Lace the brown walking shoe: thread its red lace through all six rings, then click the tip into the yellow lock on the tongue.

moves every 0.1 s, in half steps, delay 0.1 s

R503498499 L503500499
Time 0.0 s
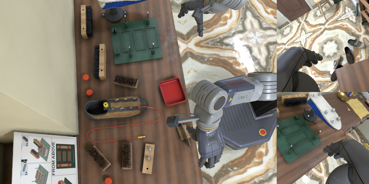C573 R540711384497598482443513581096t515488623i521606624m504606625r487607622l472604602e572644446 L536704269489599505468491594096t515512623i521394624m504394625r487393622l472396602e593697316

Lm500502500
Li498500500m500519499r500511501l500502501
L504498498i496500500m500544485r500542494l502524507
Li495500500m502554462r502563467l506554496
Lm502540457r503549448l507560468
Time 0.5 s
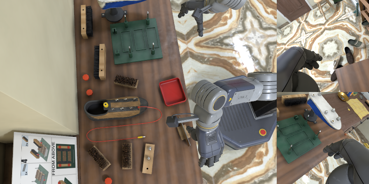C573 R540711384497598482443513581096t515488623i521606624m504606625r487607622l472604602e572644446 L536704269489599505468491594086t515512623i518394624m504429616r487425619l473412608e593697316

Li498500500m502516470l505537455
Ll501510466
Lm500501494l500500486
Lm500500496r500500498l500498495
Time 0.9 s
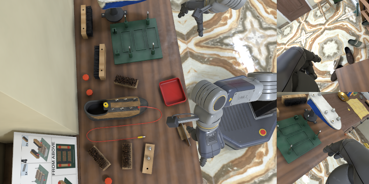C573 R540711384497598482443513581096t515488623i521606624m504606625r487607622l472604602e572644446 L536704269489599505468491594072t515512623i515395624m506456578r490460571l478462564e593697316

Rm500498500 Lm500500497r500500496l500499497
Ri498500500m500481499r500489501l500498501
Ri496500500m500456485r500458494l502476507
Ri495500500m502446462r502437467l506446496
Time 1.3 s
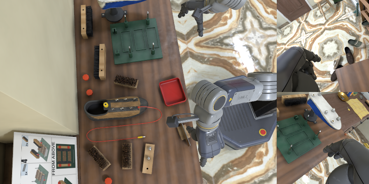C573 R540711384497598482443513581096t515488623i520606624m504593625r487598622l472602604e572644446 L536704269489599505468491594072t515512623i515394624m506456575r490460567l478461560e593697316

Rm502460457r503451448l507440468
Ri498500500m502484470l505463455
Rl501490466
Rm500499494l500500486
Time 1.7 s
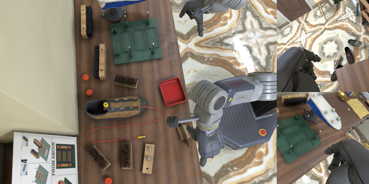C573 R540711384497598482443513581071t515488623i516605624m506544580r490540572l479537570e572644446 L536704269489599505468491594072t515512623i515394624m506456575r490460567l478461560e593697316

Rm500500496r500501495l500501494
R504504498m500500497 L503504499
R504516498e497518498 L503516499e498516499
R503532499r500500499e498536499 L503532499e498532499
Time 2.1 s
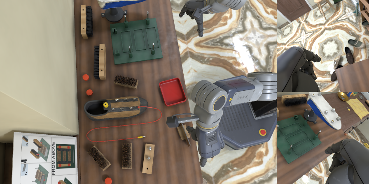C573 R540711384497598482443513581072t515488623i515606624m506544575r490541567l479539560e572645446 L536705269489599505468491594072t515512623i515394624m506456575r490460567l478461560e593698316

R503544499e498546499 L504546498e500542500
R501550498e497546498 L501550498e503544499
R501544498e497542498 L503542499e501540498
R503534499e498538499 L504534498e498536499
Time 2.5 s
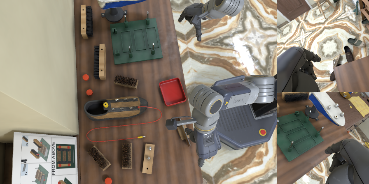C573 R540722384497598482443513581072t515488623i515606624m506544575r490541566l479539560e572655446 L536716269489599505468491594072t515512623i515394624m506456575r490460567l478461560e593708316

R504534498e498538499 L504536498e498536499
R504536498e498540499 L503538499e498536499
R503534499e498538499 L503536499e498536499
R503524499e501532498 L503526499e494530498
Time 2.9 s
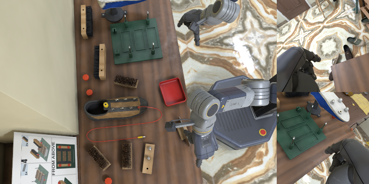C573 R540730384497598482443513581072t515488623i515606624m506544575r490541566l479539560e572664446 L537724269489599505468491594072t515512623i515394624m506456575r490460567l478461560e593716316

R503510499e501518498 Le494516498
hold
L504498498
hold
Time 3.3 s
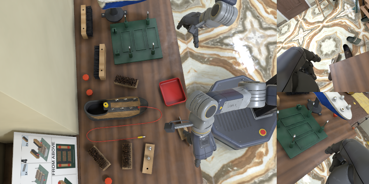C573 R540732384497598482443513581072t515488623i515606624m506544575r490541566l479539560e572666446 L536726269489599505468491594072t515512623i515394624m506456575r490460567l478461560e593719316

hold
hold
Re496524499
Re495542504
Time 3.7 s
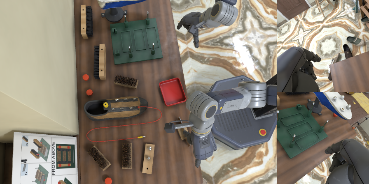C573 R540733384497598482443513581072t515488623i515606624m506544575r490541566l479539560e572668446 L537726268489599505468491594072t515512623i515394624m506456575r490460567l478461560e593719316

Re495548504
hold
hold
hold
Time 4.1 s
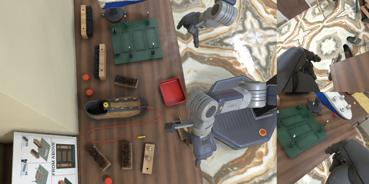C573 R540733384497598482443513581072t515488623i515606624m506544575r490541566l479539560e572674447 L537726269489599505468491594072t515512623i515394624m506456575r490460567l478461560e593719316

hold
B501500499
B507503495
B517507489
B528512481
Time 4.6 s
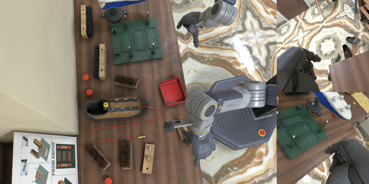C573 R539732385496598482445513582072t515488623i515606624m506544575r490541566l479539560e570673446 L533726269488599505469491595072t515512623i515394624m506456575r490460567l478461560e589718315

B537515475
B544517471
B547518469
B546518468
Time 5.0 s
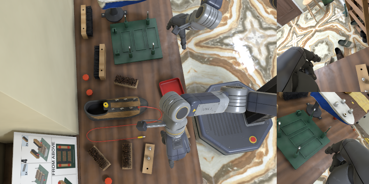C573 R524733383495598482452513587072t515488623i515606624m506544575r490541566l479539560e562674443 L508727268490599507477491597072t515512623i515394624m506456575r490460567l478461560e569718310

B543517470
B538515474
B529512480
B519508487
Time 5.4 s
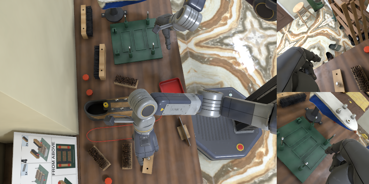C573 R512733384494598483459513590072t515488623i515606624m506544575r490541566l479539560e555673440 L487727271490599508485491599072t515512623i515394624m506456575r490460567l478461560e551719308

hold
hold
hold
hold
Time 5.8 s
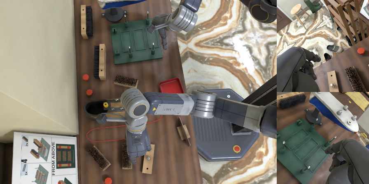C573 R512732385493598483460513591072t515488623i515606624m506544575r490541566l479539560e554673440 L486726272490599507486491599072t515512623i515394624m506456575r490460567l478461560e549719308

hold
hold
hold
hold
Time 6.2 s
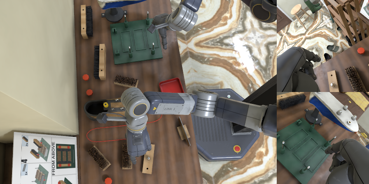C573 R510733384493598483460513591072t515488623i515606624m506544575r490541566l479539560e554674440 L484727271490599508486491599072t515512623i515394624m506456575r490460567l478461560e549718308

hold
hold
hold
L499500497500502500500
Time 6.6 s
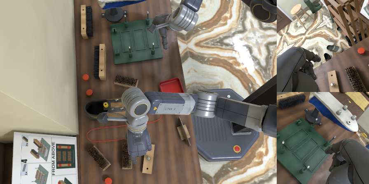C573 R511733385493598483460513591072t515488623i515606624m506544575r490541566l479539560e554673440 L485726272490599507486491599072t515512623i515394624m506456575r490460567l478461560e549719308

L496498499503506499500
L492498505503512499500e494498491
L488498507503520499500e493500486
L485496509504526498500e492500483
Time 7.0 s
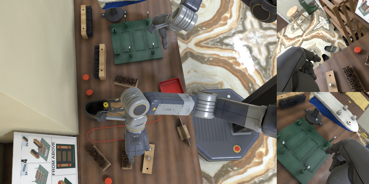C573 R511733385493598483460513591072t515488623i515606624m506544575r490541566l479539560e554673440 L483726273492599510495490599072t515512623i515394624m506456575r490460567l478461560e549719306

L478494512507532497500e490498479
L473496516507540497500e488498475
L472496520505546496500e487498472
L473496523504552493500e488498468
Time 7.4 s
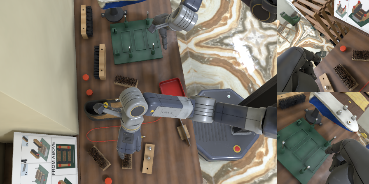C573 R511733384493598483460513591072t515488623i515606624m506544575r490541566l479539560e554674440 L477725277499599515524485596072t515512623i515394624m506456575r490460567l478461560e546719301

L473496523504558493500e488498463
L476498525504564493500e489500459
L480500527503568492500e490500457
L481504528500570493500e491500456
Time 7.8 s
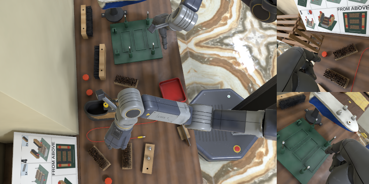C573 R511733384493598483460513591072t515488623i515606624m506544575r490541566l479539560e554673440 L472725283513598515565481573072t515512623i515394624m506456575r490460567l478461560e544718292

L487508527500574493500e490498450
L492514526501576491500e492498450
L498518525499578490500e495498449
L502520523499580490500e496496447
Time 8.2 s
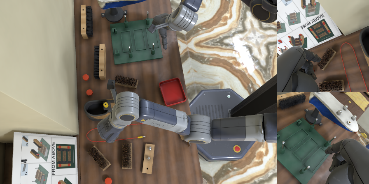C573 R511733384493598483460513591072t515488623i515606624m506544575r490541566l479539560e554673440 L470728289525597502593475526072t515512623i515394624m506456575r490460567l478461560e542718281

L510526518502578489500e498496444
L515530514504576491500e501496443
L518532512505576492500e505496446
L521534509510572492500e506496447
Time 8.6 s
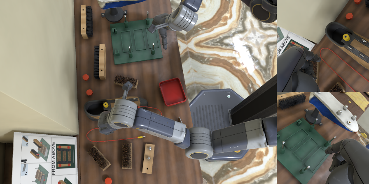C573 R511733384493598483460513591072t515488623i515606624m506544575r490541566l479539560e554673440 L472735292529595486589468469072t515512623i515394624m506456575r490460567l478461560e542717269

L526534505512568493500e508496448
L528534501513564494500e510496449
L529534500515558495500e510494452
L531532496519554496500e512494456
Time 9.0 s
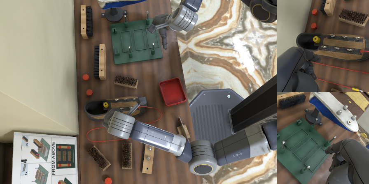C573 R511733384493598483460513591072t515488623i515606624m506544575r490541566l479539560e554674440 L477743293526595481562469428072t515512623i515394624m506456575r490460567l478461560e544717258

L529530495521548497500e513494458
L529526495520542499500e512494463
L528522494519536500500e513494465
L525520495521530501500e512496470
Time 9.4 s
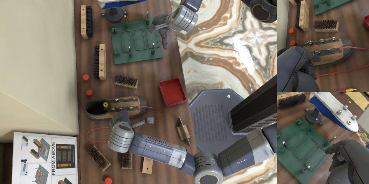C573 R511733384493598483460513591072t515488623i515606624m506544575r490541566l479539560e554673440 L483749292521597487533480408072t515512623i515394624m506456575r490460567l478461560e547716249

L522518493521526501500e510494473
L519514493518522502500e508494477
L516510494515516503500e508494481
L515508495513512502500e506496487
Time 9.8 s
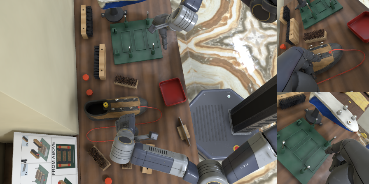C573 R511733384493598483460513591072t515488623i515606624m506544575r490541566l479539560e554673440 L487753291518598497517494402072t515512623i515394624m506456575r490460567l478461560e550715243

L511506498511510502500e504496491
L508504498507506500500e502498494
L506500499504504501500
hold
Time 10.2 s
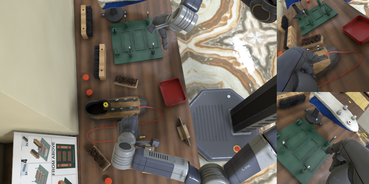C573 R511733384493598483460513591072t515488623i515606624m506544575r490541566l479539560e554674440 L488754291517598502512500401072t515512623i515394624m506456575r490460567l478461560e551715241

hold
L503500499
hold
R497494491498494503500t500508502i500492502 L503502499t500492502i500508502
R486486477496482507500t500512501i500489501 L503510499t500488502i500511502
R479480470493474510500t500512501i500488501 L503516499t500488501i500512501
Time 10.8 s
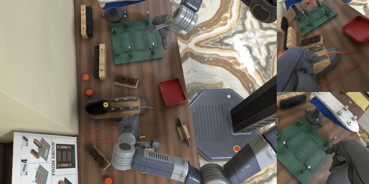C573 R510732383492598481456513589065t515492624i515600625m506544575r490541566l479539560e554673440 L488754291517599502511500401066t515508624i515399625m506456575r490460567l478461560e551715241

R479478467492474512500t500509498i500488493 L503516499500498500500t500490498i500511494
R479478467491474513500t500509493i500488487 L504516501t500491493i500510490
R479478467490472512500t500512485i501488483e507500504 L504516501t500490487i501512483
R479480467491472511500t501511485i501490489e505498503 L503516499t501490484i501511487
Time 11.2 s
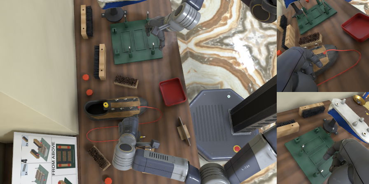C573 R504727375489596474438514577041t515507620i516582615m506544575r490541566l479539560e555673441 L489758291517598502512500401042t515493621i516416618m506456575r490460567l478461560e552717242

R479480467492474512500t501511489i501490495 L503516499t501489488i501510493
R479484467492474512500t501512495i501490499 L503518499t501488494i501510499
R477488466492472512500t501512498i501488500 L503518499t500490498i501512500
R474494464491472511500t501510499i501493500 L503518499t501490500i501511500
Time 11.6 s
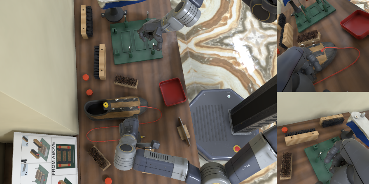C573 R499723367487593466422512561019t517522607i517569608m506544575r490541566l479539560e555675442 L489763291517598502512500401020t517478607i517431608m506456575r490460567l478461560e553718243

R471498460490474512500i501495500 L502520501i501505500
R468508450491474513500t500504500i500497500e487522491 L502520501t501495500i501503500
R462520442492474512500t499496500i500497499e477526480 L503518499t500499499i500502499e498502506
R460530440492474512500t500502498i501491496m500500497r500500498l500501498e477536477 L504518498t500499498i501508497m500500498r500499498l501500498e498504503
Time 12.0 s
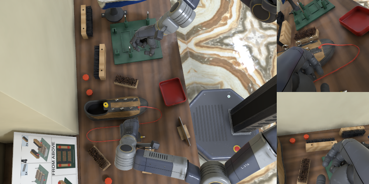C573 R491724357487589457410508543007t517531606i518562608m506544574r490541566l479539560e552680439 L489767291517598502512500401008t518470607i518438608m506456574r490460567l478461560e553720244

R461538443492474512500t500502500i500499500m501500500r500499500l501500500e480544480 L503516499t500498500i500501500m501500500r500500499l501500500e498504503
R465546451491474511500m500500501e486548481 L503512499t500498499i500502499m501500500l501500500
R473554461491474511500t501501500i500501501m500500501r500500501l500500501e494548487 L503510499t501492498i501504498m500500498r500500498l500500498
R484560473492476512500t501505497i501494497m500500498r500501498l500500498e503548492 L503508499t500499501i500498501m499500501r500500501l499500500
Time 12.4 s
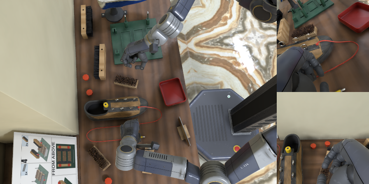C573 R483734345490585449403503523005t517532606i518560607m506544574r490540566l479539560e549690436 L489771291517598502512500401004t518468605i519442607m507456574r490460566l479461559e554721244

R493564486493480510500t500501500i500501500m500500501r500501500l499500500e512548500 L502508501i499496502r500500501l500500501
R498560496495484508500m500500501l500500501e515542503 L502510501
R500550500496488507500i499504502r500500501l500500501 L503510499t500501500
R502534501497492505500t500499501 L503506499
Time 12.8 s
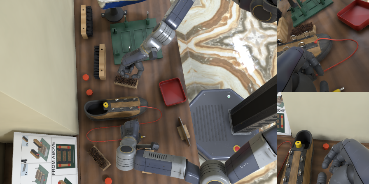C573 R480747342492583444400496509003t518534606i518560607m506543574r490541566l478539560e552699436 L488773291517598502512500401004t518467607i518440608m506456575r490460566l479461560e554721245

hold
hold
R504498501
hold
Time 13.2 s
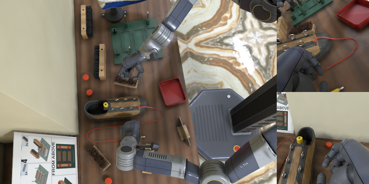C573 R481750342492582443400495506004t518533606i518561608m506543574r490541566l478539560e553701436 L489774291517598502512500401004t518467606i518439608m506456575r490460566l479461560e554721245

hold
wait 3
R503498499 L504498501
hold
hold
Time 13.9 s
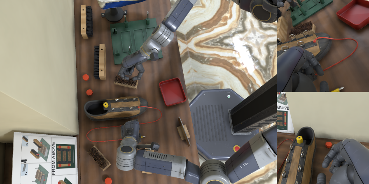C573 R481750342492582443400495506004t518533606i518561608m506543574r490541566l478539560e553701436 L489774291517598502512500401004t518467606i518439608m506456575r490460566l479461560e554721245

L503498499
hold
L503500499t500503500i500498500
L503508492
L502516487t500502500i500498500
L503520485500498500500
L503522485
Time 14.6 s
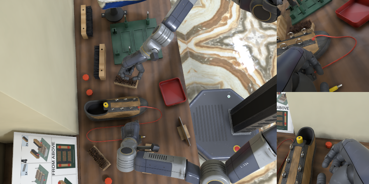C573 R481750342492582443400495506004t518533606i518561608m506543574r490541566l478539560e553701436 L489776289517598502513500401008t518469606i518437608m506456575r490460566l479461560e554722245

L503524488
L503524492
L502524497
L503520499
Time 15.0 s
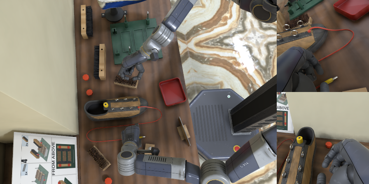C573 R481750342492582443400495506004t518533606i518561608m506543574r490541566l478539560e553701436 L489782286517598502513500401008t518469606i518437608m506456575r490460566l479461560e554723246

L503512499
hold
hold
hold
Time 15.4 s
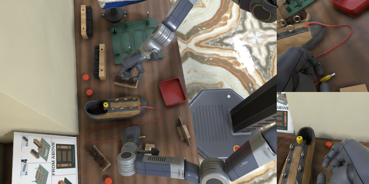C573 R481750342492582443400495506004t518533606i518561608m506543574r490541566l478539560e553701436 L489784286517598502513500401008t518469606i518437608m506456575r490460566l479461560e554723247

hold
L503500499
L503502499
L502502501
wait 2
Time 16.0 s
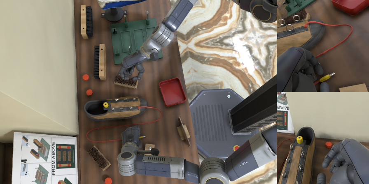C573 R481750342492582443400495506004t518533606i518561608m506543574r490541566l478539560e553701436 L489785286517598502513500401008t518469606i518437608m506456575r490460566l479461560e554724247

hold
Lt500495500i500505500
hold
Li501505500
Li501505500
Lt500499500i501505500
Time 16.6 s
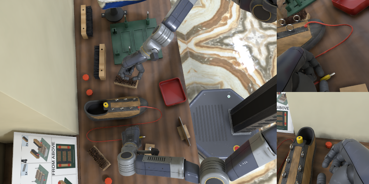C573 R481750342492582443400495506004t518533606i518561608m506543574r490541566l478539560e553701436 L489785286517598502513500401000t518465606i519442608m506457575r490460566l479461560e554724247

Lt500499500i500505499
Lt500498500i500504499
L504500501t500501500i500501500
L503502499t500498498i500503498m500500499r500500499l500500499
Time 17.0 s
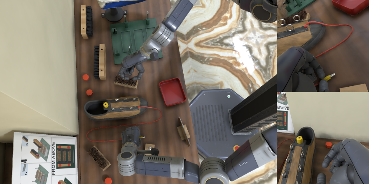C573 R481750342492582443400495506004t518533606i518561608m506543574r490541566l478539560e553701436 L489785286517598502513500401000t518464607i519446608m506457574r490460566l479461560e554724247

L503504499t501496497i501505497m500500497r500500497l500500497
L503504499t501497498i501504498
Lm500500497r500500497l501500497
Lt500496498i501504498m500500497r500500497
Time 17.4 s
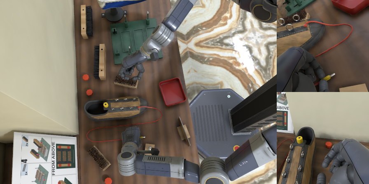C573 R481750342492582443400495506004t518533606i518561608m506543574r490541566l478539560e553701436 L489785286517598502513500401000t518464606i519447607m506457571r490460563l479461556e554724247

L503504499t500495498i501505498m500500497r500500497l501499498
Lm500500497r500500497l500500498
hold
Lm500500497r500499497l500500498
hold
L504502498m500500497l500499498
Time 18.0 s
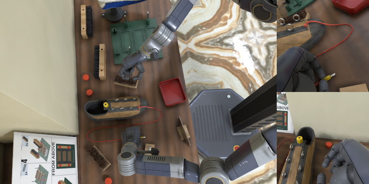C573 R481750342492582443400495506004t518533606i518561608m506543574r490541566l478539560e553701436 L489785287517598502513500401000t518464606i520447607m506456566r491460558l479460553e554724247

Lr499499499
hold
Lm500499499r499499499l500499499
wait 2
R503502495 L504492501m500499499r500498499
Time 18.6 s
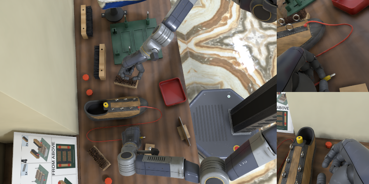C573 R481750342492582443400495506004t518533606i518561608m506543574r490541566l478539560e553701436 L489785286517598502513500401000t518464606i520447607m506455563r490458556l478459551e554724247

R503508492 L504482501500498500500
R503508492 L503470499501488503500
R504508493 L506462499502476508500
R505508492 L506460502502468511500
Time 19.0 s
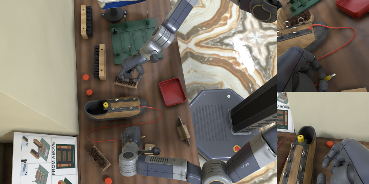C573 R481752341492582443400495506004t518533606i518561608m506543574r490541566l478539560e553703435 L489780286514599504522501403000t518464606i520447608m506455563r490457556l478459551e559726243

R505508492 L504462505501466513500
R503508492 L503464507501466513500
R503510492 L502466511501466513500
R504510493 L500468514501466513500
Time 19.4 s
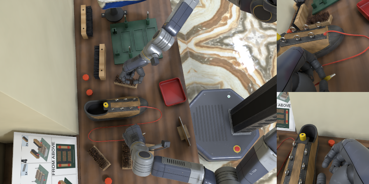C573 R481754339492582443400495506004t518533606i518561608m506543574r490541566l478539560e553705433 L489772288503600507547505412000t518464606i520447608m506455563r490457556l478459551e570732239

R504508493500502500500 L501470517502466511500e533520497
R503508492 L501472520504466512500e531520501
R503508492 L501474520503466514500
R504508493 L500476522501466513500
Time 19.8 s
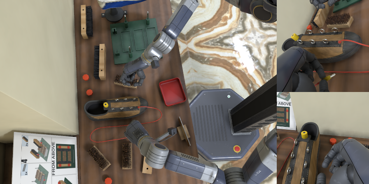C573 R482756337492582443400495507004t518533606i518561608m506543574r490541566l478539560e552708432 L488766292491599509568513427000t518464606i520447608m506455563r490457556l478459551e578738240

R503508495 L500478526501466513500
R503506495 L499482528501466513500
R503506495 L499484528502466511500
R503506495e494500494 L499488531502466511500
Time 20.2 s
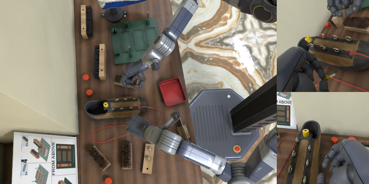C573 R482758336492582443400495507004t518533606i518561608m506543574r490541566l478539560e552710431 L487761298480598506583520447000t518464606i520447608m506455563r490457556l478459551e582743246

R503506495 L497490534503466514500
R503504495 L496494536500466514500
R503506495 L495496537501466513500
R503506495 L496500538501466513500
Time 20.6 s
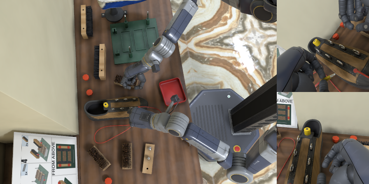C573 R482759335492582443400495507004t518533606i518561608m506543574r490541566l478539560e552710430 L485760306470595501591529471000t518464606i520447608m506455563r490457556l478459551e584748256

R503506495 L498506537501466513500t501494497
R503504495500502500500 L496512536500468512500
R502504494 L497514534498472511500
R502506494 L500518533493484507500
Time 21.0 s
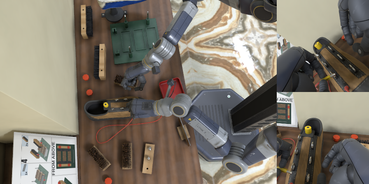C573 R482761333492582443400495508004t518533606i518561608m506543574r490541566l478539560e552712429 L484762314463592493593537493000t518464606i520447608m506455563r490457556l478459551e582750264

R503504495 L499522531486494503500
R503502495 L501514517
hold
hold
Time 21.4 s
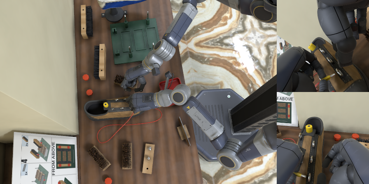C573 R482762333492582443400495508004t518533606i518561608m506543574r490541566l478539560e552713428 L484765318462591486592538493000t518464606i520447608m506455563r490457556l478459551e579749266

hold
R503498499
L500500500
R503502499509500501500 L498502503496502499500
R505508496521500501500 L497504508
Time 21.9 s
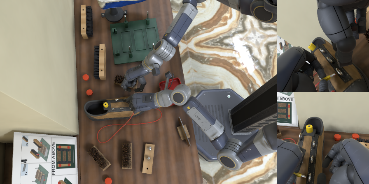C573 R482762333491582444400495508004t518533606i518561608m506543574r490541566l478539560e551713428 L484766318462591486592538492000t518464606i520447608m506455563r490457556l478459551e579749266

R504510493523500501500e472484477 L499506509501500503500
R504510493522500503500e472482477 L500504507509500504500
R503510495522500503500 L502506508517502507500
R503510495522500503500 L502506508521502509500
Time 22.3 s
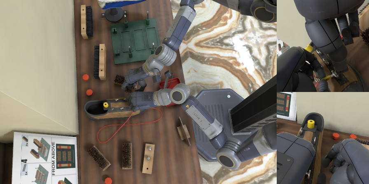C573 R483765332490590459401493507004t518533606i518561608m506543574r490541566l478539560e546710423 L483767320460591489592539493000t518464606i520447608m506455563r490457556l478459551e580749266

R504510493516502501500 L503506507523502513500
R504510491510502499500 L503504507528502516500e542512499
R502510489504500501500 L503504507531502515500
R501512491503500502500 L501504506529500514500
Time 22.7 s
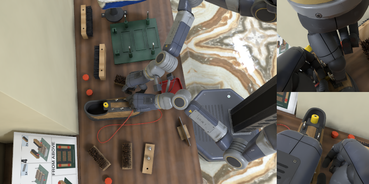C573 R483767331490594468401491507004t518533606i518561608m506543574r490541566l478539560e543709418 L483768323451587508587549500000t518464606i520447608m506455563r490457556l478459551e590752267

R502512489 L502504504516500508500
R501510491500500500500
R502504494 L501500498502500501500
R502500497
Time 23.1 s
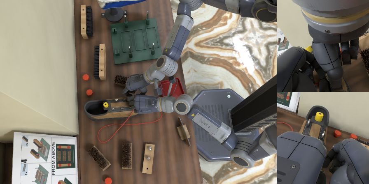C573 R483770329489595469401491507004t518533606i518561608m506543574r490541566l478539560e542711416 L482769324447583517585553505000t518464606i520447608m506455563r490457556l478459551e593753268

hold
L503498499
Rt500504500i501496500
Rt500505500i501495500
R500500500i501495500
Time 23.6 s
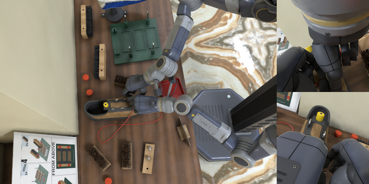C573 R483770329489595469401491507000t518536606i519557608m506543574r490541566l478539560e542711416 L482769324447583517585553506000t518464606i520447608m506455563r490457556l478459551e593753268

Rt499500500i500495500
Rt500497500i500495500
Rt500499499i500499499
Rt501503498i501499498m500500498r500500498l501500498
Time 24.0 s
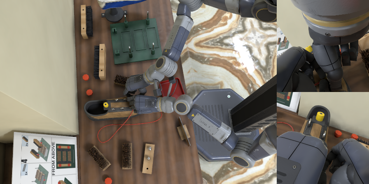C573 R483770329489595469401491507000t517535606i519553608m507543574r490541566l478539560e542711416 L482769324447583517585553506000t518464606i520447608m506455563r490457556l478459551e593753268

Rt501505497i501497497m500500497r500500497
Rm500500497l501500497
Rt500505498i500495498m500500497r500500497
Rm500500497r500500497l501500497
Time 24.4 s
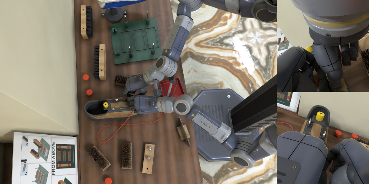C573 R483770329489595469401491507000t518537605i519552606m507544571r490540563l479539557e542711416 L482769324447583517585553506000t518464606i520447608m506455563r490457556l478459551e593753268

Rm500500497r500500497
Rt501506498m500500497r500500497l500500498
Ri501495498m500500497r500500497l500500498
Rm500500497l500501498
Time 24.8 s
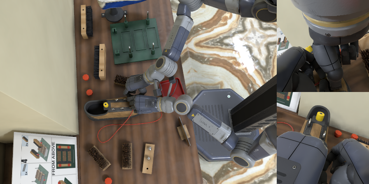C573 R483770329489595469401491507000t517537606i519552607m507544567r491540559l479539554e542711416 L482769324447583517585553506000t518464606i520447608m506455563r490457556l478459551e593753268

Rm500500497r499501498l500501498
hold
Rm500501498l500501499 Lt501496498i500504497
Rr500501499 Lt500499499i500501499
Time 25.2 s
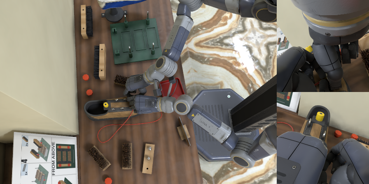C573 R483770329489595469401491507000t517537606i519552607m507544564r490541557l479540552e542711416 L482769324447583517585553506000t518464606i520447608m506455563r490457556l478459551e593753268

Lt500501500i500499500
Lt500502500i500498500
Rr500501499l500501499 Lt500504500i500496500
Lt500505501i500496500
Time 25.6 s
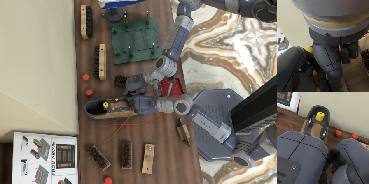C573 R483770329489595469401491507000t517537606i519552607m507545563r490542556l478541551e542711416 L482769324447583517585553506002t518466606i519445608m506455563r490457556l478459551e593753268

Lt500501500i500494500m500501503r500502502l500501501
Lt500499500i499496500m500502507r500501504l500501503
Lm500502507r500502507l501503504
Lm500501507l501501505
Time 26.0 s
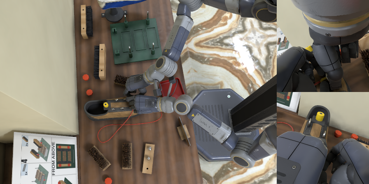C573 R483770329489595469401491507000t517538606i519552607m507545563r490542556l478542551e542711416 L482769324447583517585553506004t518467606i519439608m506457569r490459560l478460554e593753268

L503498499m500500505r500500504
L502490497499500502500r500500502l500500502
L504480493498500506500r500500502l500500502
L506472487499500509500
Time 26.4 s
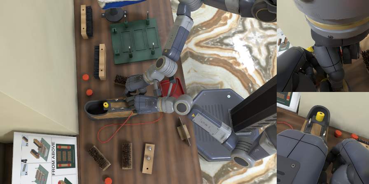C573 R483770329489595469401491507000t517538606i519552607m507545563r490542556l478542551e542711416 L482767323445582516584555505004t518467606i518439608m506457573r490459564l478461558e594753268

L506468480500500507500l501500502
L505468474499500504500m500500501r500501501
L505474474499500504500
L504484483
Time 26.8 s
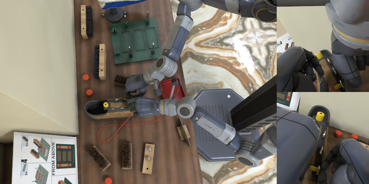C573 R483770329489595469401491507000t517538606i519552607m507545563r490542556l478542551e542711416 L483760318442580516581558505004t518467606i518439608m506457574r490460566l479461559e598754269

hold
hold
hold
hold
R502496508510496499500
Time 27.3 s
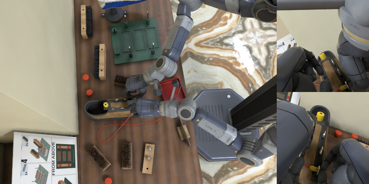C573 R483770329489595469401491507000t517538606i519552607m507545563r490542556l478542551e542711416 L483760317442580516581558505004t518467606i518439608m506457574r490460566l479461560e599754269

R500494514520492499500e482468495
R500492514519494500500e483468493
R501494517516498501500 L502498501
R502494518513500502500 L503500517507498500500
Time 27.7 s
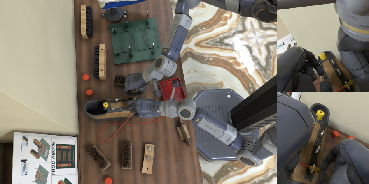C573 R482769333491598482400491502000t517538606i519552607m507545563r490542556l478542551e539705415 L483760318442580516581558505004t518467606i518439608m506457574r490460566l479461560e599754269

R501492520513500502500 L505500532516496498500
R500488522512500500500 L505500537516496498500
R499482523511500498500 L504498534513496499500
R497470522509500497500 L503498528513496499500
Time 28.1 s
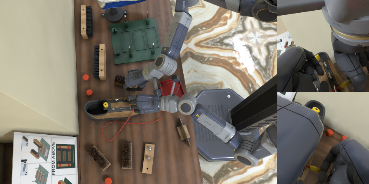C573 R482767338491599491400491501000t517538606i519552607m507545563r490542556l478542551e539702416 L484760325442578523581556514004t518467606i518439608m506457574r490460566l479461560e595754269

R497466515505502496500e494472506 L502498525513496499500
R499478509502502497500e494480501 L503498514
L502498504
R503498499
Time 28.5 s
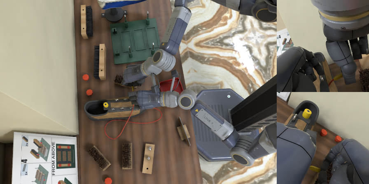C573 R482762341493600494400493501000t517538606i519552607m507545563r490542556l478542551e538698417 L484760329442577526582555518004t518467606i518439608m506457574r490460566l479461560e593753269

hold
R503498499
hold
L503500499
L503502499
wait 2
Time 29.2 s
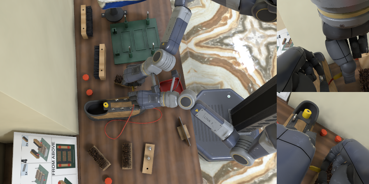C573 R482762341493600493400493501000t517538606i519552607m507545563r490542556l478542551e538698417 L484760329442577526582555518004t518467606i518439608m506457574r490460566l479461560e593754269

hold
L500498507502502501500
L499500516503504499500
L497502519504506501500
L494502520504506501500
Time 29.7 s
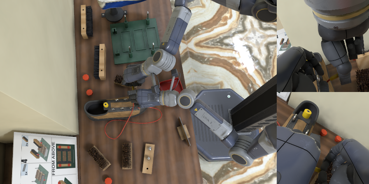C573 R482762341493600493400493501000t517538606i519552607m507545563r490542556l478542551e538698417 L483761332443577529582555517004t518467606i518439608m506457574r490460566l479461560e592753269

L492506519
L492510516502502501500
L495506508
hold
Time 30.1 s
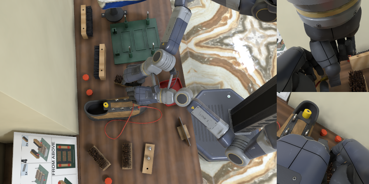C573 R482762341493600493400493501000t517538606i519552607m507545563r490542556l478542551e538698417 L481762335443576531582555516004t518467606i518439608m506457574r490460566l479461560e588752269

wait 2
Lt499495501i500505500
L502500501
L500502500t500496500i500505500
Lt501503500i501505500
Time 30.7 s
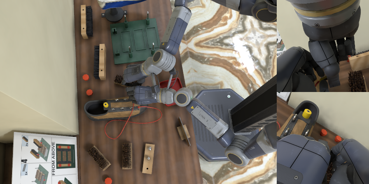C573 R482762341493600493400493501000t518538606i519552607m507545563r490542556l478542551e538698417 L481762336443576531582555516000t517463607i518443608m506457574r490460566l479461560e588752269

Lt500503499i500501499
L503498499t500499498i500502498m500500499r500500499l500500499
Li500502498m500500497r500500497l500500498
Lt501496498i501504498l500500497
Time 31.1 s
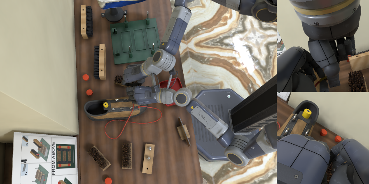C573 R482762341493600493400493501000t517538606i519552607m507545563r490542556l478542551e538698417 L481762335443576531582555516000t517465606i519445607m506457574r490460565l479461559e588752269

Lm500500497r500500497
Lt500497499m500500497r500500497l501499498
Lm500500497r500499498
Lr500499498l500499498
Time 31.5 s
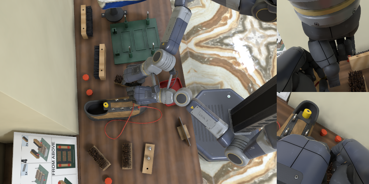C573 R482762341493600493400493501000t517538606i519552607m507545563r490542556l478542551e538698417 L481762336443576531582555516000t518464605i519446607m506457570r490460561l479460556e588752269

Lm500499498
Lr500499499
hold
Rt501504498i500497498 Lt501496499i501505498m500500499r500499499l500500499
Rt500501499i500499499 Lm500500498r500499498l500499498
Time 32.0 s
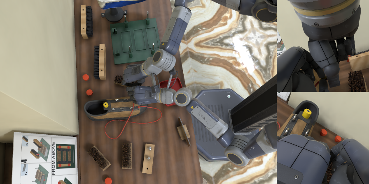C573 R482762341493600493400493501000t517537606i519552607m507545563r490542556l478542551e538698417 L481762336443576531582555516000t518464605i519446607m506456567r490458560l478460554e588752269

Rt500499500i500501500 Lt501495498i501506497m500500497
Rt500498500i500502500 Lt500494498r499499498l500499498
Rt500496501i500503500 Lm500499498r499499498
Rt500495500i499505500m500500501r500500501
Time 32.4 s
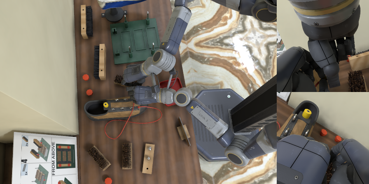C573 R482762341493600493400493501000t517535606i519554608m507545563r490542556l478542551e538698417 L481762336443576531582555516000t518463606i520446608m506455564r490457557l478458552e588752269

Rt500497500i499506500m500499505r500498503l500499501
Rt500500499i499505500m500500506r500498506l501498505
Rm500500506r500499504l500498504
Rt500501500m499500506r500500503l501499506
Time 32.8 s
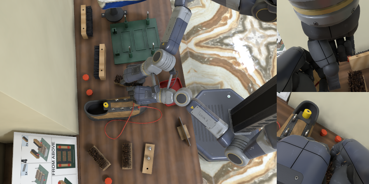C573 R482762341493600493400493501004t517533606i518561608m507544569r490540561l478540554e538698417 L481762336443576531582555516000t518463606i520446608m506455563r490457557l478458551e588752269

R502498501m500499504r500500502 L503498495
R501496513m500500503r500500502l501500504 L504490479
R500492522497500501500m500500502r500500502l500500502 L506476466499500504500
R499486523493500500500r500500502 L507446467501498510500e517502492
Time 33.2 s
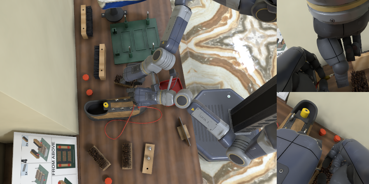C573 R481761343493599493400493501004t517533606i518561608m507544574r490540564l479539559e539698420 L481760331442575531581556516000t518463606i520446608m506455563r490457557l478458551e591753269

R500486519493500500500r500500502 L509420472501496513500e504500491
R501490510496500499500r500500502 L509404472500496514500e495498492
L509400468501496513500e491498492
L509398468501496513500e483494489
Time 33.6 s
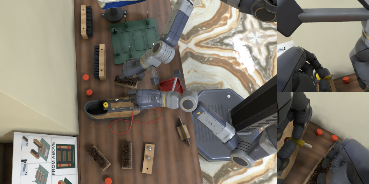C573 R481759346493599489400493502004t517533606i518561608m506543574r490540566l479539559e541697423 L483740325434569530575563519000t518463606i520446608m506455563r490457557l478458551e592753267

L511398469501496513500e474492485
L511396472501496513500
L512396474501496513500
L513396477501496513500
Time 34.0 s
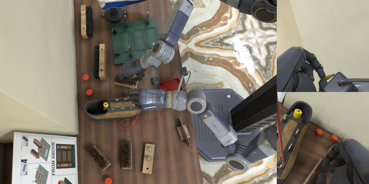C573 R481760346493599489400493502004t517533606i518561608m506543574r490540566l479539559e541697423 L484717319427562529568570522000t518463606i520446608m506455563r490457557l478458551e585751264

L511396476502496511500
L511396476502496511500e436466477
L513396477501496513500e433460478
L513396477501496513500e433458482
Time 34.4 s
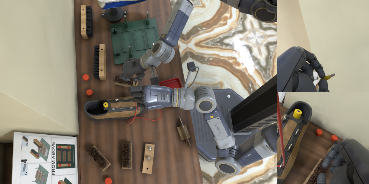C573 R481759346493599489400493502004t517533606i518561608m506543574r490540566l479539559e541697423 L486694313421555527561575525000t518463606i520446608m506455563r490457557l478458551e571744260

L513396477501496513500e432452487
L510396478500496512500e434446488
L510396478500498512500e434440491
L509396479500498512500e436434492
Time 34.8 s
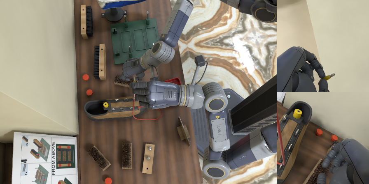C573 R481760346493599489400493502004t517533606i518561608m506543574r490540566l479539559e541697423 L488670308416547525553580526000t518463606i520446608m506455563r490457557l478458551e556732257

L508394484500496512500e438426496
L505394484501496510500e443422499
L504394486501498510500e450418500
L506394487499498509500e456416502
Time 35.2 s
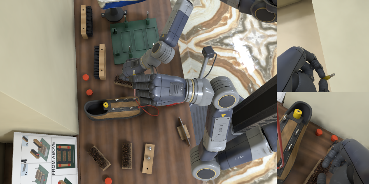C573 R481760346493599489400493502004t517533606i518561608m506543574r490540566l479539559e541697423 L488647305412541524546584527000t518463606i520446608m506455563r490457557l478458551e543714257

L507392486499498509500e463416502
L507394486500498512500e472422503
L507396483500496512500e478424500
L510400478500496512500
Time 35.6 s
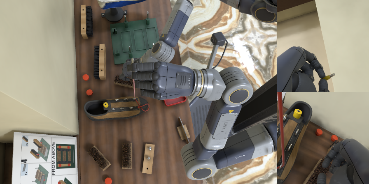C573 R481760346493599489400493502004t517533606i518561608m506543574r490540566l479539559e541697423 L489623301409535521540588528000t518463606i520446608m506455563r490457557l478458551e536695257

R502498497501498503500 L516412472500498512500
R503500485500494512500 L522446462
R503500473501494517500 L525480459499504502500t502495498i501507496m500500499r500500499
R504498479501496513500 L518494473
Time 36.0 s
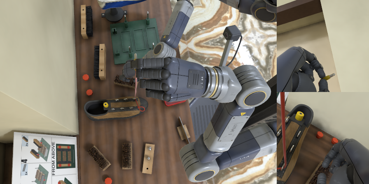C573 R481760343486598489401486499004t517533606i518561608m506543574r490540566l479539559e541699422 L493610294407531522536589527000t518463606i520446608m506455563r490457556l478458551e536687255

R503498492
hold
L502500504
hold
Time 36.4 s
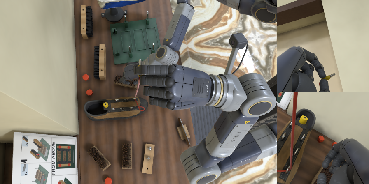C573 R481760342484598489401484498004t517533606i518561608m506543574r490540566l479539559e541700422 L493610293407531522536590526000t519463606i520447608m506455562r490457556l478458551e536687254

hold
hold
hold
hold
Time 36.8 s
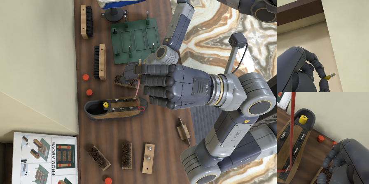C573 R481760342484598489401484498004t517533606i518561608m506543574r490540566l479539559e541700422 L493610293407530522536590526000t519463606i520447608m506455562r490457556l478458551e536687254

hold
hold
hold
hold
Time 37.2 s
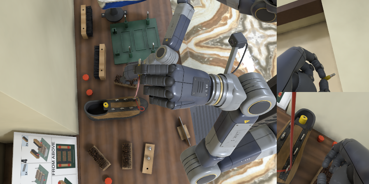C573 R481760342484598489401484498004t517533606i518561608m506543574r490540566l479539559e541700422 L493610293407531522536590526000t519463606i520447608m506455562r490457556l478458551e536687254

hold
hold
R504500486501496510500e495502492 L518530476499506490500
R504500472501492520500 L532564454498510482500
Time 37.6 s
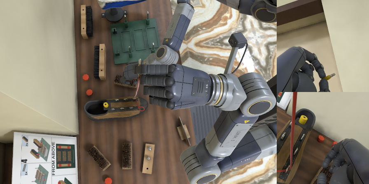C573 R481760341482598489402481497004t517533606i518561608m506543574r490540566l479539559e541700421 L494613291409534524539588526000t519463606i520447608m506455562r490457556l478458551e537689252

R504498464501490524500 L537582448498512482500e530558458
R504498464501490524500 L535588451497510483500
R503500466501490524500 L533590457497510483500
R504500469501492524500 L532592461498510484500
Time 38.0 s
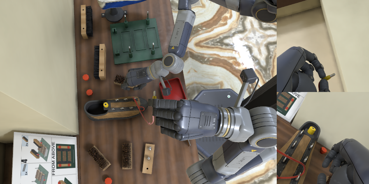C573 R480759333465593488408464489004t517533606i518561608m506543574r490540566l479539559e541705418 L502633281416545530552583520000t519463606i520447608m506455562r490457556l478458551e544704244

R503500471499492523500 L531592463497508486500
R504500469499490523500e499518480 L530592465497508486500
R504502469502490523500 L531592463498510484500
R504502472502492523500 L532592461497510483500
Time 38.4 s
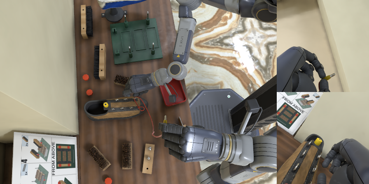C573 R480759326450585485416448482004t517533606i518561608m506543574r490540566l479539559e540710414 L509655272424554535562577515000t519463606i520447608m506455562r490457556l478458551e557723242

R504500483500496514500 L534590463497510483500
L536590464498512482500
L539588463498512482500
L541586462498512482500
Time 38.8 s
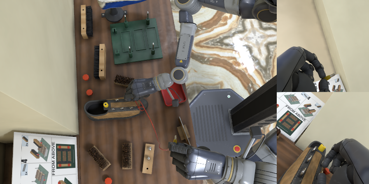C573 R480760324445582485420443481004t517533606i518561608m506543574r490540566l479539559e541712412 L517675264434564540572569508000t519463606i520447608m506455562r490457556l478458551e572738245

L543586464498512482500
L543588464498510482500
L538592467496510481500
L535594473496512481500
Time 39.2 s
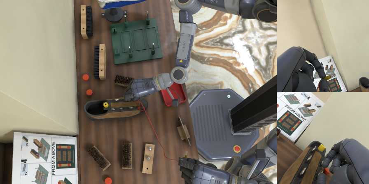C573 R480760324445582485420443481004t517533606i518561608m506543574r490540566l479539559e541712412 L526696256447573543581558501000t519463606i520447608m506455562r490457556l478458551e586747252

L525596483496514481500
L513598494497512479500
L496598509497504479500
L480592523498494482500
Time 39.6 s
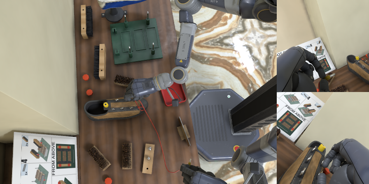C573 R480760324445582485420443481004t517533606i518561608m506543574r490540566l479539559e541712412 L529718254462581545589546493000t519463606i520447608m506455562r490457556l478458551e595753263

R502498501 L468586539501490484500
L458580549500488486500
L449574555500486486500
L445568559500486488500
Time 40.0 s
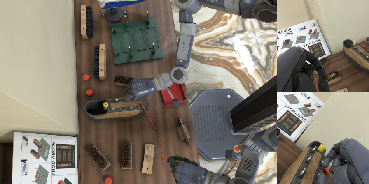C573 R480759324445582485420443481004t517533606i518561608m506543574r490540566l479539559e541712412 L520737264469585543594534501000t519463606i520447608m506455562r490457556l478458551e604755276

L443564561500486488500
L442560563500486488500
L437556564502486489500
L433552566501488491500
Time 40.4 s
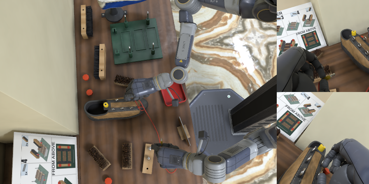C573 R480759324445582485420443481004t517533606i518561608m506543574r490540566l479539559e541712412 L507752278473587541596525511000t519463606i520447608m506455562r490457556l478458551e608755278

L427544564500490493500
L422538564502490494500
L423534567502490494500
L431532569502492494500
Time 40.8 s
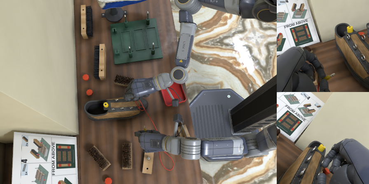C573 R480759324445582485420443481004t517533606i518561608m506543574r490540566l479539559e541712412 L491762292477589540597518517000t519463606i520447608m506455562r490457556l478458551e599755274

L447528566501492496500
L465526561502492497500e462494492
L479520551507496500500
L490516537511498502500
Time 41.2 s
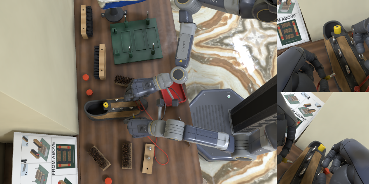C573 R480760324445582485420443481004t517533606i518561608m506543574r490540566l479539559e541712412 L482769306478589541597514521000t519463606i520447608m506455562r490457556l478458551e591753272

L499510521
L501502506503500502500
hold
hold
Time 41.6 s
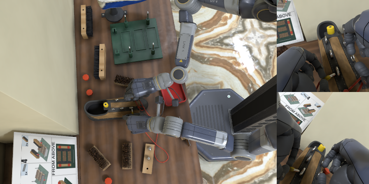C573 R480759324445582485420443481004t517533606i518561608m506543574r490540566l479539559e541712412 L482770308477587544597515522000t519463606i520447608m506455562r490457556l478458551e592754272

hold
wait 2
L500496500
hold
hold
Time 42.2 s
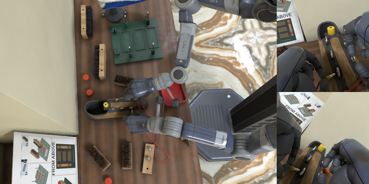C573 R480759324445582485420443481004t517533606i518561608m506543574r490540566l479539559e541712412 L481770308477587544596515522000t519463606i520447608m506455562r490457556l478458551e591753272

hold
R502504494502500501500 L501498506496498499500
R502512487504498501500 L500496512492496497500
R501514484 L499494516494496498500
R500514486503500499500 L498494513496498499500
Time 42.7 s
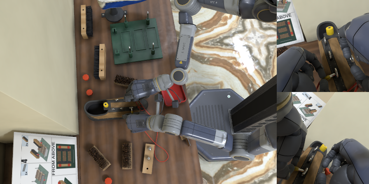C573 R480761322445582486420443479004t517533606i518561608m506543574r490540566l479539559e540713409 L481769310477589540596514523000t519463606i520447608m506455562r490457556l478458551e589753273

R499514487502500501500 L498494513500498500500
R495514490502500501500e494502484 L500494512504500501500
R493514493e494500487 L500496512506500502500
R493514496e498502489 L501496510508500503500
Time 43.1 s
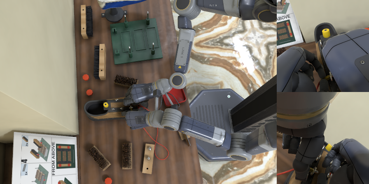C573 R479765319445582487420443479004t517533606i518561608m506543574r490540566l479539559e539714406 L480768313477588541596514524000t519463606i520447608m506455562r490457556l478458551e588753273

R497508498 L500496507
L502498501
Rt501500500
Lt501496498i500504497
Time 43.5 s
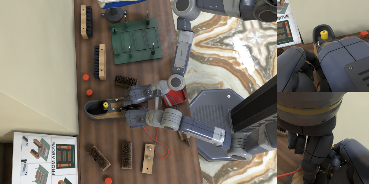C573 R478766319445583487420444478004t517533606i518561608m506543574r490540566l479539559e539714405 L480768314476587543596514524000t519463606i520447608m506455562r490457556l478458551e589753273

Ri500499500 Lt500497499m500500501r500500501
R501502498t501504500i501495500 Lm500501502l501500501
hold
Rt501504500i501495500 Li500504498r500500501
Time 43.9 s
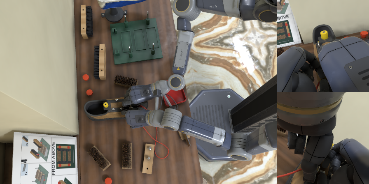C573 R478766319445583487420444478001t517535606i519558608m506543574r490540566l479539559e539714405 L480768314476587543596514524000t518463606i520447608m506455564r490457557l478458552e589753273

Rt501500500i500495500 L502500501
R500500500t500497500i500495500
Ri500495499
Rt501500500i500499499 Lt501498499i501503498m500500501r500501501l500501501
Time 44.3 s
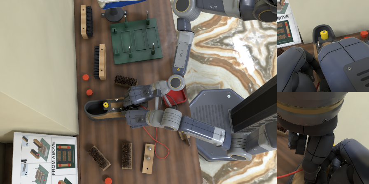C573 R478766319445583487420444478000t517535606i519553608m506543574r490540566l479539559e539714405 L480768314476587543596514524000t518463607i519446608m506456564r490457558l479458552e589753273

Rt501504499i501497498m500500499r500500499l500500499 Lm500500502
Rt501506498i501495497m500500497r500500497l500500497
Rt501507497l501500497
Ri501495497m500500497r500500497
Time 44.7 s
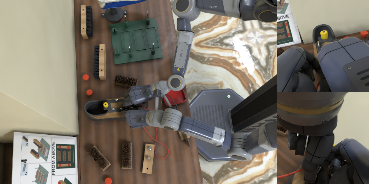C573 R478766319445583487420444478000t517536606i519551607m506544572r490540564l479539558e539714405 L480768314476587543596514524000t518464606i519446608m506456566r490458559l478459553e589753273

Ri501495497m500500497r500500497l501501498 Lt500499499i500501499
Rm500500497l500500498 Lt500501500i500499500
Rm500500497r500500497l500500498 Lt500502500i500498500
Rt501507497m500500497l500500498 Lt500503500i500497500
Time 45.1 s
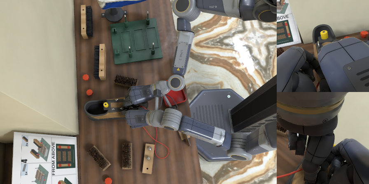C573 R478766319445583487420444478000t517537606i519551607m507544569r490540561l479540555e539714405 L480768314476587543596514524000t518464606i519446608m506456566r490458559l478459553e589753273

Rm500500497r500500497l500501498 Lt500504500i499496500
Rt501506498i501495498m500500497l500501498 Lt501504501i500497500
Rt501504498i501497498m500501498r499501499 Lt501504501i500498500
Ri501496498m500501500r499502500l500501500
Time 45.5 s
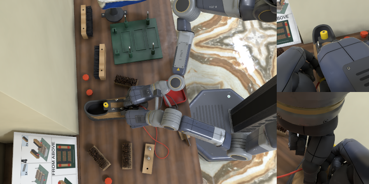C573 R478766319445583487420444478000t517537606i519551608m507544565r491540558l479541552e539714405 L480768314476587543596514524004t518468606i519442608m506456566r490458559l478459553e589753273

hold
Rm500500502r500501501l500500501 Lt499498500i499498500m500501503r500501503l500501502
L502494497t499497500m500501505r500501505l501502503
L504486491m500500506l501502503
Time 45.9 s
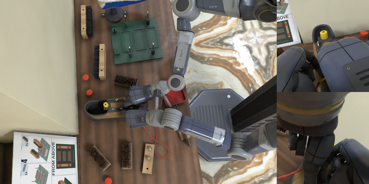C573 R478766319445583487420444479000t517537606i520551608m507545566r490542558l478541553e539714405 L480768314476587543596514524006t518469607i519440608m506457568r490459560l478460554e589753273

L505476482r500500504l501501503
L505470474r500500502
L505468470m500500502r500500502
L506470468l500500501
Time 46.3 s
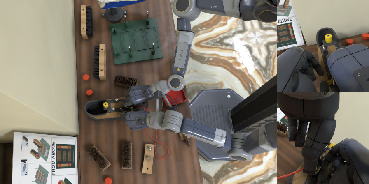C573 R478766319445583487420444479000t517537606i520551608m507544566r490542559l478541553e539714405 L481763309476587543596514524005t518467607i518439608m506456573r490459565l479462558e588753272

L505476477
L502488489l500499501
hold
hold
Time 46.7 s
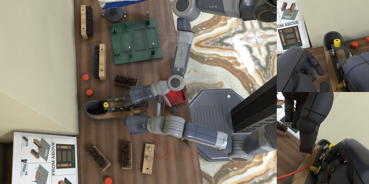C573 R478766319445583487420444478000t517537606i520551608m507544566r490542559l478541553e539714405 L481759306476587543596514524004t518467607i518439608m506457574r490459566l479461559e588753272

R500500500502500501500
R502498501509510504500
R502494504520520506500
R502494504524524504500
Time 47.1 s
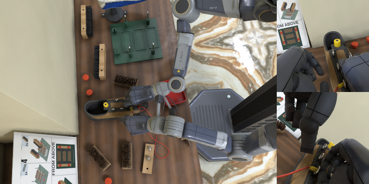C573 R478766319443582497420443480000t517537606i520551608m507544566r490542559l478541553e538715401 L481759306476587543596514524004t518467607i518439608m506457574r490459566l479461559e588753272

R502494504523526501500
R503492507520524494500
R503490509517520489500
R502490508514516490500e490486472
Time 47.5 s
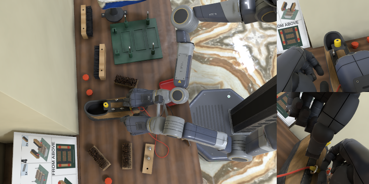C573 R478765322447583520415449486000t517537606i520551608m507544566r490542559l478541553e536715391 L481759305476587543596514524004t518467607i518439608m506457574r490459566l479461559e588753272

R501490506513510492500
R502492504508506495500
R502496501503502499500
R502498501
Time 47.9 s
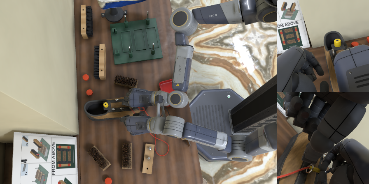C573 R478763323452583528412454488000t517537606i520551608m507544566r490542559l478541553e535713388 L481759305476587543596514524004t518467607i518439608m506457574r490459566l479461559e588753272

hold
hold
hold
R499496504498492499500 L499494516499502497500
R496492509498484499500 L499488531499504497500
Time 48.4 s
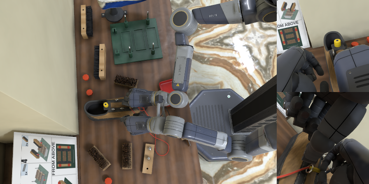C573 R478763323452583527412454487000t517537606i520551608m507544566r490542559l478541553e535712390 L481759306476587543596514524004t518467607i518439608m506457574r490459566l479461559e587752272

R495490516494486501500 L498488537498504496500
R497488519492492505500 L498488537498504496500
R499484521486494507500 L498488532499504497500
R500480522481492511500 L498490525499504497500
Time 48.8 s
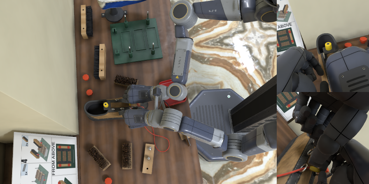C573 R477761326448583519415451481000t517537606i520551608m507544566r490542559l478541553e536712399 L480757314480588543597512521004t518467607i518439608m506457574r490459566l479461559e581751272

R502476525477490514500e517498559 L500492522499504497500
R504474524475490512500e518496560 L500492522499502497500
R505482515483492508500 L500494514498502499500
hold
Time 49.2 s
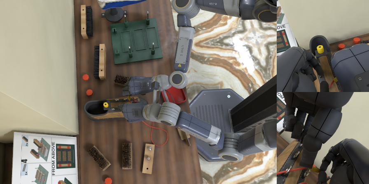C573 R476756330440580501421441485000t517537606i520551608m507544566r490542559l478541553e540712410 L480755319483589543598510519004t518467607i518439608m506457574r490459566l479461559e578749273

hold
R501500498
hold
hold
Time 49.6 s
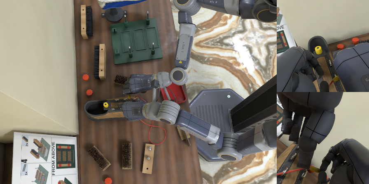C573 R476756330440580499421440485000t517537606i520551608m507544566r490542559l478541553e540712411 L480755318483589543598510518004t518467607i518439608m506457574r490459566l479461559e578749273

hold
hold
hold
L502500508500498500500
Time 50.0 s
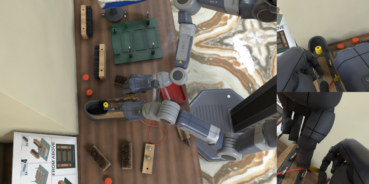C573 R476756330440580499421440485000t517537606i520551608m507544566r490542559l478541553e540712411 L480755318483589543598510518004t518467607i518439608m506457574r490459566l479461559e578749273

L501502520500496500500
L502504523
L500506522498498499500
L499510521
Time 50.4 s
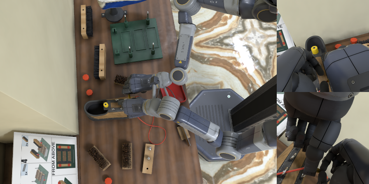C573 R476756330440580499421440485000t517537606i520551608m507544566r490542559l478541553e540712411 L479756323483589542597509520004t518467607i518439608m506457574r490459566l479461559e577749274

L497512519500498500500
L498508511
L502502504
hold
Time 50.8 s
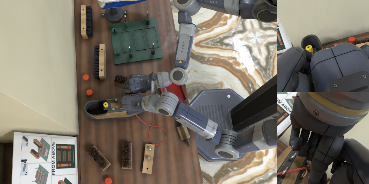C573 R476756330440580499421440485000t517537606i520551608m507544566r490542559l478541553e540712411 L479758325482589541597509521004t518467607i518439608m506457574r490459566l479461559e576749275

hold
L501498498t500496500i501505500
R502500501
Li501505500
Lt499498500i500505500
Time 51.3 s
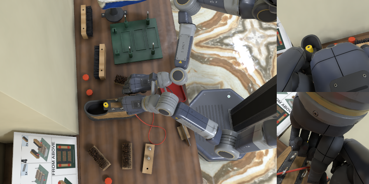C573 R476756330440580499421440485000t517537606i520551608m507544566r490542559l478541553e540712411 L479758325482589541597509521000t518464607i519443608m506456574r490459566l479461559e576749275

Li500505499
Lt500501499i500501499
Lt501499497i501503497m500500498r500500499l500500499
Lt501498497m500500497r500500497l500500497
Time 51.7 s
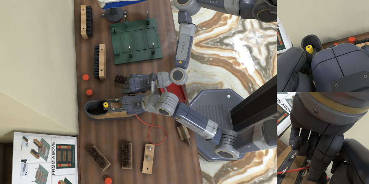C573 R476756330440580499421440485000t517537606i520551608m507544566r490542559l478541553e540712411 L479758325482589541597509521000t518464607i519446608m506456574r490459566l479461559e576749275

Lt500495498i500504498m500500497
Lt500495498i500505498m500500497r500500497l501499497
Rt500503499i500497499r500500501l500499501 Lt500494498i501505498m500500497r500500497
Rt500501500i500499500r500500501l500500501 Lt500494497i501506497m500500497l501499498
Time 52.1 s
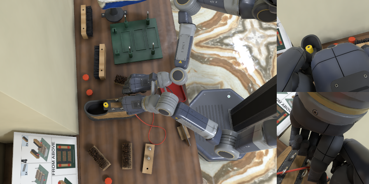C573 R476756330440580499421440485000t517537606i520551608m507544566r490542559l478541553e540712411 L479758325482589541597509521000t518464606i519446608m507456570r490459562l479460556e576749275

Rt500499500i500501500r500500499l500501500 Lt500496498i501504498m500500497r500500497l500499498
Rt500498500i500502500r500500499l500501499 Lt500498499i501503499m500500497l500500498
Rt500496500i500503499 Lr500499498l500500499
Rt500495500i500504499 Li500503498
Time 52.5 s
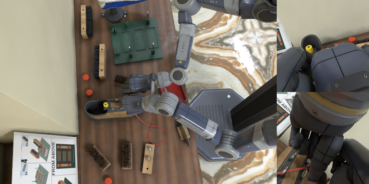C573 R476756330440580499421440485000t517535606i520553608m507544566r490542559l478542553e540712411 L479758325482589541597509521000t518463606i519446608m507456566r490459559l479459553e576749275

Rt500495501i499507500m500499504r500500502l501498503 Lr500499500
R503498499t501499500m500499505l500499503
Rt501502500m500500505l500500503
Rm500500504r500500502l500500503
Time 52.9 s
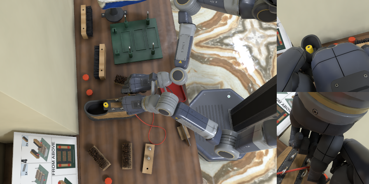C573 R476756330440580499421440485005t517531607i519560608m507543570r490542560l478540556e540712411 L479758325482589541597509521000t518464606i519446608m507456566r490458559l479460553e576749275

R502498501t500501500 L502498497499500502500
R500494512r500500502 L505492482499500504500
R499492521497500501500r500500502 L507480467500500507500m500500501r500500501l500500501
R499488523493500500500r500500502l501500501 L509448468498498513500
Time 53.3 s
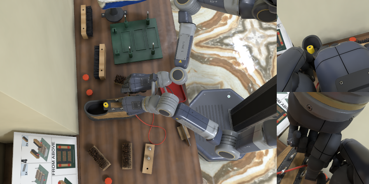C573 R476755332440580499421440485004t518533606i519560608m507543574r490542563l478540558e541711413 L479757323481589541597511521000t518464606i519446608m507456566r490458559l479460553e578750274

R501486520491500499500m500500501 L509418472497496519500
R502490511r500499501l501499501 L509404472496496524500e495496490
Rr500499501 L509400468495496526500e492494487
R501498498 L512398467495496526500e487494491
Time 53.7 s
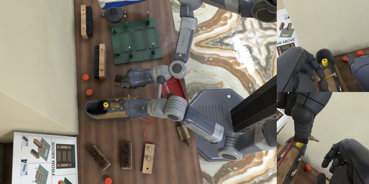C573 R476753336440580496421440488004t518533607i519560608m507543574r490541565l479539559e542711417 L480739316466586539593527523000t518464606i519446608m507456566r490458560l478459554e578749272

Rr500499501 L511396469496496524500
L511398472496498524500
L513398473495498526500i501503498
L513398473497496527500t500496499i501504498r500500499
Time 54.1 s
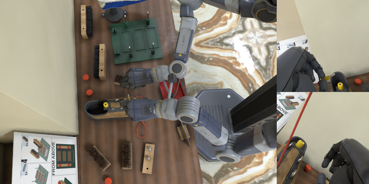C573 R476753335440580496421440488004t518533607i519560608m507543574r490540566l479539559e542711417 L481716309449579535586545524000t518464606i519446608m507456567r490458560l478459554e574747270

L513396473498496525500t500496498i501505497m500499499r500499498l500500499
L514396475496496524500t501495498m500499498l500499498
L513396477496496524500t501494497i501506496m500499497r499499498e456470483
L510396478497498519500r499499498l500499498
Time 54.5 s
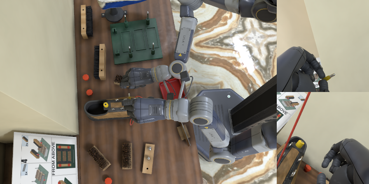C573 R476753335440580496421440488004t518533607i519560608m507543574r490540566l479539559e542711417 L483693303434568531575561525000t518464607i519447608m507455565r490458558l478459552e565742268

L508396481498498513500
L505394484501498510500m500500499
L504394486501498510500
L504394486500498512500
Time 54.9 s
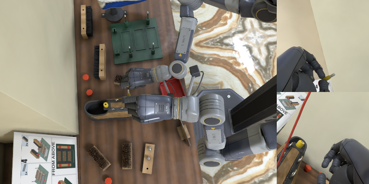C573 R476753335440580496421440488004t518533607i519560608m507543574r490540566l479539559e542711417 L484669299427561529568569526000t518464607i519447608m507455563r490457556l478458551e550728266

L506392487500496512500
L508392484500496512500e451416492
R502500501498500499500 L510400480500498512500e463422488
R500500500493500493500 L518422473500498512500e479444484
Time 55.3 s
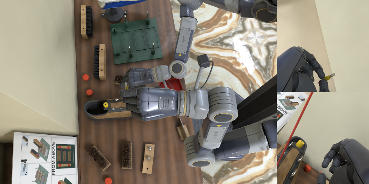C573 R476754335440580496421440488004t518533607i519560608m507543574r490540566l479539559e543711417 L484645295421555527561574527000t518464607i519447608m507455563r490457556l478458551e539710265

R498500499487500487500 L522446469501498510500e491468485
R498500499489500491500 L517470478500498507500
hold
hold
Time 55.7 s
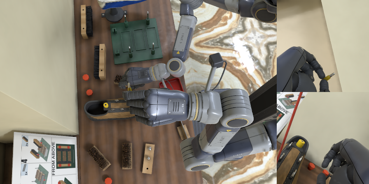C573 R475754335445583490417445492004t518533607i519560608m507543574r490540566l479539559e543711418 L487636290418550526557578528000t518464607i519447608m507455563r490457556l478458551e538705263

R504498501
hold
L505504496
R499498497493500493500 L514528483499504494500
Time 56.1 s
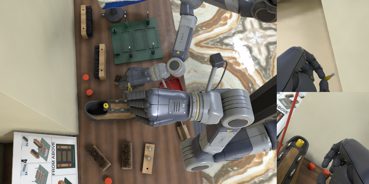C573 R475754335445583490417445492004t518533607i519560608m507543574r490540566l479539559e543711418 L487636290418550526556578528000t518464607i519447608m507455563r490457556l478458551e538705262

R499496494485500486500e498490503 L523554465497508491500
R498494496482502484500 L531574453498508489500
R499494494482502484500 L535584446497510486500
R499496497482500484500 L535586446497510486500
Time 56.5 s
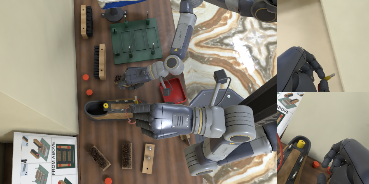C573 R475754334454587481412453498004t518533607i519560608m507543574r490540566l479539559e544710420 L492649282423556530563574523000t518464607i519447608m507455563r490457556l478458551e545718257

R498494499482500484500 L534586448497510486500
R498496499482502484500 L535586451495510485500
R498498496482502484500 L536586452495510485500
R499502494482500484500 L537588455497512486500
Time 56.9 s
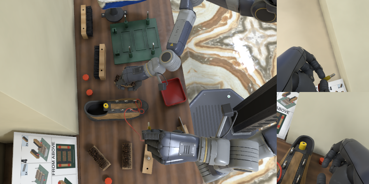C573 R475753332465589469406465505004t518533606i519560608m507543574r490540566l479539559e545710421 L500669271432565533572567516000t518464607i519447608m507455563r490457556l478458551e559733253

R499504494482500484500 L537590458497512486500
R499506497484502485500e498492503 L540588457497510486500
R498510499485502483500 L542586458497510486500
R499512497482500484500 L542588458497510486500
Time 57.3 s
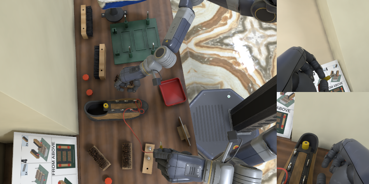C573 R475754331476587458403478509004t518533606i519560608m507543574r490540566l479539559e545709422 L509689261441572537579560509000t518464607i519447608m507455563r490457556l478458551e575744256

R499512497482500484500 L540590461495510485500
R499514497482500484500 L538592467495510485500
R498512499484502485500 L533594476495510485500
R500506500489502491500 L515596495492508487500
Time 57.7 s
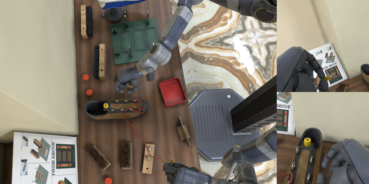C573 R474758330487583446401492512004t518533606i519560608m507543574r490540566l479539559e546709423 L517710253452579539586551501000t518464607i519447608m507455563r490457556l478458551e588751262

L495592518488504490500
R502500501 L475582541482498491500
L461572560478494493500t499493496r500500499
L450562573478492497500
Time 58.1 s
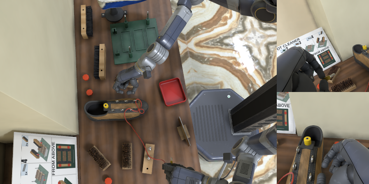C573 R474758329489582443401495512004t518533607i519560608m507543574r490540566l479539559e546710423 L515730258460586531590544495000t518464607i519447608m507455563r490457556l478458551e599755273

L445556576479492499500
L442550577481492500500
L441544579481492500500
L440540580483494501500
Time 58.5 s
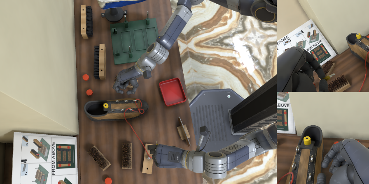C573 R474758330489582443401495512004t518533606i519560608m507543574r490540566l479539559e546710423 L502743274460590516591541493000t517463606i519447608m507455563r490457556l478458551e605755277

L435536582486494500500
L430528581487494501500
L429518580490494501500
L430518581490496501500
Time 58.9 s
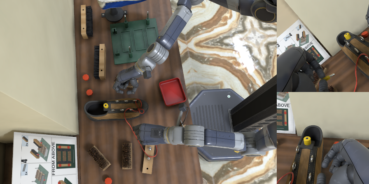C573 R474758330489582443401495512004t518533607i519560608m507543574r490540566l479539559e546710423 L488752292461592504592539491000t517463606i519446608m507455563r490457556l478458551e595754275

L435520582490496501500
L455526573490496501500
L474528562490496501500
L489528550489498502500t500495497
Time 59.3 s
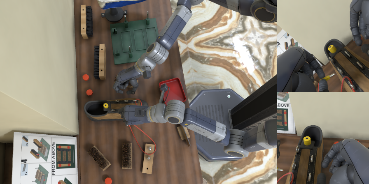C573 R474758330489582443401495512004t518533607i519560608m507543574r490540566l479539559e546710423 L476758308462592495592538491000t517463606i519446608m507455563r490457556l478458551e584752277

L498522537487500501500
L502514518
hold
hold
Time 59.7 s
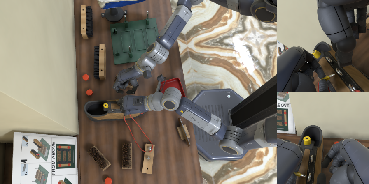C573 R474758330489582443401495512004t518533607i519560608m507543574r490540566l479539559e546710423 L475762315461592488592537488000t517464606i519447608m507455563r490457556l478458551e582751279

hold
L503498499
hold
R504500498
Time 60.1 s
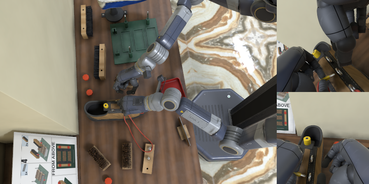C573 R474758330489582443401495512004t518533606i519560608m507543574r490540566l479539559e546710423 L475762315461592489592537489000t517464606i519447608m507455563r490457556l478458551e582751279

hold
hold
hold
hold
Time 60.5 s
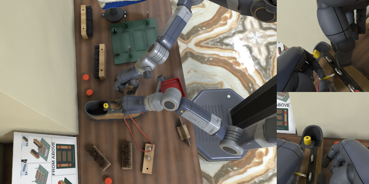C573 R474758329489582443401495512004t518533606i519560608m507543574r490540566l479539559e546710423 L475762315461592489592537489000t517464606i519447608m507455563r490457556l478458551e582751279

hold
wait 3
R502502497510500499500 L499500504497500501500
R503506495519500500500 L497502508497502501500
R504508493523500501500e475478476 L499504509503502502500
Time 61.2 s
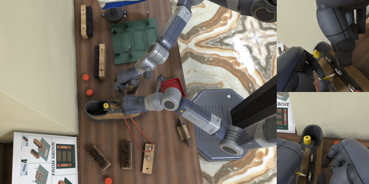C573 R474759329489584448401495512004t518533607i519560608m507543574r490540566l479539559e544709421 L474762315461591488592537488000t517464606i519447608m507455563r490457556l478458551e582751279

R503510495523500501500e474476474 L501506510509502504500
R503510495523500501500 L502506508516502505500
R502508494523500501500 L503506507519502508500
R504510491516500501500 L503506507524500511500
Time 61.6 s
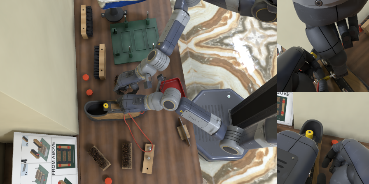C573 R475762329489592463401492511004t518533607i519560608m507543574r490540566l479539559e539704415 L474764318458591496591541490000t517464606i519447608m507455563r490457556l478458551e585752279

R504512491509500501500 L503504507530500512500
R501512491504500501500 L503504507532502514500
R502510489 L503504507529502514500t501494498
R502510489502500501500 L503502502518502509500
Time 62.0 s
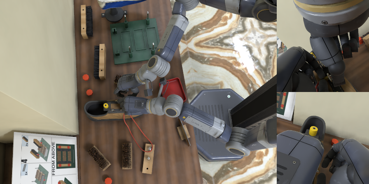C573 R475764327488594469401491510004t518533606i519560608m507543574r490540566l479539559e537705412 L474765320450585516586551499000t517464606i519447608m507455563r490457556l478458551e591754278

R501508491 L503500499
R502504494
R501500498
hold
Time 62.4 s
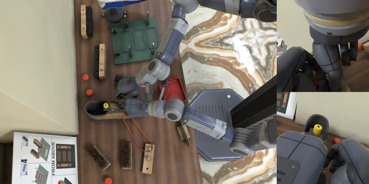C573 R474766325488595470401491510004t517533606i519560608m507543574r490540566l479539559e537706410 L474765321448583521585553501000t517463606i519447608m507455563r490457556l478458551e592754278

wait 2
Rt500501500i500499500
Rt500505500i500495500
Ri500495500
Ri500495500
Rt500502500i501495500
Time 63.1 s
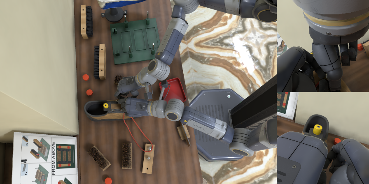C573 R474766326488595470401491510000t518537607i519556608m507543574r490540566l479539559e537706410 L474765321448583521585553501000t517463606i519447608m507455563r490457556l478458551e592754278

hold
Rt500498499i500499499
Rt500501498i500497497m500500498r500500498l500500499
R503500499t501504497i501495496m500500497r500500497l500500497
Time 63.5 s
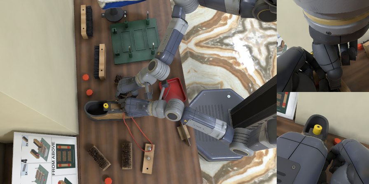C573 R474766326488595470401491510000t517537606i519554608m507543574r490540566l479539559e537706410 L474765321448583521585553501000t517463606i519447608m507455563r490457556l478458551e592754278

Rt501502498i501497498m500500497r500500497l501500497
Rt500503499m500500497r500500497
Rm500500497r500500497l501501498
Ri500497499m500500497r500500497l500500498
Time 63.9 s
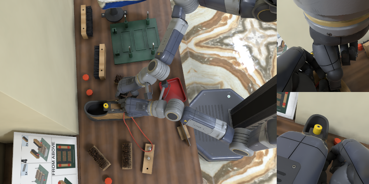C573 R474766326488595470401491510000t517537606i520552607m507544570r490540562l479539556e537706410 L474765321448583521585553501000t517463606i519447608m507455563r490457556l478458551e592754278

Rm500500497l500500498
Rt501503499m500500497r500501498l500501498
Rm500500497
Rt501504498i501496498r500501498l500501499
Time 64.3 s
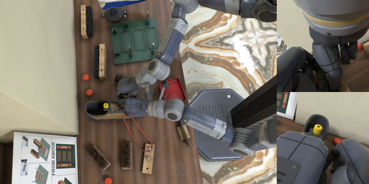C573 R474766326488595470401491510000t517537606i519552607m507544565r491541558l479541553e537706410 L474765321448583521585553501000t517463606i519446608m507455563r490457556l478458551e592754278

Rm500501498l500501499 Lt501495498
Rr499501499l500501498 Lt501498499i501503498
Rm500501498r499501499 Lt500501500i500499500
Lt500502500i500498500
Rr500501499 Lt500503500i499497500
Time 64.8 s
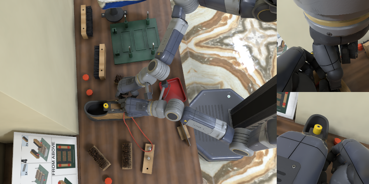C573 R474766326488595470401491510000t518537606i520552607m507545563r490542557l478542551e537706410 L474765321448583521585553501000t517464606i519446608m507455563r490457556l478458551e592754278

Rt501505497 Lt500504501i499496500
Ri501496498r500501499 Lt500504500
Lt500501500i499496500m500501504r500501504l501501503
Ri500495498 Lt500499500i500497500m500501506l500501503
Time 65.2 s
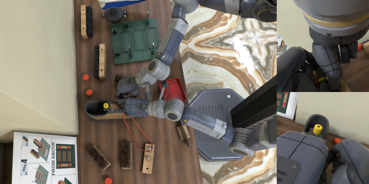C573 R474766326488595470401491510000t518538606i520552607m507545563r490543556l478542551e537706410 L474765321448583521585553501005t517468607i518441608m507456564r490457557l478459551e592754278

Lm500500506r500502507l501502506
Lm499500506r500500504l500501503
Rt501506497 L503494499m499500505r500499503l500500503
L502486497499500504500m500500504r500500502l500500502
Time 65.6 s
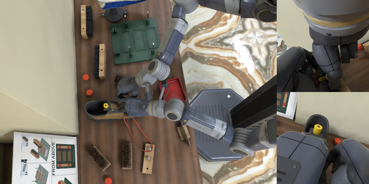C573 R474766326488595470401491510000t518538606i519552608m507545563r490543556l478542551e537706410 L474765321448583521585553501005t517467607i518439608m506456572r490458563l478460557e592754278

Ri501495497 L502476489500500507500
L505468482500500507500m500500501l501500501
L505466477500500507500r500501501l501500501
L506472473498500506500
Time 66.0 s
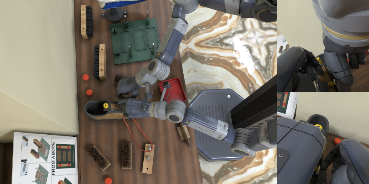C573 R474766326488595470401491510000t518538606i519552608m507545563r490543556l478542551e537706410 L474759317444580521582557501005t517467607i518439608m506456574r490459565l478460559e594754277

L504480479r500501501
Lr500500501l500501501
L501498498r500500501
hold
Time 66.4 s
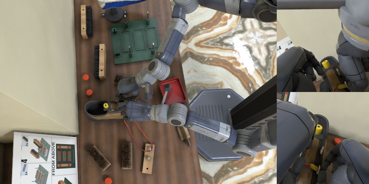C573 R474766326488595470401491510000t518538606i519552608m507545563r490543556l478542551e537706410 L474756314443579520581558501005t517467607i518439608m506456574r490460566l478461560e595754277

hold
R502498501507494500500
R499496504517486499500e485470490
R498496506524480499500
R498496506526478500500
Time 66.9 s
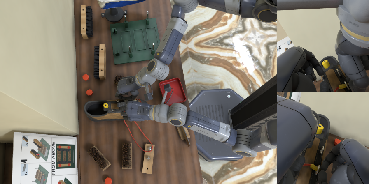C573 R474766327490597477400491503000t518538606i519552608m507545563r490543556l478542551e535701409 L474756314443579520581558501005t517467607i518439608m506456574r490460566l478461560e595754277

R500494512522484500500
R502494516519492500500
R501494517516498501500
R498492518513500502500
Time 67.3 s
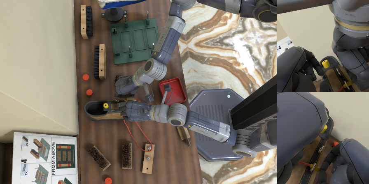C573 R474765330492599493401491491000t518538606i519552608m507545563r490543556l478542551e533696407 L474756314443579520581558501005t517467607i518439608m506456574r490460566l478461560e595754277

R497490522512502500500 L503498517507496500500
R498486525511502498500e496476502 L504500541517492497500
R501476524511500498500 L506500549519490496500
R503466521509500497500 L507498545518492498500
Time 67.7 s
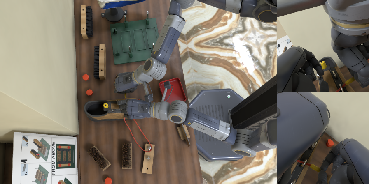C573 R473763335492600502401493491000t518538606i519552608m507545563r490543556l478542551e532692408 L475756320443579524582556509005t517467607i518439608m506456574r490460566l478461560e593754278

R503470514505500496500 L505498529513496499500
L502498511
R503496499
hold
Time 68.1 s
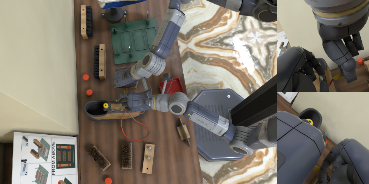C573 R473758338494600505401495491000t518538606i519552608m507545563r490543556l478542551e532689409 L475756326443577528582555515005t517467607i518439608m506456574r490460566l478461560e593754279

L503498499
hold
hold
L501500506
L498500513
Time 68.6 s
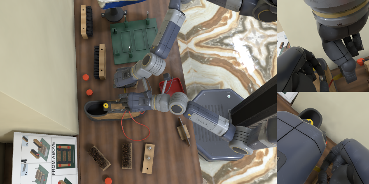C573 R473758338494600505401495491000t518538606i519552608m507545563r490543556l478542551e532689409 L475756326443577528582555515005t517467607i518439608m506456574r490460566l478461560e592754279

L498502518
L499504521502502501500
L495506518
L491510518
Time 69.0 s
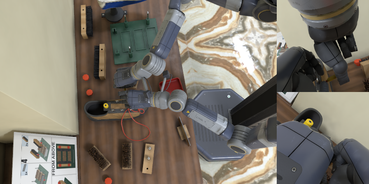C573 R473758338494600505401495491000t518538606i519552608m507545563r490543556l478542551e532689409 L474757330443577529582555515005t517467607i518439608m506456574r490460566l478461560e590754280

L494510513
hold
hold
hold
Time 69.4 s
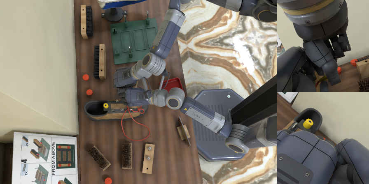C573 R473758338494600505401495491000t518538606i519552608m507545563r490543556l478542551e532689409 L473759332443577529582555515005t517467607i518439608m506456574r490460566l478461560e589753281

hold
L498498499t500495500i500505500
hold
Rt500506497i501494496 Lt500498500i500505500
Lt501503499i501505499
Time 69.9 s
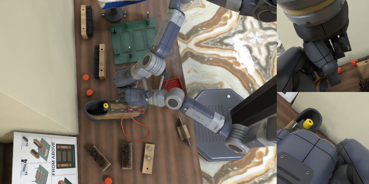C573 R473758338494600505401495491000t518538606i519552608m507545563r490543556l478542551e532689409 L472759332443577529582555515000t517464607i518443608m506456574r490460566l478461560e589753281

Rt499503499i501496498 Li501506499
Rm500500502r500500501l500499501 Lt500500499i500501499
Rm500499503r500499502l500499502 Lt500495498i500501499m500500499r500500498l501499498
Lt500492497i500503498m500500497r500500497
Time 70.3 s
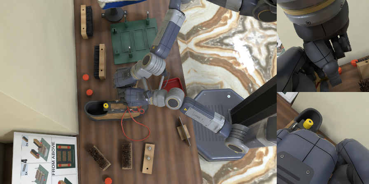C573 R473758338494600505401495491000t517538606i519552608m507545565r490542557l478541552e532689409 L473759332443577529582555515000t518466606i519446608m506456574r490460566l479461559e589753281

Li501504497r500500497l501500497
Lt500494497i501505497m500500497r500500497l501500497
Rt500503499i500497498m500500501r500500501l501500501 Lm500500497r500500497
Rt500501499i500499499l500500501 Lt501494498i501505498m500500497r500500497l500500498
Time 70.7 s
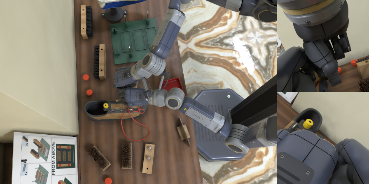C573 R473758338494600505401495491000t517538606i519552608m507544566r490542558l478541553e532689409 L473759332443577529582555515000t517464606i519446607m506456570r490460562l479461556e589753281

Rt500499500i500501500m500500499r500500499l500500499 Lm500500497r500500497l500500498
Rt500498500i500502500m500500499r500500499l500500499 Lm500500497l500500498
Rt500496500i500503500 Li501506497m500500497r500499497l500499498
Rt500495500i500504500
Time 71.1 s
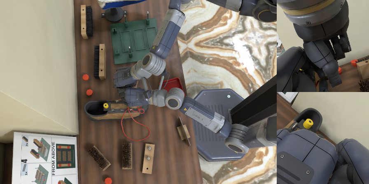C573 R473758338494600505401495491000t517536606i519554608m507544565r490542558l478541553e532689409 L472759332443577529582555515000t518464606i519447608m506456566r490460558l479460553e589753281

Rt500497500i499507500m500500504r500499503l501499503 Lt501494497m500499497l500499498
Rt500499500m500500506r500498503l501499504
Rm499500506r500499506l500499503 Lr500499499l500499499
Rm499500505l500500502
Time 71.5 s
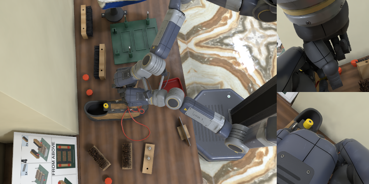C573 R473758338494600505401495491004t517533606i518561608m507544571r490540562l478539556e532689409 L472759332443577529582555515000t518464606i519447608m506455563r490459557l478459551e589753281

R501498503m500500502l500500502 L502498497
R501494520496500499500m500500502r500500502 L503490481r499498499
R498490539491500499500l500500502 L504478464501500503500
R498488547488500500500e522496550 L506448466501498506500
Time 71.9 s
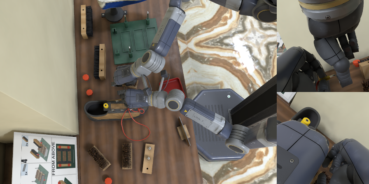C573 R473757342495600502401495491004t517533606i518561608m506543574r490540565l478539558e534690414 L473756328443576530582556515000t518464606i519447608m506455563r490457556l478458551e590754280

R500486543486500500500l501500501e525498550 L507420471503498507500
R502490525e516502530 L509402472503498509500
Re505500508 L511398469504498512500
R501500498500500500500 L513396465504498512500e479494489
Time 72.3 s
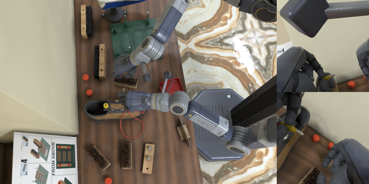C573 R473756348495600495401494491004t517533606i518561608m506543574r490540566l479539559e538689421 L474736322437571530577561518000t518463606i519447608m506455563r490457556l478458551e589753279

L515394467503498509500
L519394472503498509500
R503498499 L521394475502500511500
L518394476504498512500
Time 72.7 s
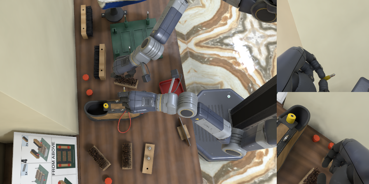C573 R472756348495600495401494491004t517533606i518561608m506543574r490540566l479539559e538689421 L477713315431565531572566520000t518463606i519447608m506455563r490457556l478458551e582751277

L516394475504498512500
L515394477501498513500
L513394477500498514500
L511394483500496514500
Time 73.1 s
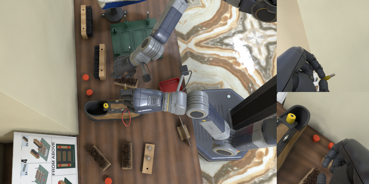C573 R472756348495600495401494491004t517533606i518561608m506543574r490540566l479539559e538689421 L480689310424558531565573522000t518463606i519447608m506455563r490457556l478458551e570746277

L510392485500496514500
L510390488502496516500
L509392487502496516500
L508396484499496516500e441444495
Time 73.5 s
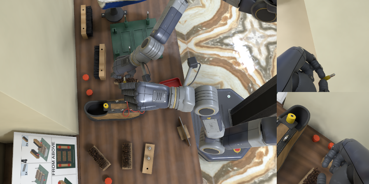C573 R472756348495600495401494491004t517533606i518561608m506543574r490540566l479539559e538689421 L481665307418548529555579525000t518463606i519447608m506455563r490457556l478458551e555735278

R502498497499500502500 L511404479498496518500e450448489
R503500481499498509500 L516434468498496513500
R504500469498496518500 L518466462500498507500
R504498476498498513500 L513484473499500504500
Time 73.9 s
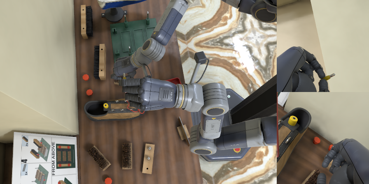C573 R472756344488599494401487490004t517533606i518561608m506543574r490540566l479539559e538691420 L483650301413541527547584525000t518463606i519447608m506455563r490457556l478458551e548727275

R504498491
hold
hold
L502500501
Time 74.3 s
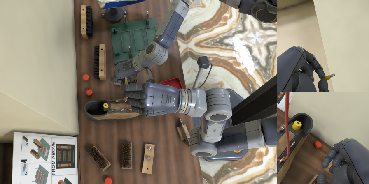C573 R472756343486599494402486490004t517533606i518561608m506543574r490540566l479539559e538692420 L484649299412540526547585525000t518463606i519447608m506455563r490457556l478458551e548727275

hold
L504500498
hold
hold
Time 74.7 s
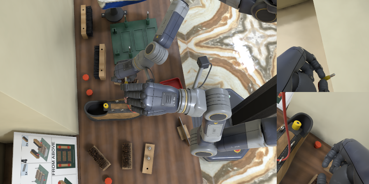C573 R472756343486599494402486490004t517533606i518561608m506543574r490540566l479539559e538692420 L484649299412540526547585525000t518463606i519447608m506455563r490457556l478458551e548727275

hold
hold
hold
hold
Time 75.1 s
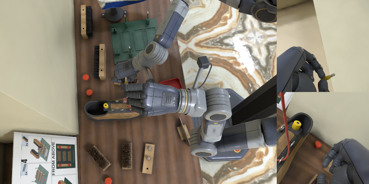C573 R472756343486599494402486490004t517533606i518561608m506543574r490540566l479539559e538692420 L484649299412540526547585525000t518463606i519447608m506455563r490457556l478458551e548727275

hold
hold
hold
hold
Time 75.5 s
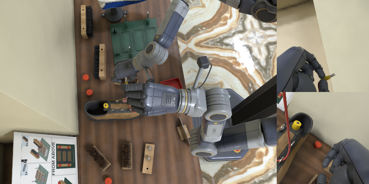C573 R472756343486599494402486490004t517533606i518561608m506543574r490540566l479539559e538692420 L484649299412540527547585525000t518463606i519447608m506455563r490457556l478458551e548727275

Lt501495498i501507496
hold
R502500494499500504500 L507512490499500494500
R503500478498498513500e496510488 L512542467497502486500
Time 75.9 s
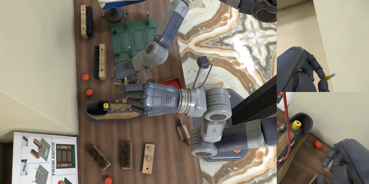C573 R472756343485599494402484490004t517533606i518561608m506543574r490540566l479539559e538692419 L484650299413542526548584524000t518464606i519447608m506455563r490457556l478458551e548727274

R505500463497496522500e495520482 L517568449496502481500
R505498456498494525500 L520584444497502479500
R505500456498496525500 L520590448497504479500
R503500459498496525500 L517592452496504481500
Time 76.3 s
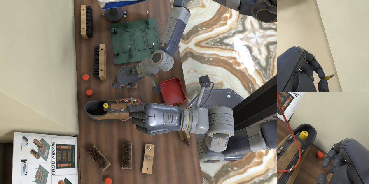C573 R472756334468594492406467487004t517533606i518561608m506543574r490540566l479539559e537698415 L488669287421555527561576521000t518464606i519447608m506455563r490457556l478458551e558737268

R504500462496496524500 L518594454494504480500
R504500462496496524500e497528472 L520592455494504477500
R504502462498496525500 L521592454495504475500
R504502462496494524500 L522592455496504476500
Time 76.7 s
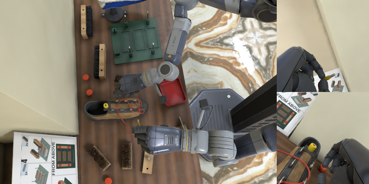C573 R471756325452587488414450485004t517533606i518561608m506543574r490540566l479539559e536705409 L492690277432569527573566516000t518464606i519447608m506455563r490457556l478458551e572746265

R504500469497496519500 L521592457495504475500
R504498483 L520594463493504474500
L513598473496502473500
L502600489500502474500
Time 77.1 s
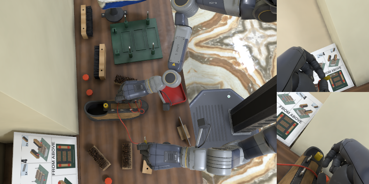C573 R471756320445582487419443484004t517533606i518561608m506543574r490540566l479539559e537708406 L496713268448581526585551512000t518464606i519447608m506455563r490457556l478458551e584751267

R501500503 L492598509503502478500
L480594527506500480500
L469592540509498482500
L463588550511498483500
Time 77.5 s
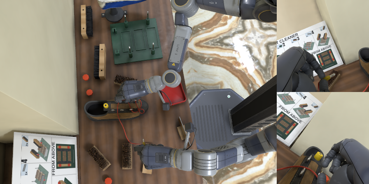C573 R471756320445582486419443484004t517533606i518561608m506543574r490540566l479539559e537708407 L492735273462587530592536514000t518464606i519447608m506455563r490457556l478458551e591753271

L461582556508500484500
L456576560508500484500
L451572564509498487500
L446564565508498488500
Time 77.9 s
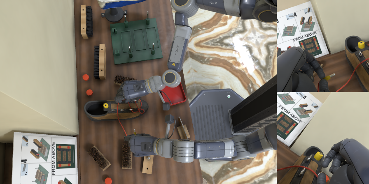C573 R471756321445582486419443484004t517533606i518561608m506543574r490540566l479539559e537708407 L482753287473589536596523516000t518464606i519447608m506455563r490457556l478458551e589753273

L447556566507498490500
L458544564505500492500
L473534556506500494500
L487524546510498499500
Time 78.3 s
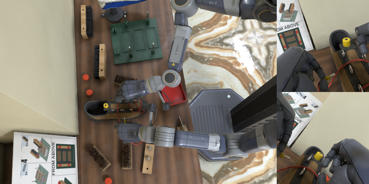C573 R471756321445582486419443484004t517533606i518561608m506543574r490540566l479539559e537708407 L473764301479589540597515517000t518464606i519447608m506455563r490457556l478458551e582751274

L495516533511498502500
L500508514
Lt500495499i502507495
hold
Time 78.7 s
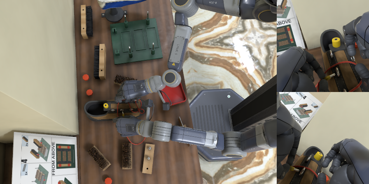C573 R471756321445582486419443484004t517533606i518561608m506543574r490540566l479539559e537708407 L472766305478587544597515519000t518464606i519447608m506455563r490457556l478458551e582751275

hold
hold
hold
L502496501
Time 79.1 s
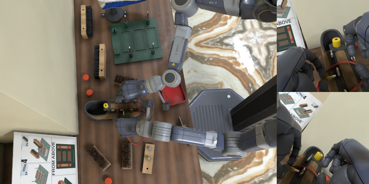C573 R471756321445582486419443484004t517533606i518561608m506543574r490540566l479539559e537708407 L472766305478587544597515519000t518464607i521447608m506455563r490457556l478458551e582751275

hold
hold
hold
R502504494502500501500 L501498506498496499500
R502510487504500501500 L500496512498490496500
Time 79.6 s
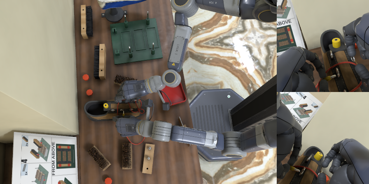C573 R471756320445582487419443484004t517533606i518561608m506543574r490540566l479539559e537709406 L472766305478587544597515519000t518464607i521447608m506455563r490457556l478458551e582751275

R501512484504498501500 L498494513499488497500
R499514483503498502500e494500480 L498492513501490498500
R497514486 L498494513503494499500t501494497
R494514491502500501500 L500496512504498501500
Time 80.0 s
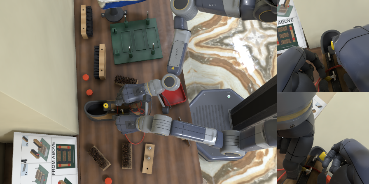C573 R471759317444582489420443482004t517533606i518561608m506543574r490540566l479539559e535709401 L471765308477588542596513526000t518464607i521447608m506455563r490457556l478458551e581751277

R493514493 L501496510507500500500
R492512495 L501496510509500501500
R497506498 L502496508
hold
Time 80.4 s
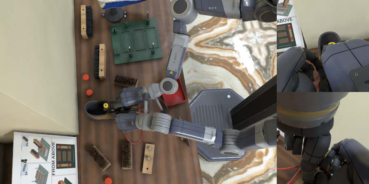C573 R469762315444582489420443481004t517533606i518561608m506543574r490540566l479539559e536710399 L470764310476585547595511528000t518464607i521447608m506455563r490457556l478458551e581751277

hold
R502500501
hold
Ri500499500
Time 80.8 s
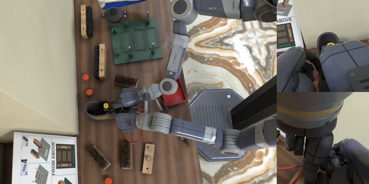C573 R469763315444582489420443481004t517533606i518561608m506543574r490540566l479539559e536711399 L471764311476585547595512528000t518464607i521447608m506455563r490457556l478458551e581751277

Rt500505501i500495500
R504500501
Rt500502500i501494499 Lt502495497i499505496
R502498501t500497499i501494499 Lt502496498i499505497
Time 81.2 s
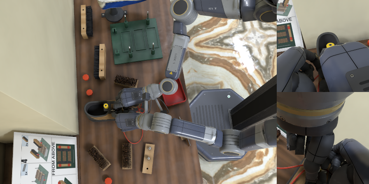C573 R469763315444582489420443481000t517536607i519556608m506543574r490540566l479539559e536711399 L471764311476585547595512528000t518464607i521447608m506455563r490457556l478458551e581751277

Li499504497
Rt500499500i500499500 Lt501497499i500502499m500500501r500501501l501500501
Rt500503499i500498498m500500499r500500499l500500499 Lm500500503r500501502l501501502
Rt501506498i501496497m500500497r500500497l500500497 Lm500501503r500501503
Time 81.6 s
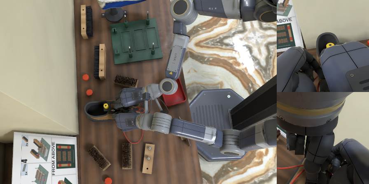C573 R469763315444582489420443481000t517535606i519553608m506543574r490540566l479539559e536711399 L471764311476585547595512528000t518464607i519447608m506455564r490458557l478459552e581751277

Rt501507497i501494497
Rt501504498i501496498m500500497r500500497l501500497
Rt501505498i501496498m500500497r500500497
Rl500500498
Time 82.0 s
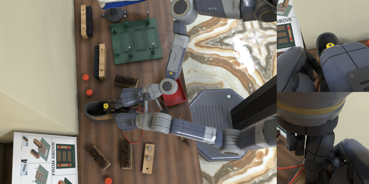C573 R469763316444582489420443481000t517536606i520552607m506543570r490540562l479540555e536711399 L471764311476585547595512528000t518464607i519447608m506456566r490458559l479459553e581751277

Rt501502499i500500499m500500501r500500501l500500501
Rt500499500i499505500m500500504
Rt500497501i499508501m500500505r500500502
Rt500496501i499508501m500500502r500500502l500500502
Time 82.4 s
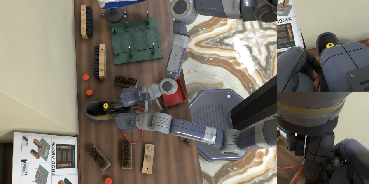C573 R469763315444582489420443481000t518536606i519557607m506543573r490540563l479539556e536711399 L471764311476585547595512528000t518464607i519447608m506456566r490458559l479459553e581751277

Ri499504500m500500502r500500502
Rt500499500m500500501r500500502l500500502
Rr500500502l500500502
hold
R502500501 Lt500497498i501504497
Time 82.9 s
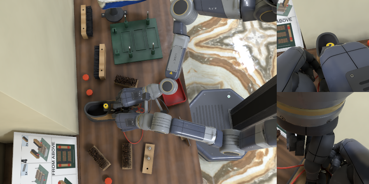C573 R469763315444582489420443481004t517533606i518561608m506543574r490540566l478539559e536711399 L471764311476585547595512528000t518464607i519447608m506456566r490458559l479459553e581751277

R500502500 L502496501
Lr500500499
hold
Lm500499499
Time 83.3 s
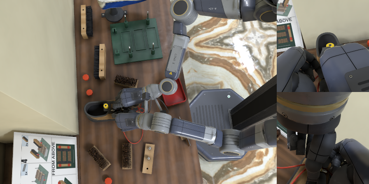C573 R468763315444582489420443481004t517533606i518561608m506543574r490540566l478539559e536711399 L471764311476585547595511528000t518464607i519447608m506456566r490458558l479459553e581751277

hold
Lt500497499i500503498m500500501
L503498499r500500501
Rt500501500i500499500 Ll500500501
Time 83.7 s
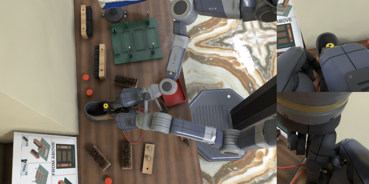C573 R469763315444582489420443481004t517533606i518561608m506543574r490540566l478539559e536711399 L471764311476585547595512528000t518464607i519447608m506456566r490458558l479459553e581751277

Rt500505500i500495500
hold
Ri501495500
Rt500497500i501495500
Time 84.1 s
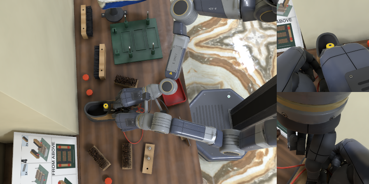C573 R469763315444582489420443481000t517537607i519556608m506543574r490540566l478539559e536711399 L471764311476585547595512528000t518464607i519447608m506456566r490458559l478460554e581751277

Ri501495500
Rt500499499i500499499
Rt500504498i500498498m500500499r500501499l500500499
Rt501507497i501495497m500500497r500500497l501500497
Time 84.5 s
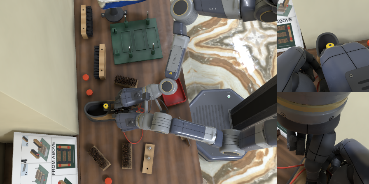C573 R468763315444582489420443481000t517536606i519554607m506543574r490540566l478539559e536711399 L471764311476585547595512528000t518464607i519447608m506456566r490458559l478460554e581751277

hold
Rt501505498m500500497r500500497l501501497
Rt501505498i501495497m500500497r500500497
Rm500500497r500500497l500500498
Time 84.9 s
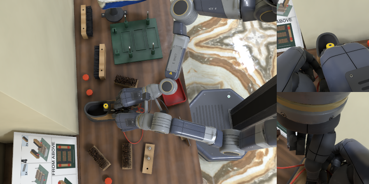C573 R468763315444582489420443481000t518538605i520553607m506543570r491540562l479540555e536711399 L471764311476585547595512528000t518464607i519447608m506456566r490458559l478460554e581751277

Rm500500497r500500497l500500498
Rm500500497r500500497l500500498
hold
Rt501505498m500500497r499501498l500501498
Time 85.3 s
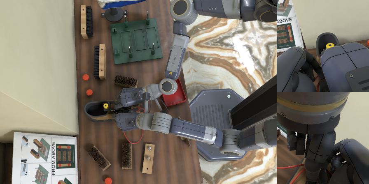C573 R468763315444582489420443481000t518538605i520553607m506543566r491540558l479540553e536711399 L471764311476585547595512528000t518464607i519447608m506456566r490458559l478460554e581751277

hold
Lt500499499i500502499
Rm500501498r500501499l500501499 Lt500501500i500499500
Lt500502500i500498500
Lt500503501i499497500
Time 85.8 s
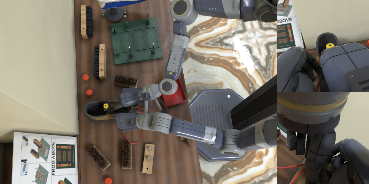C573 R469763315444582489420443481000t518538605i520553607m506544563r490541557l478542551e536711399 L471764311476585547595512528000t518465607i519446608m506456566r490458559l478460554e581751277

Ri500494497m500501500r500502499 Lt500505501i499496500
hold
Lt501504501i500498500
Lt501502500
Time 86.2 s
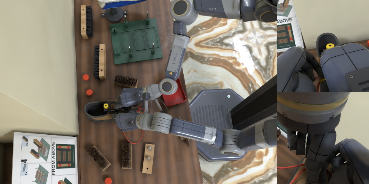C573 R469763315444582489420443481000t518538606i519552607m506545563r490543556l478542551e536711399 L471764311476585547595512528005t518469607i518442608m506456566r490458559l478460554e581751277

hold
Lt500501499
L502492497
L504484491
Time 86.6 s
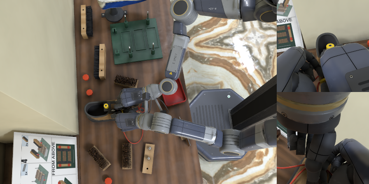C573 R469763315444582489420443481000t518538606i519552607m506545563r490543556l478542551e536711399 L471764311476585547595511527007t518470607i518441608m506456566r490458559l478460554e581751277

L505476482t500497500i500498500m500501503r500500502l500500502
L505470474m500501505r500500503l501501504
L504468469m500500506r500499503
L504468469r500500502l501501503
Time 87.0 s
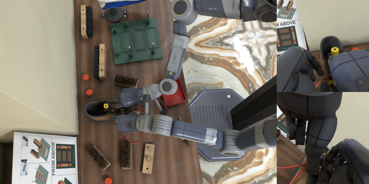C573 R469763315444582489420443481000t518538606i519552607m506545563r490543556l478542551e536711399 L471759306476585547595512528005t518468607i518440608m506457570r490458562l478460557e580750276

L504478479m500500503r500500502l500500502
L503490492
Lm500500501r500501501l500500501
Lr500501501
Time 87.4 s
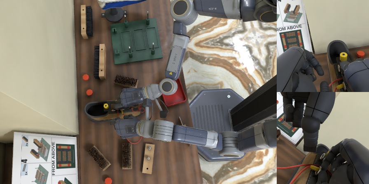C573 R469763315444582489420443481000t518538606i519552607m506545563r490543556l478542551e536711399 L471755302476585547595512528005t518467606i518439608m506457574r490459564l478461559e579750275

hold
Lr500501501
R502498501503500499500
R502496504516502498500 Lr500501501
R503492507524504496500
R503490507525506495500e484470477 L503498499
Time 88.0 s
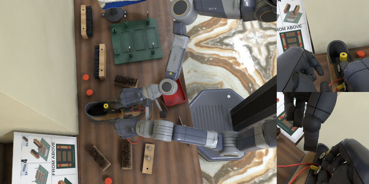C573 R469763316445583496419446478000t518538606i519552607m506545563r490543556l478542551e534709397 L471755303476585547595512528005t518467606i518439608m506457574r490460566l478461559e579750275

R500492507524508492500
R501492506522512488500
R501490506519514486500
R501488506518510490500
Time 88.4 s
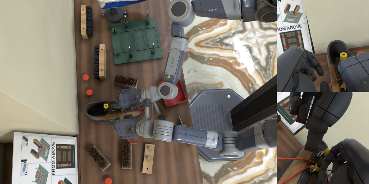C573 R469761318452586514414456475000t518538606i519552607m506545563r490543556l478542551e531704391 L471755302476585547595512528005t518467606i518439608m506457574r490460566l478461559e579750275

R501490506514506493500
R502494504507504497500
hold
hold
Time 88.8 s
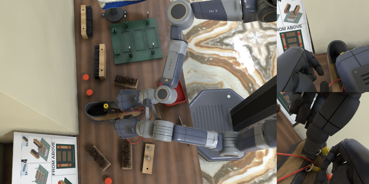C573 R469760319456587524411462476000t518538606i519552607m506545563r490543556l478542551e531702388 L471755302476585547595512528005t518467606i518439608m506457574r490460566l478461559e579750275

hold
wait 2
R502498501
hold
hold
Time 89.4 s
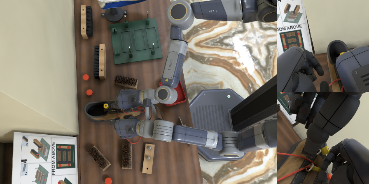C573 R469760320456587523411462476000t518538606i519552607m506545563r490543556l478542551e531702388 L471755302476585547595512528005t518467606i518439608m506457574r490460566l478461559e579750275

R500494507498502506500 L502494516498504499500
R500490512495502511500 L499490531495506497500
R497490515491496511500 L499488538494506498500
R495488518486492507500 L500488536494504498500
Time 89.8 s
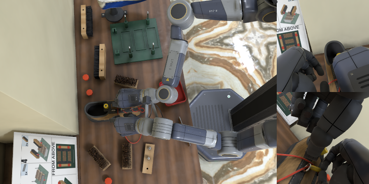C573 R468759321452585521413457477000t518538606i519552607m506545563r490543556l478542551e531703392 L471754307479586545596511524005t518467606i518439608m506457574r490460566l478461559e576749276

R496484524478490507500e507496555 L501490532497504498500e479490499
R499480523475486510500 L501492527497504498500
R504478524471482512500 L500492522497502498500
R506480523471482512500 L500492522497504498500
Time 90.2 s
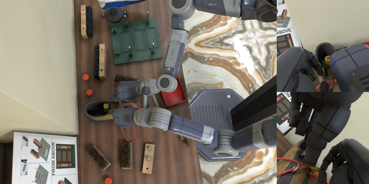C573 R467755325445584502418447478000t518538606i519552607m506545563r490543556l478542551e535703406 L471752313481588543597510521005t518467606i518439608m506457574r490460566l478461559e573747276

R505486515481490507500 L501496513
L502496504
hold
hold
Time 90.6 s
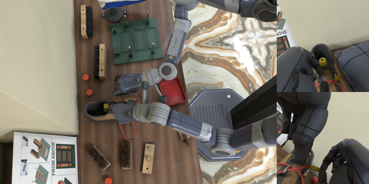C573 R467753327442581489422441479000t518538606i519552607m506545563r490543556l478542551e537705412 L471751315483589542598509520005t518467606i518439608m506457574r490460566l478461559e571746277

hold
hold
L502500511
L500504519502498501500
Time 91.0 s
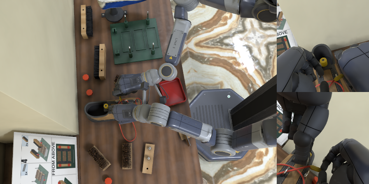C573 R467753327442581489422441479000t518538606i519552607m506545563r490543556l478542551e537705411 L471751315483589543598509520005t518467606i518439608m506457574r490460566l478461559e571746277

L497504522
L499506521502500501500
L499510521502500501500
L499514521
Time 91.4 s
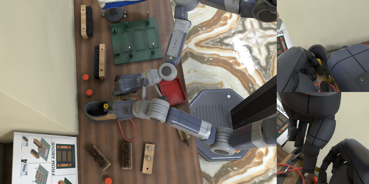C573 R467753327442581489422441479000t518538606i519552607m506545563r490543556l478542551e537705411 L470753320482588544597510521005t518467606i518439608m506457574r490460566l478461559e571746278

L500508512
hold
hold
Lt499496500i500505500
Lt499495500
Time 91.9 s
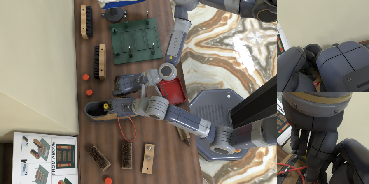C573 R467753327442581489422441479000t518538606i519552607m506545563r490543556l478542551e537705411 L470754322482588544597510521004t518467606i518440608m506457574r490460566l478461559e571746279

Li501506500
L502500501t500498500i501506499
Lt500503499i500501499
Lt501500498i500502498m500500499r500500499l500500499
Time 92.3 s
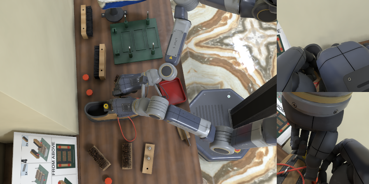C573 R467753327442581489422441479000t518538606i519552607m506545563r490543556l478542551e537705411 L469755322482588544597510521000t517464607i519446609m506457574r490460566l478461559e571746279

Lt501498498i501502498m500500497r500500497l501500497
L503498499i501504498
Lt500497499m500500497r500500497l501500497
Li500504498m500500497r500500497
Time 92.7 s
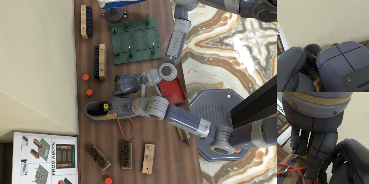C573 R467753327442581489422441479000t518538606i519552607m506545563r490543556l478542551e537705411 L470754322482588544597510521000t518464606i519446607m506457571r490460563l479461557e571746279

Lt500496498i500505498m500500497l500499498
Lt501495498m500500497r500499497l500499498
Lt500494497i501506497m500500497l500499498
Lm500500497r500499497l500499498
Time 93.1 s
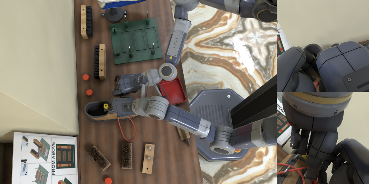C573 R467753327442581489422441479000t518538606i519552607m506545563r490543556l478542551e537705411 L470754322482588544597510521000t518464606i519447608m507457567r490460559l479460554e571746279

Lm500500497l500499498
Ri500496498
Rt500502499i500499499 Lt501496498i501504498m500499498r500499499l500499499
Rt500499500i500501500 Lt500497499i500503499m500499499
Rt500498500i500502500 Lm500499501r499499501l500501501
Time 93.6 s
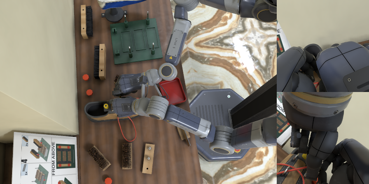C573 R467753327442581489422441479000t518537606i519553608m506545563r490543556l478542551e537705411 L470754322482588544597510521000t518464606i519447608m507456564r490459557l478458552e571746279

Rt500497500i500503500 Lm500500502
Rt500495501i500504499 Lm500500502l501501502
Rt500495500i499506500m500499505r500498504l501498502
Rt500498500m500500506r500499504l500499503
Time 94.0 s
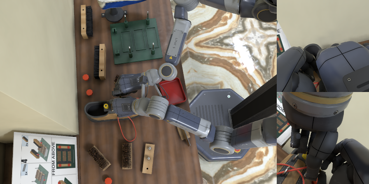C573 R467753327442581489422441479003t517533606i519557607m506545563r490543556l478542551e537705411 L470754323482588544597510521000t517464606i519447608m507456565r490458558l478459553e571746279

Rt500501500m500500506r500498507l500498505
Rt500502500m500500502 Li501503498m500500501r500500501
R502498501m500500502r500500504 L502498497
R501494510498500499500m500500502r500500502l500500502 L508492481501500503500
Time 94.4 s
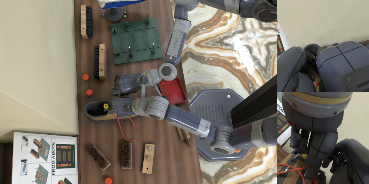C573 R467753327442581489422441479005t517533606i518560608m506545569r490540563l478540556e537705411 L470754322482588544597510521000t517464606i519447608m507456566r490458559l479459554e571746279

R499490521496500499500r500500502 L510480466498498506500
R499488523493500500500m500500502l500500502 L507450467498498511500
R501486520493500500500m500500502r500500501e507492522 L506420473496498517500
R501490513496500499500l501500501 L509406472495496526500
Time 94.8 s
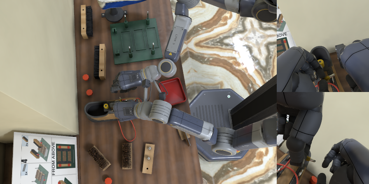C573 R467751331442581486422441481004t517533606i518561608m507544572r490540565l478540558e539704416 L471747316476587543596516522000t517464606i519447608m507456566r490458559l479459554e572747277

Rm500500501l501500501 L512404467493496533500
Rm500499501 L516404465491496535500
L516404465491494535500i500504498
Rm500499501 L515404467493494533500t501496498m500500499r500500499l500500499
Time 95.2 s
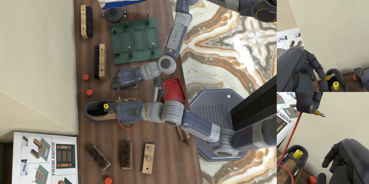C573 R467750332443581485422441482004t517533606i518561608m507544573r490540566l479539559e539703417 L472725309454581537588540523000t517464606i519447608m507456566r490458559l479459554e574748276

L512404470494496532500t501495498i501505497m500500498r500500498
L511400476496496524500t501494497r500499497l500499498
L509394482498498513500i501506496m500500498
L507394486501498510500
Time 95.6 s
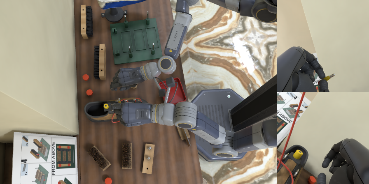C573 R467750332443581485422441482004t517533606i518561608m507543574r490540566l479539559e539703417 L474703303437571532577558524000t518464606i519447608m507456565r490457557l478459552e568744275

R503500499498500499500 L506396487501498510500l500500499e436454489
R501500498493500493500 L508406484500498512500t500495498i501504498m500499499
R498500499490502486500 L511422479500498512500
R498500499492502490500 L509456487500498507500
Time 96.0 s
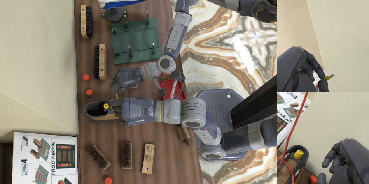C573 R467751332446582483419443484004t517533606i518561608m507543574r490540566l479539559e540703417 L475681299431565530572565525000t518464606i519447608m507455563r490457556l478459551e556735273

R501498498 L505486496
hold
hold
R503498499
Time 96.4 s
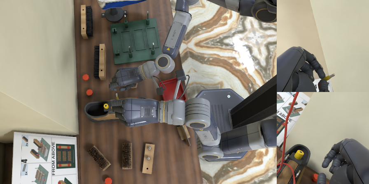C573 R466751331448583481417445486004t517533606i518561608m507543574r490540566l479539559e540703418 L475678298429564530571566526000t517464606i519447608m507455563r490457556l478459551e555735273

hold
hold
L503500499
hold
hold
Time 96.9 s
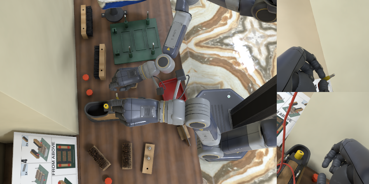C573 R466751331448583481418445486004t517533606i518561608m507543574r490540566l479539559e540703418 L475678298429564530571566526000t517464606i519447608m507455563r490457556l478459551e556735273

hold
hold
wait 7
R500500500493500493500 L509518479498500496500
R498502499487502484500 L516540458494502491500
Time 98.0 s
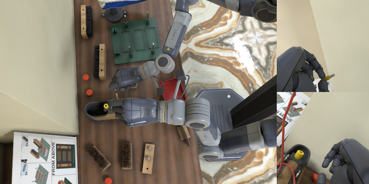C573 R466751331449584480417446486004t517533606i518560608m507543574r490540566l479539559e540703418 L475678298430564530571566525000t517464606i519447608m507455563r490457556l478459551e557736272

R497502498485504483500 L518562450493502488500
R498500496485502483500 L518582450494502487500
R498502499485502483500 L519590453494502487500
R497502501485502483500e494484498 L520592455494502487500
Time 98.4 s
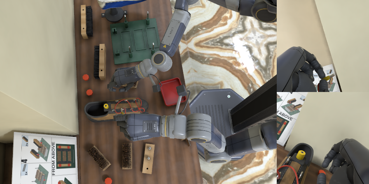C573 R466752330460587471410456494004t517533606i518561608m507543574r490540566l479539559e540702419 L479694286436572528577560522000t517464606i519447608m507455563r490457556l478459551e568744268

R498502499486502481500 L521592457494502487500
R497502498486502481500 L522592455493502486500
R497502498485502483500 L522592459493502486500
R498502499485502483500 L518594469491502485500
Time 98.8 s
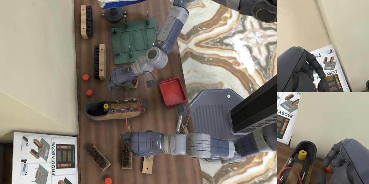C573 R465753330471588462405469499004t517533606i518561608m507543574r490540566l479539559e539699419 L483715276445579525583553517000t517464606i519447608m507455563r490457556l478459551e583751269

R497504501485504483500 L502592497485502486500
R496504499485504483500 L487588527480502487500
R498504499485502483500 L474578555476504489500
R498504499487502484500 L463566571475504491500
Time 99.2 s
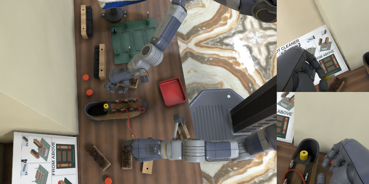C573 R464754329482586452402482505004t517533606i518561608m507543574r490540566l479539559e539697419 L483736278454587515589545510000t517464606i519447608m507455563r490457556l478459551e590753272

R497504501488502482500 L457558580477502492500
R498504499487502484500e492478495 L455550583477502495500t502495497i501506496
R499500497489500491500 L452540588482502495500t501494497
L450532587485502497500r500500499
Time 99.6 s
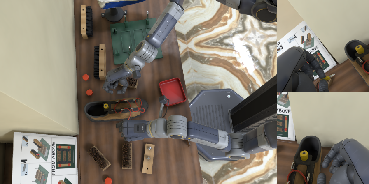C573 R464755328491582443400495507004t517533606i518561608m507543574r490540566l479539559e537694418 L473749295459591500591541500000t518464606i519447608m507455563r490457556l478459551e581751275

R503498499500500500500 L462528576487502498500
L478528562488502497500
L491526547487500498500
L497524534487500498500
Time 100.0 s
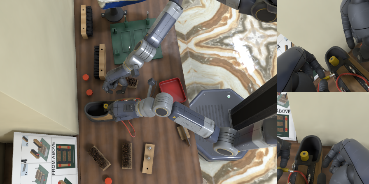C573 R464755328492582443400495507004t517533606i518561608m507543574r490540566l479539559e537694418 L465756311462592491592538495000t518464606i519447608m507455563r490457556l478459551e574748279

L501514517493500500500
hold
L503500499500500500500
hold
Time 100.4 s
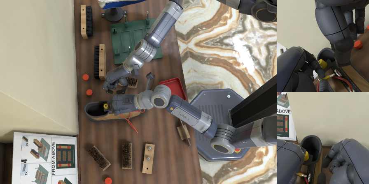C573 R464755328492582443400495507004t517533606i518561608m507543574r490540566l479539559e537694419 L465759314462591486592538493000t518464606i519447608m507455563r490457556l478459551e573747280

hold
hold
hold
hold
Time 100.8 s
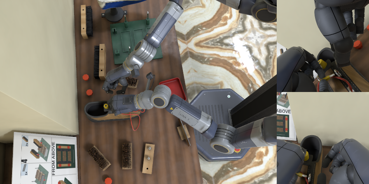C573 R464755328492582443400495507004t517533606i518561608m507543574r490540566l479539559e537694418 L465759314462591486592537493000t518464606i519447608m507455563r490457556l478459551e573747280

hold
hold
hold
hold
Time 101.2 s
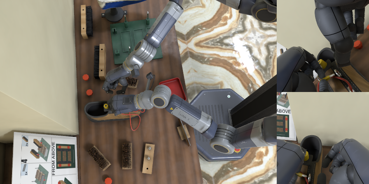C573 R464755328492582443400495507004t517533606i518561608m507543574r490540566l479539559e537694418 L465759314462591486592537493000t518464606i519447608m507455563r490457556l478459551e573747280

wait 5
R505506496512500500500 L502502504503502502500
R506510494525502502500 L502504508508506503500
R507512493529502503500 L501506510511506505500
R508512491527502503500 L502506508513504506500
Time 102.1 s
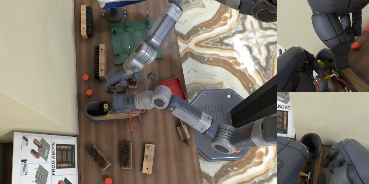C573 R464756328491588453400494507004t517533606i518561608m507543574r490540566l479539559e535692414 L465760316460591491592539492000t518464606i519447608m507455563r490457556l478459551e574748279

R505512492522502503500 L502506508521504509500
R504512491519500500500 L502504508532504514500
R504512491513500502500 L503506507534502517500
R502512489506500502500e493498478 L503506507532502516500
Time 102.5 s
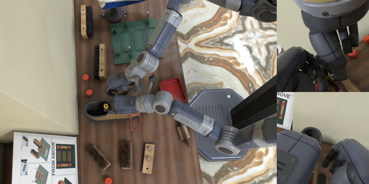C573 R465760327490594468401492507004t517533606i518561608m507543574r490540566l479539559e532691408 L464761318453588509588547498000t518464606i519447608m507455563r490457556l478459551e581751278

R503514488503500499500 L502502504520500510500
R500512488
R502508494
Lt501495497i501505497
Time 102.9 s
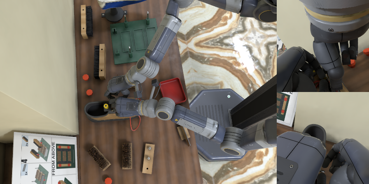C573 R465763324490595470401492507004t517533606i518561608m507543574r490540566l479539559e531691405 L464761319448583519585553503000t518464606i519447608m507455563r490457556l478459551e583752278

Lt500497498i500504498
Lt500498499i500503498m500501502r500500502l501500501
Lr500501502l501500502
Rt500505500i500495500 Lm500501503r500501502l501501502
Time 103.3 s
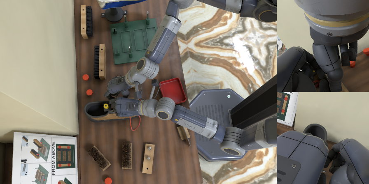C573 R465763324490595469401491507004t517533606i518561608m507543574r490540566l479539559e531691405 L464762319448583519585553503000t518464606i519447608m507455564r490457557l478459551e583752278

Lr500501502
Ri501495500
Ri501495500
Rt500496500i501495500
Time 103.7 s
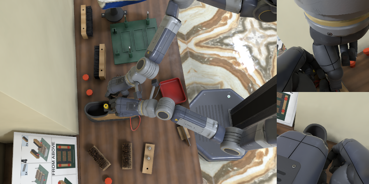C573 R465763324490595469401491507000t517537606i519555608m507543574r490540566l479539559e531691405 L464762319448583519585553503000t518464606i519447608m507456566r490459559l479460553e583752278

Rt500499499i500499499
Rt501503497i500498497m500500497r500500498l500500498
Rt501505497i501497496r500500497
Rm500500497l501500497
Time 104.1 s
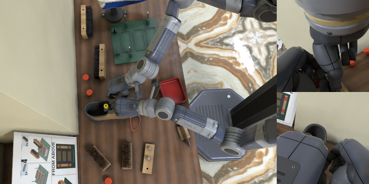C573 R465763324490595469401491507000t518537605i519553607m507543572r490540565l479540558e531691405 L464762319448583519585553503000t518464606i519447608m507456566r490459559l479460553e583752278

Rt501505498i501495498m500500497r500500497
Ri500496499m500500497r500500497l501500498
Rm500500497l500500498
Rt500505498i500496498m500500497r500500497l500500498
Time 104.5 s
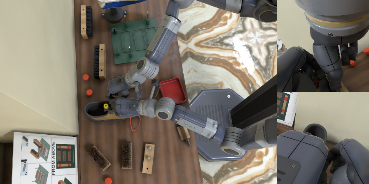C573 R465763324490595469401491507000t518537605i519552607m507543569r490540561l479540555e531691405 L464761319448583519585553503000t518464606i519447608m507456566r490459559l479460553e583752278

Ri501495498m500500497l500500498
Rt501506498m500500497r500501497l500501498
hold
Rm500501498l500501498
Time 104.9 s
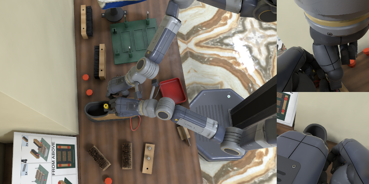C573 R465763324490595469401491507000t517538606i519552607m507543565r491541558l479540553e531691405 L464762319448583519585553503000t518464606i519447608m507456566r490459559l479460553e583752278

Rr499501499 Li500502499l500500501
Lt500499500i500501500l500500501
Lt500501500i500499500l500500499
Rt501506497m500501499r500501499l500501500 Lt500503500i500498500l500500499
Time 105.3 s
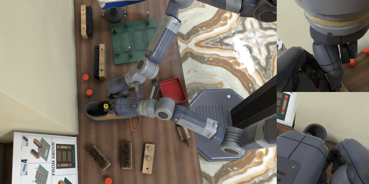C573 R465763324490595469401491507000t517538606i519552607m507544563r490542557l479541551e531691405 L464762319448583519585553503000t518464606i519447608m507456566r490459559l478460554e583752278

Lt500504500i499496499
Lt500504500i499496500
Lt500501500i499495500m500500502r500500501l501500501
Lt500499500m500501503r500501503l500500502
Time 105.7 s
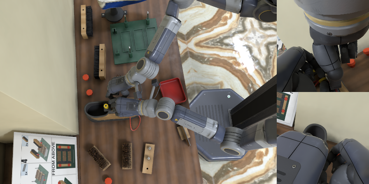C573 R465763324490595469401491507000t517538606i519552607m507545563r490542556l478542551e531691405 L464762319448583519585553503005t518468606i518442608m507456566r490459559l478460553e583752278

Lm500501504r500501505
Li500499500m499500505r500501505l501502503
L503498499m499500505r500500502l501502503
L504490498504500501500m500500502r500500502l501501503
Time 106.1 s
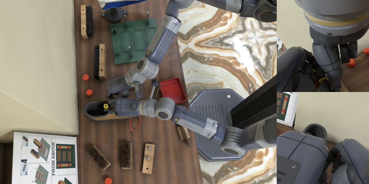C573 R465763324490595469401491507000t517538606i519552607m507545562r490542556l478542551e531691405 L464762319448583519585553503004t518467606i518439608m506457572r490460565l479461556e583752278

L504480493509500501500m500500502
L503472485509500501500
L504468479509502501500l500500501
L505468474509502501500
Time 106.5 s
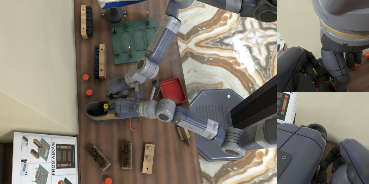C573 R465763324490595469401491507000t517538606i519552607m507545562r490542556l478542551e531691405 L465757317447582524585553506004t518467606i518439608m506457574r490460566l479461558e584752277

L506474473
L504484483l500499501
hold
hold
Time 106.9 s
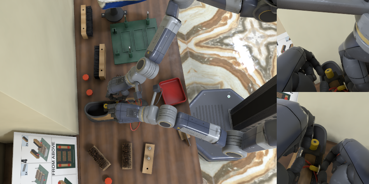C573 R465763324490595469401491507000t517538606i519552607m507545562r490542556l478542551e531691405 L465753313447581526585553507004t518467606i518439608m506457574r490460566l479461559e584752275

hold
R498496506512492500500
R497494512523486501500 L503498499
R497494515523490501500
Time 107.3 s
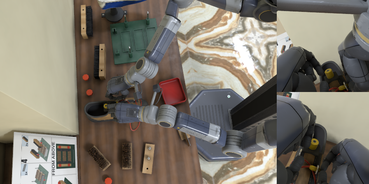C573 R464763326491597477400491501000t517538606i519552607m507545562r490542556l478542551e531689404 L465753313447581526585553507004t518467606i518439608m506457574r490460566l479461560e584752275

R499492516517496499500 L503498499502498501500
R500492519514500500500 L504496501505492503500
R500490519513500502500 L508492505507488504500
R499488521513500502500e497480493 L506496530507488504500
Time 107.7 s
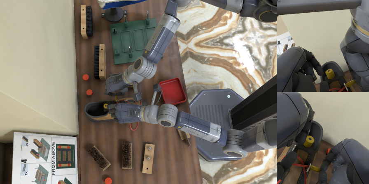C573 R463761331491599489400491498000t517538606i519552607m507545562r490542556l478542551e530685402 L466752313445579526583554513004t518467606i518439608m506457574r490460566l479461560e585752277

R498484525512500500500e498480499 L501502553505492503500
R501472524508500498500e501476506 L501504553503494502500
R501466520506502494500 L502502537502496501500
R501476513 L502498518
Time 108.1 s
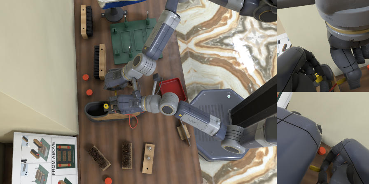C573 R463756336493600496400493498000t517538606i519552607m507545562r490542556l478542551e530680404 L466753324442577526581555519004t518467606i518439608m506457574r490460566l479461560e584752281

L502498504
hold
hold
hold
hold
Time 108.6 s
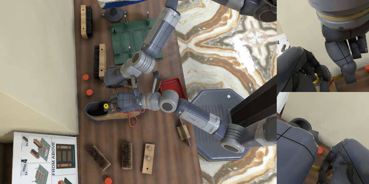C573 R463755336493600496400493498000t517538606i519552607m507545562r490542556l478542551e530679404 L466752324442577526581555519004t518467606i518439608m506457574r490460566l479461560e584751281

R503498499 L499502509502502501500
L496504517502506501500
L497504519502508501500
L495504518500508500500
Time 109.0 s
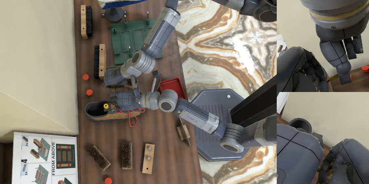C573 R463755336493600496400493498000t517538606i519552607m507545562r490542556l478542551e530679404 L465753327443577528582555516004t518467606i518439608m506457574r490460566l479461560e583751281

L491508518500506500500
L489512517503504499500
L495508511
L501500503500500500500
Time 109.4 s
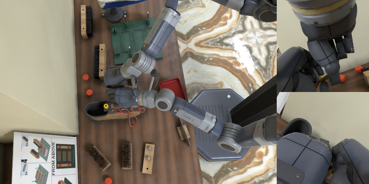C573 R463755336493600496400493498000t517538606i519552607m507545562r490542556l478542551e530679404 L463756331444577531583554514004t518467606i518439608m506457574r490460566l479461560e580750282

hold
hold
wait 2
L501500498
hold
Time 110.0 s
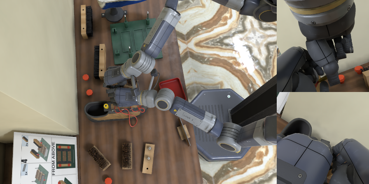C573 R463755336493600496400493498000t517538606i519552607m507545562r490542556l478542551e530679404 L463756331444577531583555514004t518467606i518439608m506457574r490460566l479461560e580750282

L501498498
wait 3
Lt500495500i501505500
hold
Li501505500
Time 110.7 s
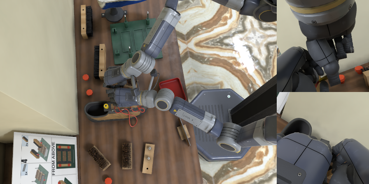C573 R463755336493600496400493498000t518538606i519552607m507545562r490542556l478542551e530679404 L462756331444577531583555514001t518465606i519441608m506457574r490460566l479461560e580750282

Rt501507496i501495498 Lt500503500i500505500
Lt500501499i500502498
Lt500498498i500503497m500500498r500500498l500500498
Lt501494496i501504496m500500497r500500497l501500497
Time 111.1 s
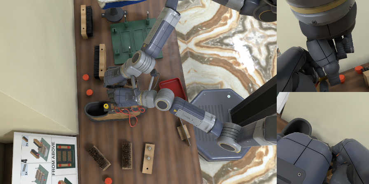C573 R463755336493600496400493498000t518538606i520552608m507545562r490542556l478542551e530679404 L462756331444577531583555514000t517465606i519445608m506457574r490460566l479461560e580750282

Lt501495497i501504498m500500497r500500497
Lt501495498i501505498m500500497r500500497l501499497
Lm500500497r500500497
Lm500500497r500500497l500500498
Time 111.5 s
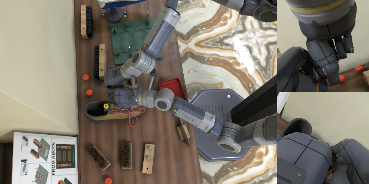C573 R463755336493600496400493498000t518539606i520552608m507545562r490542556l478542551e530679404 L462756331444577531583555514000t518463605i519445607m506457570r490460562l479460556e580750282

Lt500495498m500500497r500500497l500500498
Li501505498m500500497l500500498
Lm500500497r500499497l500499498
hold
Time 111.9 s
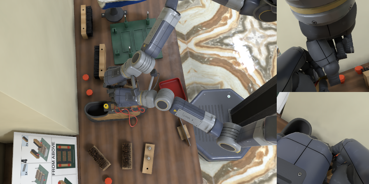C573 R463755336493600496400493498000t518539606i520552608m507545562r490542556l478542551e530679404 L462756331444577531583555514000t518463605i519445608m506457566r490460559l479460553e580750282

Lm500499498l500499498
hold
Rt501503498i500497498 Lm500499498r499499499l500499499
Rt500501500i500499500
Rt500498500i500502500
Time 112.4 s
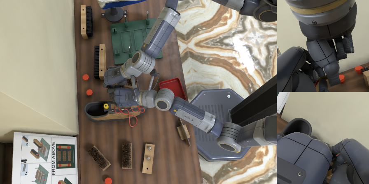C573 R463755336493600496400493498000t518538606i519552608m507545562r490542556l478542551e530679404 L462756331444577531583555514000t518463605i519446608m506455563r490458556l478458551e580750282

Rt500497500i500503500 Lt501495498i501506497r500498499
Rt500496501i500504500
Rt500494501i499507500m500499503r500499502l500499501
Rt500495501m500499506r500497503l500500503
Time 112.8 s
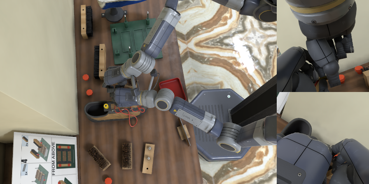C573 R463755336493600496400493498003t517534607i519557608m507545563r490542557l478542551e530679404 L462756331444577531583554514000t518463605i520446608m506455563r490457556l478458551e580750282

Rt500499500r500499506l500499504
Rt500502499m499500506r500499504
Rm499500505l501497504
Rt500501500m500499505r500500502l501498503
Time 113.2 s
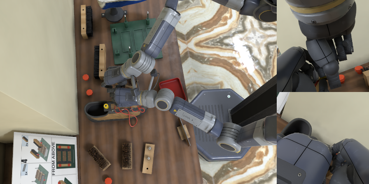C573 R463755336493600496400493498004t517533606i519561608m506544571r490540562l478540556e530679404 L462756331444577531583555514000t518463605i520446608m506455563r490457556l478458551e580750282

Ri499500499r500500502l501499503
R501496506r500500502 L502494489
R501494517r500500502 L504486472e502502482
R499490523496500499500r500500502l500500501 L507464464502498501500
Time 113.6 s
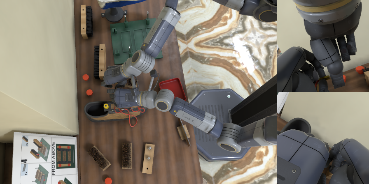C573 R463755338493600496400493498004t517533607i518561608m507543574r490540565l479539559e531679405 L463754328444577531583555514000t518463605i520446608m506455563r490457556l478458551e581750280

R500486522493500500500 L508432469
R500486514493500500500 L510408473503498502500
L512400467506494506500
R502498501 L515398462507492507500
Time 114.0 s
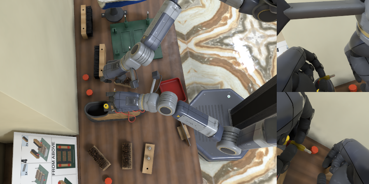C573 R462752341494599492400493499004t517533607i518561608m507543574r490540566l479539560e532678410 L464736321441575531581556518000t518463606i520446608m506455563r490457556l478458551e579750278

L516396460507494504500
L515394467505494508500
L513394477501496513500
L510394485500496514500
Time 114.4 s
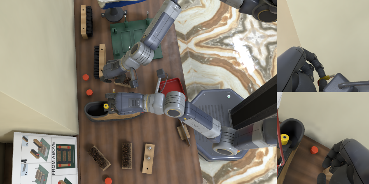C573 R462752341494599492400493498004t517533607i518561608m507543574r490540566l479539560e532678410 L467713314435569531576561523000t518463606i520446608m506455563r490457556l478458551e572747278

L507394486500496514500e453472495
R503498495501498506500 L508410481498496513500
R505500482502494516500 L511438472497498512500
R505500477501494517500 L514464475
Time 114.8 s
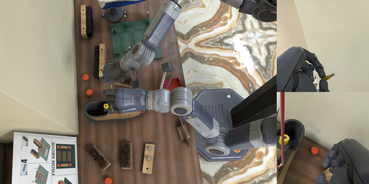C573 R462753340488599492401488496004t517533607i518561608m507543574r490540566l479539560e532679410 L468694310428563529569568524000t518464606i520446608m506455563r490457556l478458551e565742277

hold
L502496497499498502500
hold
L501502503500500500500
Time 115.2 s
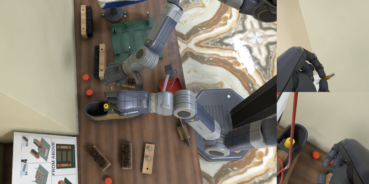C573 R462753338485599492401485495004t517533607i518561608m507543574r490540566l479539560e532680409 L468692308427562528568569525000t518463606i520446608m506455563r490457556l478458551e565742276

hold
hold
R503498488501496510500e497500493 L510530478498502492500
R504498476501494520500e493506488 L517564456495502485500
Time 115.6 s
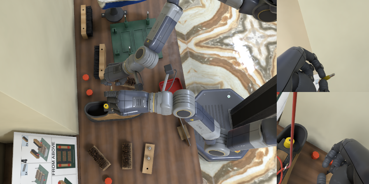C573 R462753337482598492402482494004t517533607i518561608m507543574r490540566l479539560e532679409 L469695307429564528570568524000t518463606i520446608m506455563r490457556l478458551e566743275

R505498470502492523500 L518582450495502482500
R505498470502492523500 L519590453493502481500
R504500472501492524500 L521594457493504478500
R504500472501492524500 L522594459493504478500
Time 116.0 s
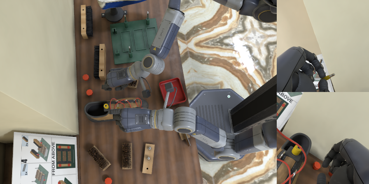C573 R462752331465593492407465488004t517533607i518561608m507543574r490540566l479539560e531684407 L473716296439575526580558519000t518463606i520446608m506455563r490457556l478458551e577749272

R504500472502492523500 L519594464493502478500
R504500472502492523500e498524484 L509596475494502477500
R503500473501492524500e498524482 L494596494504504476500
R502500475501492524500 L479596510515502477500
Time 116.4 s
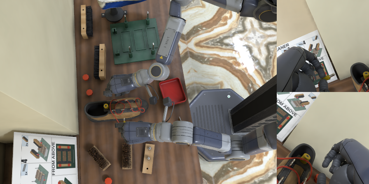C573 R462752325450586491416449482004t517533607i518561608m507543574r490540566l479539560e531690403 L475738291454585525589543516000t518463606i520446608m506455563r490457556l478458551e585752272

R501500472501492524500 L464594522520500477500
R502500475502494523500 L453586531520500480500
R504500486501496513500 L452570533517500485500
L461552534512500489500
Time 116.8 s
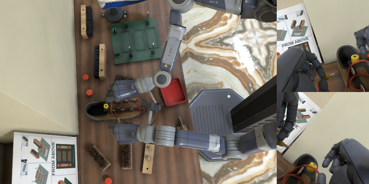C573 R461752319438578489425437477004t517533607i518561608m507543574r490540566l479539560e531695400 L466757297468587538594526520000t518463606i520446608m506455563r490457556l478458551e580750272

L477532535512500496500
L491518535513500502500
L499510521
hold
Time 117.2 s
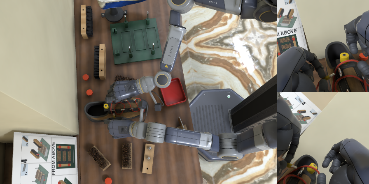C573 R461752320438578489425437477004t517533607i518561608m507543574r490540566l479539560e531695400 L463763304469584545595523522000t518463606i520446608m506455563r490457556l478458551e577749273

hold
R501500498
L502498501
R506506494502500501500 L500496507498500499500
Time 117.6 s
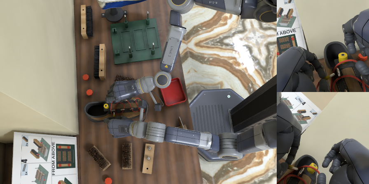C573 R461752319438578489425437477004t517533607i518561608m507543574r490540566l479539560e531695400 L462763304469584545595523522000t518463606i520446608m506455563r490457556l478458551e577749273

R509514489503500502500 L500492512494498498500
R512518486 L500492514494496498500
R508518484504500501500e498508477 L499492516494498498500
R500516486e496502473 L498494513500498500500
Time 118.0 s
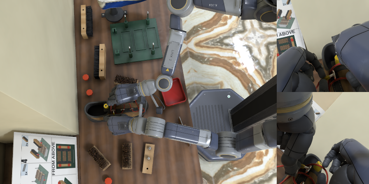C573 R463756317438578491426438476004t517533607i518561608m507543574r490540566l479539560e530697396 L462762307470586541595522523000t518463606i520446608m506455563r490457556l478458551e575748274

R492514487e498506477 L500496512508498503500
R485510490 L501496513511500502500
R484506492 L501494510511500502500
R491502496 L501496506507500500500
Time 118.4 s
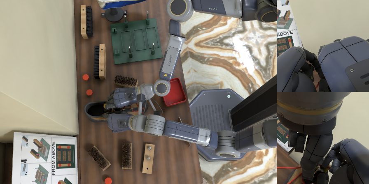C573 R460759314438578491426438475004t517533607i518561608m507543574r490540566l479539560e530699392 L461761309468583546594522525000t518463606i520446608m506455563r490457556l478458551e576748275

hold
hold
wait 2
L501498503
L502498504
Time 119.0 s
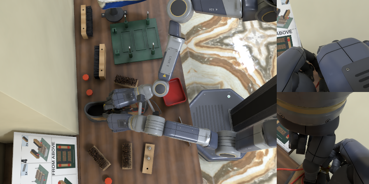C573 R459759314438578491426438475004t517533606i518561608m507543574r490540566l479539560e530699392 L461761310469582547594521525000t518463606i520446608m506455563r490457556l478458551e576748275

L502498504
hold
Rt501500500
hold
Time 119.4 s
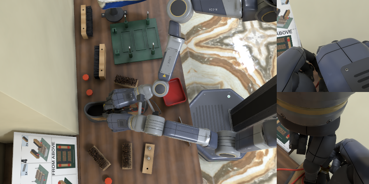C573 R459759314438578491426438475004t517533606i518561608m507543574r490540566l479539560e530699392 L461761310469582547594521525000t517463606i520446608m506455563r490457556l478458551e576748275

hold
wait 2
Rt500504500i500495500
R500500500
Ri501495500
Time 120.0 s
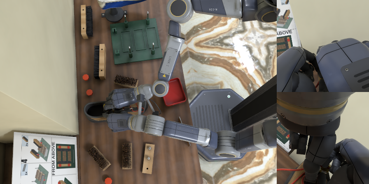C573 R459759314438578491426438475001t517535606i518559608m507543574r490540566l479539560e530699392 L461761310469582547594521525000t517463606i520446608m506455563r490457556l478458551e576748275

Rt500498500i500495500
Ri500495500
Ri500495500
Ri501495499
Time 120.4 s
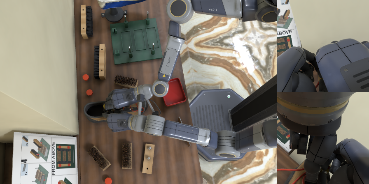C573 R459759314438578491426438475000t517534606i519551608m507543574r490540566l479539560e530699392 L461761310469582547594521525000t518463606i520446608m506455563r490457556l478458551e576748275

Ri501495498
Rt500502500i500498499
Rt501505498i501496497m500500498r500500498l500501498
Rt501508497i501494496m500500497r500500497l501500497
Rm500500497r500500497l501500497
Rt501506498m500500497r500500497l501500497
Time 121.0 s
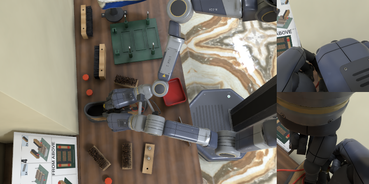C573 R459759314438578491426438476000t517536606i519551608m507543571r490540563l479539557e530699392 L461761310469582547594521525000t518463606i520446608m506455563r490457556l478458551e576748275

Rt501503499i501496498m500500497r500500497
Ri501497498m500500497r500500497l500500498
Ri501496498m500500497r500501498l500501498
Rt501504498m500500497
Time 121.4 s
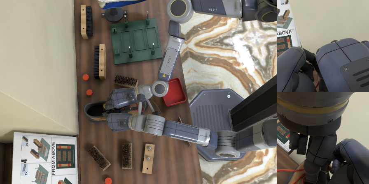C573 R459759314438578491426438476000t518535606i520551608m507543567r490540560l479540554e530699392 L461761310469582547594521525000t518463606i520446608m506455563r490457556l478458551e576748275

Rt501505498i501495497r500501498l500501498
Ri501494496m500501498
Rt501506498m500501498r499501498
Ri500493496m500501498l500501499
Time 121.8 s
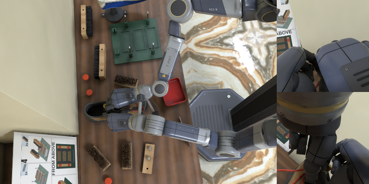C573 R459759314438578491426438476000t518536606i521551608m507544565r490541558l479541552e530699392 L461761310469582547594521525000t518463606i520446608m506455563r490457556l478458551e576748275

Lt500496498i500505497
Rm500501499r500501499l500501499 Lt500499499i500501499
Lt500501500i500499500
Ri501494496r500501499 Lt500503500i500497500
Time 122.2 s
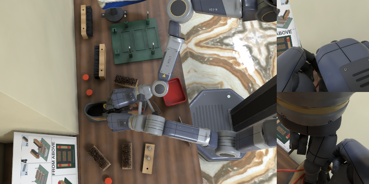C573 R459759314438578491426438475000t517536606i519550608m507545563r490542556l478542551e530699392 L461761310469582547594521525000t517464606i520446608m506455563r490457556l478458551e576748275

Rt501504498i501496497 Lt500504500i500496500
Rt501503499i501497498m500499502r500500501l500499501 Lt500504501i500496500
Rr500500502l501499502
Rt500503499m500499503 Lt500503501i500498501
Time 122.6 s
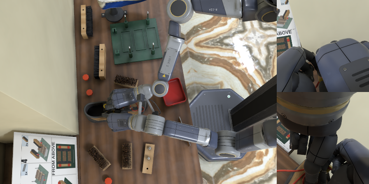C573 R459759314438578491426438475000t518536606i520551608m507544564r490542557l478541552e530699392 L461761310469582547594521525004t517467606i520442608m506455563r490457556l478458551e576748275

Rr500500502 Lt501502500
Lt501502500
L503498499t501500500
L503490492t500498500i500501499
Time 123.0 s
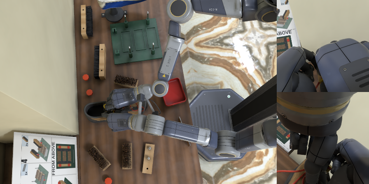C573 R459759314438578491426438475000t517536606i520551608m507544566r490542559l479541553e530699392 L461761310469582547594521525006t518469606i520440609m506455563r490457556l478458551e576748275

L504482486t500497500
L504472479i499499500m500501504r500502504l501502502
L506468473t500499500i499498500m500502507l500501503
L506468468i499498500m500501508r500502507l501502506
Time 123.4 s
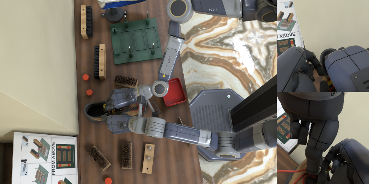C573 R459759314438578491426438476000t517536606i520551608m507544566r490542559l479541553e530699392 L462755306469582547594521525003t518466606i519440608m506457567r490459559l478459553e575748274

L507472471m500500506l500501504
L504482483m500499504r500500504
Lr500500502l500500502
Lm500500502r500500502
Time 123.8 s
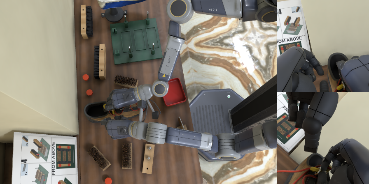C573 R459759314438578491426438475000t517536606i520551608m507544566r490542559l479541553e530699392 L462752301469582547594521525004t518466606i519439608m506456573r490459564l478460558e574748273

Lm500500501
Lr500500501l500500501
hold
hold
Ll501500501
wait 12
R503496502507508507500
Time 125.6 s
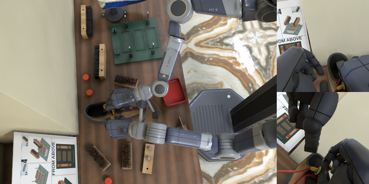C573 R459759314438578491426438475000t517536606i520551608m507544566r490542559l479541553e530699392 L462752302469582547594521525004t518466606i519439608m506457574r490459566l479460560e574748273

R506494506515518514500
R505494508516522513500
R505492508516520508500
R505492508515518503500
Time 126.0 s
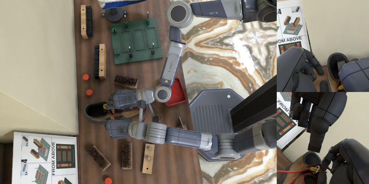C573 R459758316432573507428434478000t517536606i520551608m507544566r490542559l479541553e530701385 L462752301469582547594521525004t518466606i519439608m506457574r490459566l479460560e574748273

R505490508513516499500
R503488507513514494500e498490477
R504488505513510492500e496484481
hold
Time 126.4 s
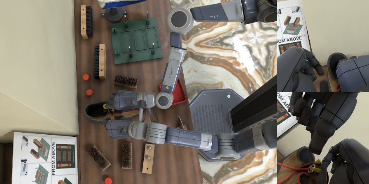C573 R460756318435573522424438480000t517536606i520551608m507544566r490542559l479541553e530699380 L462752302469582547594521525004t518466606i519439608m506457574r490459566l479460560e574748273

R502498501501502498500
R502498501
hold
R502498501501500498500 L502498504
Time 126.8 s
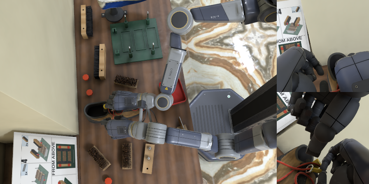C573 R460756318437573524423440480000t517536606i520551608m507544566r490542559l479541553e530699380 L462752301469582547594521525004t518466606i519439608m506457574r490459566l479460560e574748273

R499494504503494495500 L501494513499502497500
R497490508503490492500 L499490523497502493500
R496488514494490494500 L499490528495500492500
R495490518487490494500 L499492528494500491500
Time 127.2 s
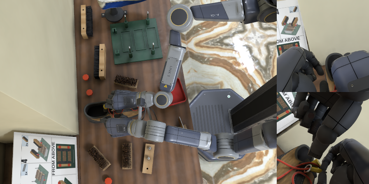C573 R459754319439576522421443476000t517536606i520551608m507544566r490542559l479541553e529696385 L462751305472584546595518524004t518466606i519439608m506457574r490459566l479460560e571746274

R497490519480488494500 L499490528495502492500
R497488519476488496500 L501490524495502492500
R497486519473488497500e508494558 L500492522497502493500e477486499
R497484519471486497500e511496560 L500492519497500493500
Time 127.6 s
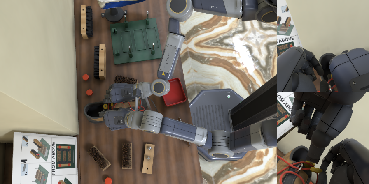C573 R458752322440580505421443478000t517536606i520551608m507544566r490542559l479541553e530695397 L462749310478587544597513523004t518466606i519439608m506457574r490459566l479460560e566743274

R498484518471486497500e516504560 L499492516497500493500
R501486517472486496500e517510551 L499492516498502496500
R501492510482492498500 L502496511
hold
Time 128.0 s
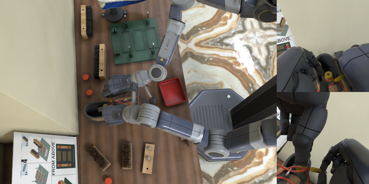C573 R457750325443580482422440483000t517536606i520551608m507544566r490542559l479541553e533696408 L461748314482589542597510522004t518466606i519439608m506457574r490459566l479460560e563741275

hold
R503498499
hold
R502498501
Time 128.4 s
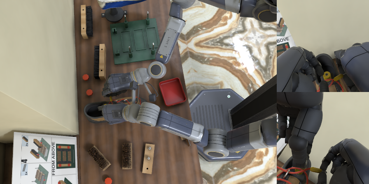C573 R457749325443580481422440483000t517536606i520551608m507544566r490542559l479541553e533696408 L461748314482589542597510522004t518466606i519439608m506457574r490459566l479460560e563741275

hold
L502500504
L501502513504498501500
L500504519507498500500
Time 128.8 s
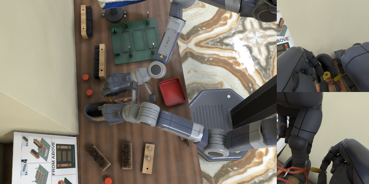C573 R457749325443580481422440483000t517536606i520551608m507544566r490542559l479541553e533696408 L461748315481588543597510522004t518466606i519439608m506457574r490459566l479460560e564742276

L499506521506498502500
L497508522506498502500
L497512522
L499510516
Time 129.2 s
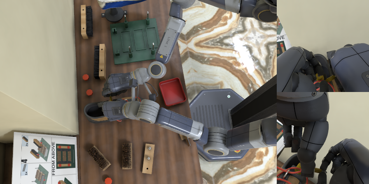C573 R457749325443580481422440483000t517536606i520551608m507544566r490542559l479541553e533696408 L460750320480586547597509524004t518466606i519439608m506457574r490459566l479460560e564742277

L500504507
L502500501
hold
hold
hold
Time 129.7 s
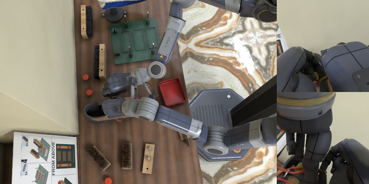C573 R457749325443580481422440483000t517536606i520551608m507544566r490542559l479541553e533696408 L460751321480586547597509524004t518466606i519439608m506457574r490459566l479460560e564742278

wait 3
L501498498t500496500i500505500
hold
Li500505500
Li501505500
Lt500503500i501505500
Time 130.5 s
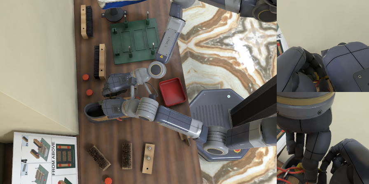C573 R457749325443580481422440483000t517536606i520551608m507544566r490542559l479541553e533696408 L460751321480586547597509524000t518463606i519445608m506457574r490459566l479460560e564742278

Lt500502500i500501499
Lt500498498i500502498m500500499r500500499l500500499
L503498499m500500497r500500497l500500497
Lt500496498i501504498
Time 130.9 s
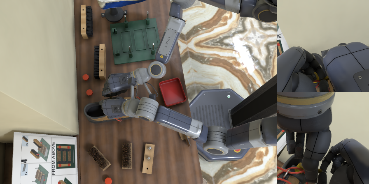C573 R457749325443580481422440483000t517536606i520551608m507544566r490542559l479541553e533696408 L460751321480586547597509524000t518464606i519446608m506456573r490459564l479460558e564742278

Lt500495499m500500497r500500497l500500497
Ri500497498l500500501 Lt500495498i501505497m500500497r500500497
Rt500501500i500499500l500500501 Lt500494497m500500497l500499498
Rt500499500i500501500l500500499 Lt501493497i501507497r500499498
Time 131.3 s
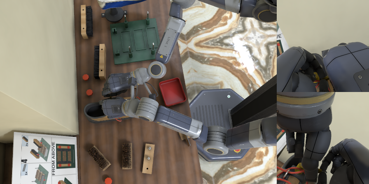C573 R457749325443580481422440483000t517535606i519551608m507544566r490542559l478541554e533696408 L460751321480586547597509524000t518464606i519447608m506456569r490460561l478460555e564742278

Rt500498500i500502500l500500499 Li501507496r500499499
Rt500496500i500503500 Lt501492496i501508495
Rt500495500i500504500
Rt500497500i499508500m500500504r500499503l501499502 Lt501491495i502509495
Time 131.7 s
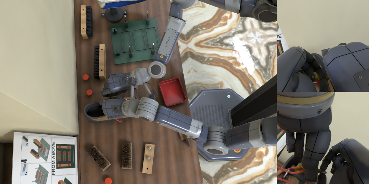C573 R457749325443580481422440483003t517531606i519555608m507544566r490542559l478541553e533696408 L460751321480586547597509524000t518464606i519447608m506457568r490459560l478459554e564742278

Rt501501500m500500506r500498503l501499504
Rt501503500r500498504l500499503 Lt501489494i502510494m500499499
Rm499500504r500499503l500500503
R502498504l500500502 L502498497499500502500t501488494i502511493m500500498r500499499l500500499
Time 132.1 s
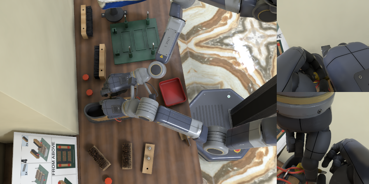C573 R457749325443580481422440483005t518533606i519561608m506544572r490540564l478540557e533696408 L460751321480586547597509524000t518464606i520447608m506456567r490459560l478459554e564742278

R500492519494500498500r500500502 L505496484495502504500
R495486537485500497500m500500501l500500502 L509490472488506507500t501487493i502512492m500500499r500499498
R493484548474500495500e527512554 L508482474479510510500
R494484553470500495500r500500501e533520555 L503474481472514513500t502486492i503513491m500499499l501500499
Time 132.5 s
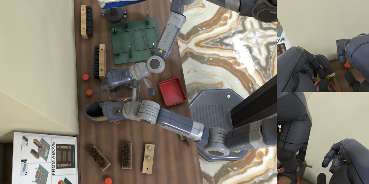C573 R456747332445579473420440490004t518533606i518561608m506544574r490540566l478540559e537698416 L461749316478589539597516519000t518463606i519447608m506456566r490458558l478459553e565742276

R493484551470500495500l501499500e535522552 L499466487470516514500
R496486543473498497500e533522541 L496462488470516514500t501485491i503514490m500500499l500499499
R499492523485500497500e518516519 L498460489470516514500
R501496506496500499500e505506503 L499464490470516514500t502484490i504515489m500500499r499500499l500499499
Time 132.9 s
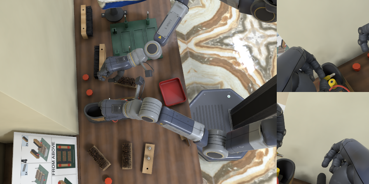C573 R455744340447574459419442500004t518533606i518561608m506544574r490540566l479539559e544702425 L459742313472594521596529501000t518463606i519447608m507455565r490458558l478459552e562740274

Re498502496 L501468491470516516500
L501472491470516516500t502483489i504516488m500500499r500499499
L502474494471516515500
L503472495470516514500
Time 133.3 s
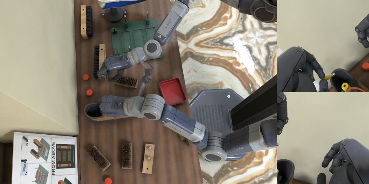C573 R455744340447574458419442500004t518533606i518561608m506544574r490540566l479539559e544702425 L459735310462592504591538482000t518463606i519447608m507455564r490457557l478458552e560739271

L503474495469516515500
L502476497470516516500
L501478496471516515500
L499480497470516514500
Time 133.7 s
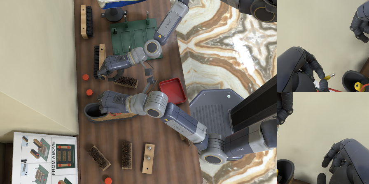C573 R455744340447574458419442500004t518533606i518561608m506544574r490540566l479539559e544702425 L458730309451586488583541461000t518463606i519447608m507455563r490457557l478458552e560738269

L500488500469516515500
L501494503470516516500
L499500504471516515500
L498504506470516514500
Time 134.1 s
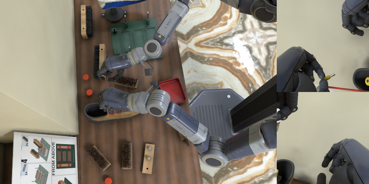C573 R455744340447574458419442500004t518533606i518561608m506544574r490540566l479539559e544702425 L457728309439575475572539442000t518463606i519447608m507455563r490457557l478458552e561738266

L496508507469514515500
L496510509470516516500e503500485
L496514509471516515500
L496516509471516515500
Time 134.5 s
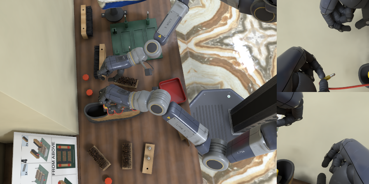C573 R455744340447574458419442500004t518533606i518561608m506544574r490540566l479539559e544702425 L455730311428561467560531426000t518463606i519447608m507455563r490457557l478458552e562739264

L497518512470516514500
L495518511470516514500
L495520511470516516500
L496520509470516516500
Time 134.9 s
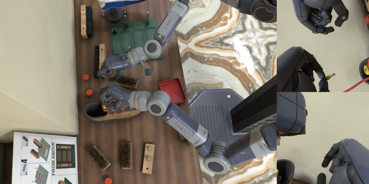C573 R455744340447574458419442500004t518533606i518561608m506544574r490540566l479539559e544702425 L453734313417543464547518414000t518463606i519447608m507455563r490457557l478458552e563739262

L497520505470516514500
L497520505470514514500
L499526504476512511500
L501534503485510509500
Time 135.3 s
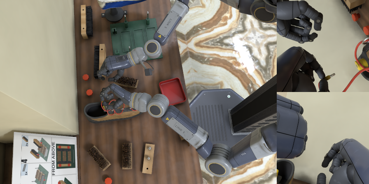C573 R455744340447574458419442500004t518533606i518561608m506544574r490540566l479539559e544702425 L452738315410527466536502407000t518463606i519447608m507455563r490457557l478458552e565740259

L502540501492506505500
L503538499
L504524498500500500500t502481488i504517488m500499499r500500499l500500499
hold
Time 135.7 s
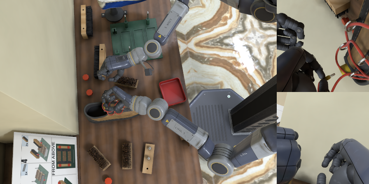C573 R455744340447574458419442500004t518533606i518561608m506544574r490540566l479539559e544702425 L452746315409524467534499406000t518463606i519447608m507455563r490457556l478458551e568742260

hold
hold
hold
hold
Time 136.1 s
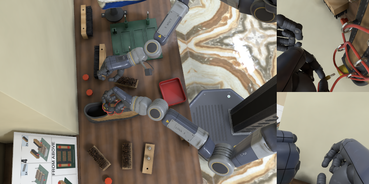C573 R455744340447574458419442500004t518533606i518561608m506544574r490540566l479539559e544702425 L452746315409524467534499406000t518463607i519447608m507455563r490457556l478458551e568742260

R501498498
R502498497
hold
hold
hold
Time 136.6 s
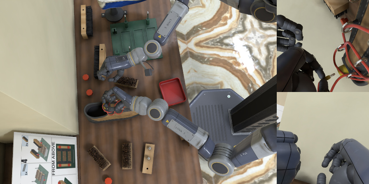C573 R455744340447574458419442500004t518533606i518561608m506544574r490540566l479539559e544702425 L452746315409524467534499406000t518463607i519447608m507455563r490457556l478458551e568742260

hold
hold
hold
hold
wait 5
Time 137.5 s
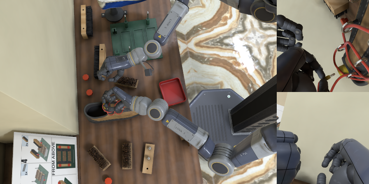C573 R455744340447574458419442500004t518533606i518561608m506544574r490540566l479539559e544702425 L452746315409524467534499406000t518463607i519447609m507455563r490457556l478458551e568742260

hold
hold
hold
hold
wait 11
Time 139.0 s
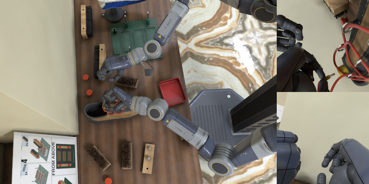C573 R455744340447574458419442500004t518533606i518561608m506544574r490540566l479539559e544702425 L452746315409524467534499406000t518463606i519447609m507455563r490457556l478458551e568742260

hold
hold
hold
hold
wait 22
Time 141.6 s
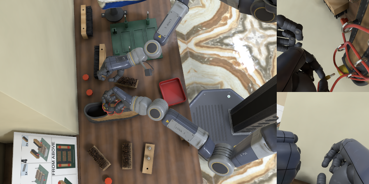C573 R455744340447574458419442500004t518533606i518561608m506544574r490540566l479539559e544702425 L452746315409524467534499406000t518463606i519447609m507455563r490457556l478458551e568742260

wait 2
L503502499
L504506501497498501500
L504510501
L503510499
L502508497
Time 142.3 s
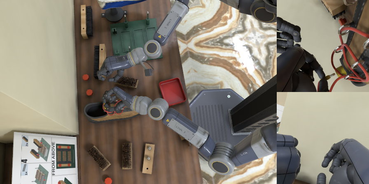C573 R455744340447574458419442500004t518533606i518561608m506544574r490540566l479539559e544702425 L452748315409523466535498406000t518463606i519447609m507455563r490457556l478458551e569743262

L504510498
L503512499
L500512500
L501514498
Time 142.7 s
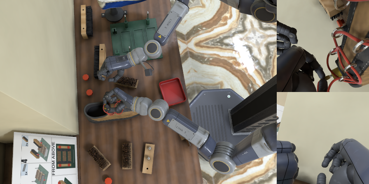C573 R455744340447574458419442500004t518533606i518561608m506544574r490540566l479539559e544702425 L453749315409523466535499406000t517462606i519447609m507455563r490457556l478458551e570744262

L503518499
L501520498
L501520498
hold
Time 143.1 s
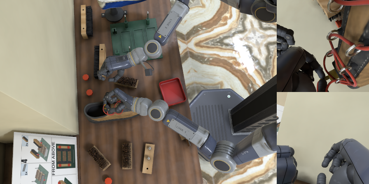C573 R455744340447574458419442500004t518533606i518561608m506544574r490540566l479539559e544702425 L452751315409522466534499406000t517462606i519447609m507455563r490457556l478458551e571744263

hold
hold
L500510500
L500504500
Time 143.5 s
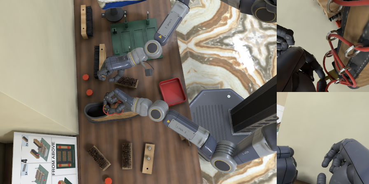C573 R455744340447574458419442500004t518533606i518561608m506544574r490540566l479539559e544702425 L453751315409523466535499406000t516462606i519447609m507455563r490457556l478458551e570744263

L502500501
L502494501
hold
hold
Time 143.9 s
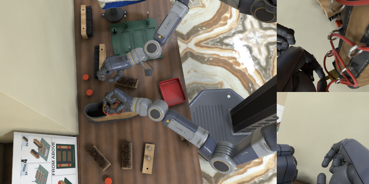C573 R455744340447574458419442500004t518533606i518561608m506544574r490540566l479539559e544702425 L452751315409524466535498406000t517462606i519447609m507455563r490457556l478458551e570744262

hold
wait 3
Lt503482489
L503500499t502486491i503514489m500501502r500501501l500501501
Lt501496497i501503495m500502506r500502504l501502503
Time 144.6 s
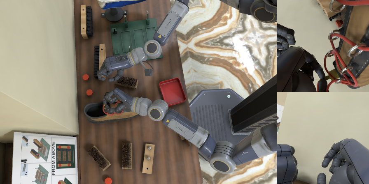C573 R455744340447574458419442500004t518533606i518561608m506544574r490540566l479539559e544702425 L452751315409523466535498406000t517462606i519447609m507455563r490457556l478458551e570744263

Lt500505501i499493498m500502508r500501506l501502507
Lt500507502i499491499m500500506r500502508l501502507
L503500502t500508502i499491500m500500503
L512496503t500504500i499496501m500500502
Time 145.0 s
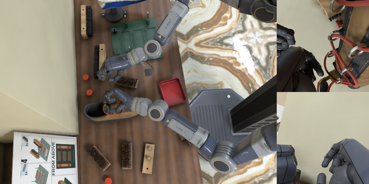C573 R455744340447574458419442500004t518533606i518561608m506544574r490540566l479539559e544702425 L453751315409523466535498406007t517469607i518438607m507456571r490460564l479461559e570744263

L521490504t500500499m500500504r500500502l500500501
L526478505
L531464504i500501500
L540444497
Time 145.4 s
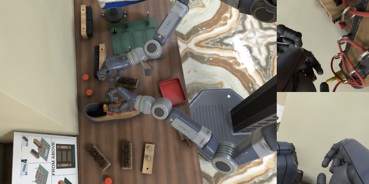C573 R455744340447574458419442500004t518533606i518561608m506544574r490540566l479539559e544702425 L458746316409523466535498406007t517469606i518437608m507456574r490460566l479461559e573745262

L548426493
L552420486
L551422481e500490474
L543436482
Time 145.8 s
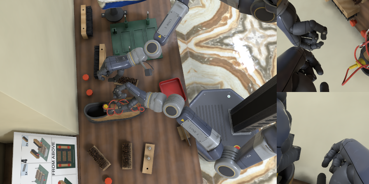C573 R455744340447574458419442500004t518533606i518561608m506544574r490540566l479539559e544702425 L468730314409523466534498406007t517469606i518437608m507456575r490460566l479461559e574744256

L530454486
L516476494
hold
hold
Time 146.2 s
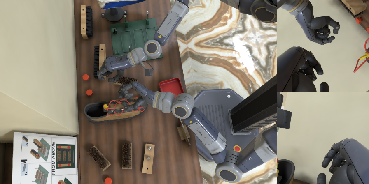C573 R455744340447574458419442500004t518533606i518561608m506544574r490540566l479539559e544702425 L472724312409523466535498406007t517469606i518437608m507456575r490460566l479461559e574744255

hold
hold
hold
hold
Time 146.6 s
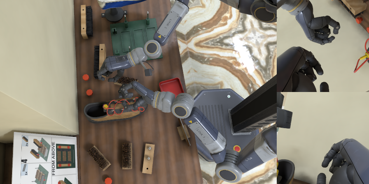C573 R455744340447574458419442500004t518533606i518561608m506544574r490540566l479539559e544702425 L472724312409523466535498406007t517469606i518437608m507456575r490460566l479461559e574744255

hold
hold
hold
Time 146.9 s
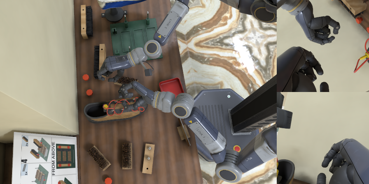C573 R455744340447574458419442500004t518533606i518561608m506544574r490540566l479539559e544702425 L472724312409523466535498406007t517469606i518437608m507456575r490460566l479461559e574744255

hold
hold
L503498499
done
